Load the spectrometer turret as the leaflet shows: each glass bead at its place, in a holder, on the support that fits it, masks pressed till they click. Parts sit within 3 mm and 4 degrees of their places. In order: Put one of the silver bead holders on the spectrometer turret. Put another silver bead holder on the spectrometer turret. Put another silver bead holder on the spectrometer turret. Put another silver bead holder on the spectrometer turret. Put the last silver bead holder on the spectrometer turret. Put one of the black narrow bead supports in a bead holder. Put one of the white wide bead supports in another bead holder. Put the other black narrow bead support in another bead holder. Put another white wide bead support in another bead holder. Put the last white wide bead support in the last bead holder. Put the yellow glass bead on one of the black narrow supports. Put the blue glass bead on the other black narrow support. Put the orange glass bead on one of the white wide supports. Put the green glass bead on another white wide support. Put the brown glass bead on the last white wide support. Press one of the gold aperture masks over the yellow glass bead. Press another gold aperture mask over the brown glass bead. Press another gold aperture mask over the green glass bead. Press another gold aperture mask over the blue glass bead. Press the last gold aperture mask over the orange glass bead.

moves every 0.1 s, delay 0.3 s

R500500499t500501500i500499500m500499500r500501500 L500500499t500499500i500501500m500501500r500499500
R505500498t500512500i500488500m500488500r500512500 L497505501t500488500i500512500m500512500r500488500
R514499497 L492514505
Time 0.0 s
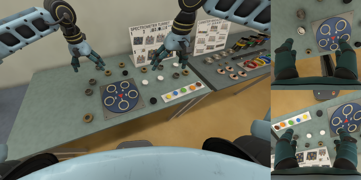C557 R531571330500600500400500491112t519434631i519566631m481566631r481434631e595528290 L437584340500600500600500509112t519566631i519434631m481434631r481566631e390540280

R527499495t500511500i500489500m500489500r500511500 L485528512t500489500i500511500m500511500r500489500
R539499494t500510499i500490499m500490499r500510499 L478540518t500489500i500511500m500511500r500489500
R548500493t500511500i500490500m500490500r500510500 L473549522t500489500i500511500m500511500r500489500
R553500492t500511500i500489500m500489500r500511500 L470554524t500489500i500511500m500511500r500489500
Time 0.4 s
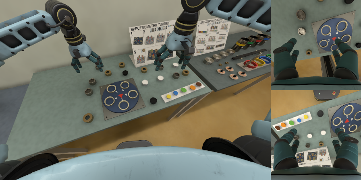C557 R534571330500600500400500492095t519445631i519556632m481556632r481444632e597528289 L435587341500600500600500509095t519555631i519444631m481444631r481556631e390541280

R552500492t500512500i500489500m500489500r500511500 L470555524t500489500i500511500m500511500r500489500
R546499493t500510500i500489500m500489500r500511500e520511475 L469556524t500490500i500511500m500511500r500489500
R536499494t500505500i500491500m500491500r500509500 L471553523t500496500i500509500m500509500r500491500
R526499495t500503500i500496500m500496500r500504500 L473549521t500496500i500504500m500504500r500496500
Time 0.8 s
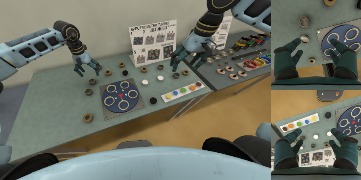C557 R550571328499600500400499491072t519457631i519545631m481545631r481455631e607533281 L425604350500600499600500509071t519543631i519455631m481455631r481545631e390547281

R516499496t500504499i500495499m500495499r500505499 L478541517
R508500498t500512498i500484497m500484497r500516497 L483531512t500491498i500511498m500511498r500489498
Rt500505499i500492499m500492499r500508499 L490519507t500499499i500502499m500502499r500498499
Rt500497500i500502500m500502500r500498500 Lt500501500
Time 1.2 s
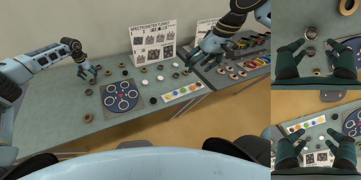C557 R563571326499600500400499491055t519465631i519536631m481536631r481464631e613537273 L415622358500600499600500509055t519536631i519464632m481464632r481536631e393555285

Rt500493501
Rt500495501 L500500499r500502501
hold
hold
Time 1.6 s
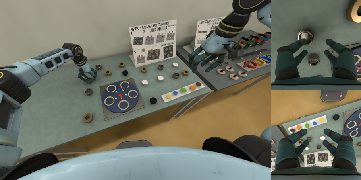C557 R564571326500600500400500491044t519469630i519529630m481529630r481471630e614538272 L412629360500600499600500509049t519533631i519468631m481468631r481532630e396559287

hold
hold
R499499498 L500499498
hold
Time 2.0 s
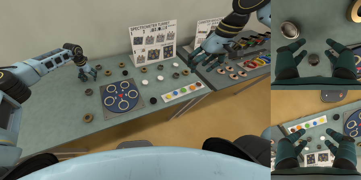C557 R564571326500600500400500492052t519466631i519534631m481534631r481466631e614538272 L412629361500600500600500509051t519534631i519467630m481467630r481534631e396559287

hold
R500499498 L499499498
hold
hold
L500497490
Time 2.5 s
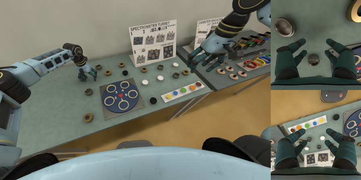C557 R564571326500600500400500492052t519466631i519534631m481534631r481466631e614538272 L412629360500600500600500509051t519534631i519467630m481467630r481534631e396559287

L500496480
L500496466
L499497456
L499499453e471494470
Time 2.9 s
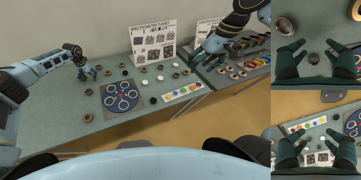C557 R564571326500600500400500491052t519466631i519534631m481534631r481466631e614538272 L412629359500600500600500509051t519534631i519467630m481467630r481534631e395559286

L499501456e476493473
L500502466e483495478
L500503476e489499485
L500502486e495500493
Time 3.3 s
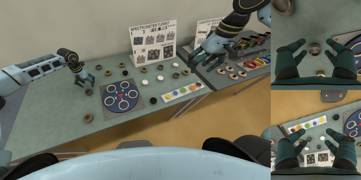C557 R564571326500600500400500491052t519466631i519534631m481534631r481466631e614538272 L412628345499600501600500509051t519534631i519467630m481467630r481534631e384557276

Le499503498
hold
hold
hold
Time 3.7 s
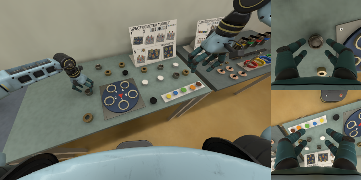C557 R564570326500600500400500492052t519466631i519534631m481534631r481466631e614538272 L412628337500600500600500509051t519534631i519467630m481466630r481534631e379556270

L500508499
L500517500
L500521500
L499519500t500494500i500505501m500505501r500494500
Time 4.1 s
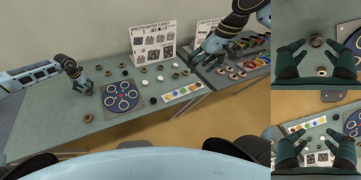C557 R564571326500600500400500491052t519466631i519534631m481534631r481466631e614538272 L412629337500600500600500509051t519534631i519467630m481466630r481534631e379557270

L500513499t500496500i500505500m500505500r500494499
L500507498t500485497i500522495m500522495r500477494
Lt500495500i500505500m500505500r500495500
L500500499t500499501i500499501m500499501r500501501
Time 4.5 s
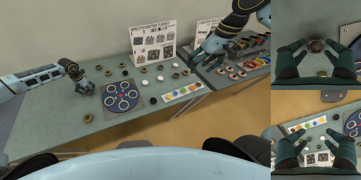C557 R564571326500600500400500492052t519466631i519534631m481534631r481466631e614538272 L412636337500600499600500509047t519531631i519468631m481468631r481532632e380559271

Lt500488497i500519495m500518495r500481495
Lt500475490i500538482m500537483r500462482
Lt500468484i500547472m500546472r500454472
L500498499t499471487i500544474m500543475r500457474
L500490499t499472487i500545473m500543474r500457473
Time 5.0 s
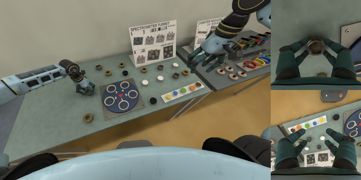C557 R564571326500600500400500492052t519466631i519534631m481534631r481466631e614538272 L412637337500600500600500509037t519526631i519473631m481474631r481526631e380560271

L503479498t498472487m500543473r500457473
L513468494
L525461488
L538465483
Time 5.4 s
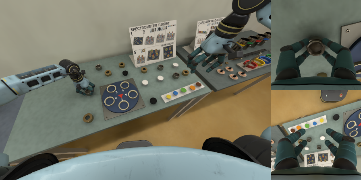C557 R564571326500600500400500492052t519466631i519534631m481534631r481466631e614538272 L412637337500600500600500509031t520523629i519475630m481477630r481523630e380560271

L548473479e505489509
L554483477
L557490476
L558494475
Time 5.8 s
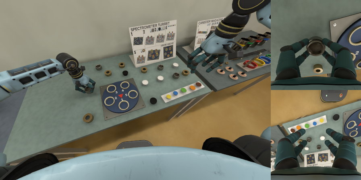C557 R564571326500600500400500491052t519466631i519534631m481534631r481466631e614538272 L419626334500600500600500509031t520523629i519476630m481477630r481523630e379556270

L558497475
L557499474
L557500474
L557502475e530501527
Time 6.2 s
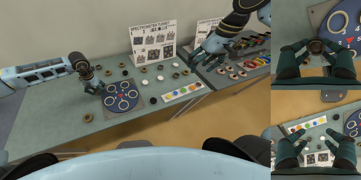C557 R564570326500600500400500492052t519466631i519534631m481534631r481466631e614538272 L439621326499600500600501509031t520523629i519476630m481477630r481523630e383554275

L556504476e533501527
L550508478
L542510481
L529512486
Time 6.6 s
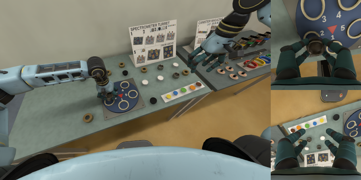C557 R564570326500600500400500492052t519466631i519534631m481534631r481466631e614538272 L459621318499600500600501509031t520523629i519476630m481477630r481523630e392554284

L517513491
L507511495
L501508498
L499505499
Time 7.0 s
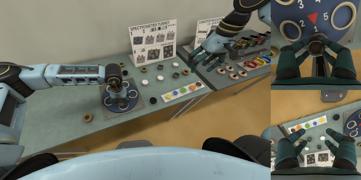C557 R564570326500600500400500492052t519466631i519534631m481534631r481466631e613538272 L474625311499600500600501509031t520523629i519476630m481477630r481523630e402556291

L499504499
L499505499t498473488i501544473m501543474r501457473
L499506499i501544473m501543474r501457473
L499507499i501544473m501543474r501457473
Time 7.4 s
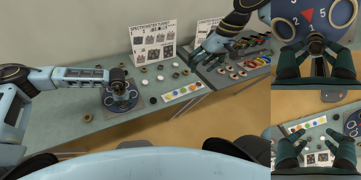C557 R564570326500600500400500491052t519466631i519534631m481534631r481466631e613538272 L477628311500600500600500509031t520523629i519476630m481477630r481523630e404558292

R499499499 L499507498i501544473m501543473r501457473
Li501544473m501543473r501457473
Li501545473m501543473r501457473
Li501545472m501543473r501457473
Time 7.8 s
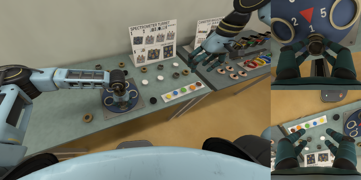C557 R564570326500600500400500492052t519466631i519534631m481534631r481466631e613538272 L476631311500600500600500509031t520523629i519476630m481477630r481523630e404559292

Li502545472m502543473r502457473
Li502545472m502543473r502457472
L499500499t499479492i501536482m501535482r501465482
Lt499493498i501513496m501513496r501487496
L499499499t500501500i500499500m500499500r500501500
Lt500503500i500497500m500497500r500503500
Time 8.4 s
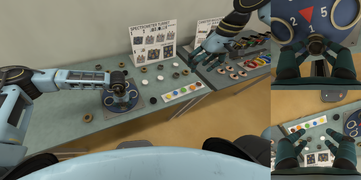C557 R564570326500600500400500492052t519466631i519534631m481534631r481466631e613538272 L476632311500600500600500509031t520523629i519476630m481477630r481523630e404560292

Lt500503500i500497500m500496500r500503500
Li500498500
L500497499t500505500i500495500m500495500r500506500
L500489499t499506500m500495500r500507500
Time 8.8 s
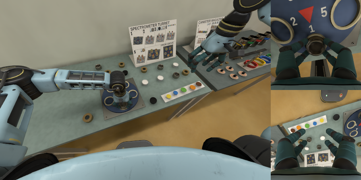C557 R564570326500600500400500492052t519466631i519534631m481534631r481466631e613538272 L476632311500600500600500509038t520526630i519472631m481474630r481526631e404560292

L498479499t499505501
L490468502r500503500
L479462505i500498501m500497501
L464467510
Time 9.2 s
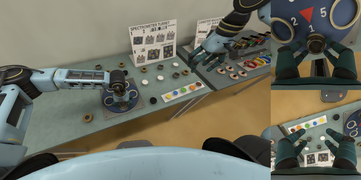C557 R564570326500600500400500492052t519466631i519534631m481534631r481466631e613538272 L476630311500600500600500509047t520532630i519468631m481469630r481532631e404559292

L452476514
L444488516
L442494516
L447498515e472497473
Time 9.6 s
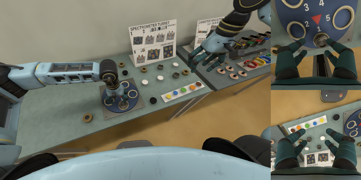C557 R564570326500600500400500491052t519466631i519534631m481534631r481466631e613538272 L468618313500600500600500509051t519534631i519466631m481466631r481533630e398554289

L454499513e478497477
L465500510e485497483
L475501506
L486500503
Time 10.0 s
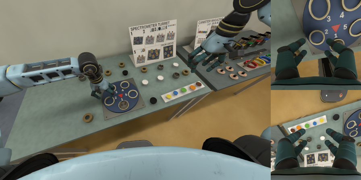C557 R564570326500600500400500491052t519466631i519534631m481534631r481466631e614538272 L449616319501600500600499509052t519534631i519466631m481466631r481533630e386553279

hold
L498499500
hold
hold
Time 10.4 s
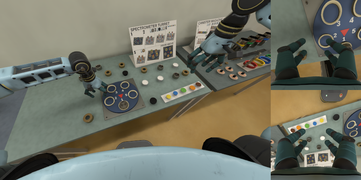C557 R564571326500600500400500491052t519466631i519534631m481534631r481466631e614538272 L441617321500600500600500509052t519534631i519466631m481466631r481533630e382553274

hold
B506501501
B516502503
L499501501 B528502506
B537503508
B544504509
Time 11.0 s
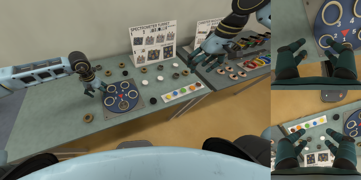C556 R564571326500600500400500492052t519466631i519534631m481534631r481466631e613538273 L441617322500600500600500509052t519534631i519466631m481466631r481533630e382553274

B549505510
B550505510
B547505510
B542504509
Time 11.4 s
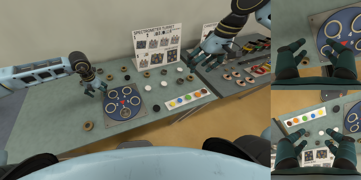C556 R564571327500600500400500492052t519466631i519534631m481534631r481466631e613538273 L441617322500600500600500509052t519534631i519466631m481466631r481533630e382553274

B535503507
B525503505
B513502503
hold
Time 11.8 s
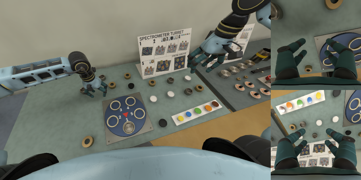C557 R564571326500600500400500491052t519466631i519534631m481534631r481466631e614538271 L441617321500600500600500509052t519534631i519466631m481466631r481533630e382553272

hold
hold
hold
hold
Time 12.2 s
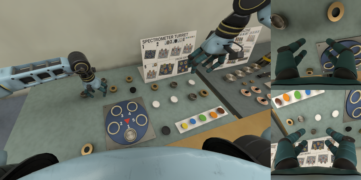C557 R564571325500600500400500491052t519466631i519534631m481534631r481466631e614538271 L441617321500600500600500509052t519534631i519466631m481466631r481533630e382553272

hold
hold
hold
hold
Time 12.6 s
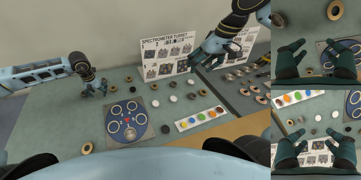C557 R564571326500600500400500492052t519466631i519534631m481534631r481466631e614538272 L441617322500600500600500509052t519534631i519466631m481466631r481533630e382553274

hold
hold
L490502503
L478504506
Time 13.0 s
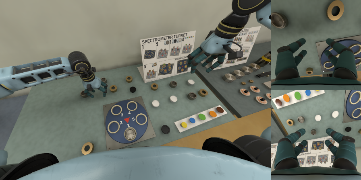C557 R564571326500600500400500492052t519466631i519534631m481534631r481466631e614538272 L441617322500600500600500509052t519534631i519466631m481466631r481533630e382553274

L462507511
L451509516
L443511519
L441513520
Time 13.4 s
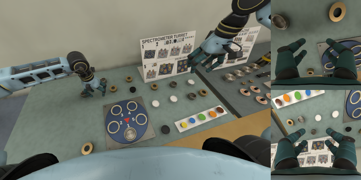C557 R564571326500600500400500491052t519466631i519534631m481534631r481466631e614538272 L438618323500600500600500509052t519534631i519466631m481466631r481533630e381553272

L446516518
L454518515
L468518510
L480517506
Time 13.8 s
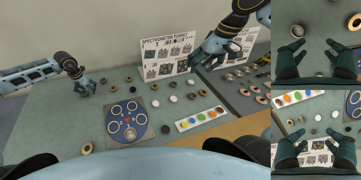C557 R564571326500600500400500491052t519466631i519534631m481534631r481466631e614538272 L419622329501600499600499509052t519534631i519466631m481466631r481533630e377555266

L491511502
hold
L499501499
hold
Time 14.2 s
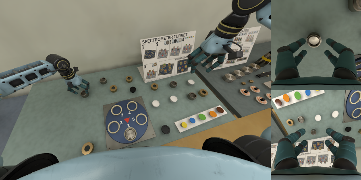C557 R564571326500600500400500492052t519466631i519534631m481534631r481466631e614538272 L406628333501600499600500509052t519534631i519466631m481466631r481533630e376557265

hold
L500508499
L500516499
L500521499
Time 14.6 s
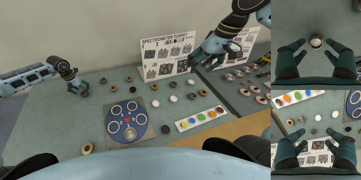C557 R564571326500600500400500492052t519466631i519534631m481534631r481466631e614538272 L405630334500600500600500509052t519534631i519466631m481466631r481533630e376557265

L501519499t499494501i500506500m500506500r500495501
L501513499t499488501i500512500m500512500r500489501
Lt500495500i500505500m500506500r500495501
L500502499t500490497i500516496m500516496r500485496
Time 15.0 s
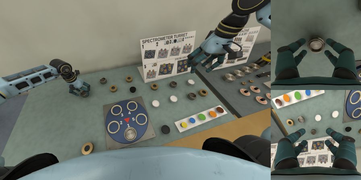C557 R564571326500600500400500492052t519466631i519534631m481534631r481466631e614538272 L405635334500600499600500509051t519533631i519466631m481466631r481533631e377559265

Lt500479491i500533486m500533486r500467486
Lt500468485i500546473m500547473r500454473
Lt500469485i500546471m500547471r500453471
hold
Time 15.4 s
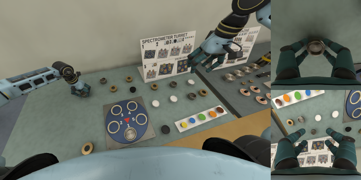C557 R564571326500600500400500491052t519466631i519534631m481534631r481466631e614538272 L405638334500600500600500509034t519525631i519474631m481474631r481526631e377560266

L500498499t498471486i500544472m500545472r500455472
L501488498t498472487i500544473m500544473r500456473e499492500
L504477497t498473487i500543474m500543474r500456474
L516465491
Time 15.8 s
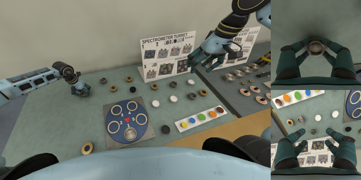C557 R564571326500600500400500492052t519466631i519534631m481534631r481466631e614538272 L405638334500600500600500509029t520522629i519476630m481476630r481524630e377560266

L531460483
L545465476t498473488i500543475m500543475r500457475
L554475471
L559485469
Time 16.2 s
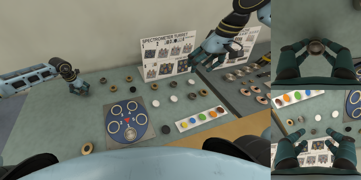C557 R564570326500600500400500492052t519466631i519534631m481534631r481466631e614538272 L409629332500600500600500509029t520522629i519476630m481476630r481524630e377557265

L561492468
L561496467
L562498467
L562501467
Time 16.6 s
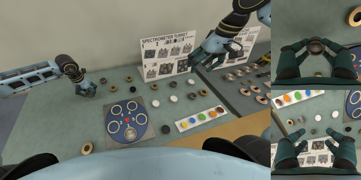C557 R564570326500600500400500492052t519466631i519534631m481534631r481466631e614538272 L427621323499600500600501509029t520522629i519476630m481476630r481524630e377554265

L561504468e526502532
L556508470e530505532
L548510474e529507528
L535513480t498474488i501542475m501542475r501457474e522509520
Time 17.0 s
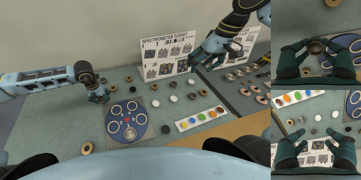C557 R564571326500600500400500492052t519466631i519534631m481534631r481466631e614538272 L449622312499600500600501509029t520522629i519476630m481476630r481524630e382555273

L522514487e516508513
L510512493
L502508497i501543474m501543474r501457474
L499505498t498473488i501543474m501543474r501456473
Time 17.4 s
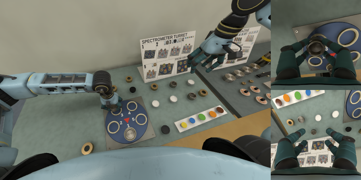C557 R564571326500600500400500491052t519466631i519534631m481534631r481466631e613538272 L464627304499600500600501509030t520522629i519476630m481476630r481524630e391558283

L499505499i501543474m501543474r501456473
L500506499i501543474m501543474r501456473
L500507499i501543474m501543474r501457473
L500507499i501543474m501543474r501457473
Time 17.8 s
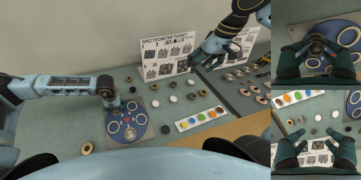C557 R564571326500600500400500491052t519466631i519534631m481534631r481466631e614538272 L466630303500600500600500509030t520522629i519476630m481476630r481524630e393559285

L499507499i501543474m501543474r501457473
Li502543474m502543474r501457473
Li502543474m502543474r502457473
Li502543474m502543474r502457473
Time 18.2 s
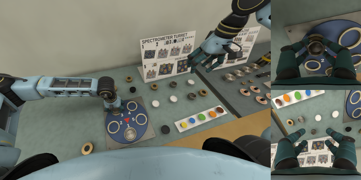C557 R564571326500600500400500492052t519466631i519534631m481534631r481466631e614538272 L466633303500600500600500509030t520522629i519476630m481476630r481524630e393561285

Li502543474m502543474r502457473
Li502543474m502544473r502456473
L499502499t499479492i501535483m501535483r501465483
L499501499t500493498i501513496m501513496r501487496
L499500499t500501500i500499500m500499500r500501500
Lt500503500i500497500m500497500r500503500
Lt499503500i500496500m500496500r500503500
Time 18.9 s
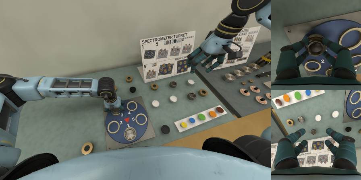C557 R564571326500600500400500492052t519466631i519534631m481534631r481466631e613538272 L466633303500600500600500509030t520522630i519476630m481476630r481524630e393561285

hold
L500498499t499505500i500494500m500495500r500505500
L499488499t499507500m500495500r500505500
L498479502t499507501i500495500r500505500
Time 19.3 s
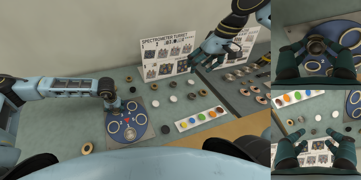C557 R564571326500600500400500492052t519466631i519534631m481534631r481466631e614538272 L466633303500600500600500509038t520526630i519473630m481472631r481528630e393561285

L489476518t500504501
L480480535i500498501r500502501
L472487550m500499501
L468493555
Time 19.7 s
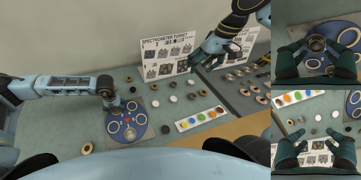C557 R564571326500600500400500491052t519466631i519534631m481534631r481466631e614538272 L465629304500600500600500509049t519533630i519468630m481468630r481533630e393560285

L467496557
L467498557
L467499557e508496507
L467500557e513497511
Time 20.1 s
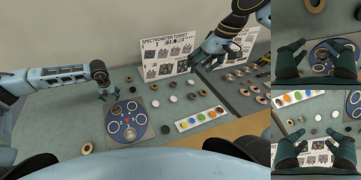C557 R564571326500600500400500492052t519466631i519534631m481534631r481466631e614538272 L456625321500600499600500509052t519534631i519466631m481466631r481534631e391557283

L467501558
L468503557
L470506552
L474509545
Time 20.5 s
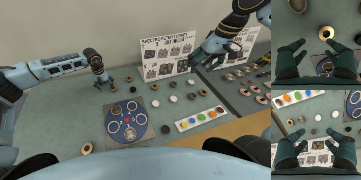C557 R564571326500600500400500492052t519466631i519534631m481534631r481466631e614538272 L444624342500600499600500509052t519534631i519466631m481466631r481534631e393556285

L481511532
L488512520
L494510509
L497505503
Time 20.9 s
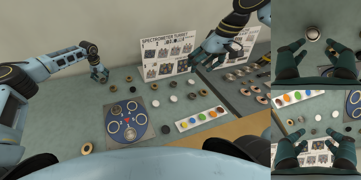C557 R564570326500600500400500492052t519466631i519534631m481534631r481466631e614538272 L434626360501600498600499509052t519534631i519466631m481466631r481534631e401558291

hold
hold
L500500499
hold
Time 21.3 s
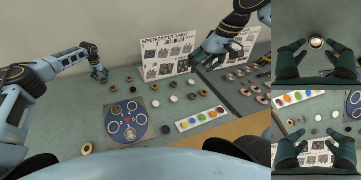C557 R564570326500600500400500491052t519466631i519534631m481534631r481466631e614538272 L432629363500600499600500509052t519534631i519466631m481466631r481534631e405560293

L500501499
L500508499
L500516498
L500520498
L500519499t500494501i500506500m500506500r500494500
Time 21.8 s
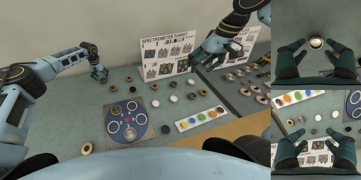C557 R564570326500600500400500492052t519466631i519534631m481534631r481466631e614538272 L432629364500600500600500509052t519534631i519466631m481466631r481534631e406560293

L499513499t500488501i500512500m500512500r500488500
Lt500494500i500506500m500505500r500494500
L499502499t500490497i500516496m500516496r500484496
Lt500481492i500531487m500532487r500469487
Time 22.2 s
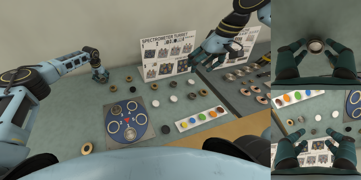C557 R564570326500600500400500492052t519466631i519534631m481534631r481466631e614538272 L432636364500600499600500509047t519531631i519468631m481468632r481532631e407563293

L500500499t500470486i500544475m500546474r500455475
Lt499469485i500545472m500547470r500454471
Lt499471486r500454471
L500497498t498473487
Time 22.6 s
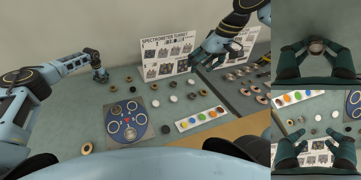C557 R564570326500600500400500492052t519466631i519534631m481534631r481466631e614538272 L432637364500600500600500509031t520523630i519476630m481475631r481525631e407564293

L500488498m500546471r500455472
L502477496i500543473
L512465487
L524460475
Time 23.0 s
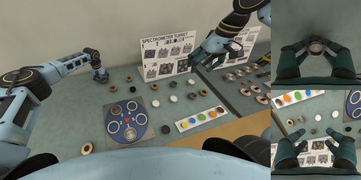C557 R564570326500600500400500491052t519466631i519534631m481534631r481466631e614538272 L432637363500600500600500509028t520521629i519478630m481476631r481525630e407564293

L536465465
L543475458
L547485454
L549492452
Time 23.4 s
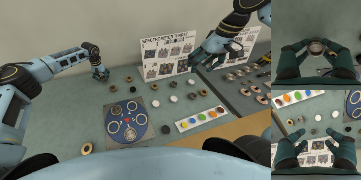C557 R564570326500600500400500491052t519466631i519534631m481534631r481466631e614538272 L437626358500600500600500509028t520522629i519478630m481476631r481525630e403559291

L549496452
L549498452
L549499452
L550499451
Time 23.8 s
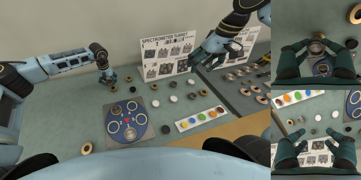C557 R564570326500600500400500492052t519466631i519534631m481534631r481466631e614538272 L454621343499600501600500509028t520522629i519478630m481476631r481525630e400555290

L549501451
L548504452e525500512
L544508456
L539511462
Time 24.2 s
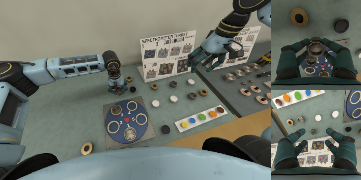C557 R564570326500600500400500492052t519466631i519534631m481534631r481466631e614538272 L472621327500600501600500509028t520522629i519478630m481476631r481525630e403555292

L527514472
L516515482t498474488i501543473m501546470r501455472
L507512491
L502508497
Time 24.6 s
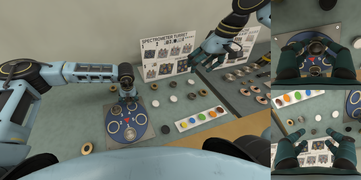C557 R564571326500600500400500491052t519466631i519534631m481534631r481466631e613538272 L487625313499600500600501509028t520522629i519478630m481476631r481525630e412556296

L499505499
L499504499
L499505499
L499507499
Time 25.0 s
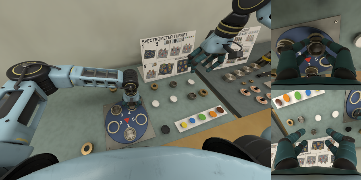C557 R564571326500600500400500492052t519466631i519534631m481534631r481466631e613538272 L490629310500600500600500509028t520522629i519478630m481476631r481525630e416559297

L499507499
L499506499i501543473m501546470r501455471
L499504499i501543473m501546471r501455472
Li501543473m501546471r501455472
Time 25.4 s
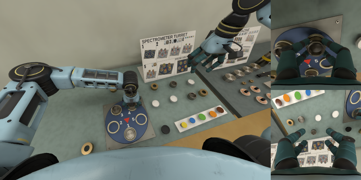C557 R564571326500600500400500491052t519466631i519534631m481534631r481466631e613538272 L490632310500600500600500509028t520522629i519478630m481476631r481525630e416560297

Li501543473m501546471r501455472
Li501543473m501546471r501455472
Lt498474489i501543473m501546471r501455472
L499502499t499480492i501534482m501537481r501463481
L499501499t499493498i501513496m501514496r501486496
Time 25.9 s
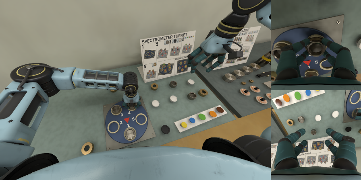C557 R564571326500600500400500492052t519466631i519534631m481534631r481466631e613538272 L490633310500600500600500509028t520522629i519478630m481476631r481525630e416561297

L499500499t500501500i500499500m500499500r500501500
Lt500503500i500497500m500497500r500503500
Lt500503500i500496500m500496500r500504500
hold
R500500499 L499498498t499505500i500494500m500494500r500505500
R504509499 L499488498t499507501i500494500r500505500
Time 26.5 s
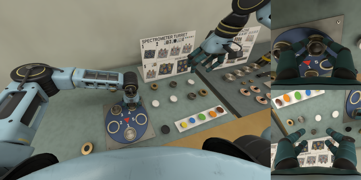C557 R564571326500600500400500492052t519466631i519534631m481534631r481466631e613538272 L490633310500600500600500509033t520524630i519475630m481474631r481527631e416561297

R510520500 L497476499t499506501r500504500
R519534501 L485465500t499504501
R525545502 L469459500i500498501
R529553502 L452464500
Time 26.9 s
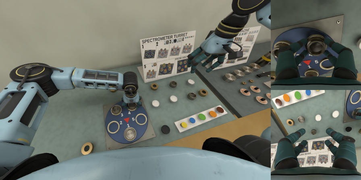C557 R565572326500600500400500491052t519466631i519534631m481534631r481466631e614539272 L490632310500600500600500509043t520529630i519470630m481469631r481532631e416561297

R530556502 L440473500r500500501
R531557502 L433483500
R531558502 L431489501
R531559502 L431493501
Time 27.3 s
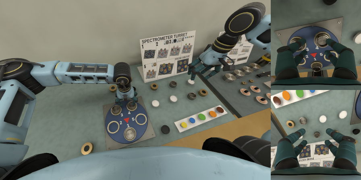C557 R572587327499600499400499491052t519466631i519534631m481534631r481466631e617545267 L481619310500600500600500509050t519533631i519467631m481467631r481534630e406554294

R530558502 L430495500
R527554502 L430496500
R522549502 L429496500e467497450
R516539501 L429496501
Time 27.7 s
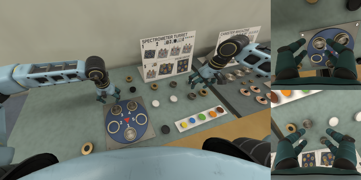C557 R584607329499600499400499491052t519466631i519534631m481534631r481466631e620551261 L458614311501600501600499509051t519533631i519466631m481467631r481534631e387552280

R509528500 L429496501
R504515499 L429497500
R501506499 L430497500
L435497500
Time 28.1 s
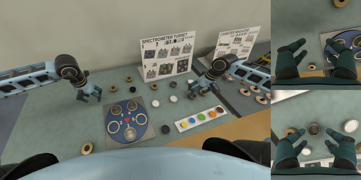C557 R592626330500600499400499491052t519466631i519534631m481534631r481466631e620554261 L433613311501600500600499509051t519533631i519466631m481467631r481534631e374552262

L442497500
L454498500
L467499499
L481499499
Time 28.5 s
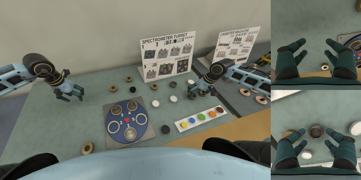C557 R594630330500600500400500491052t519466631i519534631m481534631r481466631e620555261 L410612312501600500600499509051t519533631i519466631m481467631r481534631e369553246

hold
hold
hold
hold
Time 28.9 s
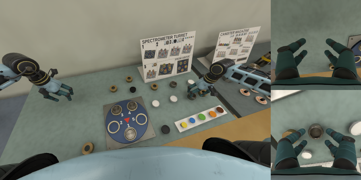C557 R594630330500600500400500492052t519466631i519534631m481534631r481466631e620555261 L397612312501600500600499509051t519533631i519466631m481467631r481534631e368554241

R500508499
R500516499
R500521499
R501520499t500506500i500494500m500494500r500506500
R500513499t500512500i500488500m500488500r500512500
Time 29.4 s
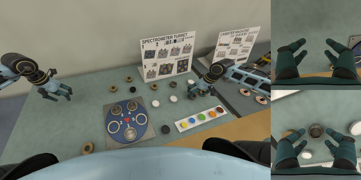C557 R594630330500600500400500492052t519466631i519534631m481534631r481466631e620555261 L396611312500600500600500509051t519533631i519466631m481467631r481534631e368554241

R500506499t500509500i500492500m500492500r500508500
Rt500509498i500486497m500486497r500514497
R500500499t500519493i500470489m500471489r500529489
Rt500531485i500456475m500456475r500544475
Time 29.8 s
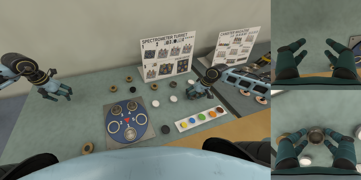C557 R594637330500600499400500492043t519471631i519530631m481530631r481470631e619556263 L396611312500600500600500509051t519533631i519466631m481467631r481534631e368554240

R500500499i500457475m500457475
Rt499523491i500465483m500464483r500534483
R500498499t498520493i500467484m500467485r500532485
R499489498
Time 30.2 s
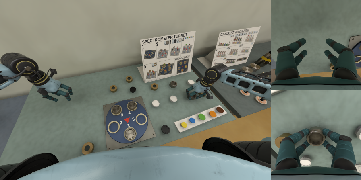C557 R594638330500600500400500491032t519476630i519524630m481524630r481476630e619556263 L396611312500600500600500509051t519533631i519466631m481467631r481534631e368554241

R497478497
R485467493t499522491i500464482m500465482r500535483
R472461487t499525489i500460478m500461478r500539479
R457465480t499528487i500457474m500457474r500542475
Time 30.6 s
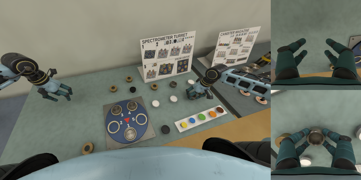C557 R594637330500600500400500492032t520477630i519524630m481524630r481477630e620556263 L396611312500600500600500509051t519533631i519466631m481467631r481534631e368554240

R448474476t498529486i500455472m500455472r500544473
R443485474e497494511 L499500499e500501501
R441491473e495493518 Le500500501
R440495472e492492523
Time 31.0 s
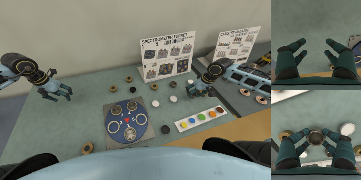C557 R585625326500600500400500491031t520477629i519524630m481524630r481477630e620555260 L396611312500600500600500509051t519533631i519466631m481467631r481534631e368554240

R440497471e488492529
R440498471e486491534
R440499472e479489541
R439499472
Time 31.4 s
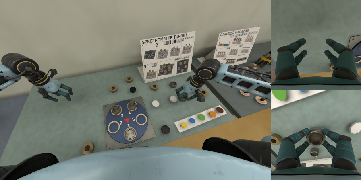C557 R565622317501600500400501492031t520477629i519524630m481523630r481477630e619553265 L396612312500600500600500509051t519533631i519466631m481467631r481534631e368554240

R440499472
R440499471
R440500471
R440502471e446496547
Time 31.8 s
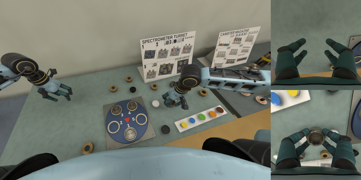C557 R544622308501600500400501492031t520477629i519524630m481523630r481477630e612549279 L396611312500600500600500509051t519533631i519466631m481467631r481534631e368554240

R441504472e440498543
R446508474
R453511477
R467513483t498528487i501455471m501456472r501544472
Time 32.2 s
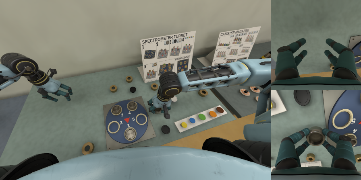C557 R523622298501600500400501492031t520477629i519524630m481523630r481477630e597547296 L396611312500600500600500509051t519533631i519466631m481467631r481534631e368554240

R481514489i501455471m501456472r501544472
R492512494i501455471m501456472r501544472
R498508497i501455471m501456472r501544472
R500505498i501455471m501456472r501544472
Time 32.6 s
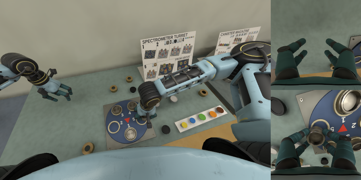C557 R507626291501600500400501491031t520477629i519524630m481523630r481477630e578549306 L396612312500600500600500509051t519533631i519466631m481467631r481534631e369554240

R501504499i501455471m501456472r501544472
R501506499i501455471m501456472r501544472
R501507499i501455471m501456472r501544472
R501508499i501455471m501456472r501544472
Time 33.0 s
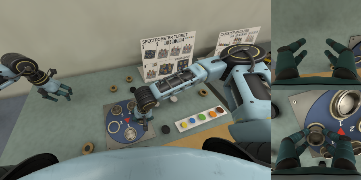C557 R504630289500600500400500491031t520477629i519524630m481523630r481477630e575551308 L396612312500600500600500509051t519533631i519466631m481467631r481534631e369554240

R501507499i502455471m502456472r502544472
R501504499i502455471m502456472r502544472
Ri502455471m502456472r502544472
Ri502456471m502456472r502544472
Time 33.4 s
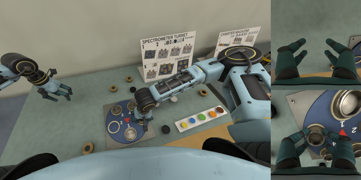C557 R504633289500600500400500492031t520477629i519524630m481523630r481477630e574553308 L396612312500600500600500509051t519533631i519466631m481467631r481534631e369554240

Ri502456471m502456472r502544472
Ri502456471m502456472r502544472
R501501499t499522492i502464482m502464482r502535482
R501500499t499508498i501487496m501487496r501513496
Rt500499500i500501500m500501500r500499500
R501499499t500497500i500503500m500503500r500497500
Rt500497500i500503500m500503500r500497500
hold
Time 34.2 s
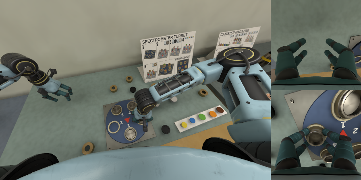C557 R504634290500600500400500492032t520476630i519524630m481524630r481476630e574554308 L396612312500600500600500509051t519533631i519466631m481467631r481534631e369554240

R501498499t500495500i500505500m500505500r500495500
R501489499t499495500i500506500m500505500r500494500
R503478501t499495501m500505501
R513472512t499497501i500503501r500496501
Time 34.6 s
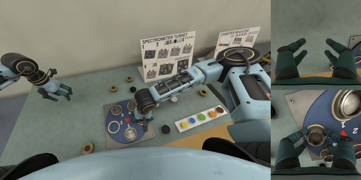C557 R504633289500600500400500491039t520473630i519528630m481528630r481472630e574554308 L396612312500600500600500509051t519533631i519466631m481467631r481534631e369554240

R526472526t499498501i500502501
R538479538m500501500
R545487544
R547494547
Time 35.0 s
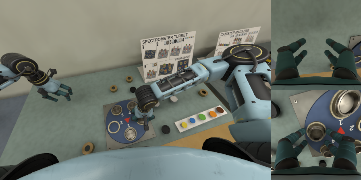C557 R506627291500600500400500491050t519467631i519533630m481533631r481467630e577550307 L396612312500600500600500509051t519533631i519466631m481467631r481534631e369554240

R548497548
R548499548e530499476
R548500548e524499479
R548500549e518500483
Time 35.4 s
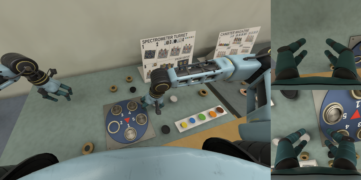C557 R519622306499600499400499491052t519466631i519534631m481533631r481466631e593548298 L396612312500600500600500509051t519533631i519466631m481467631r481534631e368554240

R548500549e513501487
R549500549
R549501548
R548504548
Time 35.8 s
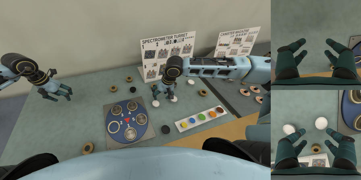C557 R536621323499600499400499491052t519466631i519534631m481534631r481466631e603548290 L396612312500600500600500509051t519533631i519466631m481467631r481534631e368554240

R547507547
R543511544
R537516537
R526519526
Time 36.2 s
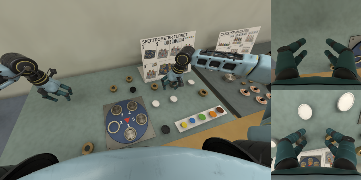C557 R552622340499600499400499491052t519466631i519534631m481534631r481466631e605549288 L396611312500600500600500509051t519533631i519466631m481467631r481534631e368554240

R516519515
R508513506
R503506502
hold
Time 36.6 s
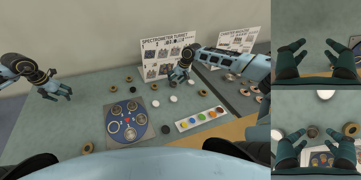C557 R565626354499600499400499492052t519466631i519534631m481534631r481466631e603552290 L396611312500600500600500509051t519533631i519466631m481467631r481534631e368554240

hold
hold
R500508498e496500502
R500517498e496503504
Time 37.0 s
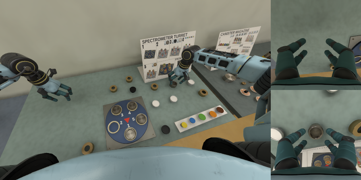C557 R567630356500600500400500492052t519466631i519534631m481534631r481466631e602553291 L396611312500600500600500509051t519533631i519466631m481467631r481534631e368554240

R501521498
R501520499t500506500i500494500m500494500r500506500
R501513500t500512500i500488500m500488500r500512500
R500506499t500509500i500491500m500492500r500509500
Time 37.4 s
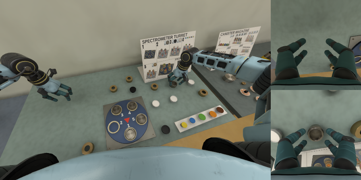C557 R567633356500600500400500492052t519466631i519534631m481534631r481466631e602553292 L396611312500600500600500509051t519533631i519466631m481467631r481534631e368554240

Rt500509498i500485497m500486497r500515497
Rt500519493i500470488m500470488r500529488
R500500499t500531485i500456474m500455474r500544474
Rm500456474
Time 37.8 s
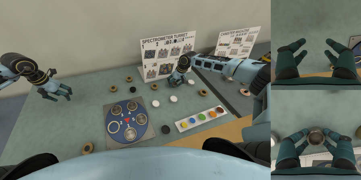C557 R567638356500600500400500491037t519474631i519527632m481527631r481473632e601555293 L396611312500600500600500509051t519533631i519466631m481467631r481534631e368554240

Rt499523491i500465483m500463482r500535483
R500498499500501500500t498520492i500467484m500465483r500533484
R500488499500504500500
R497477497500508500500
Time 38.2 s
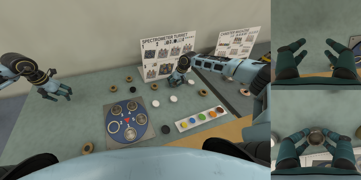C557 R567638356500600500400500491030t520478629i519524630m481524631r481476630e601555292 L396611312500600500600500509051t519533631i519466631m481467631r481534631e368554240

R486465488500511500500t499523491i500463481m500461480r500537481
R473460478500512500500t499526489i500459477m500457475r500541477
R460465468500513500500t499529486i500456472m500454470r500545472e503484496
R452475463500513500500e499486500
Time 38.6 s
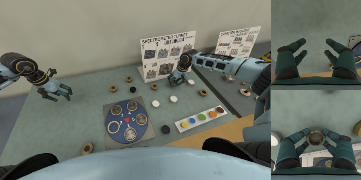C557 R566633355500600500400500498030t520477629i519524630m481525631r481476630e601554291 L396611312500600500600500509051t519533631i519466631m481467631r481534631e368554240

R447486459499513500500
R446492458499512500500t498528487
R446496457499512500500
R446497457500512501500
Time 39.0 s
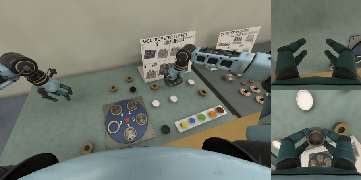C557 R553623345500600501401500513029t521478629i519523630m481524630r481476630e603549290 L396611312500600500600500509051t519533631i519466631m481467631r481534631e368554240

R445498457500513501500e477497519
R445498457500513501500e472494521
R445499457499513501500
R446499457499512501500
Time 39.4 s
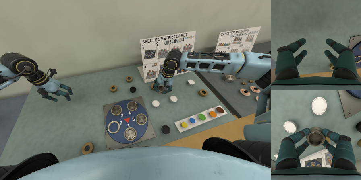C557 R534622330501600501404500528029t521478629i519523630m481524630r481476630e599548293 L396611312500600500600500509051t519533631i519466631m481467631r481534631e368554240

R446499457499512501500
R446499457500512501500
R445499456500512501500e447499520
R445499456500512501500
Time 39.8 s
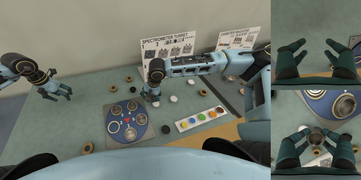C557 R515622316500600500410500543029t521478629i519523630m481524630r481476630e589546301 L396611312500600500600500509051t519533631i519466631m481467631r481534631e369554240

R445499457500513501500t497527487i501456472m501454470r501544472
R446499457499513501500i501456472m501454470r501544472
R446501457499513501500i501456472m501455471r501544472
R447504457500512501500i501456473m501454471r501545472
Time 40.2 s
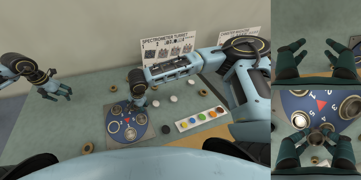C557 R495621301501600501417500556029t521478629i519523630m481524630r481476630e571546308 L396611312500600500600500509051t519533631i519466631m481467631r481534631e369554240

R451508460500512501500i502456473m501454471r502545472
R458511465500512501500i502456472m502454470r502544471e449510492
R470513474500513501500i502456472m502454470r502544471e462510492
R482514484500512501500i502456472m502454470r502544471e477509494
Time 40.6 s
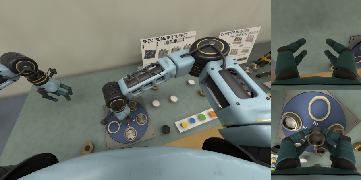C557 R476623287501600500427501568029t520478629i519523630m481524630r481476630e549548310 L396611312500600500600500509051t519533631i519466631m481467631r481534631e369554240

R492512492500508502500i502456473m502454471r502545472e489508497
R498509497i502456473m502454471r502545472e496505499
R500505498500501501500i502456472m502454470r502545471
R501504498i502456472m502454470r502545471
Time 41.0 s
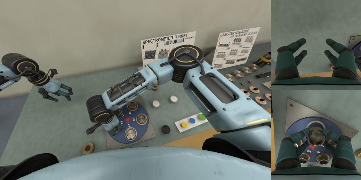C556 R467628279501600500437501578029t520478629i519523630m481524630r481476630e535553308 L396612312500600500600500509051t519533631i519466631m481467631r481534631e369554241

R501505498i502456472m502454470r502545471
R501507499i502456472m502454470r502545471
R501508500i502456472m502454470r502545471
R501507500i502456472m502454470r502545471
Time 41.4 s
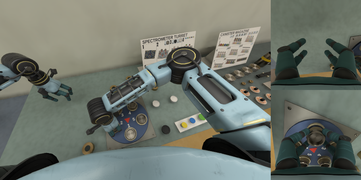C557 R466631278500600500439500579029t520478629i519523630m481524630r481476630e533554307 L396612312500600500600500509051t519533631i519466631m481467631r481534631e369554240

Ri502456472m502454470r502545471
R501501499i502456472m502454470r502545471
Ri502456472m502454470r502545471
Ri502456472m502454470r502544471
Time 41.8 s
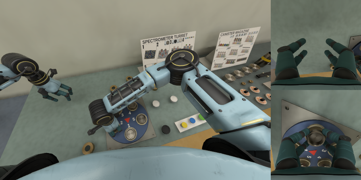C557 R466634278500600500439500579029t520478629i519523630m481524630r481476630e533556307 L396612312500600500600500509051t519533631i519466631m481467631r481534631e369554240

Ri502456472m502454470r502545471
R501502499t499521492i502465482m502463481r502536482
R501501499t499507498i501487496m501486496r501513496
R501500499t500499500i500501500m500501500r500499500
Rt500497500i500503500m500503500r500497500
Rt500497500i500504500m500504500r500497500
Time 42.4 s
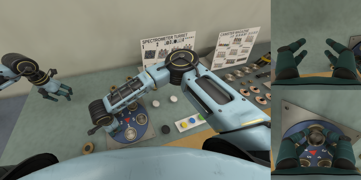C556 R466634278500600500439500579030t520478629i519523630m481524630r481476630e533556307 L396612312500600500600500509051t519533631i519466631m481467631r481534631e369554241

Ri500502500
R501498499t499496500i500506500m500505500r500495500
R502489500t499494500m500505500r500493500
R504479503t499497501i500502501m500502501r500496501
R515476517r500499500
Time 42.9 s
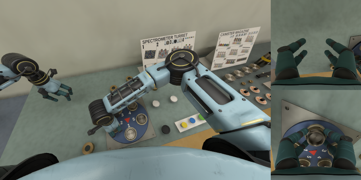C557 R466634278500600500439500579038t520473630i519527630m481528630r481473630e533556307 L396612312500600500600500509051t519533631i519466631m481467631r481534631e369554241

R528480533i500500501
R536487547r500501500e545487508
R538492554
R535496557
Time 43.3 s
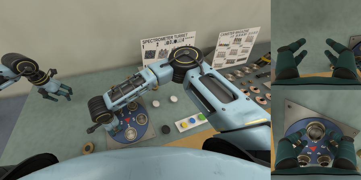C557 R467628280500600500439500579046t519469630i519531631m481532631r481468631e536553308 L396612312500600500600500509051t519533631i519466631m481467631r481534631e369554241

R531498560
R527500561
R524501563
R521502564e513503499
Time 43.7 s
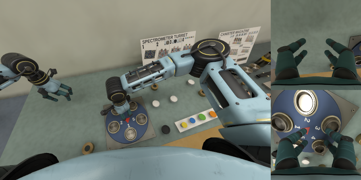C557 R479624298499600500439500579046t519469631i519531631m481531631r481468631e552549311 L396612312500600500600500509051t519533631i519466631m481467631r481534631e369554240

R517504564e503505500
R512507560e494508501
R508511553e489509501
R504513538e487510502
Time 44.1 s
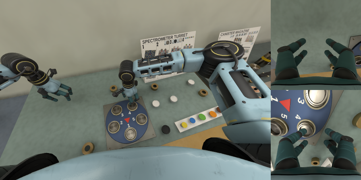C557 R488625321500600499439501579046t519469631i519531631m481531631r481469631e561551310 L396612312500600500600500509051t519533631i519466631m481467631r481534631e369554240

R502514523
R501510510
hold
R501501500
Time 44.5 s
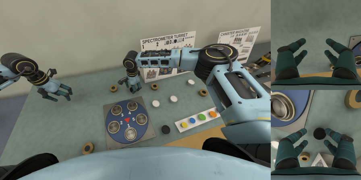C557 R491628340500600499439501579046t519470631i519531631m481531631r481469631e559553310 L396611312500600500600500509051t519533631i519466631m481467631r481534631e369554240

hold
hold
hold
hold
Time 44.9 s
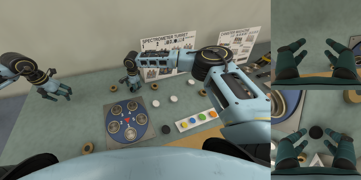C557 R491630343500600500439500579046t519470631i519531631m481531631r481469631e558555311 L396611312500600500600500509051t519533631i519466631m481467631r481534631e369554240

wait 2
R502507499
R502514499
R501518499
R501517499t499505501i500495500m500495500r500506501
R501511499t499509501r500510501
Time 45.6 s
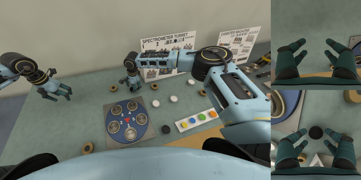C557 R491632343500600500439500579046t519470631i519531631m481531631r481469631e558555311 L396611312500600500600500509051t519533631i519466631m481467631r481534631e369554240

R501506499t500505500i500494499m500494499r500506500
Rt500505500i500494500m500494500r500506500
Ri500494500m500494500
Rt500505499i500493499m500493499r500508498
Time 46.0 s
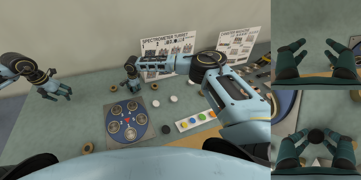C557 R491637343500600500439500579037t518475631i519528631m481528631r481474632e557558310 L396611312500600500600500509051t519533631i519466631m481467631r481534631e369554240

Rt500516494i500478491m500477491r500524490
Rt500524489i500467483m500466483r500535482
R501498499i500467483m500466483
R501490499500501500500t500525488i500462479m500462478r500538478
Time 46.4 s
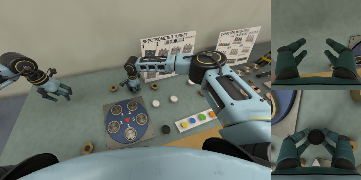C557 R491637343500600500439500579030t519478631i519523631m481524631r481478631e557559310 L396611312500600500600500509051t519533631i519466631m481467631r481534631e369554240

R500479497t499526487i500459475m500459475r500540475
R497468488500502500500t499527487i500459474m500458474r500541474
R492461477e504478500 Le500499502
R487464464500502500500t498525488e501479500
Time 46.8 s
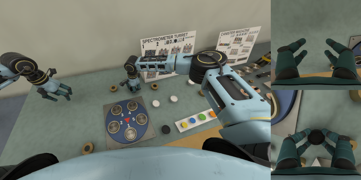C557 R491636343500600500439500580025t520481629i519522630m481522630r481480630e557558310 L396611312500600500600500509051t519533631i519466631m481467631r481534631e369554240

R483471453500502500500i500460475e497482500
R480481446t498524488i500460476m500459475r500540475e492488500
R479488443499502500500e488492500
R479494442e484495500
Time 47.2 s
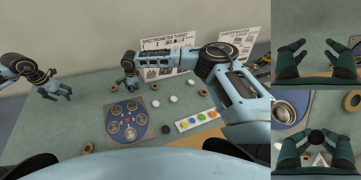C557 R488624334500600500441500581023t520482629i519521630m481522630r481480630e559552310 L396612312500600500600500509051t519533631i519466631m481467631r481534631e369554240

R479497441499502500500e481497500
R479499440e475497499
R478500440499502500500e471498498
R478501441
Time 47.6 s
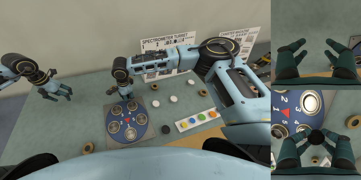C557 R480620315500600501443500582023t520482629i519521630m481522630r481480630e556548310 L396612312500600500600500509051t519533631i519466631m481467631r481534631e369554240

R479502443499502500500
R482504448
R485506455500502501500
R489508467500502501500
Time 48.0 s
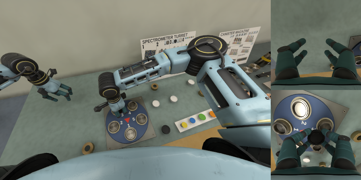C557 R472620294500600500445500583023t520482629i519521630m481522630r481480630e546547310 L396612312500600500600500509051t519533631i519466631m481467631r481534631e369554240

R493509478
R497508489
R499507495
R501506498
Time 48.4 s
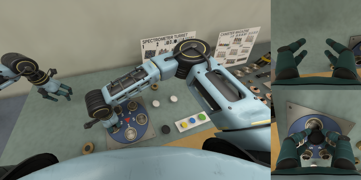C557 R467623280500600500447500585023t520482629i519521630m481522630r481480630e536548308 L396612312500600500600500509051t519533631i519466631m481467631r481534631e369554241

R501505499
R501507499t498523489i501460476m501459474r501540475
R501509499
R501511499i501460476m501459474r501540475
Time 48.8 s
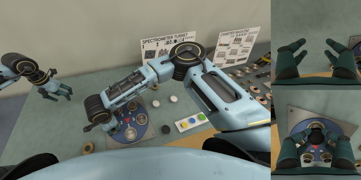C557 R466625278500600500447500585023t520482629i519521630m481522630r481480630e534550307 L396612312500600500600500509051t519533631i519466631m481467631r481534631e369554240

R501510500i501460476m501459474r501540475
R501506500i501460475m501459474r501540474
Ri501460475m501459474r501541474
Ri501460475m501459474r501541474
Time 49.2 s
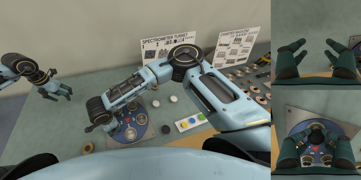C557 R466629278500600500447500585023t520482629i519521630m481522630r481480630e533552307 L396612312500600500600500509051t519533631i519466631m481467631r481534631e369554240

Rt498524489i501460475m501459474r501541474
Ri501460475m501459474r501541474
Ri502460475m502459474r502541474
Ri502460475m502459474r502541474
R502500499i502460475m502459474r502540474
Ri502460476m502459475r502540475
Rt498523490i502461476m502460475r502540475
Ri502461476m502460475r502540475
Ri502461476m502459474r502540475
Ri502461476m502460474r502540475
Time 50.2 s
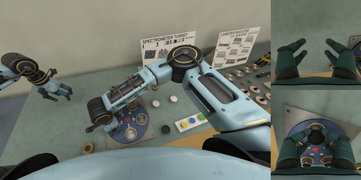C557 R466630278500600500447500585023t520482629i519521630m481522630r481480630e533553307 L396612312500600500600500509051t519533631i519466631m481467631r481534631e369554241

Ri502461476m502460475r502540475
Rt499512496i501478491m501477491r501523491
Rt500501500i500501500m500500501r500501500
R501499500t500498500i500502500m500502500r500498500
Rt500496500i500504500m500504500r500496500
R501500500
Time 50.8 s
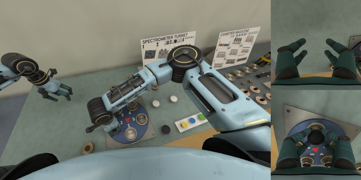C557 R466630278500600500447500585024t520481630i519521630m481522630r481479630e534553307 L396612312500600500600500509051t519533631i519466631m481467631r481534631e369554241

hold
R502494499t499494500i500505500m500504500r500495500e501493500
R502484499t499492500m500504500r500495500
R511478505t499493501i500504501m500504500r500495500
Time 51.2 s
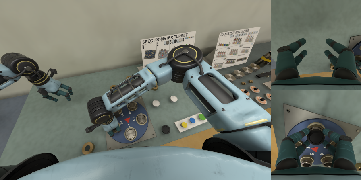C557 R466630278500600500447500585033t520477630i519525630m481526631r481476631e533553307 L396612312500600500600500509051t519533631i519466631m481467631r481534631e369554241

R528480515i500503501
R545487525
R554493531r500498500
R557496533
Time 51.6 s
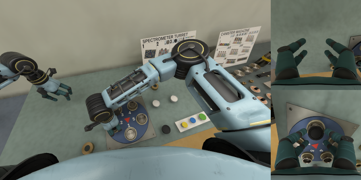C557 R468624280500600500447500585044t519469630i519530631m481529631r481471631e535549308 L396611312500600500600500509051t519533631i519466631m481467631r481534631e369554241

R557498533e561492497
R557499532
R557500532
R558501532
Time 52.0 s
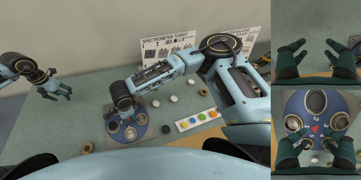C557 R486621290499600500447499585046t519469631i519531631m481530631r481469631e555546310 L396611312500600500600500509051t519533631i519466631m481467631r481534631e369554240

R559501533
R559500533e551500475
R558500533e549500472
R558500533e542500471
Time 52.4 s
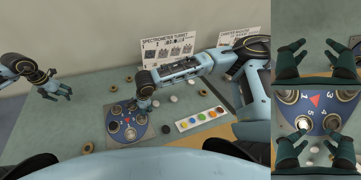C557 R506622302499600500447499585046t519469631i519531631m481530631r481469631e577545306 L396611312500600500600500509051t519533631i519466631m481467631r481534631e369554240

R558500533
R558500533
R558500533
R558500534
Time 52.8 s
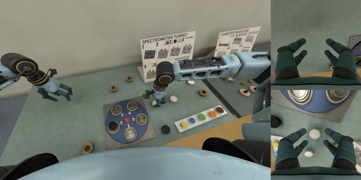C557 R525622314499600500447500585046t519469631i519531631m481530631r481469631e595545297 L396612312500600500600500509051t519533631i519466631m481467631r481534631e369554240

R558500534
R558501533
R558501533e510500486
R558500533
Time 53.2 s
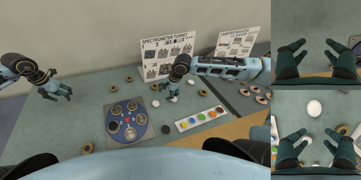C557 R545622327499600500447500585046t519469631i519531631m481530631r481469631e606547286 L396611312500600500600500509051t519533631i519466631m481467631r481534631e368554240

R558499534
R558500533
R558501533
R558503533
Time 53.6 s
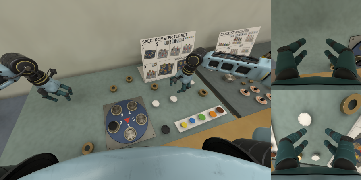C557 R565622339499600500447500585046t519469631i519531631m481530631r481469631e611548280 L396611312500600500600500509051t519533631i519466631m481467631r481534631e368554240

R557506533
R553510530
R547515527
R536518521e486507518
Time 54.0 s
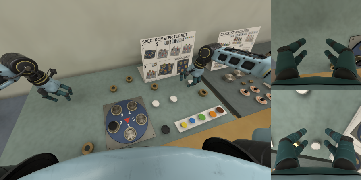C557 R585622351499600499447500585046t519469631i519531631m481530631r481469631e611549280 L396611312500600500600500509051t519533631i519466631m481467631r481534631e368554240

R524519513e488506515
R513515506
hold
hold
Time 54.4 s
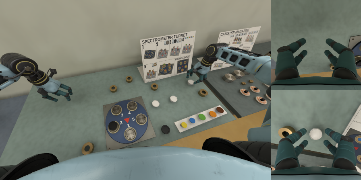C557 R600628360499600499447500585046t519469631i519531631m481530631r481469631e607552285 L396611312500600500600500509051t519533631i519466631m481467631r481534631e368554240

hold
R500500499
hold
hold
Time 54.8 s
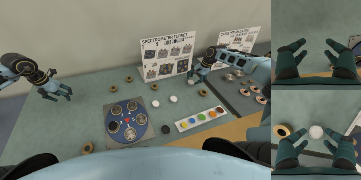C557 R602631361500600500447500585046t519469631i519531631m481530631r481469631e606553287 L396611312500600500600500509051t519533631i519466631m481467631r481534631e368554240

hold
R499499499
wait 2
R499507498
R499514498
R499518498
R499516499t500506500i500495500m500496500r500505500
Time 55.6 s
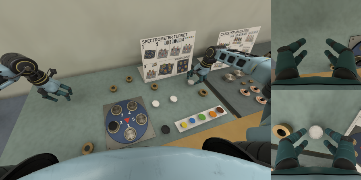C557 R602631361500600500447500585046t519469631i519531631m481530631r481469631e606553288 L396611312500600500600500509051t519533631i519466631m481467631r481534631e368554240

R499511499t500510500r500510500
Rt500505500i500495500m500496500
R500501499t500505500i500494500m500496500r500504500
Rt500503500i500494500m500496500r500503500
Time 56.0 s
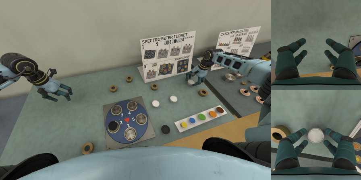C557 R602636361500600500447500585045t519470631i519530631m481530631r481469631e605555288 L396611312500600500600500509051t519533631i519466631m481467631r481534631e368554240

Rm500496500
Rt499500500i500498499m500499500r500500501
Rt499509497i500484495m500486496r500514496
R500498499t500519493i500471487m500473489r500528488
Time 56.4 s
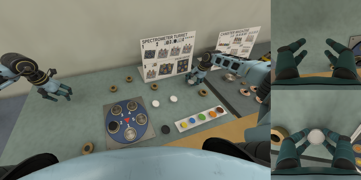C557 R602638361500600500447500585031t519477631i519524632m481525631r481477631e604556289 L396611312500600500600500509051t519533631i519466631m481467631r481534631e368554240

R500489499t500529486i500458476m500459478r500542475
R497478498t500529485i500458474m500459476r500542473
R487466493t499522490i500465482m500467484r500534482
R475459487t499519492i500468484m500470485r500531484
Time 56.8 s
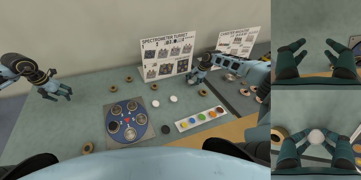C557 R602638361500600500447500585026t519480630i519522631m481522630r481479631e604556289 L396611312500600500600500509051t519533631i519466631m481467631r481534631e368554240

R460463480t499521491i500464480m500465482r500535481e510482486
R450472476t499524489i500460476m500461478r500539477
R444483473t499527486i500456471m500458473r500542472
R441490473i500456472
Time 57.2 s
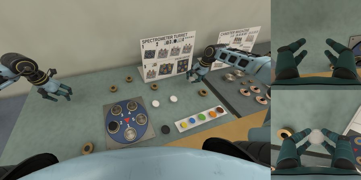C557 R596626358500600501447499585025t520481629i519522631m481522630r481480630e607552285 L396611312500600500600500509051t519533631i519466631m481467631r481534631e368554240

R440494472m500458474r500542473
R439497472t498526488i500457473
R440499471e491494511
R440500471
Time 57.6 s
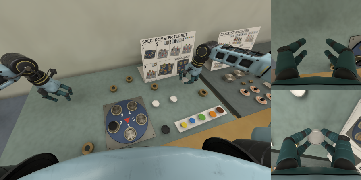C557 R577620350501600501447500585023t520482629i519521630m481521630r481480630e610548282 L396611312500600500600500509051t519533631i519466631m481467631r481534631e368554240

R439500471t498525488i500458474m500459475r500541474
R439500471
R439500471t498524488i500459475m500460476r500540475
R440500471e473494525
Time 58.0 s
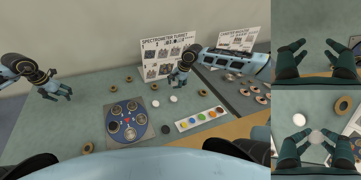C557 R556620340501600501447500585023t520482629i519521630m481522630r481480630e608547285 L396611312500600500600500509051t519533631i519466631m481467631r481534631e368554240

R440500471e467493527
R440499471t498523489i500460476m501461477e463492527
R439500471
R439500471
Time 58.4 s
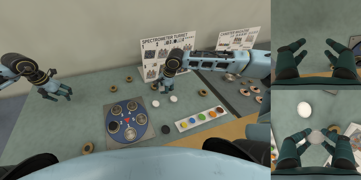C557 R535620330501600500447500585023t520482629i519521630m481522630r481480630e600545292 L396612312500600500600500509051t519533631i519466631m481467631r481534631e368554240

R440501471
R441502472
R445504474e452501517
R452506477
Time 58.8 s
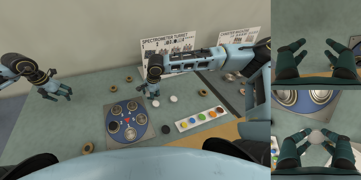C557 R514620321501600500447500585023t520482629i519521630m481522630r481480630e587543302 L396611312500600500600500509051t519533631i519466631m481467631r481534631e369554240

R464508482
R477510487
R489509493
R497507497
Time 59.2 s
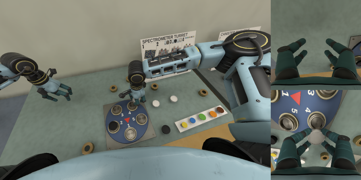C557 R495621312501600500447500585023t520482629i519521630m481522630r481480630e570543308 L396611312500600500600500509051t519533631i519466631m481467631r481534631e369554240

R500506499t498518493i501466483m501467483r501533482
R501506499t498515495i501470486m501471486r501529485
R500508499i501470486m501471486r501529485
R501509499i501470486m501471486r501530485
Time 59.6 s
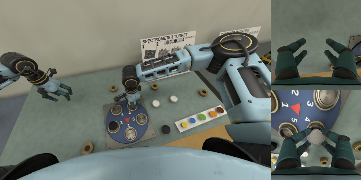C557 R491624310500600500447500585023t520482629i519521630m481522630r481480630e563545310 L396611312500600500600500509051t519533631i519466631m481467631r481534631e369554240

R501510499i501470486m501471486r501530485
R501509499i501470487m501471487r501530485
R501506499i501471487m501471487r501530485
R501503499i501471487m501471487r501530485
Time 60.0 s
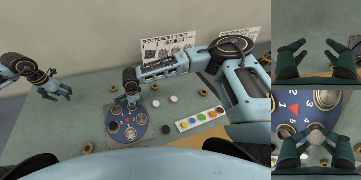C557 R491627310500600500447500585024t520481630i519521630m481522630r481479630e563547310 L396611312500600500600500509051t519533631i519466631m481467631r481534631e369554240

Ri501471487m501472487r501530485
Ri501471487m501472487r501530485
Rt498517493i501469485m501470485r501531484
Rt499514495i501474489m501475489r501526488
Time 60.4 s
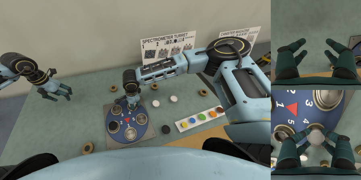C557 R491629310500600500447500585024t520481630i519521631m481522630r481479630e563548310 L396611312500600500600500509051t519533631i519466631m481467631r481534631e369554240

R501500499t500505498i500491497m500491497r500509497
R501499499t500499500i500501500m500501500r500499500
Rt500497500i500503500m500503500r500497500
Rt500496500i500504500m500504500r500496500
hold
R501498499t499494500i500505500m500506500r500495500
R501491499t499494500i500505500m500504500r500495500
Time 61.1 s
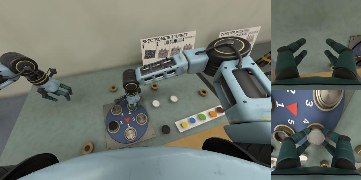C557 R491629310500600500447500585029t520479630i519523631m481524630r481477630e563548310 L396611312500600500600500509051t519533631i519466631m481467631r481534631e369554240

R503482499t499495501m500503501
R513473498
R526470498t499498501m500502501r500498501e526483493
R541475497i500501500m500501500e540484488
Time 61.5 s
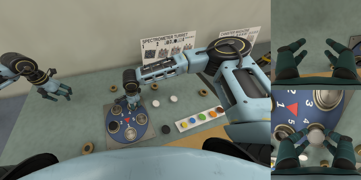C557 R491628310500600500447500585039t520473630i519528631m481529630r481472631e563547310 L396611312500600500600500509051t519533631i519466631m481467631r481534631e369554240

R551484497e549487483
R557493496
R557497496
R552500496
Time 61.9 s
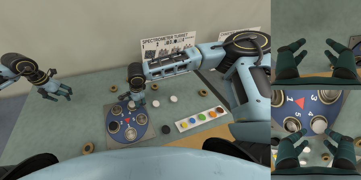C557 R498619310499600500447499585045t519470631i519530631m481531631r481470631e572543308 L396612312500600500600500509051t519533631i519466631m481467631r481534631e369554240

R545500497
R535500497
R525500498
R514500499
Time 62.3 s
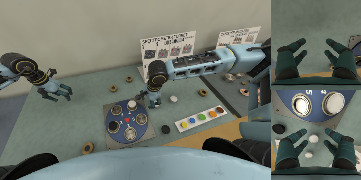C557 R517617309499600501447499585045t518469631i519530631m481531631r481469631e590541299 L396611312500600500600500509051t519533631i519466631m481467631r481534631e368554240

hold
hold
R501500499
hold
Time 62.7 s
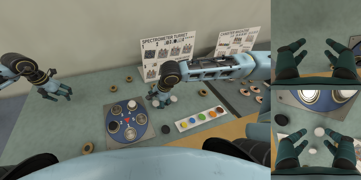C557 R526617309499600500447499585045t518469631i519530631m481531631r481469631e599543293 L396611312500600500600500509051t519533631i519466631m481467631r481534631e368554240

hold
R501500499
hold
R502500499
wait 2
R501500499
hold
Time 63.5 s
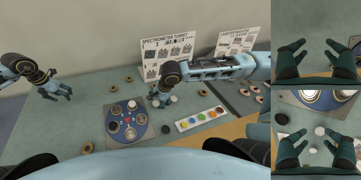C557 R527617308500600500447500585045t518469631i519530631m481531631r481469631e599543293 L396611312500600500600500509051t519533631i519466631m481467631r481534631e369554240

hold
B497501502
B486505509
B472510519
B460514528
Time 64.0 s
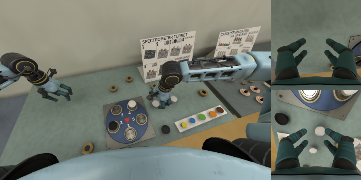C557 R527618308500600500447500585045t518469631i519530631m481531631r481469631e600543293 L396611312500600500600500509051t519533631i519466631m481467631r481534631e369554240

B451517534
B445519537
B446519536
B451517533
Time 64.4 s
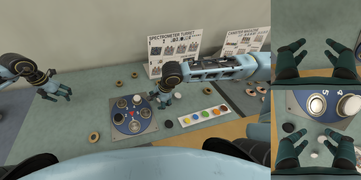C557 R527617307500600500447500585045t518469631i519530631m481531631r481469631e601543292 L396611311500600500600500509051t519533631i519466631m481467631r481534631e369554243

B460514527
B473509519
B487504509
hold
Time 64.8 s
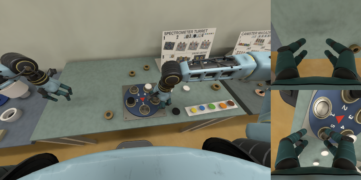C556 R527617309500600500447500585045t518469631i519530631m481531631r481469631e602543295 L396611312500600500600500509051t519533631i519466631m481467631r481534631e370554245

hold
hold
hold
hold
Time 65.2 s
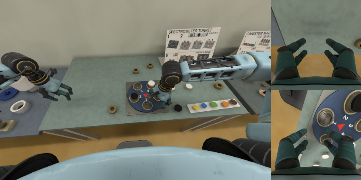C556 R527618309500600500447500585045t518469631i519530631m481531631r481469631e600543293 L396611312500600500600500509051t519533631i519466631m481467631r481534631e369554241

hold
hold
hold
R512501499
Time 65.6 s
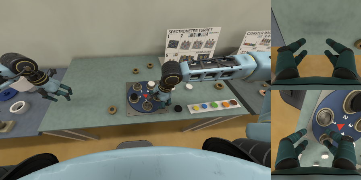C556 R527617308500600500447500585045t518469631i519530631m481531631r481469631e600543293 L396611312500600500600500509051t519533631i519466631m481467631r481534631e369554241

R524502497
R541504496
R554506496
R562509496
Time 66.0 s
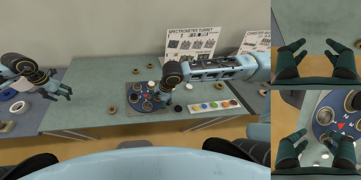C557 R529618308500600500447500585045t518469631i519530631m481531631r481469631e601543292 L396612312500600500600500509051t519533631i519466631m481467631r481534631e369554240

R564512496
R557518496
R547523496
R531525497
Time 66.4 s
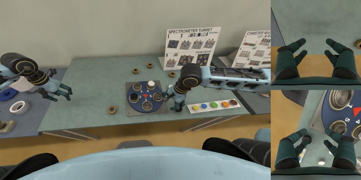C557 R547620308499600500447499585045t518469631i519530631m481531631r481469631e613548277 L396611312500600500600500509051t519533631i519466631m481467631r481534631e368554240

R517522498
R507514499
hold
hold
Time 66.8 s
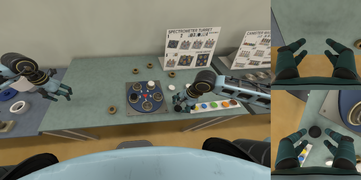C556 R562628307499600500447500585045t518469631i519530631m481531631r481469631e620554261 L396611312500600500600500509051t519533631i519466631m481467631r481534631e368554241

hold
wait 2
R499500500
R499499500
hold
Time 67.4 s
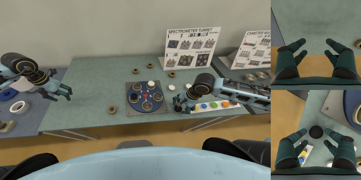C556 R564631307500600500447500585045t518469631i519530631m481531631r481469631e621555260 L396611312500600500600500509051t519533631i519466631m481467631r481534631e368554241

hold
hold
R500508499
R500515499
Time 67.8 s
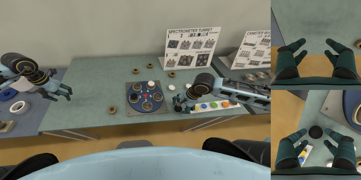C557 R563630307500600500447500585045t518469631i519530631m481531631r481469631e621555260 L396611312500600500600500509051t519533631i519466631m481467631r481534631e368554241

R500519498
R500517498t500506500i500495500m500494500r500506500
R501511499t500504500i500496500m500495500r500505499
R500506499t500514496i500479494m500478494r500522493
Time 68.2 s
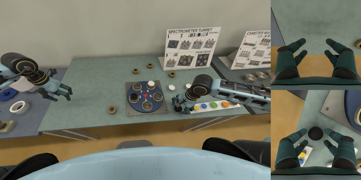C556 R563634307500600500447500585045t518469631i519530631m481531631r481469631e620555261 L396611312500600500600500509051t519533631i519466631m481467631r481534631e368554241

Rt500505500i500496500m500495500r500506500
Rt500501501i500500501m500500501r500500501
Rt500511497i500483495m500483495r500517495
Rt500524490i500464483m500464482r500536482
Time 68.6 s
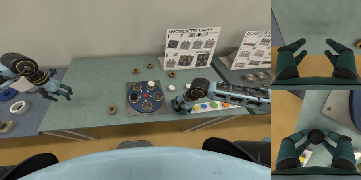C557 R563638307500600500447500585030t518477630i519523630m481522630r481478630e620556263 L396611312500600500600500509051t519533631i519466631m481467631r481534631e368554241

Rt500532482i500454470m500454469r500546469
R501498499t500530484i500456471m500456470r500544470
R500490499r500543471
R499479500t499527486m500457471
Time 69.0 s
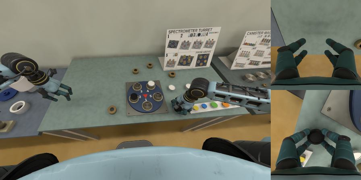C556 R563638307500600500447500585026t519479630i519522630m481520630r481479630e620556263 L396611312500600500600500509051t519533631i519466631m481467631r481534631e368554241

R493465504r500541472
R485457510
R471461518
R460471526
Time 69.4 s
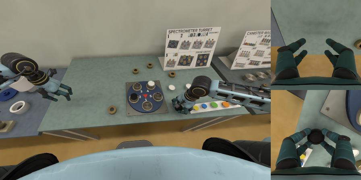C557 R563633307500600500447500585025t521481629i519522630m481519630r481481629e620555262 L396611312500600500600500509051t519533631i519466631m481467631r481534631e368554241

R452483531e470481559
R450493533e462483559
R453500530
R460505526
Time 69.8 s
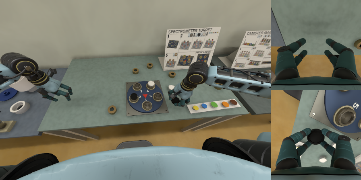C556 R552621314500600500447500585025t521481629i519522630m481519630r481481629e617551271 L396611312500600500600500509051t519533631i519466631m481467631r481534631e368554241

R471508518
R482510511
R491510505
R498508502
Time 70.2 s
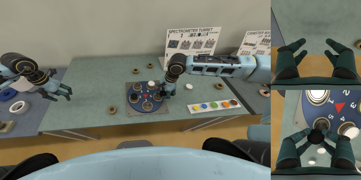C557 R537621325501600499447501585025t521481629i519522630m481519630r481481629e604547289 L396611312500600500600500509051t519533631i519466631m481467631r481534631e369554240

R501506500t497527487i501456470m501458471r501541473
R501506499
R501508499i501456470m501458471r501541473
R501510499i501456470m501458471r501541473
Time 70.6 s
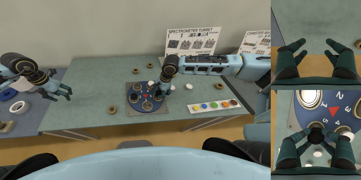C557 R533624327500600500447500585025t521481629i519522630m481519630r481481629e599548294 L396611312500600500600500509051t519533631i519466631m481467631r481534631e368554240

R501510499i501456470m501458471r501541473
R501510499i501456470m501458471r501541473
Ri501456470m502458471r502541473
Ri502456470m502458471r502541473
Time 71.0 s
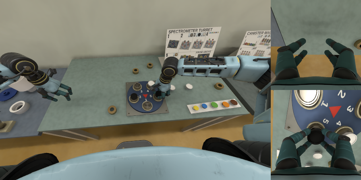C557 R533627327500600500447500585025t520480629i519521630m481519630r481481629e599549294 L396611312500600500600500509051t519533631i519466631m481467631r481534631e369554240

Ri502456470m502458471r502541473
Rt498527487i502456470m502458471r502541473
Ri502456470m502458471r502541473
Rt499521491i502464480m502466480r502533482
Rt499507498i501487496m501487496r501512496
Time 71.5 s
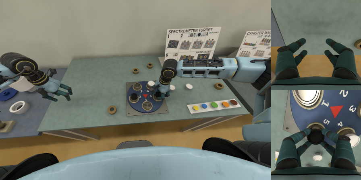C557 R533629327500600500447500585025t520480629i519521630m481519630r481481629e599550294 L396611312500600500600500509051t519533631i519466631m481467631r481534631e369554240

R500499499t500499500i500501500m500501500r500499500
Rt500497500i500503500m500503500r500497500
Ri500503500m500503500
Rt499498500
R501498499t499496500i500504500m500506500r500495500
R501491499t499493501i500505500m500508500r500493501
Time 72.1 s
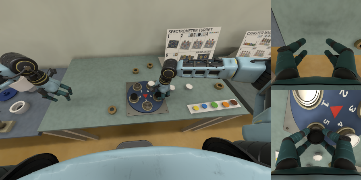C557 R533629327500600500447500585030t521478630i519524630m481522630r481478630e599550294 L396611312500600500600500509051t519533631i519466631m481467631r481534631e368554240

R503483500t499493501r500492501
R514480508t499496501r500495501
R528481518m500502501e511494489
R539488527i500501501e513495487
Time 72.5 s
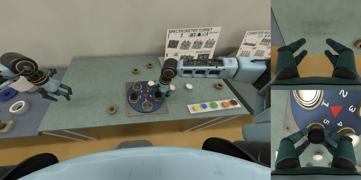C557 R533628327500600500447500585038t520473630i519528631m481527630r481474630e599550294 L396611312500600500600500509051t519533631i519466631m481467631r481534631e369554240

R546494531
R548501532
R547506531
R540513527
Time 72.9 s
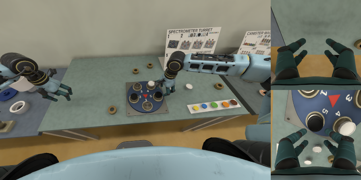C557 R541622332500600500447500585045t519469631i519530631m481531631r481470631e603548291 L396611312500600500600500509051t519533631i519466631m481467631r481534631e369554240

R531519521
R520520513
R510518506
R504511501
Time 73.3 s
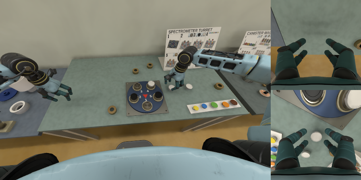C557 R557624344499600499447500585046t519469631i519531631m481531631r481469631e606549287 L396611312500600500600500509051t519533631i519466631m481467631r481534631e368554240

hold
R500501499
hold
hold
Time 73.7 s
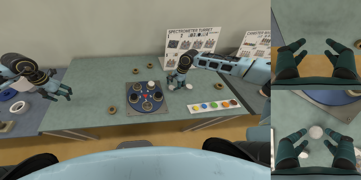C557 R562630347500600500447500585046t519469631i519531631m481531631r481469631e605552288 L396611312500600500600500509051t519533631i519466631m481467631r481534631e368554240

R500507500
R500515500
R500519499e496505505
R500517499t500505500i500494499m500494499r500506500e496504505
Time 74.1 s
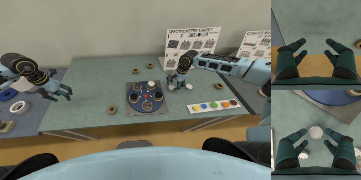C557 R562631347500600500447500585046t519469631i519531631m481531631r481469631e605552288 L396611312500600500600500509051t519533631i519466631m481467631r481534631e368554240

R501511499t500503500i500495499m500495499r500505500e497502504
R501506499t500514497i500478494m500478494r500521494
Rt500504500i500495500m500495500r500505500
Rt500503501i500502501m500497501r500500501
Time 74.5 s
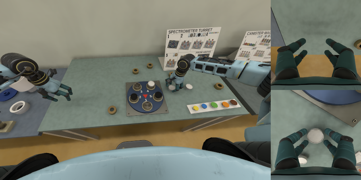C557 R562637347500600500447500585041t519472631i519529631m481529631r481471631e604554289 L396612312500600500600500509051t519533631i519466631m481467631r481534631e368554240

Rt500509498i500484495m500486496r500517495
Rt500523491i500465483m500467484r500535483
Rt500531483i500453469m500455470r500546469
R500498499i500455470m500457471r500544470
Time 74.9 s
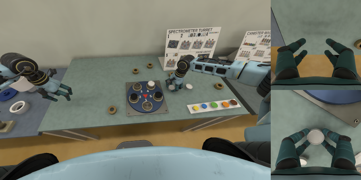C557 R562638348500600500447500585032t519476631i519524631m481523631r481476631e604554290 L396611312500600500600500509051t519533631i519466631m481467631r481534631e368554240

R500489498t499528486
R497478499i500456471r500542472
R487466499
R473459500
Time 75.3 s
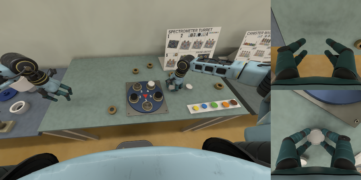C557 R562638347500600500447500585025t521480629i519522630m481519630r481481629e604554290 L396611312500600500600500509051t519533631i519466631m481467631r481534631e368554240

R458463500e483486516
R447472500e474487523
R439482500e467490527
R436490499e462494528
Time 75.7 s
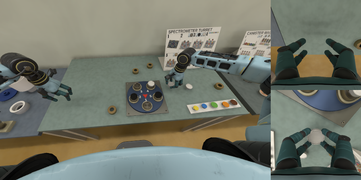C557 R556626348500600500447499585025t521481629i519522630m481519630r481481629e604551290 L396611312500600500600500509051t519533631i519466631m481467631r481534631e368554240

R436495499e459497527
R436498499e456499525
R436500499
R436502499
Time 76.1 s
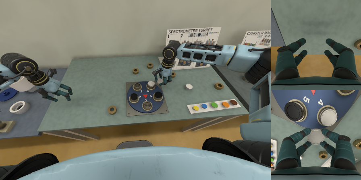C557 R535620348501600500447500585025t521481629i519522630m481519630r481481629e593547298 L396611312500600500600500509051t519533631i519466631m481467631r481534631e369554240

R441504499
R449506500
R463508499t497526487i501456470m501459471r501541472
R476509499
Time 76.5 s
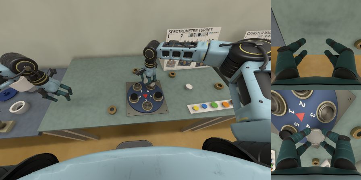C557 R512620348501600500447501585025t521481629i519522630m481519630r481481629e577547306 L396611312500600500600500509051t519533631i519466631m481467631r481534631e369554240

R489509499i501456470m501459471r501541472e487503502
R497507500i501456470m501458471r501541472
R501505500i501456470m501458471r501541473
R502505499i501456470m501458471r501541473
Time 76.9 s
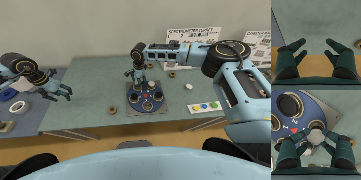C557 R499623347500600500447501585025t520480629i519521630m481519630r481481629e565550310 L396611312500600500600500509051t519533631i519466631m481467631r481534631e369554240

R502508499i501456470m501458471r501541473
R501510499i501456470m501458471r501541473
R501511499i501456470m501458471r501541473
R501510499i501456470m501458471r502541473
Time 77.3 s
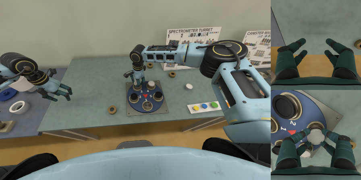C557 R499625348500600500447500585025t520480629i519521630m481519630r481481629e563550310 L396611312500600500600500509051t519533631i519466631m481467631r481534631e369554240

Ri502456470m502458471r502541473
R501502499i502456470m502458471r502541473
Ri502456470m502458471r502541473
Ri502456470m502458471r502541473
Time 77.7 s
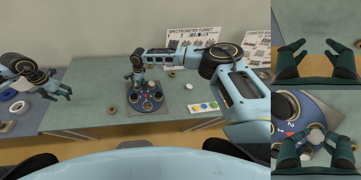C557 R499629348500600500447500585025t520480629i519521630m481519630r481481629e562552310 L396611312500600500600500509051t519533631i519466631m481467631r481534631e369554240

Ri502456470m502458471r502541473
Rt499520492i502464480m502466481r502533482
Rt499507498i501486496m501487496r501512496
R501499499t500499500i500501500m500501500r500499500
Rt500497500i500503500m500503500r500497500
Ri500503500m500503500
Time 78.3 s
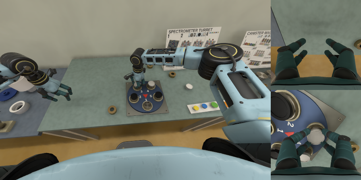C557 R499629348500600500447500585026t520480629i519522630m481519630r481481630e562552310 L396611312500600500600500509051t519533631i519466631m481467631r481534631e369554240

hold
R501498499t499496500i500504500m500506500r500495500
R502488499t499494501i500505500m500508500r500493500
R507479499t498492502m500508501r500491501
R526478499t499496502r500495501
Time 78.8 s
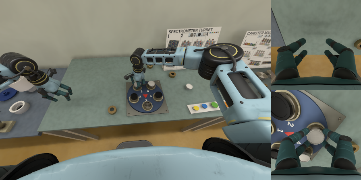C557 R499629348500600500447500585033t521476629i519525630m481523630r481477630e562552310 L396611312500600500600500509051t519533631i519466631m481467631r481534631e369554240

R547484500t499498501i500502501e539490491
R563491500e549491486
R569495500e549494483
R570498500e548496479
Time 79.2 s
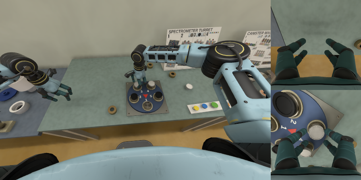C557 R502624348500600500447500585045t519469631i519530630m481530631r481469631e566550310 L396611312500600500600500509051t519533631i519466631m481467631r481534631e369554240

R570499501
R570500501
R571500500
R571500500
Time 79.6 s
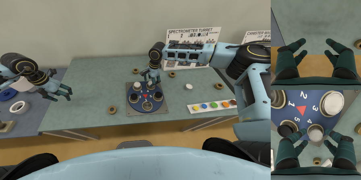C557 R524622348499600501447499585046t519469631i519531631m481531631r481469631e584547304 L396611312500600500600500509051t519533631i519466631m481467631r481534631e368554240

R571500500e532501471
R570501500
R569501500
R569503500
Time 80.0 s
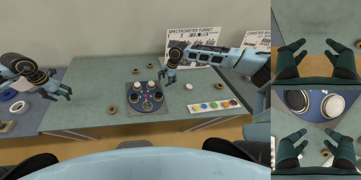C557 R548621349499600500447499585046t519469631i519531631m481531631r481469631e599548294 L396611312500600500600500509051t519533631i519466631m481467631r481534631e368554240

R568506501
R563512500
R554517500e507505489
R537520499
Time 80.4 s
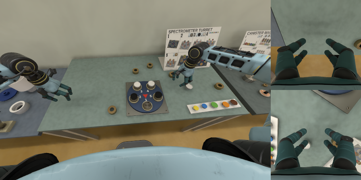C557 R573622350499600500447499585046t519469631i519531631m481531631r481469631e609550284 L396611312500600500600500509051t519533631i519466631m481467631r481534631e368554240

R522518500
R509512499
R503505499
hold
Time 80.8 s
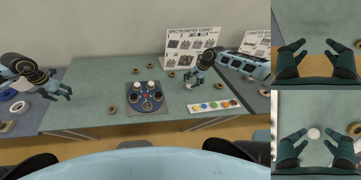C557 R592627350499600500447500585046t519469631i519531631m481531631r481469631e612552279 L396611312500600500600500509051t519533631i519466631m481467631r481534631e368554240

R500500499
hold
R500501499
R500507499
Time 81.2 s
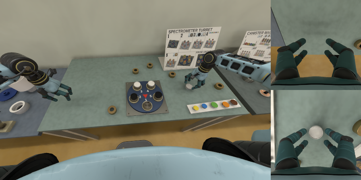C557 R595631350500600500447500585046t519469631i519531631m481531631r481469631e612553279 L396611312500600500600500509051t519533631i519466631m481467631r481534631e368554240

R500514499
R500517499
R500516499t500506500i500494500m500494500r500506500
R500511499t500512500i500488500m500488500r500512500
R500506499t500504500i500497500m500497500r500503500
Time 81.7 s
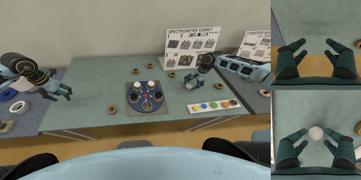C557 R595633350500600500447500585046t519469631i519531631m481531631r481469631e612553279 L396611312500600500600500509051t519533631i519466631m481467631r481534631e368554240

Rt500510497i500484496m500485496r500515496
Rt500521491i500468485m500469486r500531486
Rt500531484i500455472m500455472r500545473
Rt500531483i500455469m500455470r500545470
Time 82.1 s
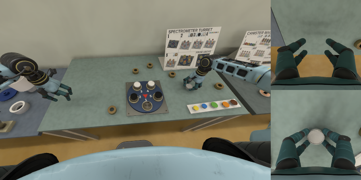C557 R595638350500600500447500585032t519477632i519524632m481524631r481476631e611555280 L396611312500600500600500509051t519533631i519466631m481467631r481534631e368554240

Rt499525488i500461477m500462478r500538478
R499497499t499520492i500466482m500467483r500533483
R499488499
R497477498
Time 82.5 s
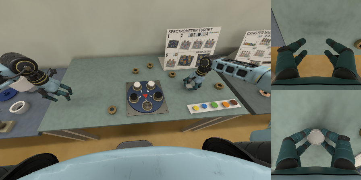C557 R595638350500600500447500585024t520480629i519521630m481521630r481479630e611555280 L396611312500600500600500509051t519533631i519466631m481467631r481534631e368554240

R487465493
R474459486t499522491i500464480m500465481r500535481
R460463478t499525489i500460476m500461477r500539477e505487490
R450472474t499528487i500457472m500457473r500542473
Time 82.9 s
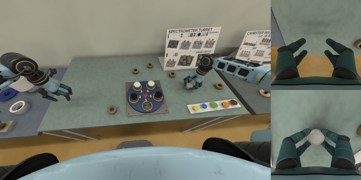C557 R594634350500600500447500585025t520480629i519521630m481521630r481479630e612554279 L396611312500600500600500509051t519533631i519466631m481467631r481534631e368554240

R443483471t499529485i500455469m500456470r500544470
R440491470
R439496469
R440498469t498527487i500456470
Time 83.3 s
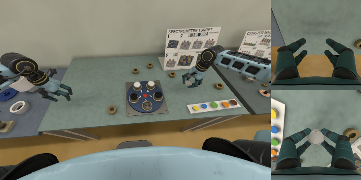C557 R582622344500600501447499585024t520480629i519521630m481521630r481479630e614550276 L396611312500600500600500509051t519533631i519466631m481467631r481534631e368554240

R440499468t497526487i501457471m501457471r501543471e487494519
R439500468
R439500469t498525488i501458472m501457472r501543472
R439500469
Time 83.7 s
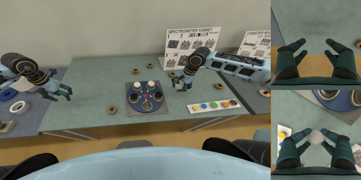C557 R561620334501600501447500585022t521482629i519520630m481521630r481479630e612549278 L396611312500600500600500509051t519533631i519466631m481467631r481534631e368554240

R440501469
R440503469e466496533
R445505471i501458473m501458473r501542473e461497532
R451506474e462499528
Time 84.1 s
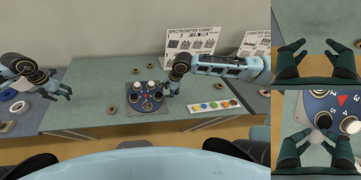C557 R540619324501600501447500585022t521482629i519520630m481521630r481479630e605547288 L396611312500600500600500509051t519533631i519466631m481467631r481534631e368554240

R463509480e469502521
R476510486t497524489i501458473m501458473r501542473
R488509492i501458473m501458473r501542473
R496508496i501458473m501458473r501542473
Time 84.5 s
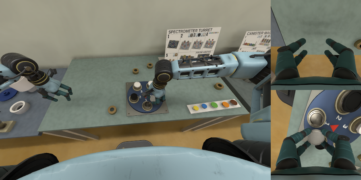C557 R521621314501600500447500585022t521482629i519520630m481521630r481479630e593546299 L396612312500600500600500509051t519533631i519466631m481467631r481534631e369554240

R500506498i501459473m501458473r501542473
R501506499i501459473m501458473r501542473
R501507499i501459473m501458473r501542473
R501510499i502459473m502458473r502542473
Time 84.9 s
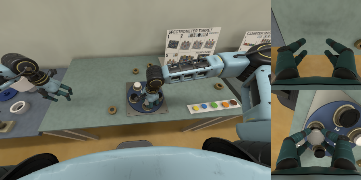C557 R514625310500600500447500585023t520482629i519520630m481521630r481479630e587548302 L396612312500600500600500509051t519533631i519466631m481467631r481534631e369554240

R501511499i502459473m502458473r502542473
R501510499i502459473m502458473r502542473
R501506499i502459473m502458473r502542473
Ri502459473m502458473r502542473
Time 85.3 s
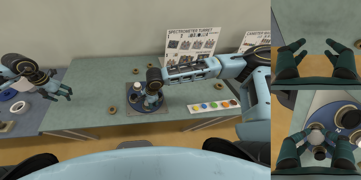C557 R514628310500600500447500585023t520482629i519520630m481521630r481479630e587549302 L396612312500600500600500509051t519533631i519466631m481467631r481534631e369554240

Ri502459474m502458473r502542473
Ri502459473m502458473r502542473
Ri502459473m502458473r502542473
Rt499519492i502467482m502466482r502534482
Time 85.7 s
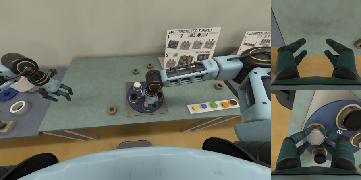C557 R514630310500600500447500585023t520482629i519520630m481521630r481479630e586550303 L396612312500600500600500509051t519533631i519466631m481467631r481534631e369554240

R501500499t499507498i501488496m501488496r501513496
Rt500499500i500501500m500501500r500499500
R501499499t500497500i500503500m500503500r500497500
Rt500496500i500503500m500503500r500496500
hold
R501498499t499495500i500506500m500505500r500495500
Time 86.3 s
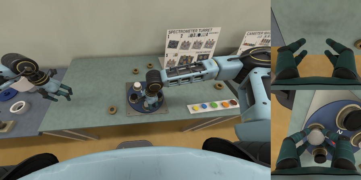C557 R514630310500600500447500585026t521480630i519522630m481523630r481477630e587550303 L396612312500600500600500509051t519533631i519466631m481467631r481534631e369554240

R501489499t498494501m500505500r500495500
R503479499t499493501i500507500m500506500r500494500
R513473499t499493501i500506500m500506500r500495500
R523473498r500496501
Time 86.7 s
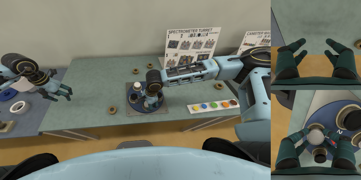C557 R514630310500600500447500585035t520475630i519526630m481526630r481473630e587550303 L396612312500600500600500509051t519533631i519466631m481467631r481534631e369554240

R528482498i500503501m500503501
R526491498
R516498498 L501499499
R508500499
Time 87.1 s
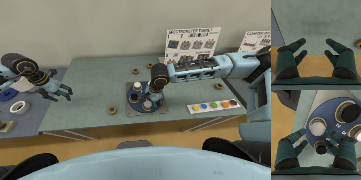C557 R519621310500600500447499585049t519467631i519532630m481532630r481467631e592547300 L396612312500600500600500509051t519533631i519466631m481467631r481534631e369554240

R502500499
hold
hold
hold
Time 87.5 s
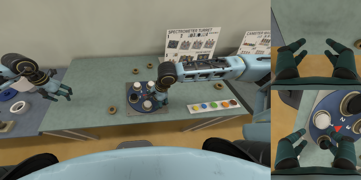C557 R524620310500600500447500585051t519467631i519534631m481533631r481466631e597547295 L396612312500600500600500509051t519533631i519466631m481467631r481534631e368554240

hold
hold
R502500499
hold
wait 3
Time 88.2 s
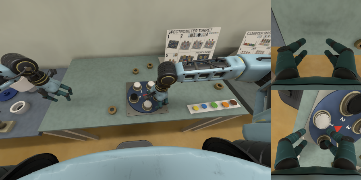C557 R524620310500600500447500585051t519467631i519534631m481533631r481466631e597547295 L396612312500600500600500509051t519533631i519466631m481467631r481534631e369554240

Rt500495502i500505501m500505501r500495501
Rt500484503i500515502m500515502r500485502
Rt500474501i500526501m500526501r500474501
Rt500474499i500528499m500528499r500472499
Rt500481498
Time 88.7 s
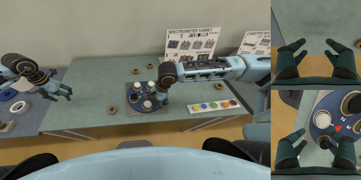C557 R525620310500600500447500585055t519464632i519536632m481535632r481464632e598547295 L396612312500600500600500509051t519533631i519466631m481467631r481534631e369554240

Rt500491498
hold
hold
R510501498t500505500i500495500m500495500r500505500e506498494
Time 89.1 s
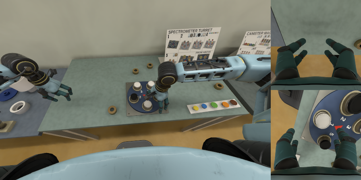C557 R525620310500600500447500585112t519435632i519563632m481563632r481437632e598547295 L396612312500600500600500509051t519533631i519466631m481467631r481534631e369554240

R522502498t500512500i500489499m500489499r500511499
R538504497t500512500
R550505497t500511499i500490499m500490499r500510499
R559507497t500511500i500489500m500489500r500511500
R562507496t500512494i500488497m500488497r500512497
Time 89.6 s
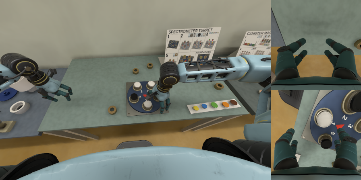C557 R528620310500600500447500585106t519440631i519561632m481561632r481439632e600546293 L396612312500600500600500509051t519533631i519466631m481467631r481534631e369554240

R563507496t500513488i500488492m500488492r500512492
R563507496t500517482i500486486m500486486r500514486
R563509496t500514485i500484483m500484483r500516483
R563510497t500510489i500487486m500487486r500513486
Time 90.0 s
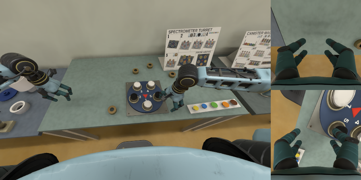C557 R546622309499600500447499585077t519455630i519548631m481548631r481452631e614550276 L396611312500600500600500509051t519533631i519466631m481467631r481534631e368554240

R562512497t500509495i500490490m500490490r500510490
R560515497t500508497i500491494m500492494r500509494e503513457
R554518497t500503499i500492497m500492497r500508497e502510466
R544521497t500503499i500497498m500497498r500503498
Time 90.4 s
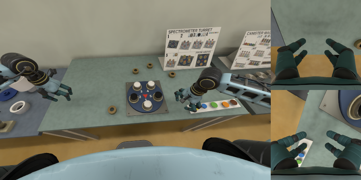C556 R568625309499600500447499585042t519473612i519530615m481530615r481470615e622555255 L396611312500600500600500509051t519533631i519466631m481467631r481534631e368554241

R531520498t500501500i500499499m500498499r500501499
R518518498t500503499i500497498m500497498r500503498
R508511499t500501500i500499500m500499500r500501500
Rt500503498i500495498m500495498r500505498
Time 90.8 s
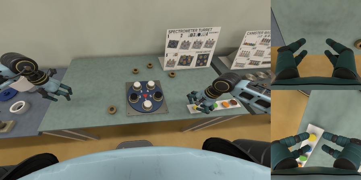C556 R587631308499600500447499585027t519479609i519522609m481522609r481478609e623559242 L396611312500600500600500509051t519533631i519466631m481467631r481534631e368554241

R501501499t500499501i500499501m500499501r500501501
hold
hold
hold
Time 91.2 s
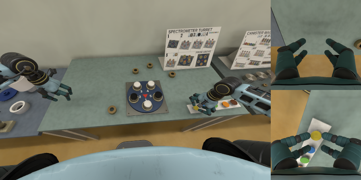C556 R592636308500600500447500585023t519481608i519520608m481520608r481480608e623559241 L396611312500600500600500509051t519533631i519466631m481467631r481534631e368554241

hold
R499499500
hold
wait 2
R499506499
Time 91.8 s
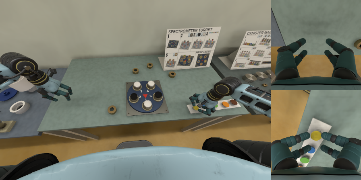C556 R592636308500600500447500585023t519480610i519519609m481519609r481481609e623559241 L396611312500600500600500509051t519533631i519466631m481467631r481534631e368554241

R499511499
R499514499
R500512498t500505500i500495500m500495500r500505500
R500509499
Rt500506500i500495500m500495500r500505500
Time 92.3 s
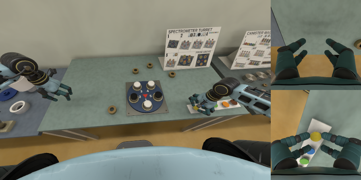C556 R591637308500600500447500585023t519480610i519519609m481519609r481481609e623559242 L396611312500600500600500509051t519533631i519466631m481467631r481534631e368554241

Rt500506500i500495500m500495500r500505500
R500500499t500505500i500495500m500495500r500505500
Rt500506500i500495500m500495500r500505500
Rt500506500i500500499m500495500r500505500
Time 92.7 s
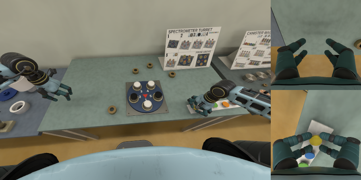C556 R591641308500600500447500585014t519485610i519515609m481515609r481485609e623558244 L396611312500600500600500509051t519533631i519466631m481467631r481534631e368554241

Rt500506500m500495500r500505500
Rt500505499i500501499m500494499r500505500
Rr500505499
Rm500493498
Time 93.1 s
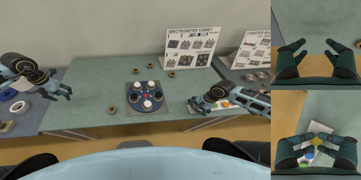C556 R591641308500600500447500585005t519491610i519512610m481511610r481490609e623558244 L396611312500600500600500509051t519533631i519466631m481467631r481534631e368554241

Ri500498499m500496496r500503497
Rt500505496i500496498m500493495r500505495
Rt500506495i500493496m500491493r500508493
Rr500508494
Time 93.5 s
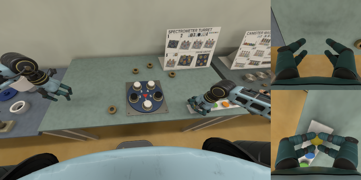C556 R591641308500600500447500585004t519493611i519513609m481511611r481492611e623558244 L396611312500600500600500509051t519533631i519466631m481467631r481534631e368554241

hold
hold
R500491499
R497481500
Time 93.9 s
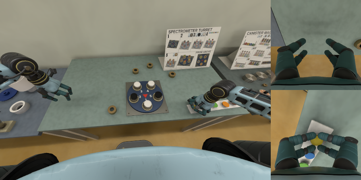C556 R591641308500600500447500585003t519493610i519512609m481511610r481492610e623558244 L396611312500600500600500509051t519533631i519466631m481467631r481534631e368554241

R486470504
R473466508
R459470513
R449478516
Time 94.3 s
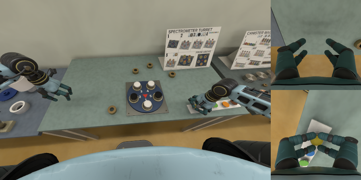C557 R591637308500600500447500585003t519493610i519512609m481511610r481492610e623558242 L396611312500600500600500509051t519533631i519466631m481467631r481534631e368554241

R444487518
R442493518
R441497518e479486561
R441499518e474486561
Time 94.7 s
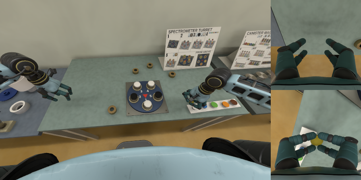C556 R576627313500600500447500585003t519493610i519512609m481511610r481492610e622556251 L396611312500600500600500509051t519533631i519466631m481467631r481534631e368554241

R441500518e468487559
R442501518
R447503517
R454504514
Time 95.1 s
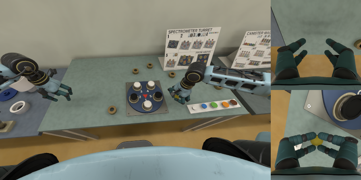C557 R556627319501600500447501585003t519493610i519512609m481511610r481492610e616552273 L396612312500600500600500509051t519533631i519466631m481467631r481534631e368554240

R466506510
R477506507
R489506503
R497505501i500495497m500492495r500507496
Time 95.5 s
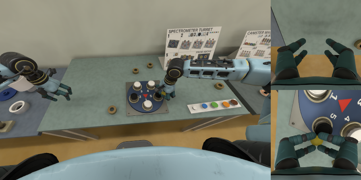C557 R538627325501600499447501585003t519493610i519512609m481511610r481492610e603549290 L396611312500600500600500509051t519533631i519466631m481467631r481534631e369554240

R501504500t500504497m500493495r500506496
R501504499
R501503499
R500503499
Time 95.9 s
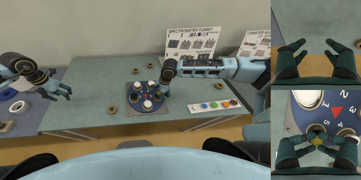C557 R533629327500600500447500585003t519493610i519512609m481511611r481492610e599550294 L396611312500600500600500509051t519533631i519466631m481467631r481534631e369554240

R501504499
R501504499
R501503499
R501503499t500505496m500492495
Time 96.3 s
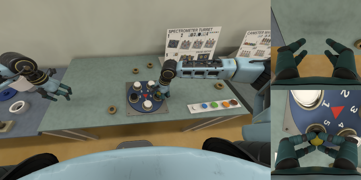C557 R533630327500600500447500585003t519493610i519512609m481511610r481492610e599550295 L396611312500600500600500509051t519533631i519466631m481467631r481534631e369554240

Ri500494497r500507495
Rt500506496i500494496m500491494
hold
Rt500505496
R501502499t500502497i500496497m500494496r500504496
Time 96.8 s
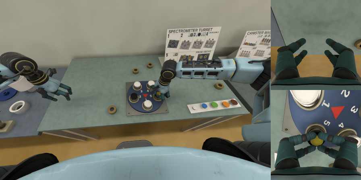C556 R533631327500600500447500585003t519493610i519512609m481511610r481492610e599551295 L396611312500600500600500509051t519533631i519466631m481467631r481534631e369554241

Rt500496498i500500499m500500498r500497498
R501501499t500492499i500503500m500504499r500493499
Rt500491500i500504501m500505500r500492500
Rt500492501m500506501r500493501
R502499498t500491501i500505501m500508501r500493501
R505493498m500507501
R511488497t500494500i500504500m500507500r500495500
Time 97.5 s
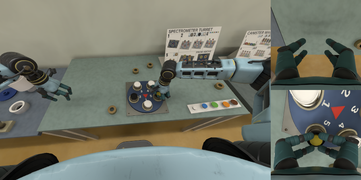C557 R533631327500600500447500585011t519487608i519514608m481513608r481487608e598551295 L396611312500600500600500509051t519533631i519466631m481467631r481534631e369554240

R526487494t500499500m500502500r500498500
R542490490t500502500m500499500e529495469
R555494487
R560497486
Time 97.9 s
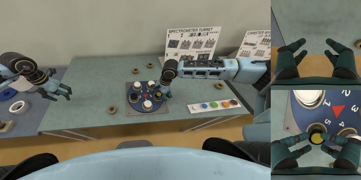C557 R535629326500600500447500585024t519478609i519518609m481521609r481481609e600550293 L396611312500600500600500509051t519533631i519466631m481467631r481534631e369554240

R561499486
R561499486
R561500486
R561500486
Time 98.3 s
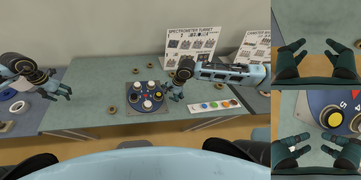C557 R551626323499600500447499585024t519480609i519520609m481520609r481480609e612550280 L396611312500600500600500509051t519533631i519466631m481467631r481534631e368554240

R561501486
R561502486
R561505486
R560509486
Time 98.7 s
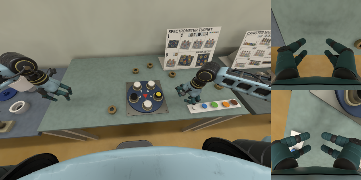C557 R572626319499600500447499585023t519480609i519520609m481520609r481480609e620554260 L396611312500600500600500509051t519533631i519466631m481467631r481534631e368554240

R553514488
R544518489
R529518493
R517517496
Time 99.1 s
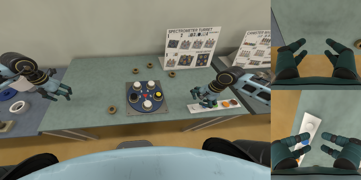C556 R594628314499600500447499585023t519480609i519520609m481520609r481480609e623557245 L396611312500600500600500509051t519533631i519466631m481467631r481534631e368554241

R507511498
hold
hold
hold
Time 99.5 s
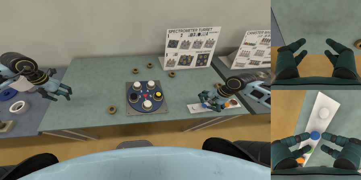C556 R606634312499600500447500585023t519480609i519520609m481520609r481480609e623558240 L396611312500600500600500509051t519533631i519466631m481467631r481534631e368554241

R500505499
R500511499
R500514499
R500512499t500505500i500495500m500495500r500505500
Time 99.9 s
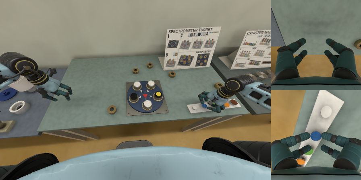C556 R606635311500600500447500585023t519480609i519520609m481520609r481480609e623558240 L396611312500600500600500509051t519533631i519466631m481467631r481534631e368554241

R500508499
Rt500505500m500495500r500505500
Rt500505500i500495500m500495500r500505500
R500500499t500505500i500495500m500495500r500505500
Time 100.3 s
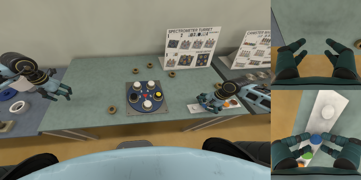C557 R606640311500600500447500585019t519483609i519518609m481518609r481482609e623558242 L396611312500600500600500509051t519533631i519466631m481467631r481534631e368554241

Rt500505500i500495500m500495500r500505500
Rt500505500i500495500m500495500r500505500
Rt500505500i500495500m500495500r500505500
Rt500505500i500495500m500495500r500505500
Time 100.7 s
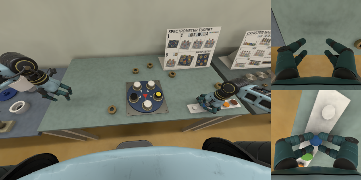C556 R606641311500600500447500585008t519489609i519512609m481512609r481487609e623558242 L396611312500600500600500509051t519533631i519466631m481467631r481534631e368554241

Rt500500499i500494499m500494499r500506499
Rt500502498i500498498m500498498r500502498
Rt500503497i500496496m500496496r500504496
R500500499t500506496i500494494m500493494r500507494
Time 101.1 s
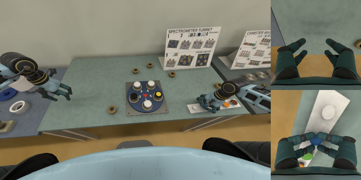C556 R606640312500600500447500585003t519491611i519510611m481510611r481490611e623558242 L396611312500600500600500509051t519533631i519466631m481467631r481534631e368554241

R499491499t500506496i500492494m500492494r500508494e499504496
R496479500
R482469501
R466466503
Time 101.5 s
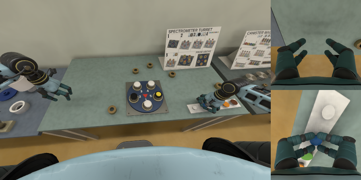C556 R606640311500600500447500585003t519491610i519510610m481510610r481491610e623558242 L396611312500600500600500509051t519533631i519466631m481467631r481534631e368554241

R450471505
R441479506
R437488506
R435494506
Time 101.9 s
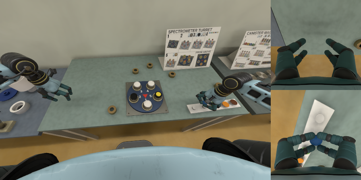C556 R599631312500600500447500585003t519491610i519510610m481510610r481491610e622559241 L396611312500600500600500509051t519533631i519466631m481467631r481534631e368554241

R434497506
R433499506e486488556
R433500506e480487558
R433500506e475486559
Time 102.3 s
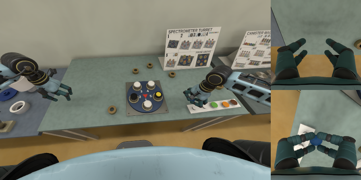C556 R577626315501600500447500585003t519491610i519510610m481510610r481491610e622556253 L396611312500600500600500509051t519533631i519466631m481467631r481534631e368554241

R434500506e467489559
R434499506e463489556
R434500506
R433499506
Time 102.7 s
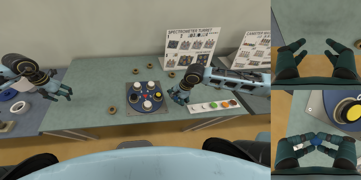C557 R554627317501600500447501585003t519491610i519510610m481510610r481491610e616552273 L396612312500600500600500509051t519533631i519466631m481467631r481534631e368554240

R433500506
R433500506
R434501506e444500534
R435502506
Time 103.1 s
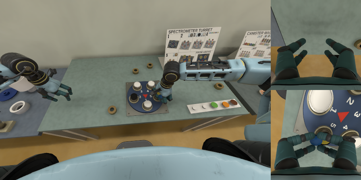C557 R531626320501600500447501585003t519491610i519510610m481510610r481491610e601549292 L396611312500600500600500509051t519533631i519466631m481467631r481534631e368554240

R439503505
R446504504
R459505503
R473506502
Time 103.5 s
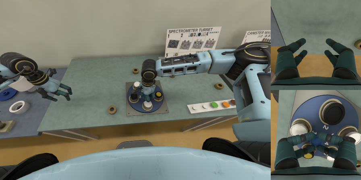C557 R508626322501600500447501585003t519491610i519510610m481510610r481491610e581548305 L396611312500600500600500509051t519533631i519466631m481467631r481534631e369554240

R486506501
R495505500
R500504499
R501504499
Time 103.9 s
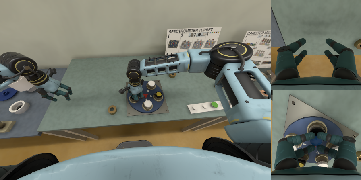C557 R494628323501600500447501585003t519491610i519510610m481510610r481491610e567551310 L396611312500600500600500509051t519533631i519466631m481467631r481534631e369554240

R501503499
R501503499
R501503499
R501504499
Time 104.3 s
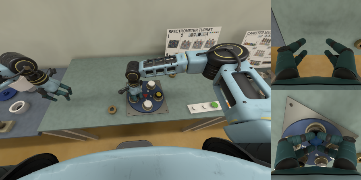C557 R493630323500600500447500585003t519491610i519510610m481510610r481491610e565552310 L396611312500600500600500509051t519533631i519466631m481467631r481534631e369554240

hold
hold
R501503499
hold
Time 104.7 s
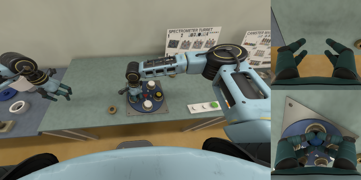C557 R493631323500600500447500585003t519491610i519510610m481510610r481491610e565553310 L396611312500600500600500509051t519533631i519466631m481467631r481534631e369554240

hold
Rt500504496i500494495m500494495r500506495
R501502499t500500498i500498497m500498497r500501497
Rt500495499i500504499m500504499r500496499
Rt500494500i500506500m500506500r500494500
Rt500493501i500507501r500493501
R502499499t500492501i500508501m500508501r500491501
R506493499t500492501i500508501m500508501r500491501
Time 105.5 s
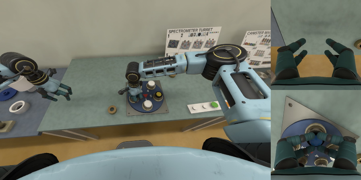C557 R493631323500600500447500585004t519490608i519510608m481510608r481490608e565553310 L396611312500600500600500509051t519533631i519466631m481467631r481534631e369554240

R514488498t500491501i500510501m500510501r500490501
R531486497t500493500i500508500m500508500r500492500e529487493
R548490496t500496500i500504500m500504500r500496500
R560494495t500499500r500499500
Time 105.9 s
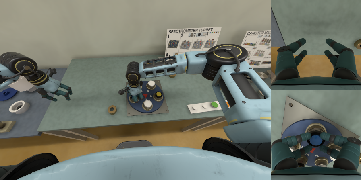C557 R494630323500600500447500585021t519481609i519518609m481518609r481482609e566553310 L396611312500600500600500509051t519533631i519466631m481467631r481534631e369554240

R565497494
R566498495
R566499495e552498466
R566500495e549498462
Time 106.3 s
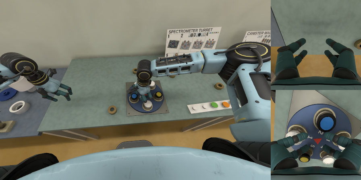C557 R508627322499600501447499585034t519475609i519525609m481525609r481475609e580549306 L396611312500600500600500509051t519533631i519466631m481467631r481534631e369554240

R566500494
R566500494
R567501494
R567500494
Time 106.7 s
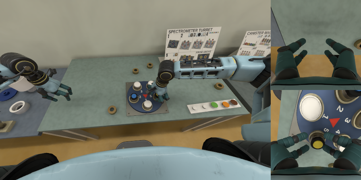C557 R530626321499600501447499585034t519475609i519525609m481525609r481475609e599549294 L396611312500600500600500509051t519533631i519466631m481467631r481534631e369554240

R567500494
R566500495
R566501495
R566501495
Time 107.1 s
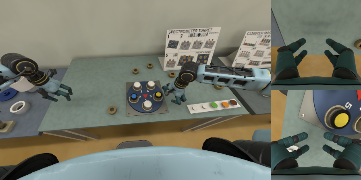C557 R553627320499600500447499585034t519475609i519525609m481525609r481475609e614551276 L396612312500600500600500509051t519533631i519466631m481467631r481534631e368554240

R567500494
R567500494e505509461
R566500494e503510466
R566500494e501510472
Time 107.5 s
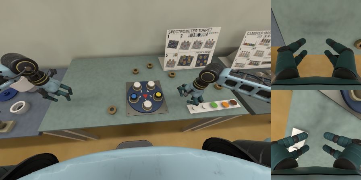C556 R576627319499600500447499585034t519475609i519525609m481525609r481475609e621555258 L396612312500600500600500509051t519533631i519466631m481467631r481534631e368554240

R566500495
R566501494
R566502494
R566504494
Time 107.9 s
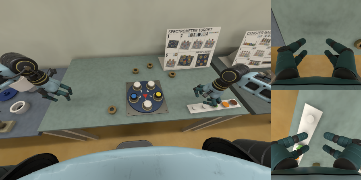C556 R599627317499600500447499585034t519475609i519525609m481525609r481475609e623558245 L396611312500600500600500509051t519533631i519466631m481467631r481534631e368554241

R565507495
R558512495
R549517496
R534519497
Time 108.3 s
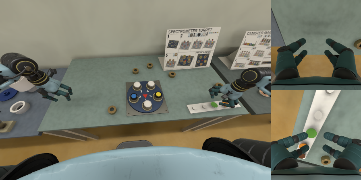C556 R622628316499600500447499585034t519475609i519525609m481525609r481475609e623559240 L396611312500600500600500509051t519533631i519466631m481467631r481534631e368554241

R520518497
R509511498
hold
R501501499
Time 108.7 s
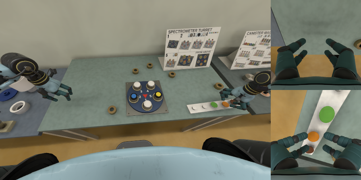C556 R640633314499600500447499585034t519475609i519525609m481525609r481475609e622558243 L396611312500600500600500509051t519533631i519466631m481467631r481534631e368554241

hold
hold
R499505499
R499510499
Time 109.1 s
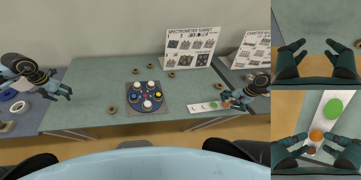C556 R642636314500600500447500585034t519475609i519525609m481525609r481475609e623558244 L396611312500600500600500509051t519533631i519466631m481467631r481534631e368554241

R499513499
R500512499t500506500i500494500m500494500r500506500
R500508499t500512500i500488500m500488500r500512500
R500504499t500508500i500493500m500493500r500507500
Rt500502498i500496498m500496498r500504498
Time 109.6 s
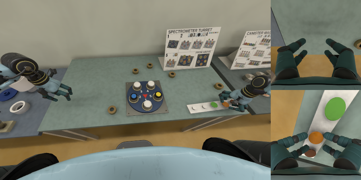C556 R642639314500600500447500585034t519475609i519525609m481525609r481475609e623558245 L396611312500600500600500509051t519533631i519466631m481467631r481534631e368554241

Rt500501498i500496497m500496497r500504497
hold
Rt500503499i500495498m500495498r500505498
Rt500503499
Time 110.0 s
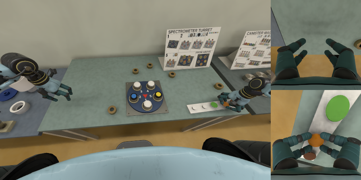C556 R642641314500600500447500585017t519484609i519517609m481517609r481483609e623558246 L396611312500600500600500509051t519533631i519466631m481467631r481534631e368554241

hold
hold
R499489499
R495478499e500503491
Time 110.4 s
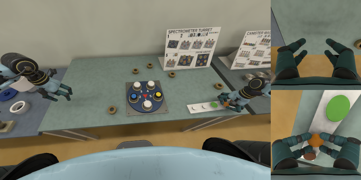C556 R642641314500600500447500585016t519484608i519516608m481516608r481484609e623558246 L396611312500600500600500509051t519533631i519466631m481467631r481534631e368554241

R481468499e500505484
R464465498i500495497m500495497r500505497e499507481
R449470498t500504498i500494497m500494497
R439479498i500494496m500494496r500506496
R434488498
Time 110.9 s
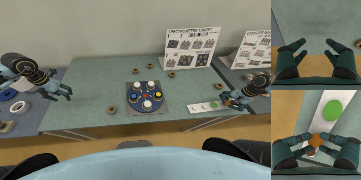C557 R640635314500600500447500585016t519484608i519516609m481516609r481484609e622558243 L396611312500600500600500509051t519533631i519466631m481467631r481534631e368554240

R433494497
R432497497
R432499497
R432499497
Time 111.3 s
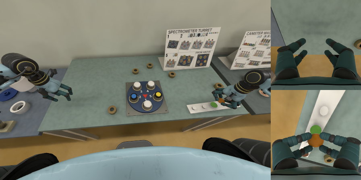C556 R621627314501600500447500585016t519484608i519516609m481516609r481484608e622560238 L396612312500600500600500509051t519533631i519466631m481467631r481534631e368554241

R432500497
R432500497
R431500497
R431500497
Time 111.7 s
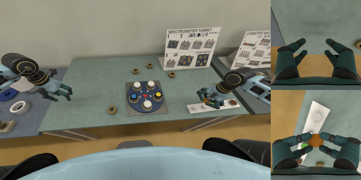C556 R597627313501600500447500585016t519484608i519516609m481516609r481484608e623558242 L396612312500600500600500509051t519533631i519466631m481467631r481534631e368554241

R431500497
R432499497e483489556 Le500501500
R432499497e478487558
R432499497e471486560
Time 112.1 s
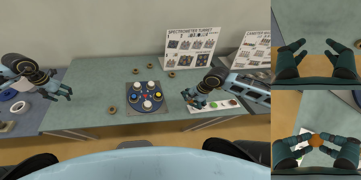C556 R574627313501600500447500585016t519484608i519516609m481516608r481484608e622555256 L396612312500600500600500509051t519533631i519466631m481467631r481534631e368554241

R432500496e463489560
R432501496e456492558
R433502496e450494554
R437503496
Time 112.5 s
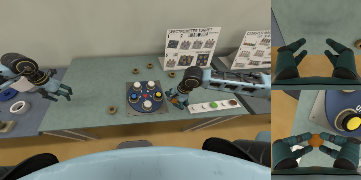C557 R550626312501600500447500585016t519484608i519516609m481516608r481484608e614551276 L396611312500600500600500509051t519533631i519466631m481467631r481534631e368554240

R445504497
R458506497
R471507498
R485506498
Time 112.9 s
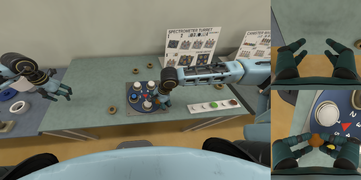C557 R527627311501600500447501585016t519484608i519516609m481516608r481485608e597548295 L396611312500600500600500509051t519533631i519466631m481467631r481534631e369554240

R495505498
R500504499t500503499i500496498m500496498r500504498
R501504499
R501503499
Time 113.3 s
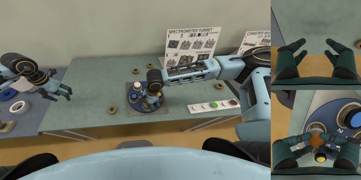C557 R515629310501600500447501585016t519484608i519516609m481516608r481485608e587550303 L396611312500600500600500509051t519533631i519466631m481467631r481534631e369554240

R501503499i500495497
R501504499
R501504499
hold
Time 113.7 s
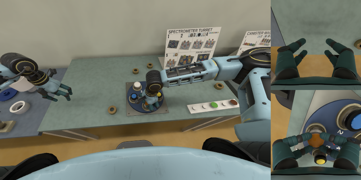C557 R514631310500600500447500585016t519484609i519516609m481516609r481485608e587551303 L396611312500600500600500509051t519533631i519466631m481467631r481534631e369554240

R501503499t500503498m500495497r500505497
Rt500504498i500494497m500494497r500506497
Ri500493497
hold
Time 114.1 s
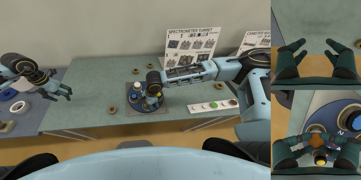C556 R514631311500600500447500585016t519484609i519516609m481516608r481485608e587551303 L396611312500600500600500509051t519533631i519466631m481467631r481534631e369554240

hold
R501502499t500502499i500496498m500496498r500504498
Rt500499500i500500499m500501500r500499500
Rt500496501i500504501m500504501r500496501
Rt500496501m500505501r500495501
Rt500495501i500505501m500505501r500495501
R502500499t500493501i500508501m500508501r500492501
R507494499t500493501i500508501m500508501r500492501
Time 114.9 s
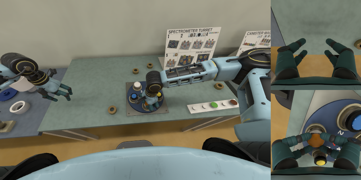C557 R514631311500600500447500585018t519483608i519517608m481517608r481483608e587551303 L396611312500600500600500509051t519533631i519466631m481467631r481534631e369554240

R515488499t500492501m500507501r500491501
R533486499t500497500i500502500m500502500r500497500
R551489499t500501500r500500501
R563494500i500499500r500501500e552498456
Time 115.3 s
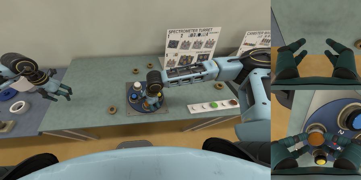C557 R516630310500600500447500585032t519476609i519524609m481524609r481476609e587551302 L396611312500600500600500509051t519533631i519466631m481467631r481534631e369554240

R568497500e550500449
R569499501e545503445
R569499501
R569500500
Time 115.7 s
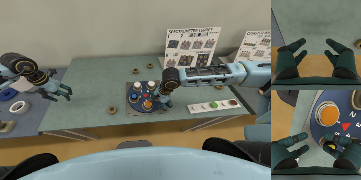C557 R533627311499600500447499585033t519476609i519525609m481525609r481475609e601549292 L396611312500600500600500509051t519533631i519466631m481467631r481534631e368554240

R569500500
R569500500
R570500500
R570500500
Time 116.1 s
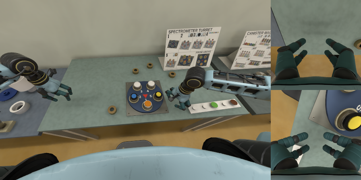C557 R557627312499600500447499585032t519476609i519524609m481525609r481476609e617552271 L396611312500600500600500509051t519533631i519466631m481467631r481534631e368554240

R570500501
R569501501e501509467
R569502501e500509472
R569504500
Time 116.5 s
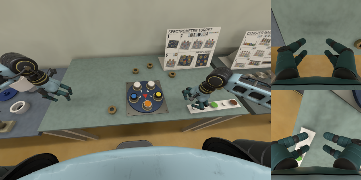C556 R581627312499600500447499585032t519476609i519524609m481525609r481476609e622556251 L396611312500600500600500509051t519533631i519466631m481467631r481534631e368554241

R568507500
R562512500
R553517500
R537519500
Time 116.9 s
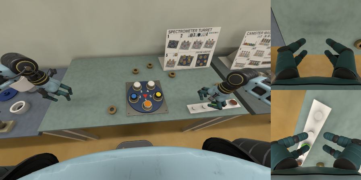C556 R605628313499600500447499585032t519476609i519524609m481525609r481476609e623560240 L396611312500600500600500509051t519533631i519466631m481467631r481534631e368554241

R522519500
R510513499
hold
hold
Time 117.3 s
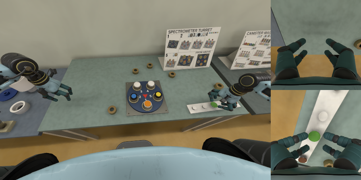C556 R622634313499600500447500585032t519476609i519524609m481525609r481476609e622559239 L396611312500600500600500509051t519533631i519466631m481467631r481534631e368554241

hold
hold
R500505500
R500510500
R499513499
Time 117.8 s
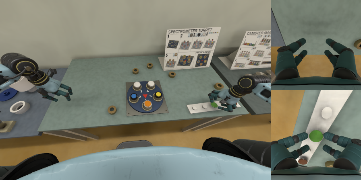C556 R623636313500600500447500585032t519476609i519524609m481525609r481476609e623559240 L396611312500600500600500509051t519533631i519466631m481467631r481534631e368554241

R499512499t500506500i500494500m500494500r500506500
R500508499i500495500r500505500
R500504499t500502498i500496498m500496498r500504498
Rt500504500i500496500m500496500r500504500
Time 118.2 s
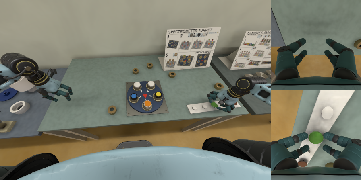C556 R623639314500600500447500585032t519476609i519524609m481525609r481476609e623559241 L396611312500600500600500509051t519533631i519466631m481467631r481534631e368554241

Rt500505500i500495500m500495500r500505500
Rt500504501m500496501
Rt500505500i500495500m500496500r500505500
Rt500501499i500498499m500498499r500502499
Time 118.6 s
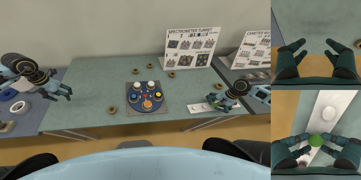C556 R623641313500600500447500585023t519481608i519519608m481520608r481481608e623559242 L396611312500600500600500509051t519533631i519466631m481467631r481534631e368554241

Rt500503498i500496497m500496497r500504497
Rt500504497i500494496m500493496r500506496
R500499499i500494496m500493496r500507496
R499489499i500493496
R496478500e499505493
R482468505
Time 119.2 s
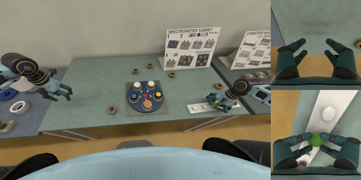C556 R623641314500600500447500585016t519485609i519516609m481517609r481484609e623559242 L396611312500600500600500509051t519533631i519466631m481467631r481534631e368554241

R465465509
R450471513
R441480516
R436489517
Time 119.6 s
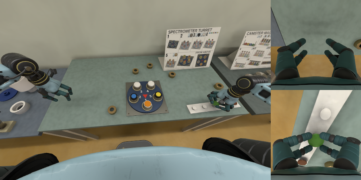C556 R621636314500600500447500585015t519485609i519516609m481517609r481484609e622560240 L396612312500600500600500509051t519533631i519466631m481467631r481534631e368554241

R434494517
R434497517
R434499517
R434500517
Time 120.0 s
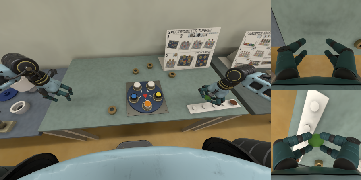C556 R602627319501600500447500585015t519485609i519516609m481517609r481484609e623558247 L396612312500600500600500509051t519533631i519466631m481467631r481534631e368554241

R433500517
R433500517
R433500517e470488554
R434500517
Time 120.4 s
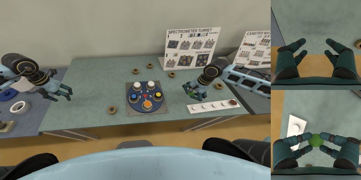C557 R579627326501600500447501585015t519485609i519516609m481517609r481484609e619553263 L396612312500600500600500509051t519533631i519466631m481467631r481534631e368554241

R434499517
R434499517
R434499517
R434500517e451499539
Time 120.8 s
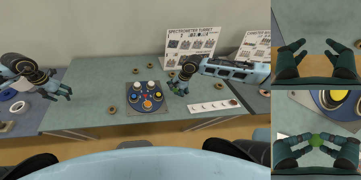C557 R556626332501600500447501585015t519485609i519516609m481517609r481484609e610549282 L396611312500600500600500509051t519533631i519466631m481467631r481534631e368554240

R433500517e446500536
R433501518e442501532
R434502517
R439503516
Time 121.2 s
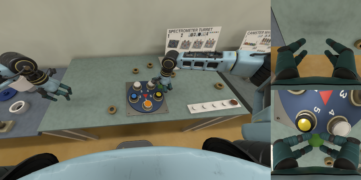C557 R533626338501600499447501585015t519485609i519516609m481517609r481484609e594547298 L396611312500600500600500509051t519533631i519466631m481467631r481534631e368554240

R446504513
R459506510
R473507506
R486506503
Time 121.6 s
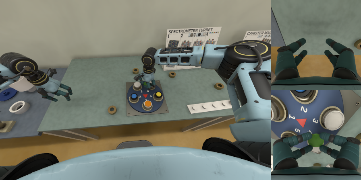C557 R511627344501600499447501585015t519485609i519516609m481517609r481484609e574549308 L396611312500600500600500509051t519533631i519466631m481467631r481534631e369554240

R495505500
R500504499
R501504499
R501503499
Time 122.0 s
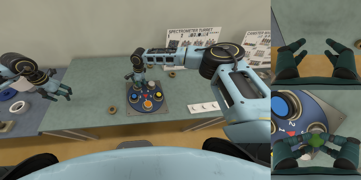C557 R499629347501600499447501585015t519485609i519516609m481517609r481484609e563552310 L396611312500600500600500509051t519533631i519466631m481467631r481534631e369554240

R501503499
R501503499
R501504499
hold
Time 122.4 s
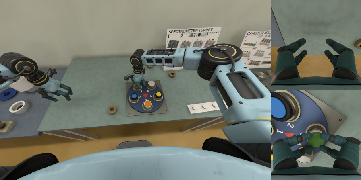C557 R499631347500600500447500585015t519485609i519516609m481517609r481484609e562553310 L396611312500600500600500509051t519533631i519466631m481467631r481534631e369554240

hold
R501503499
hold
hold
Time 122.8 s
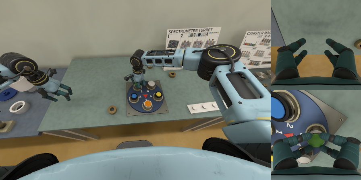C556 R499631348500600500447500585015t519485609i519516609m481517609r481484609e562553311 L396611312500600500600500509051t519533631i519466631m481467631r481534631e369554240

Ri500494497r500506497
R501502499t500500499i500498498m500498498r500502498
Rt500496500i500503500m500502500r500498500
Rt500495500i500504500m500504500r500496500
Rt500495501i500505501m500504501r500496501
R502500498t500493501i500508501m500507501r500492501
R506494498t500493501i500508501m500507501r500492501
R514488497i500509501m500508501r500492501
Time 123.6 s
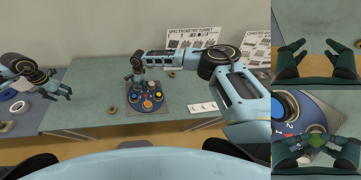C557 R499631347500600500447500585020t519482608i519517608m481518608r481482608e562553310 L396611312500600500600500509051t519533631i519466631m481467631r481534631e369554240

R530486494t500499501i500504501m500504501r500497501e529487494
R547489490i500501500m500501500r500500501e542488490
R559494487t500501500i500499500m500499500r500501500e552491484
R565496486e554492479
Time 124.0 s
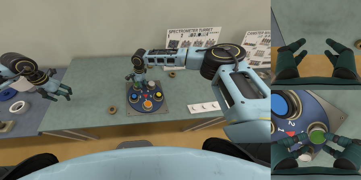C557 R501629347500600500447500585034t519475609i519525609m481525609r481475609e564552310 L396611312500600500600500509051t519533631i519466631m481467631r481534631e369554240

R566498486
R566499487
R565500487
R566500486
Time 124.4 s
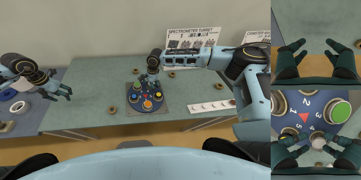C557 R521627343499600501447499585033t519476609i519524609m481524609r481476609e581549305 L396611312500600500600500509051t519533631i519466631m481467631r481534631e368554240

R566500486e541502463
R566500486e537503461
R566500487e534503458
R566501486e529506459
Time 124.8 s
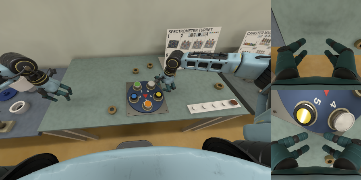C557 R544626339499600501447499585032t519476609i519524609m481524609r481476609e599548294 L396611312500600500600500509051t519533631i519466631m481467631r481534631e368554240

R565500487
R565500486
R566500486
R566500486
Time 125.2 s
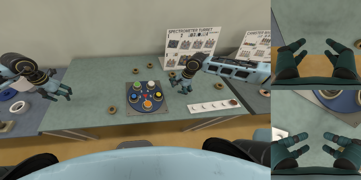C557 R567627335499600501447499585032t519476609i519524609m481524609r481476609e612550279 L396611312500600500600500509051t519533631i519466631m481467631r481534631e368554240

R566500486
R566500487
R566500487
R566501486
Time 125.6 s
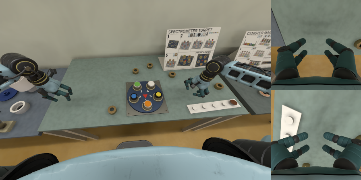C557 R589627331499600500447499585032t519476609i519524609m481524609r481476609e619553264 L396611312500600500600500509051t519533631i519466631m481467631r481534631e368554240

R566500486
R565500486
R565500486
R565502487e499503495
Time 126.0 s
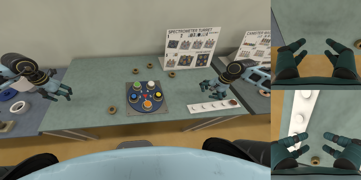C557 R612627327499600500447499585032t519476609i519524609m481524609r481476609e622556253 L396611312500600500600500509051t519533631i519466631m481467631r481534631e368554240

R565504487e499503500
R564507487
R558512488
R548517490
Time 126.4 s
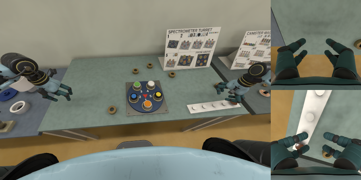C556 R635627322499600500447499585032t519476609i519524609m481524609r481476609e622556248 L396611312500600500600500509051t519533631i519466631m481467631r481534631e368554241

R533519492
R520517495
R509511497
hold
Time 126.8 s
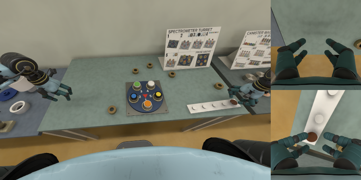C556 R654632319498600500447499585032t519476609i519524609m481524609r481476609e622556252 L396611312500600500600500509051t519533631i519466631m481467631r481534631e368554241

hold
R500500499
hold
hold
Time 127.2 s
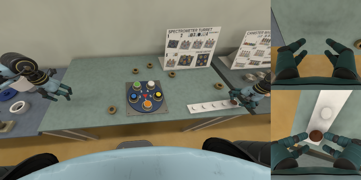C557 R658636318499600500447500585032t519476609i519524609m481524609r481476609e621556255 L396611312500600500600500509051t519533631i519466631m481467631r481534631e368554240

R499505499
R499510499
R499513499
R499512499t500506500i500494500m500494500r500506500
R500508499t500504500i500497500m500497500r500503500
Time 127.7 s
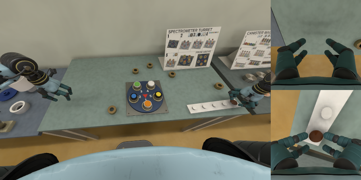C556 R658637318500600500447500585032t519476609i519524609m481524609r481476609e621556255 L396611312500600500600500509051t519533631i519466631m481467631r481534631e368554241

Rt500503498i500496498m500496498r500504498
Rt500505500i500495500m500495500r500505500
R499500499
Ri500496501m500496501r500504501
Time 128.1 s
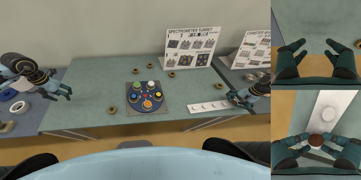C557 R658641318500600500447500585025t519480609i519521609m481521609r481479609e621557257 L396611312500600500600500509051t519533631i519466631m481467631r481534631e368554240

Rt500499500i500501500m500501500r500505500
Rt500501499i500498499m500499499r500501499
Rt500503498i500496497m500496497r500504497
hold
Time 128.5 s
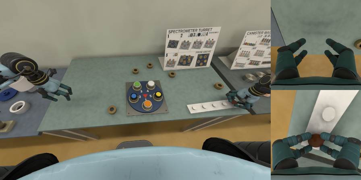C556 R658641318500600500447500585018t519483609i519517609m481517609r481483609e621557258 L396611312500600500600500509051t519533631i519466631m481467631r481534631e368554241

R499498499m500495498
R499489499t500503499i500495498r500504498
R496478500t500503498i500494497m500495498r500505497
R482468504t500504498m500494497
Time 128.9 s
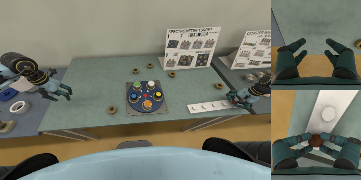C556 R658641318500600500447500585017t519484608i519517608m481516608r481484608e621557258 L396611312500600500600500509051t519533631i519466631m481467631r481534631e368554241

R466465507
R451470511
R442479513
R437488515
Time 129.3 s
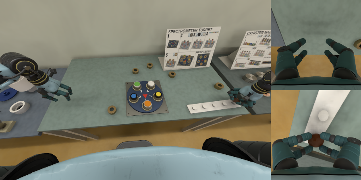C557 R654634319500600500447500585016t519484608i519517609m481516608r481485608e621556254 L396611312500600500600500509051t519533631i519466631m481467631r481534631e368554240

R435493515
R434497515
R434498514
R434499514
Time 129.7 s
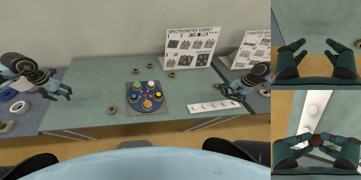C556 R635627324501600500447500585016t519484608i519517609m481516608r481485608e622556249 L396611312500600500600500509051t519533631i519466631m481467631r481534631e368554241

R434500514
R434500514
R434500514e492494533
R434500515e489492536 Le500498501
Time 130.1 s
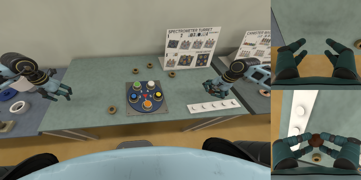C556 R612626329501600500447500585016t519484608i519517609m481516608r481485608e622555254 L396611312500600500600500509051t519533631i519466631m481467631r481534631e368554241

R435500514e484493539
R435499515e482493541
R435499514
R435499514
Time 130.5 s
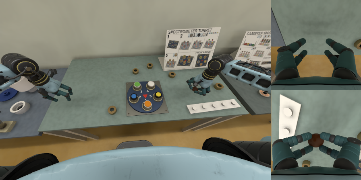C557 R589627335501600500447500585016t519484608i519517609m481516608r481485608e619554265 L396612312500600500600500509051t519533631i519466631m481467631r481534631e368555240

R435500514
R435500514
R435500514e463498541
R435500514e458497540
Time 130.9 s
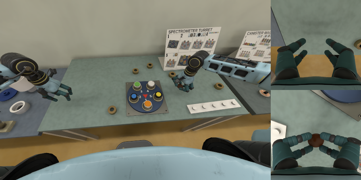C557 R566626340501600500447501585016t519484608i519517609m481516608r481485608e612552279 L396611312500600500600500509051t519533631i519466631m481467631r481534631e368554240

R436501514e455497537
R441503513
R448504512
R461505509
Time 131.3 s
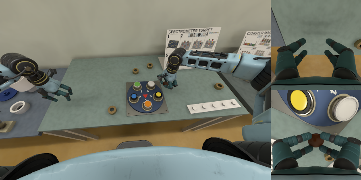C557 R543627345501600499447501585016t519484608i519517609m481516608r481485608e599551294 L396611312500600500600500509051t519533631i519466631m481467631r481534631e368554240

R473507506
R486506502
R496505500
R501504499
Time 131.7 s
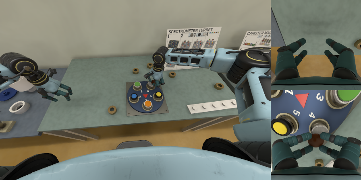C557 R526628349501600499447501585016t519484608i519517609m481516608r481485608e585551303 L396611312500600500600500509051t519533631i519466631m481467631r481534631e369554240

R502504499
R501503499
R501503499
R500503499
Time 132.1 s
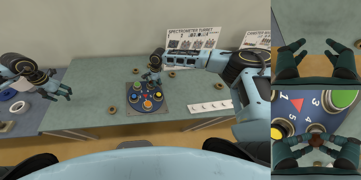C557 R524630350500600500447500585016t519484608i519517609m481516608r481485608e582553305 L396611312500600500600500509051t519533631i519466631m481467631r481534631e369554240

R501504499
hold
hold
R501503499
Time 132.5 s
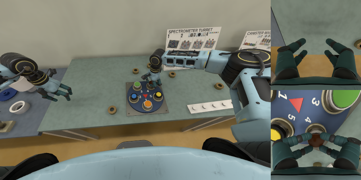C557 R524631350500600500447500585016t519484608i519517609m481516608r481485608e582553305 L396611312500600500600500509051t519533631i519466631m481467631r481534631e369554240

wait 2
R501502499m500495497
Rt500500499i500498498m500499499r500500499
Rt500497500i500502500m500503500r500496500
Rt500496501i500504501m500504501r500495501
Rt500496501m500505501r500495501
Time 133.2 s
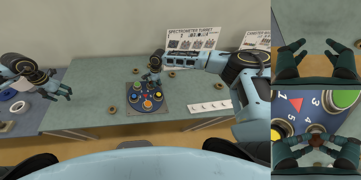C556 R524631350500600500447500585016t519484608i519517608m481516608r481485608e582554305 L396611312500600500600500509051t519533631i519466631m481467631r481534631e369554240

R501500498t500493502i500507502m500508502r500492502
R501494498t500492502i500508502m500508502r500492502
R501486498t500493502i500510502m500510502r500493502
R498474497t500497500i500506501m500506501r500497500
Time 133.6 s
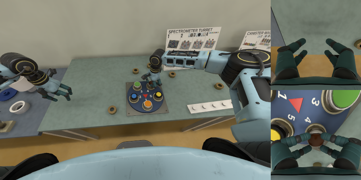C557 R524631350500600500447500585021t519481608i519518608m481519608r481481608e582554305 L396611312500600500600500509051t519533631i519466631m481467631r481534631e369554240

R494467494i500502500m500501500r500499500
R487471489i500500499e496486501
R482481486i500500499e492490503
R482492486i500499500e490494504
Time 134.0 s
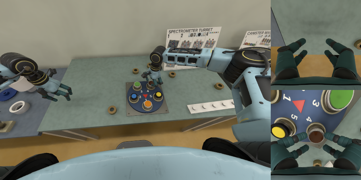C557 R523626349500600500447500585035t519474610i519526610m481526610r481475610e583552304 L396611312500600500600500509051t519533631i519466631m481467631r481534631e369554240

R485497489i500500501
R492500493
R497500496
hold
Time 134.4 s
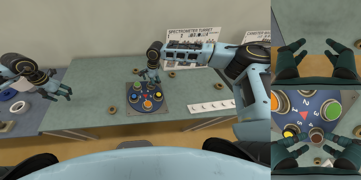C557 R517620345500600500447500585034t519475609i519525609m481525610r481475610e581548305 L396611312500600500600500509051t519533631i519466631m481467631r481534631e369554240

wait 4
R502500499
hold
hold
hold
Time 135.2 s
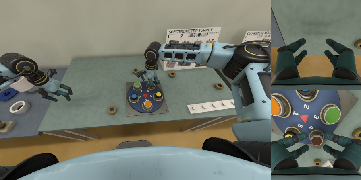C557 R515620344500600500447500585034t519475609i519525610m481525610r481475610e580548305 L396611312500600500600500509051t519533631i519466631m481467631r481534631e369554240

Rt500500501
Rt500495507i500505506m500505507r500495507
Rt500483517i500518517m500518517r500482517
Rt500470520i500532520m500532521r500468521
Rt500467514i500532516m500531516r500469516
Rt500478506i500526506m500526506r500474506
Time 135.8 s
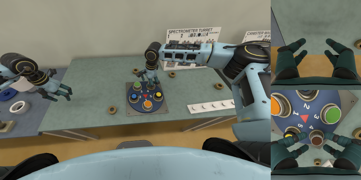C557 R516620344500600500447500585040t519472614i519527613m481528613r481472613e580548305 L396611312500600500600500509051t519533631i519466631m481467631r481534631e369554240

Rt500488501i500514501m500514501r500486501
hold
hold
R493500493t500505500i500493500m500493500r500507500
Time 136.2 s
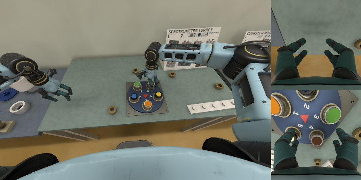C557 R516620344500600500447500585109t518437631i519562631m481562631r481438631e580548305 L396611312500600500600500509051t519533631i519466631m481467631r481534631e369554240

R483500486t500512500i500488500m500488500r500512500
R469500477i500488500m500488500r500512500
R459500470t500510500i500489500m500489500r500511500
R452501465t500510500i500489500m500489500r500511500e468497509
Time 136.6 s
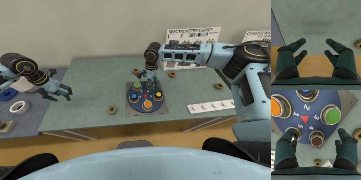C557 R514620343500600500447500585109t518437632i519562631m481563631r481437631e580548305 L396611312500600500600500509051t519533631i519466631m481467631r481534631e368554240

R449501463t500510500i500489500m500489500r500511500
R448501463t500510500i500489500m500489500r500511500
R448501463t500510500i500489500m500489500r500511500
R449502463t500499500i500499500m500499500r500501500
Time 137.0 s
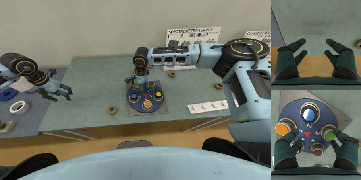C557 R500620333500600500447500585081t519451632i519549631m481549631r481451631e572548308 L396611312500600500600500509051t519533631i519466631m481467631r481534631e369554240

R449503462t500503499i500493499m500494499r500507499
R450506463t500504500i500496500m500496500r500504500e451504498
R451510464t500504500
R457515468t500501500i500499500m500499500r500501500
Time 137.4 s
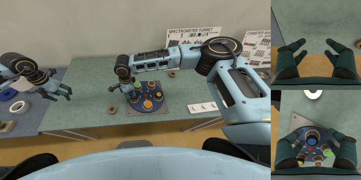C557 R481621320501600500447500585065t519459632i519540631m481540632r481460631e557548310 L396611312500600500600500509051t519533631i519466631m481467631r481534631e369554240

R464519473t500503499i500493499m500494499r500507499
R476520482t500500499i500499500m500499500r500501500
R487519489t500504499i500494499m500494499r500506499
R496512496t500501500i500502500m500501500r500498500
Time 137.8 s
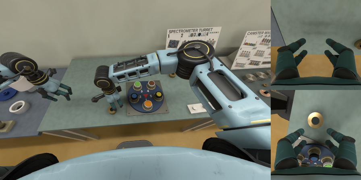C557 R464625308501600500447501585057t519462631i519536631m481536631r481464631e540550309 L396611312500600500600500509051t519533631i519466631m481467631r481534631e369554240

R500506498
hold
hold
hold
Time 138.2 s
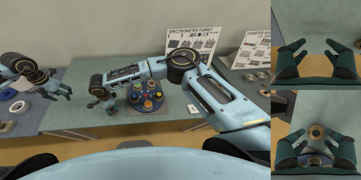C557 R459630304500600500447500585051t519465631i519532631m481533631r481468631e533554307 L396611312500600500600500509051t519533631i519466631m481467631r481534631e369554240

R501508499m500501500
R501516499
R501520499
R501518500t500506500i500494500m500494500r500506500
R501512499t500503500i500495500m500495500r500505500
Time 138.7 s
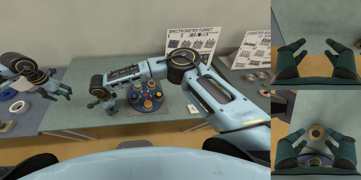C557 R459631304500600500447500585054t519465631i519534631m481534631r481465631e533555307 L396611312500600500600500509051t519533631i519466631m481467631r481534631e369554240

R501507499t500514497i500478495m500478495r500522495
Rt500505500i500495500m500495500r500505500
Rt500504501i500501501m500501501r500499501
Rt500508499i500486497m500486497r500516497
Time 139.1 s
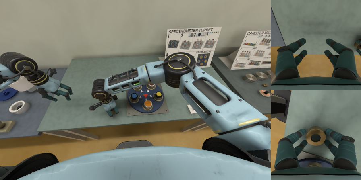C557 R459638304500600500447500585047t519468631i519531631m481532631r481469631e532559307 L396611312500600500600500509051t519533631i519466631m481467631r481534631e369554240

Rt500522492i500465485m500465485r500535485
Rt500532484i500452470m500452470r500549470
R501498499t500531485i500453471m500453471r500547471
R502489499t499529487i500455472m500455472r500546472
R504477500i500455473m500455473r500545473e503484502
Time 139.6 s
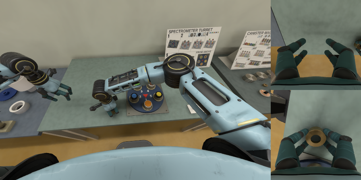C557 R459639304500600500447500585035t519474630i519525631m481525631r481474631e532559307 L396611312500600500600500509051t519533631i519466631m481467631r481534631e369554240

R514464503t499527488m500456474e516477506
R527457507e529475508
R542461511i500456474r500544474e544476509
R554470515
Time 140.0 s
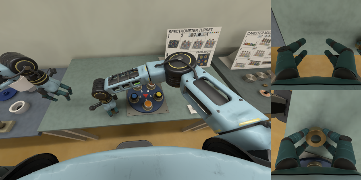C557 R460636304500600500447500585033t520476629i519525630m481525630r481475630e533557307 L396611312500600500600500509051t519533631i519466631m481467631r481534631e369554240

R561481517
R564489517
R565494518e559494495
R566498518e559494490
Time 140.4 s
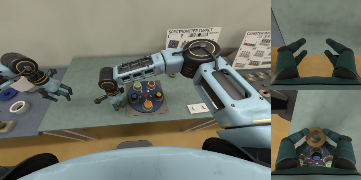C557 R472623308499600501447499585033t520476629i519525630m481525630r481475630e547549310 L396611312500600500600500509051t519533631i519466631m481467631r481534631e369554240

R566499518
R566500518
R566500518
R565501517
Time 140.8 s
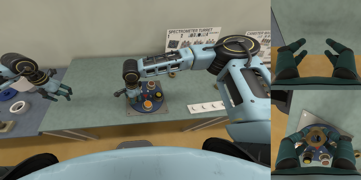C557 R494620315499600500447499585033t520476629i519525630m481525630r481475630e568546309 L396612312500600500600500509051t519533631i519466631m481467631r481534631e369554240

R560502516e544501474
R554503514t498526489i501457475m501457475e535501476
R541504511e524501482
R529505507m501457475r501544475
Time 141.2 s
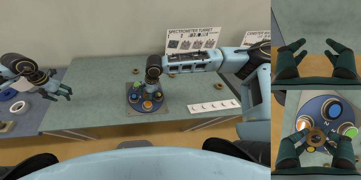C557 R516620322499600500447499585033t520476629i519525630m481525630r481475630e588546301 L396612312500600500600500509051t519533631i519466631m481467631r481534631e369554240

R516505504i501456473m501456474r501544474
R507506501
R502506499t499527488i501455473m501456473r501544473
R501506499
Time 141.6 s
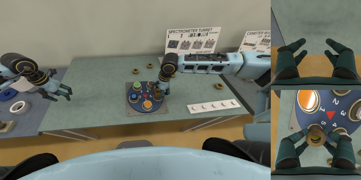C557 R531621326499600500447499585033t519476629i519525630m481525630r481475630e599547294 L396611312500600500600500509051t519533631i519466631m481467631r481534631e368554240

R500507499
R501509499t499528488i501455472m501455473r501545473
R501511499
R501512499
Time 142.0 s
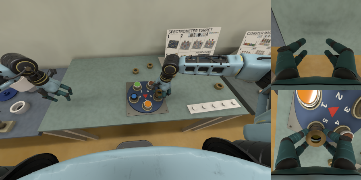C557 R533624327500600500447500585033t519476629i519525630m481525630r481475630e599548294 L396612312500600500600500509051t519533631i519466631m481467631r481534631e369554240

R500508499i501455473m501455473r501545473
R500504499
Rt499527488i501456473m501456473r501544473
hold
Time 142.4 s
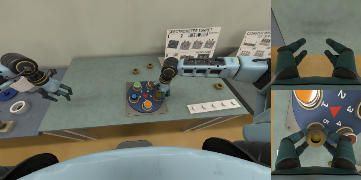C557 R533628327500600500447500585033t519476629i519525630m481525630r481475630e599550294 L396612312500600500600500509051t519533631i519466631m481467631r481534631e368554240

Ri501455472m501456473r501544473
R500500499i501455472m501455473r501545473
R500506499t499528488i501455472m501455473r501545473
R501512499i501455472m501455472r501545472
R501512498i501455472m501455472r501545472
R501512499t499528487i500456473m500456473r500545473
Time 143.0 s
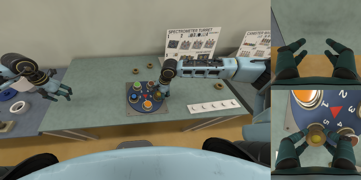C557 R533629327500600500447500585033t519476629i519525630m481525630r481475630e599550294 L396612312500600500600500509051t519533631i519466631m481467631r481534631e368554240

hold
hold
Rt499529487i500455472m500455472r500545472
R501510498t499523491i500464482m500464482r500537482
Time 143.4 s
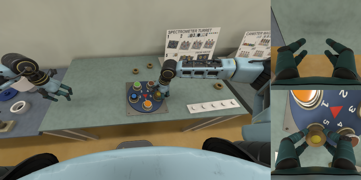C556 R533630328500600501447499585033t519476629i519524630m481524630r481475630e598551296 L396612312500600500600500509051t519533631i519466631m481467631r481534631e369555241

R501506498t500508498i500486496m500486496r500514496
R501502498t500499500i500501500m500501500r500499500
Rt500497500i500503500m500503500r500497500
Rt500497500i500503500m500503500r500497500
hold
R500498498500499500500t500495500i500505500m500505500r500495500
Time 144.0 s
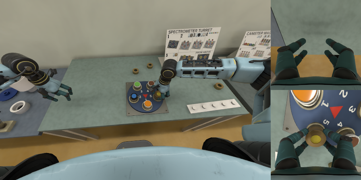C556 R533630327500600500447500585037t520474629i519526630m481526630r481473630e599551295 L396612312500600500600500509051t519533631i519466631m481467631r481534631e369555241

R500489499500495500500t499495502i500506501m500507501r500494501
R503479500500491500500t499495502m500508501
R513469503500487500500m500504501
R526466506500486500500t500498500e516487483
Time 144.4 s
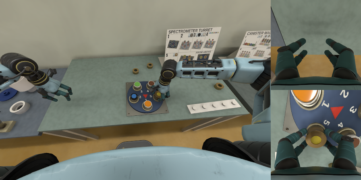C557 R533630327500600500446500584045t520470629i519530630m481530630r481469630e599551295 L396611312500600500600500509051t519533631i519466631m481467631r481534631e368554240

R537475508500486500500t500499500i500501500
R542487509500486500500i500501500
R537496508500486500500
R528499507500487500500
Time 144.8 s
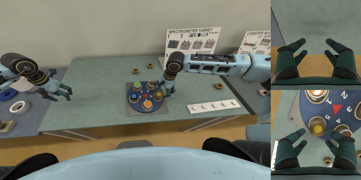C557 R538619328500600500434500575053t519466631i519534631m481536631r481466631e602547291 L396611312500600500600500509051t519533631i519466631m481467631r481534631e369554240

R516500504500491499500
hold
hold
hold
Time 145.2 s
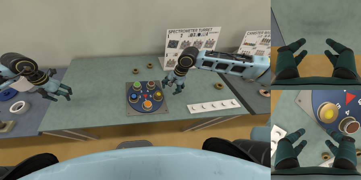C557 R550617331499600500423499563054t519465631i519535631m481535631r481465631e608547284 L396611312500600500600500509051t519533631i519466631m481467631r481534631e368554240

R500500499500500500500
hold
B505494506
B514483516
B524472526
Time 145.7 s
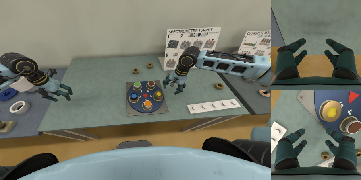C557 R551618332500600500421500561054t519465631i519535631m481535631r481465631e609548283 L396611312500600500600500509051t519533631i519466631m481467631r481534631e368554240

B531463533
B536458538
B538456540
B536459538
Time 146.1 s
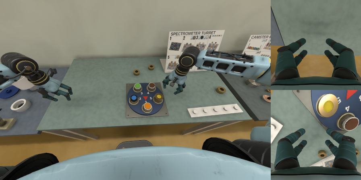C556 R552617333500600501421500561054t519465631i519535631m481535631r481465631e611548285 L397612313500600500600500509051t519533631i519466631m481467631r481534631e370555243

B531465534
B524473526
B514483515
hold
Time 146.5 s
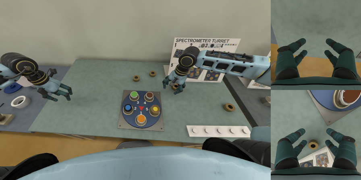C557 R551618332499600500421500561054t519465631i519535631m481535631r481465631e608548283 L395611312500600500600500509051t519533631i519466631m481467631r481534631e367554240

hold
hold
hold
hold
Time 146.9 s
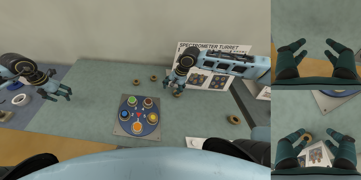C557 R550618331499600500421500561054t519465631i519535631m481535631r481465631e608547282 L395611311500600500600500509051t519533631i519466631m481467631r481534631e367554238

R502501501
hold
hold
hold
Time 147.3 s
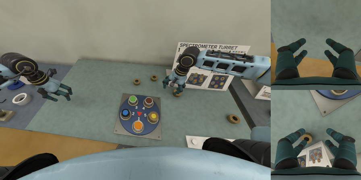C556 R551618332500600500421500561054t519465631i519535631m481535631r481465631e609548284 L396611312500600500600500509051t519533631i519466631m481467631r481534631e369554241

hold
hold
R510501502500493500500
R520503504500486500500
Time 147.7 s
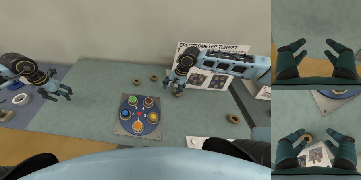C556 R551618332500600500421500561054t519465631i519535631m481535631r481465631e609548283 L396611312500600500600500509051t519533631i519466631m481467631r481534631e368554240

R535507507500481500500
R544512509500480500500
R541521509500480500500
R531528507500480500500
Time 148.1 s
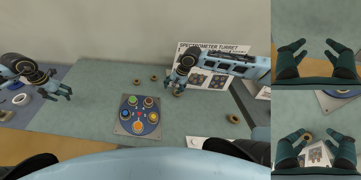C557 R554618332500600500417500556054t519465631i519535631m481535631r481465631e610548282 L396611312500600500600500509051t519533631i519466631m481467631r481534631e369554240

R518527504501480500500
R508522501501481499500
R503513499501487499500
hold
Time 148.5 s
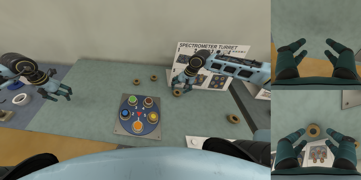C557 R567625336499600499406499533054t519465631i519535631m481535631r481465631e613551277 L396611312500600500600500509051t519533631i519466631m481467631r481534631e368554240

R500501499
hold
hold
hold
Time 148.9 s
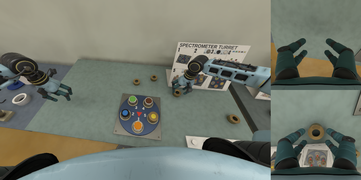C557 R569631336500600500401500516054t519465631i519535631m481535631r481465631e613553277 L396611312500600500600500509051t519533631i519466631m481467631r481534631e368554240

R500508499
R500517499
R500521499e497503506
R500520498t500506500i500494500m500494500r500506500e497502506
R500513499t500512500i500488500m500488500r500512500
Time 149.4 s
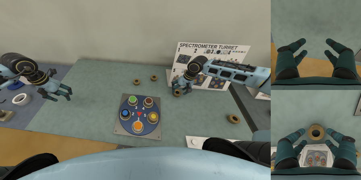C557 R569632336500600500401500516054t519465631i519535631m481535631r481465631e613553278 L396611312500600500600500509051t519533631i519466631m481467631r481534631e368554240

Rt500508500i500492500m500491500r500508500
Rt500509498i500486497m500486497r500514497
Rt500520492i500468487m500469487r500531487
Rt500529487i500456477m500458478r500543477
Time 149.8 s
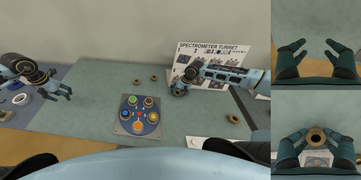C557 R569638336500600500401500516040t519472631i519529631m481529631r481472631e612554279 L396611312500600500600500509051t519533631i519466631m481467631r481534631e368554240

R500500499t499523492i500464484m500466485r500535484
Rt499521493m500466485r500533485
hold
hold
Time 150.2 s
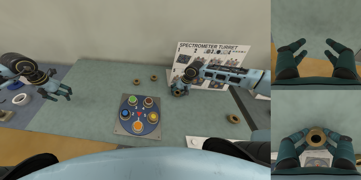C557 R569639336500600500401500516034t520476630i519526631m481525631r481476630e612554280 L396611312500600500600500509051t519533631i519466631m481467631r481534631e368554240

R500490499
R499480498
R492466496
R482459492t499522492i500463483m500465484r500534484
R469460487t499525490i500459479m500461480r500538480
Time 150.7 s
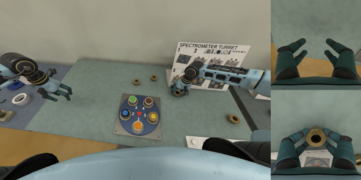C557 R569638336500600500401500516035t519476630i519526631m481526631r481476630e612554279 L396611312500600500600500509051t519533631i519466631m481467631r481534631e368554240

R458467483t499528488i500456475m500457476r500542476
R449478480t499529487i500454473m500456474r500544474e488489518
R445487478i500455473r500543474e481489525
R443493477
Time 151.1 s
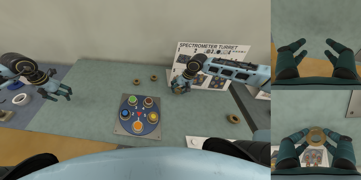C557 R564626334500600501401500516034t519476630i519526631m481525631r481476630e613551278 L396611312500600500600500509051t519533631i519466631m481467631r481534631e368554240

R443497477
R443499477t499528487i500456474m500457475r500542475
R445501477
R449502479e467496528
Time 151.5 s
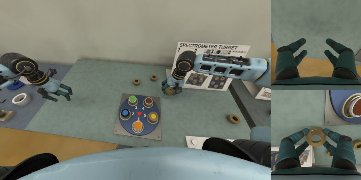C557 R545620327501600500401500516034t520476630i519526630m481525630r481476630e607548285 L396611312500600500600500509051t519533631i519466631m481467631r481534631e368554240

R456503481
R467504485i500455473r500543475
R478504489
R489505494
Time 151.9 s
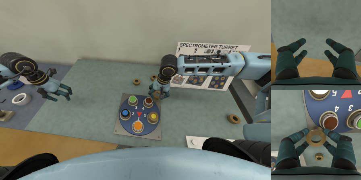C557 R526620319501600500401501516034t520476629i519526630m481525630r481476630e597546296 L396611312500600500600500509051t519533631i519466631m481467631r481534631e369554240

R496505497
R500506499
R501506499
R501508499
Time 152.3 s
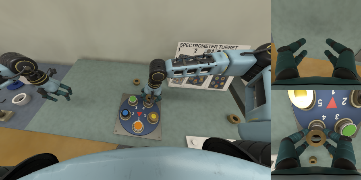C557 R517621315500600500401500516034t520476629i519526630m481525630r481476630e589546301 L396611312500600500600500509051t519533631i519466631m481467631r481534631e369554240

R501509499
R501511499
R501511499
R501508499
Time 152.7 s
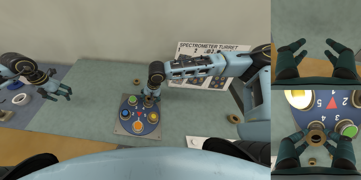C557 R516624315500600500401500516034t520476629i519526630m481525630r481476630e589548301 L396611312500600500600500509051t519533631i519466631m481467631r481534631e369554240

hold
R501501499
Rt498528488i501455473m501456474r501543475
hold
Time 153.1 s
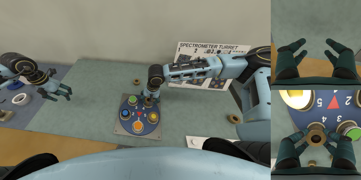C557 R516628315500600500401500516034t520476629i519526630m481525630r481476630e588549302 L396611312500600500600500509051t519533631i519466631m481467631r481534631e369554240

R501501499
R501507499
R501512499
R501512499
Rt499529487r500544474
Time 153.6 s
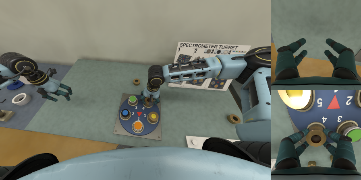C557 R516628315500600500401500516034t519476630i519526630m481525631r481476630e588550302 L396611312500600500600500509051t519533631i519466631m481467631r481534631e369554240

hold
Rt499530486i500455473m500455473r500545473
hold
R502510500t499523491i500463482m500464482r500536482
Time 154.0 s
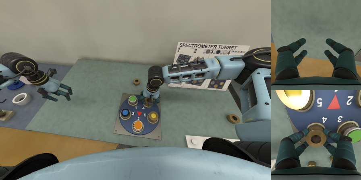C556 R516629316500600501401499516034t519476629i519525630m481525630r481476630e588551303 L396611312500600500600500509051t519533631i519466631m481467631r481534631e369555241

R502506500t500508498i500486496m500487496r500513496
R502501500t500499500i500501500m500501500r500499500
Rt500497500i500503500m500503500r500497500
Rt500497500i500503500m500503500r500497500
R501501499
R501498499t499495500i500504500m500505500r500494500
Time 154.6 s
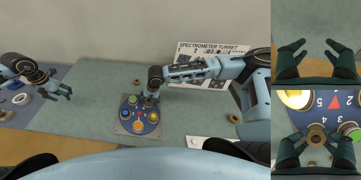C556 R516629316500600500401500516038t520474630i519527630m481527630r481474630e588550302 L396611312500600500600500509051t519533631i519466631m481467631r481534631e369554241

R501489498t499494501i500505500m500505500
R501481502i500505501m500505501r500494501e500489499
R500477517m500504501e499488500
R499479535e491491504
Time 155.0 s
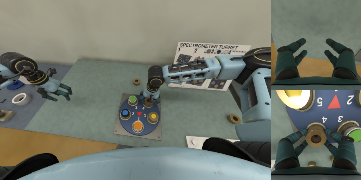C557 R516629315500600500401500516046t519470630i519531630m481530630r481470630e588550302 L396611312500600500600500509051t519533631i519466631m481467631r481534631e369554240

R500485551e488495506
R502491558t500499501
R507496560
R512498560
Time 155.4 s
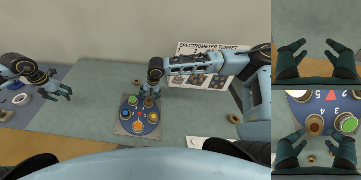C556 R516622323500600500401500516054t519466630i519535631m481535631r481465631e588547302 L396611312500600500600500509051t519533631i519466631m481467631r481534631e369554240

R517500559
R522502557
R526506555e483507507
R529510552
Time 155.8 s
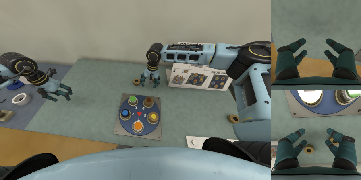C557 R518620345500600499401500516055t519465631i519536631m481535631r481465631e582548304 L396611312500600500600500509051t519533631i519466631m481467631r481534631e369554240

R528516544
R525521535
R518522522
R510520511
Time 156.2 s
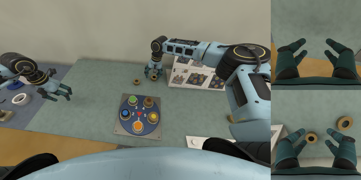C557 R527622364500600499401500516055t519465631i519536631m481535631r481465631e576551307 L396611312500600500600500509051t519533631i519466631m481467631r481534631e369554240

R505513504
hold
hold
hold
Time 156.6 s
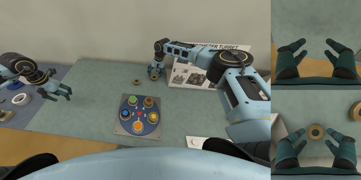C557 R532629372500600499401500516055t519465631i519536631m481535631r481465631e572556308 L396611312500600500600500509051t519533631i519466631m481467631r481534631e369554240

R501508498
R501517498
R501521498
R501520498t500506500i500494500m500494500r500506500
R501513499t500512500i500488500m500488500r500512500
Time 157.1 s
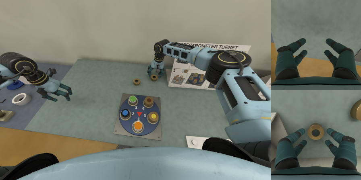C557 R532631372500600500401500516055t519465631i519536631m481535631r481465631e571557308 L396611312500600500600500509051t519533631i519466631m481467631r481534631e369554240

R501507499i500488500
Rt500509498i500486497m500486497r500514497
Rt500519493i500471489m500471489r500529489
Rt500529486i500457476m500456476r500543476
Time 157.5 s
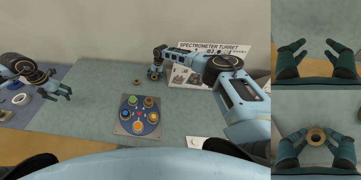C557 R532638372500600500401500516046t519470632i519531631m481531631r481469631e570561308 L396611312500600500600500509051t519533631i519466631m481467631r481534631e369554240

Ri500458477
Rt499527488i500459478m500459477r500540478
R501498498t499528487i500456475m500456474r500542475
R501488498t499529486i500454472m500454472r500544473
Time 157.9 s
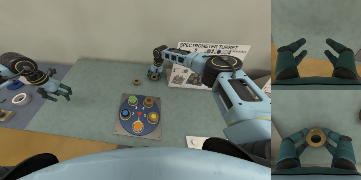C557 R532638372500600500401500516034t519476630i519526631m481525631r481475631e570561308 L396611312500600500600500509051t519533631i519466631m481467631r481534631e369554240

R499476496m500454471r500545472e505487500
R492463487e510477499
R484456476
R474461463
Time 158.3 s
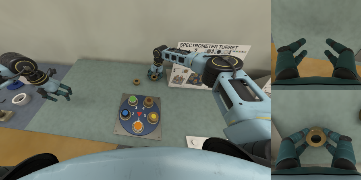C557 R532638372500600500401500516033t520477630i519526631m481525631r481476630e570561308 L396611312500600500600500509051t519533631i519466631m481467631r481534631e369554240

R467470454
R462481449
R460489446e498488500
R459495445
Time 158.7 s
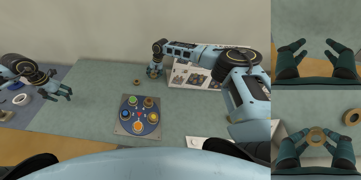C557 R527625365500600501401500516033t520477630i519526631m481525631r481476630e576553307 L396612311500600500600500509051t519533631i519466631m481467631r481534631e369554240

R459498444
R459499444
R460500445
R463501448
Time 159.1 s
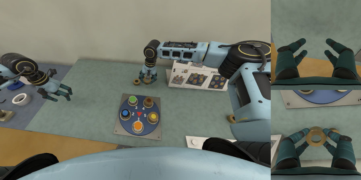C557 R513620347500600501401500516033t520477630i519526631m481525631r481476630e577548307 L396611312500600500600500509051t519533631i519466631m481467631r481534631e369554240

R467503454e478497505
R474504464e481498504
R482505475
R491505486
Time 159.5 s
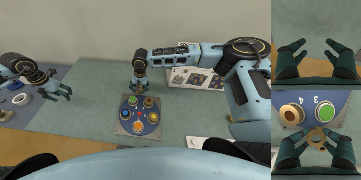C557 R499620329500600501401500516033t520477630i519526631m481525631r481476630e571547308 L396611312500600500600500509051t519533631i519466631m481467631r481534631e369554240

R498505494
R501505498
R501506499t498529487i501454471m501454471r501545472
R501508499
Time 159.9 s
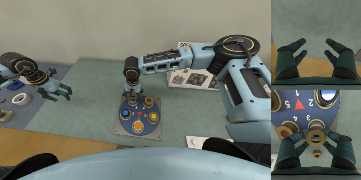C557 R492621319500600500401500516033t520477630i519526631m481525631r481476630e566546310 L396611312500600500600500509051t519533631i519466631m481467631r481534631e369554240

R501510499
R501511499
R501511499
R501508499i501454471m501454471r501545472
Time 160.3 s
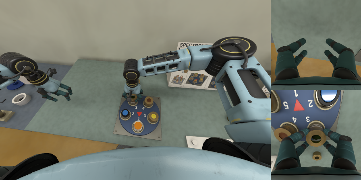C557 R492624318500600500401500516033t520477630i519525631m481525631r481476630e565548310 L396611312500600500600500509051t519533631i519466631m481467631r481534631e369554240

Ri501454471m501454471r501545472
Ri501454471m501454471r501545472
Ri501454471m501454471r501545472
R501499499i501454471m501454471r501545472
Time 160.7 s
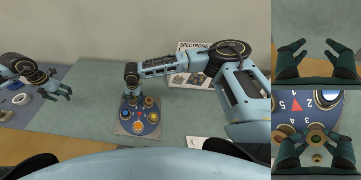C557 R492628318500600500401500516033t520477630i519525631m481525631r481476630e564550310 L396611312500600500600500509051t519533631i519466631m481467631r481534631e369554240

R501500499i501454471m501454471r501545472
R501506499i501454471m501454471r501545472
R501512499i501454471m501454471r501545472
R501512499i501454471m501454471r501545472
Rt499530486i500455473
hold
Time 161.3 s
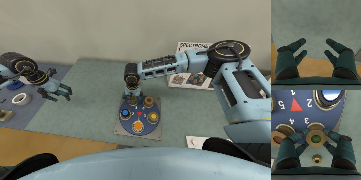C557 R492628318500600500401500516033t520476630i519525631m481525631r481476630e564550310 L396611312500600500600500509051t519533631i519466631m481467631r481534631e369554240

hold
hold
R502506499t499523491i500464482m500464482r500536482
R502501499t500508498i500486496m500486496r500514496
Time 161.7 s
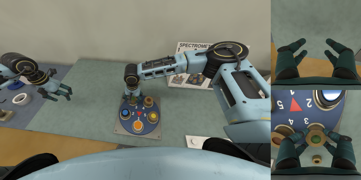C556 R491629319500600501401499516033t520476630i519525630m481525630r481476630e564551311 L396611312500600500600500509051t519533631i519466631m481467631r481534631e369555241

Rt500499500i500501500m500501500r500499500
R501501499t500497500i500503500m500503500r500497500
Rt500496500i500504500m500504500r500496500
R501499499t499500500i500501500m500501500r500499500
R501489500t499494500i500505500m500506500r500494500
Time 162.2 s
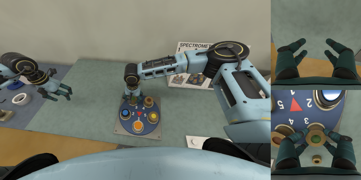C556 R492629319500600500401500516036t520475630i519527630m481526630r481474630e565551310 L396611312500600500600500509051t519533631i519466631m481467631r481534631e369554241

R502478503t499494500i500506500m500506500r500494500
R505475521t499493501e502488499
R507478541e501491499
R509486557i500501501m500502501e497498500
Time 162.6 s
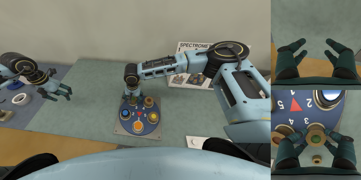C557 R492628318500600500401500516042t520472630i519530630m481529630r481471631e565550310 L396611312500600500600500509051t519533631i519466631m481467631r481534631e369554240

R510493564r500499501e490505502
R511500566e484509503
R511506564e479513503
R510515556e474516503
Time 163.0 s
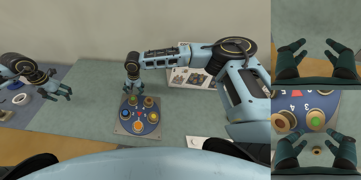C556 R493620331500600500401500516054t519465631i519535630m481534631r481466630e565547310 L396611312500600500600500509051t519533631i519466631m481467631r481534631e369554240

R508522547
R506524531
R503522516
R502515506
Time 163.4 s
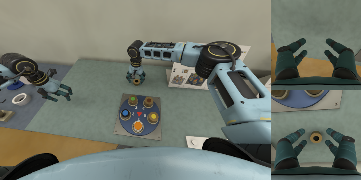C557 R496622353500600498401500516054t519465631i519535631m481535631r481465631e558552310 L396611312500600500600500509051t519533631i519466631m481467631r481534631e369554240

hold
hold
hold
hold
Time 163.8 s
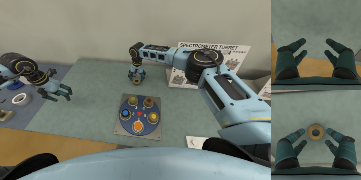C557 R498630361500600499401500516054t519465631i519535631m481535631r481465631e553557310 L396611311500600500600500509051t519533631i519466631m481467631r481534631e369554240

R501508498
R501517498
R501521498
R501519499t500506500i500494500m500494500r500506500
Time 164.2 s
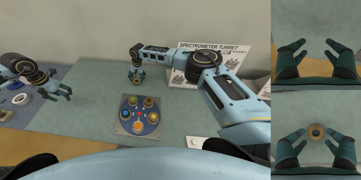C557 R498631362500600500401500516054t519465631i519535631m481535631r481465631e553558310 L396611312500600500600500509051t519533631i519466631m481467631r481534631e369554240

R501513499t500512500i500488500m500488500r500512500
R501507499t500512500i500488500m500488500r500512500
Rt500504500i500493499m500493499r500507499
Rt500513496i500477492m500478493r500522492
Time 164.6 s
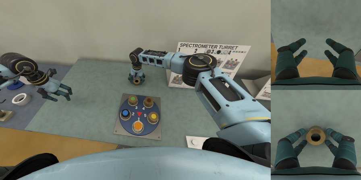C557 R498638361500600500401500516049t519467631i519533631m481533631r481467632e551561310 L396611312500600500600500509051t519533631i519466631m481467631r481534631e369554240

Rt500526489i500460480m500461480r500539480
Rt500532484i500453470m500453471r500547470
Rt499526489i500459478m500460479r500540478
R501498499t499520492i500465483m500467484r500534484
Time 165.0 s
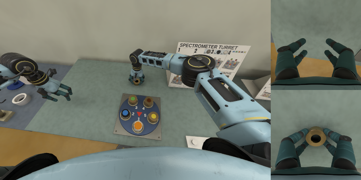C557 R498639362500600500401500516036t519474631i519526631m481526631r481474631e551562310 L396611312500600500600500509051t519533631i519466631m481467631r481534631e369554240

R501488498t499520493i500465484
R500476496
R498463485e513477502
R494456471t499522492i500463482m500464483r500536483e519472502
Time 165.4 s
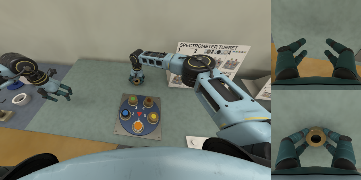C557 R498639361500600500401500516034t520476630i519525631m481525631r481475631e551562310 L396611312500600500600500509051t519533631i519466631m481467631r481534631e369554240

R491460455t499525490i500459478m500460479r500540479e521472500
R488470444t499528487i500455473m500457474r500543474e518478499
R486481437t499530486i500454471m500455472r500545472e514483498
R484489434e509487498
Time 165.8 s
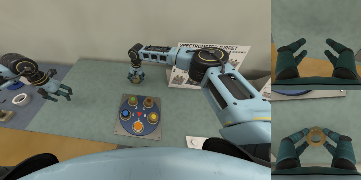C557 R496627355500600501401500516034t520476630i519525631m481525631r481475631e556556310 L396612311500600500600500509051t519533631i519466631m481467631r481534631e369554240

R484494433e502490499
R484498433
R484500432
R484501433
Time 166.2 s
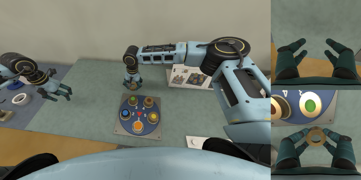C557 R491620334500600501401500516033t520476629i519525631m481525631r481476630e562548310 L396611312500600500600500509051t519533631i519466631m481467631r481534631e369554240

R485501437
R487502444e483499501
R491503456e483497500
R494505469
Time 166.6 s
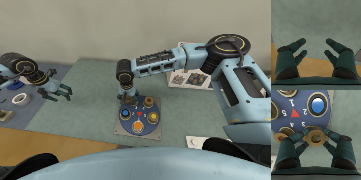C557 R485620311500600501401500516033t520476629i519525631m481525631r481476630e560546310 L396611312500600500600500509051t519533631i519466631m481467631r481534631e369554240

R497505483
R499505493
R501505498
R501506499
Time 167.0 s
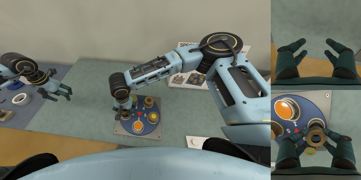C557 R482621297500600501401500516033t520476629i519525631m481525631r481476630e554545310 L396611312500600500600500509051t519533631i519466631m481467631r481534631e369554240

R501508499
R501510499
R501511499
R501511499
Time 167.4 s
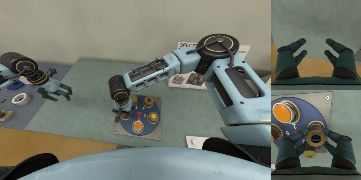C557 R481623296500600500401500516033t520476629i519525631m481525631r481476630e553546310 L396611312500600500600500509051t519533631i519466631m481467631r481534631e369554240

R501508499
hold
hold
hold
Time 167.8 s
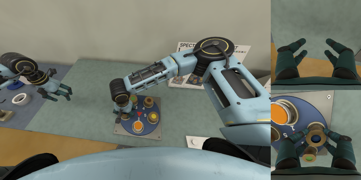C557 R481627296500600500401500516033t520476629i519525631m481525631r481476630e553548310 L396611312500600500600500509051t519533631i519466631m481467631r481534631e369554240

R501507499
R501513499
R502512499
hold
hold
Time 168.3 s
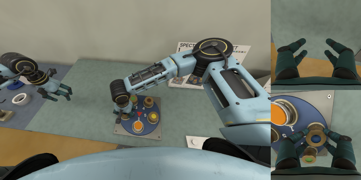C557 R481629296500600500401500516033t520476629i519525631m481525631r481476630e552549311 L396611312500600500600500509051t519533631i519466631m481467631r481534631e369554240

hold
hold
R502506500t499523491i500463482m500464482r500536482
R502501500t500508498i500486496m500487496r500514496
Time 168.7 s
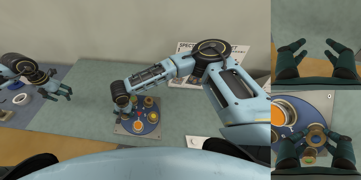C556 R481629296499600500401499516033t520476629i519525630m481524630r481476630e552550311 L396611312500600500600500509051t519533631i519466631m481467631r481534631e369555241

Rt500499500i500501500m500501500r500499500
R502501499t500497500i500503500m500503500r500497500
Rt500497500i500503500m500503500r500496500
R501499499t499500500i500499500m500501500r500499500
R501490499t499494500i500505500m500506500r500494500
R503478500t499493501i500506500m500507500r500494500
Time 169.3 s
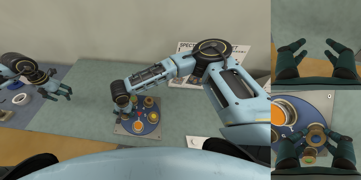C556 R481629296500600500401500516038t520474629i519528630m481527630r481473630e553550311 L396611312500600500600500509051t519533631i519466631m481467631r481534631e369554241

R514467502500501500500t499492501i500508500
R527462506t499496501i500504500e531478496
R543469509500501500500m500501501r500498501e547481493
R556480512e558486488
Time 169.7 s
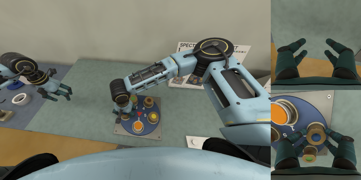C557 R481626296500600500401500516047t519469630i519532631m481532630r481469630e553548310 L396611312500600500600500509051t519533631i519466631m481467631r481534631e369554240

R563490512
R566495511499501499500
R567497510499502499500
R567499509
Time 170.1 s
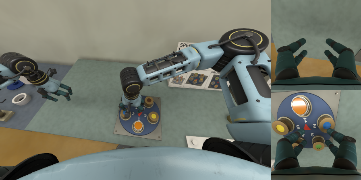C557 R494615299499600500402499517055t518465631i519536631m481535631r481465631e568542308 L396611312500600500600500509051t519533631i519466631m481467631r481534631e369554240

R568500507500501499500e560506457
R568500506e556507451
R568500504500501499500
R568500503
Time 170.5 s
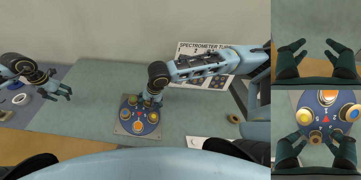C557 R517614303499600500402499519055t518465631i519536631m481535631r481465631e592542298 L396611312500600500600500509051t519533631i519466631m481467631r481534631e369554240

R568501501
R568501499500501498500
R568500498500502498500
R568500497
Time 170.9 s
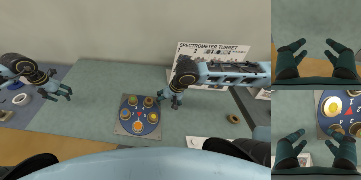C557 R540614306498600500402498520055t518465631i519536631m481535631r481465631e612547279 L396611312500600500600500509051t519533631i519466631m481467631r481534631e368554240

R568500495
R568501494500501499500e503520443
R567500492e499519447
R567500491500501499500e495518455
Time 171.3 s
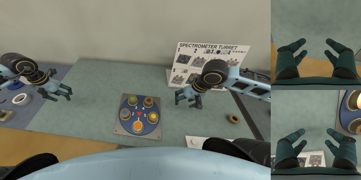C556 R564614306498600500402498521055t518465631i519536631m481535631r481465631e622554255 L396611312500600500600500509051t519533631i519466631m481467631r481534631e368554240

R567500489e493514462
R567501488499502498500e493512467
R567501486
R566501485
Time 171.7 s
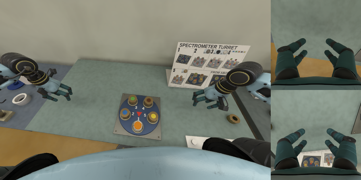C556 R587614304498600501402498522055t518465631i519536631m481535631r481465631e622561235 L396611312500600500600500509051t519533631i519466631m481467631r481534631e368554241

R566503483500501499500
R565506482e494505484
R563512481500501498500e495505488
R560519481500501498500e497502493
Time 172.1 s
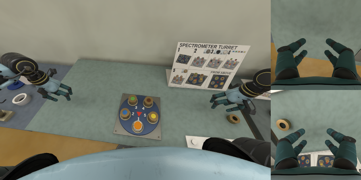C556 R610614300499600500403499523055t518465631i519536631m481535631r481465631e620565224 L396611312500600500600500509051t519533631i519466631m481467631r481534631e368555241

R550529483e498501495
R537534486500501499500e499502498
R522532491e500502501
R512525495500502498500e500502501
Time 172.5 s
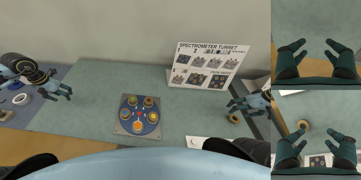C556 R632618295498600500403498524055t518465631i519536631m481535631r481465631e618566220 L396611312500600500600500509051t519533631i519466631m481467631r481534631e368555241

R505515497
hold
hold
hold
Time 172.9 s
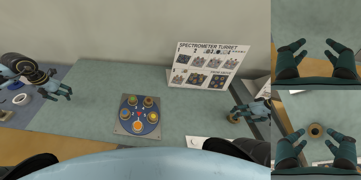C556 R642629291499600500403499525055t518465631i519536631m481535631r481465631e618566220 L396611312500600500600500509051t519533631i519466631m481467631r481534631e368555241

hold
hold
R499500499
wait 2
R499499499
hold
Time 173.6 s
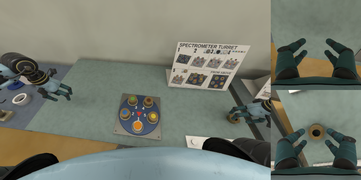C556 R643631291500600500403500526055t518465631i519536631m481535631r481465631e618566220 L396611312500600500600500509051t519533631i519466631m481467631r481534631e368555241

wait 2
R500508499
R499517499
R499521499
R500519499t500506501i500494501m500494500r500506500
R500513499t500512501i500488501m500488500r500512500
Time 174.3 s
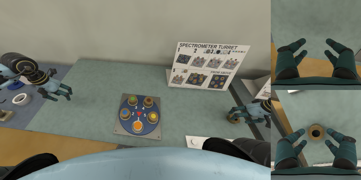C556 R643632291500600500403500526055t518465631i519536631m481535631r481465631e618566220 L396611312500600500600500509051t519533631i519466631m481467631r481534631e368555241

Rt500512500i500488500r500512499
Rt500504499i500494499m500493499r500507499
Rt500514495i500478493m500477492r500522492
Rt500526489i500461481m500460480r500539481
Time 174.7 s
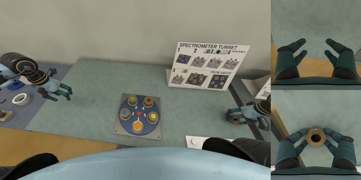C556 R642638291500600500403500526041t518472632i519529631m481528632r481472632e618566221 L396611312500600500600500509051t519533631i519466631m481467631r481534631e368555241

R500500499t500530486i500457476m500456475r500543475
Rt500527488i500459478m500459477r500540478
R500498499t499526489
R499489500500502500500r500539479
R497477501500505500500e499501498
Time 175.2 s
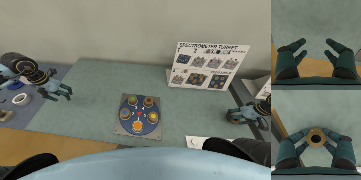C556 R642639291500600500403500526034t519476630i519526631m481525631r481476630e618566221 L396611312500600500600500509051t519533631i519466631m481467631r481534631e368555241

R488464506500507500500e499501498
R477457513500508500500t499527488i500457476m500457475r500541477
R464461522500508500500t499530487i500454472m500454471r500545473
R454470528500508500500
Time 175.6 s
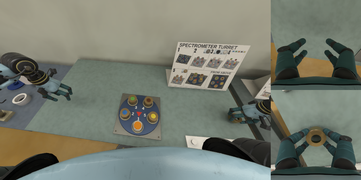C556 R642634292500600500404500530034t519476630i519526631m481525631r481476630e618566220 L396611312500600500600500509051t519533631i519466631m481467631r481534631e368555241

R446481530500508501500e507497521
R442488529500508501500
R440493527500508501500
R438497525500508501500
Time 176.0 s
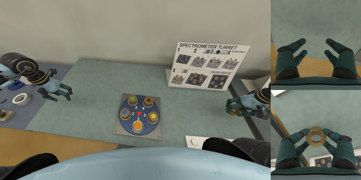C556 R629622300501600500408501539034t519476630i519526631m481525631r481476630e619565223 L396611312500600500600500509051t519533631i519466631m481467631r481534631e368555241

R436498522501508501500
R435499518501508501500
R434499514500508501500
R434499511500508501500
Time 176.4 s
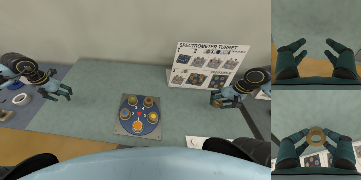C556 R608620309501600500412501548034t519476630i519526631m481525631r481476630e621563232 L396611312500600500600500509051t519533631i519466631m481467631r481534631e368555241

R433499507500508501500
R432500502501508501500
R432500497501508502500
R433500493500508502500e487483547 Le500501501
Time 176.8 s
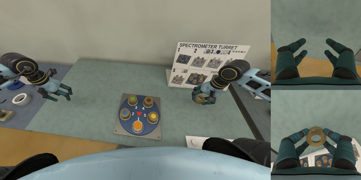C556 R586619314501600500417501556034t519476630i519526631m481525631r481476630e623558246 L396611312500600500600500509051t519533631i519466631m481467631r481534631e368554241

R434499489500508502500e484481548
R435499485500508501500e477481551
R436499480500508501500e473483550
R436499476500508501500
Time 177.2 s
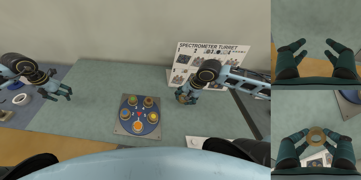C557 R562620314501600500424501564034t519476630i519526631m481525631r481476630e620553262 L396611312500600500600500509051t519533631i519466631m481467631r481534631e368555241

R438499472500508501500
R440500469500508502500
R442500466500508502500
R443500463500508502500e448492542
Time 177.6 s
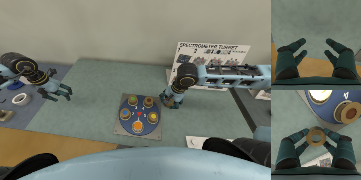C557 R540619307501600500430501572034t519476630i519526631m481525631r481476630e611546280 L396611312500600500600500509051t519533631i519466631m481467631r481534631e368555240

R445500460500508501500e442493539
R447501458500508501500e439496535
R452502459499508501500e441501528
R459502463499508502500e446503520
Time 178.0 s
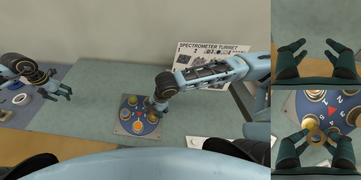C557 R519620296501600501438500578034t519476630i519526631m481525631r481476630e595543297 L396611312500600500600500509051t519533631i519466631m481467631r481534631e368555240

R470504470499508502500t499529487i501454471m501454470r501544472
R479504479500508502500
R490505488
R497505494
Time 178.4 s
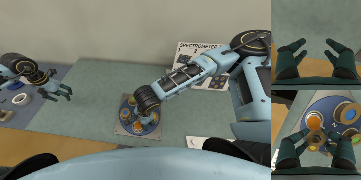C557 R503620282501600500446500584034t519476630i519526631m481525631r481476630e573542307 L396612312500600500600500509051t519533631i519466631m481467631r481534631e369555240

R500506498i501454471m501454470r501544472
R501506499i501454471m501454470r501544472
R501508499i501454471m501454470r501544472
R501509499i501454471m501454470r501544472
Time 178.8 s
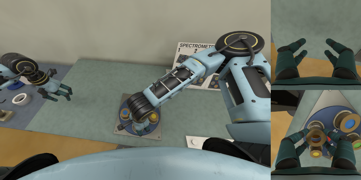C557 R499622278500600500451500587034t519476630i519525630m481525631r481476630e565544309 L396612312500600500600500509051t519533631i519466631m481467631r481534631e369555240

R501511499i501454471m501454470r501544472
R501512499i501454471m501454470r501544472
R501509499i501454471m501454470r501544472
Ri501454471m501454470r501544472
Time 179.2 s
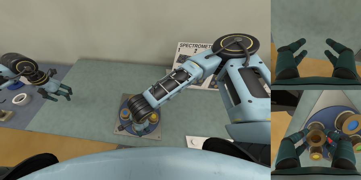C557 R499625278500600500451499587034t519476630i519525630m481525631r481476630e565546310 L396612312500600500600500509051t519533631i519466631m481467631r481534631e369555240

Ri501454471m501454470r501544472
Ri501454471m501454470r501544472
Ri501454471m501454470r501544472
Ri501454471m501454471r501544473
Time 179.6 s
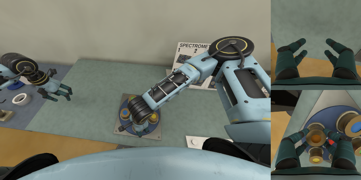C557 R499628278500600500451500587034t519476630i519525630m481525631r481476630e564547310 L396612312500600500600500509051t519533631i519466631m481467631r481534631e369555240

Ri501454471m501454471r501544473
Ri501454471m501454470r502544473
R502499499t499529488i502454471m501454470r502544473
Ri502454471m502454470r502544473
Ri502454471m502454470r502544473
Ri502454471m502454471r502544473
Ri502454471m502454471r502544473
Ri502454471m502454471r502544473
R502504500i502454471m502454471r502544473
R502511500i502454471m502454471r502544473
R501513499i502454471m502454471r502544473
Rt499530486i500455473m500455472r500545472
hold
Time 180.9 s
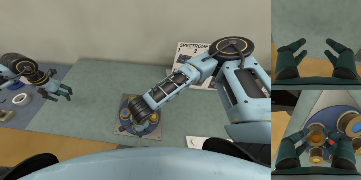C557 R500629279499600500451499587034t519476630i519525630m481525630r481476630e564548310 L396612312500600500600500509051t519533631i519466631m481467631r481534631e369555240

R502510500
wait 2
R502505500t499516495i500474490m500474490r500526490
R502501500t499500500i500499500m500501500r500499500
Rt500498500i500502500m500502500r500498500
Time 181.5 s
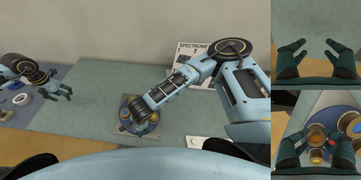C556 R499630279499600501451499587033t519476629i519525630m481525630r481476630e564548311 L396612312500600500600500509051t519533631i519466631m481467631r481534631e369555241

R501501499t500496500i500504500m500504500r500496500
Rt500498500
R501499499t500501500i500501500m500501500r500500499
R501489499t500495500i500505500m500505500r500495500
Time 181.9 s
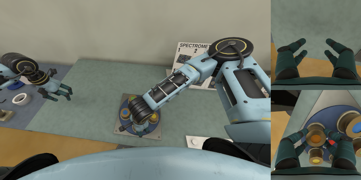C556 R500629279499600500451499587039t519473630i519528630m481527630r481473630e565548310 L396612312500600500600500509051t519533631i519466631m481467631r481534631e369555241

R503478500t499491501i500506501m500507501r500493501
R511466507t499482501i500514501m500515501r500485501e521478493
R522460515t499488501
R535463524m500509500
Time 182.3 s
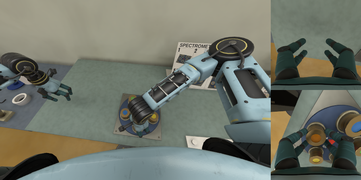C557 R500627278499600500451499587045t519470630i519531630m481530630r481470630e564548310 L396611312500600500600500509051t519533631i519466631m481467631r481534631e369555240

R545471530
R551480534r500498500
R553486536
R554491537
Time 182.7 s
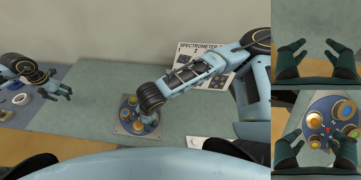C557 R508614285499600501451499587071t518456631i519543631m481543631r481458631e577540306 L396611312500600500600500509051t519533631i519466631m481467631r481534631e369555240

R554493537
R555494538
R555495538e532508461
R555495538
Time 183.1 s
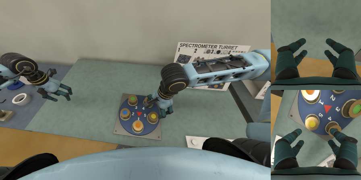C557 R525610298498600500451499587072t518456631i519544631m481544631r481457631e599541293 L396611312500600500600500509051t519533631i519466631m481467631r481534631e368555240

R554495537
R550495534
R544496530
R535497523
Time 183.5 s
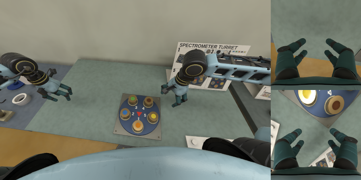C557 R544608312498600500451499587072t518456631i519544631m481544631r481457631e612545278 L396611312500600500600500509051t519533631i519466631m481467631r481534631e368555240

R525498517
R514498509
R506499504
hold
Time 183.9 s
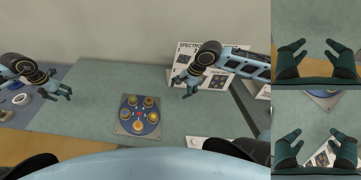C557 R558606322499600500451499587072t518456631i519544631m481544631r481457631e616547271 L396611312500600500600500509051t519533631i519466631m481467631r481534631e368555240

hold
hold
hold
hold
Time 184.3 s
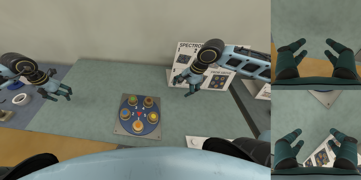C557 R561606324499600500451499587072t518456631i519544631m481544631r481457631e617548270 L396611312500600500600500509051t519533631i519466631m481467631r481534631e368555240

hold
hold
hold
hold
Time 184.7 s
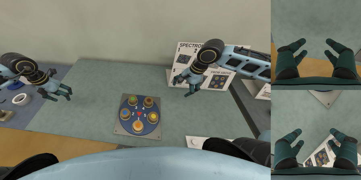C557 R561606324499600500451499587072t518456631i519544631m481544631r481457631e617548270 L396611312500600500600500509051t519533631i519466631m481467631r481534631e368555240

hold
hold
hold
hold
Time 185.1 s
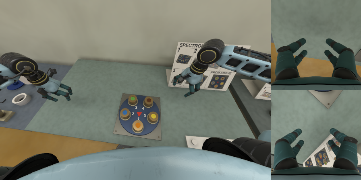C557 R561606324499600500451499587072t518456631i519544631m481544631r481457631e617548270 L396611312500600500600500509051t519533631i519466631m481467631r481534631e368555240

done
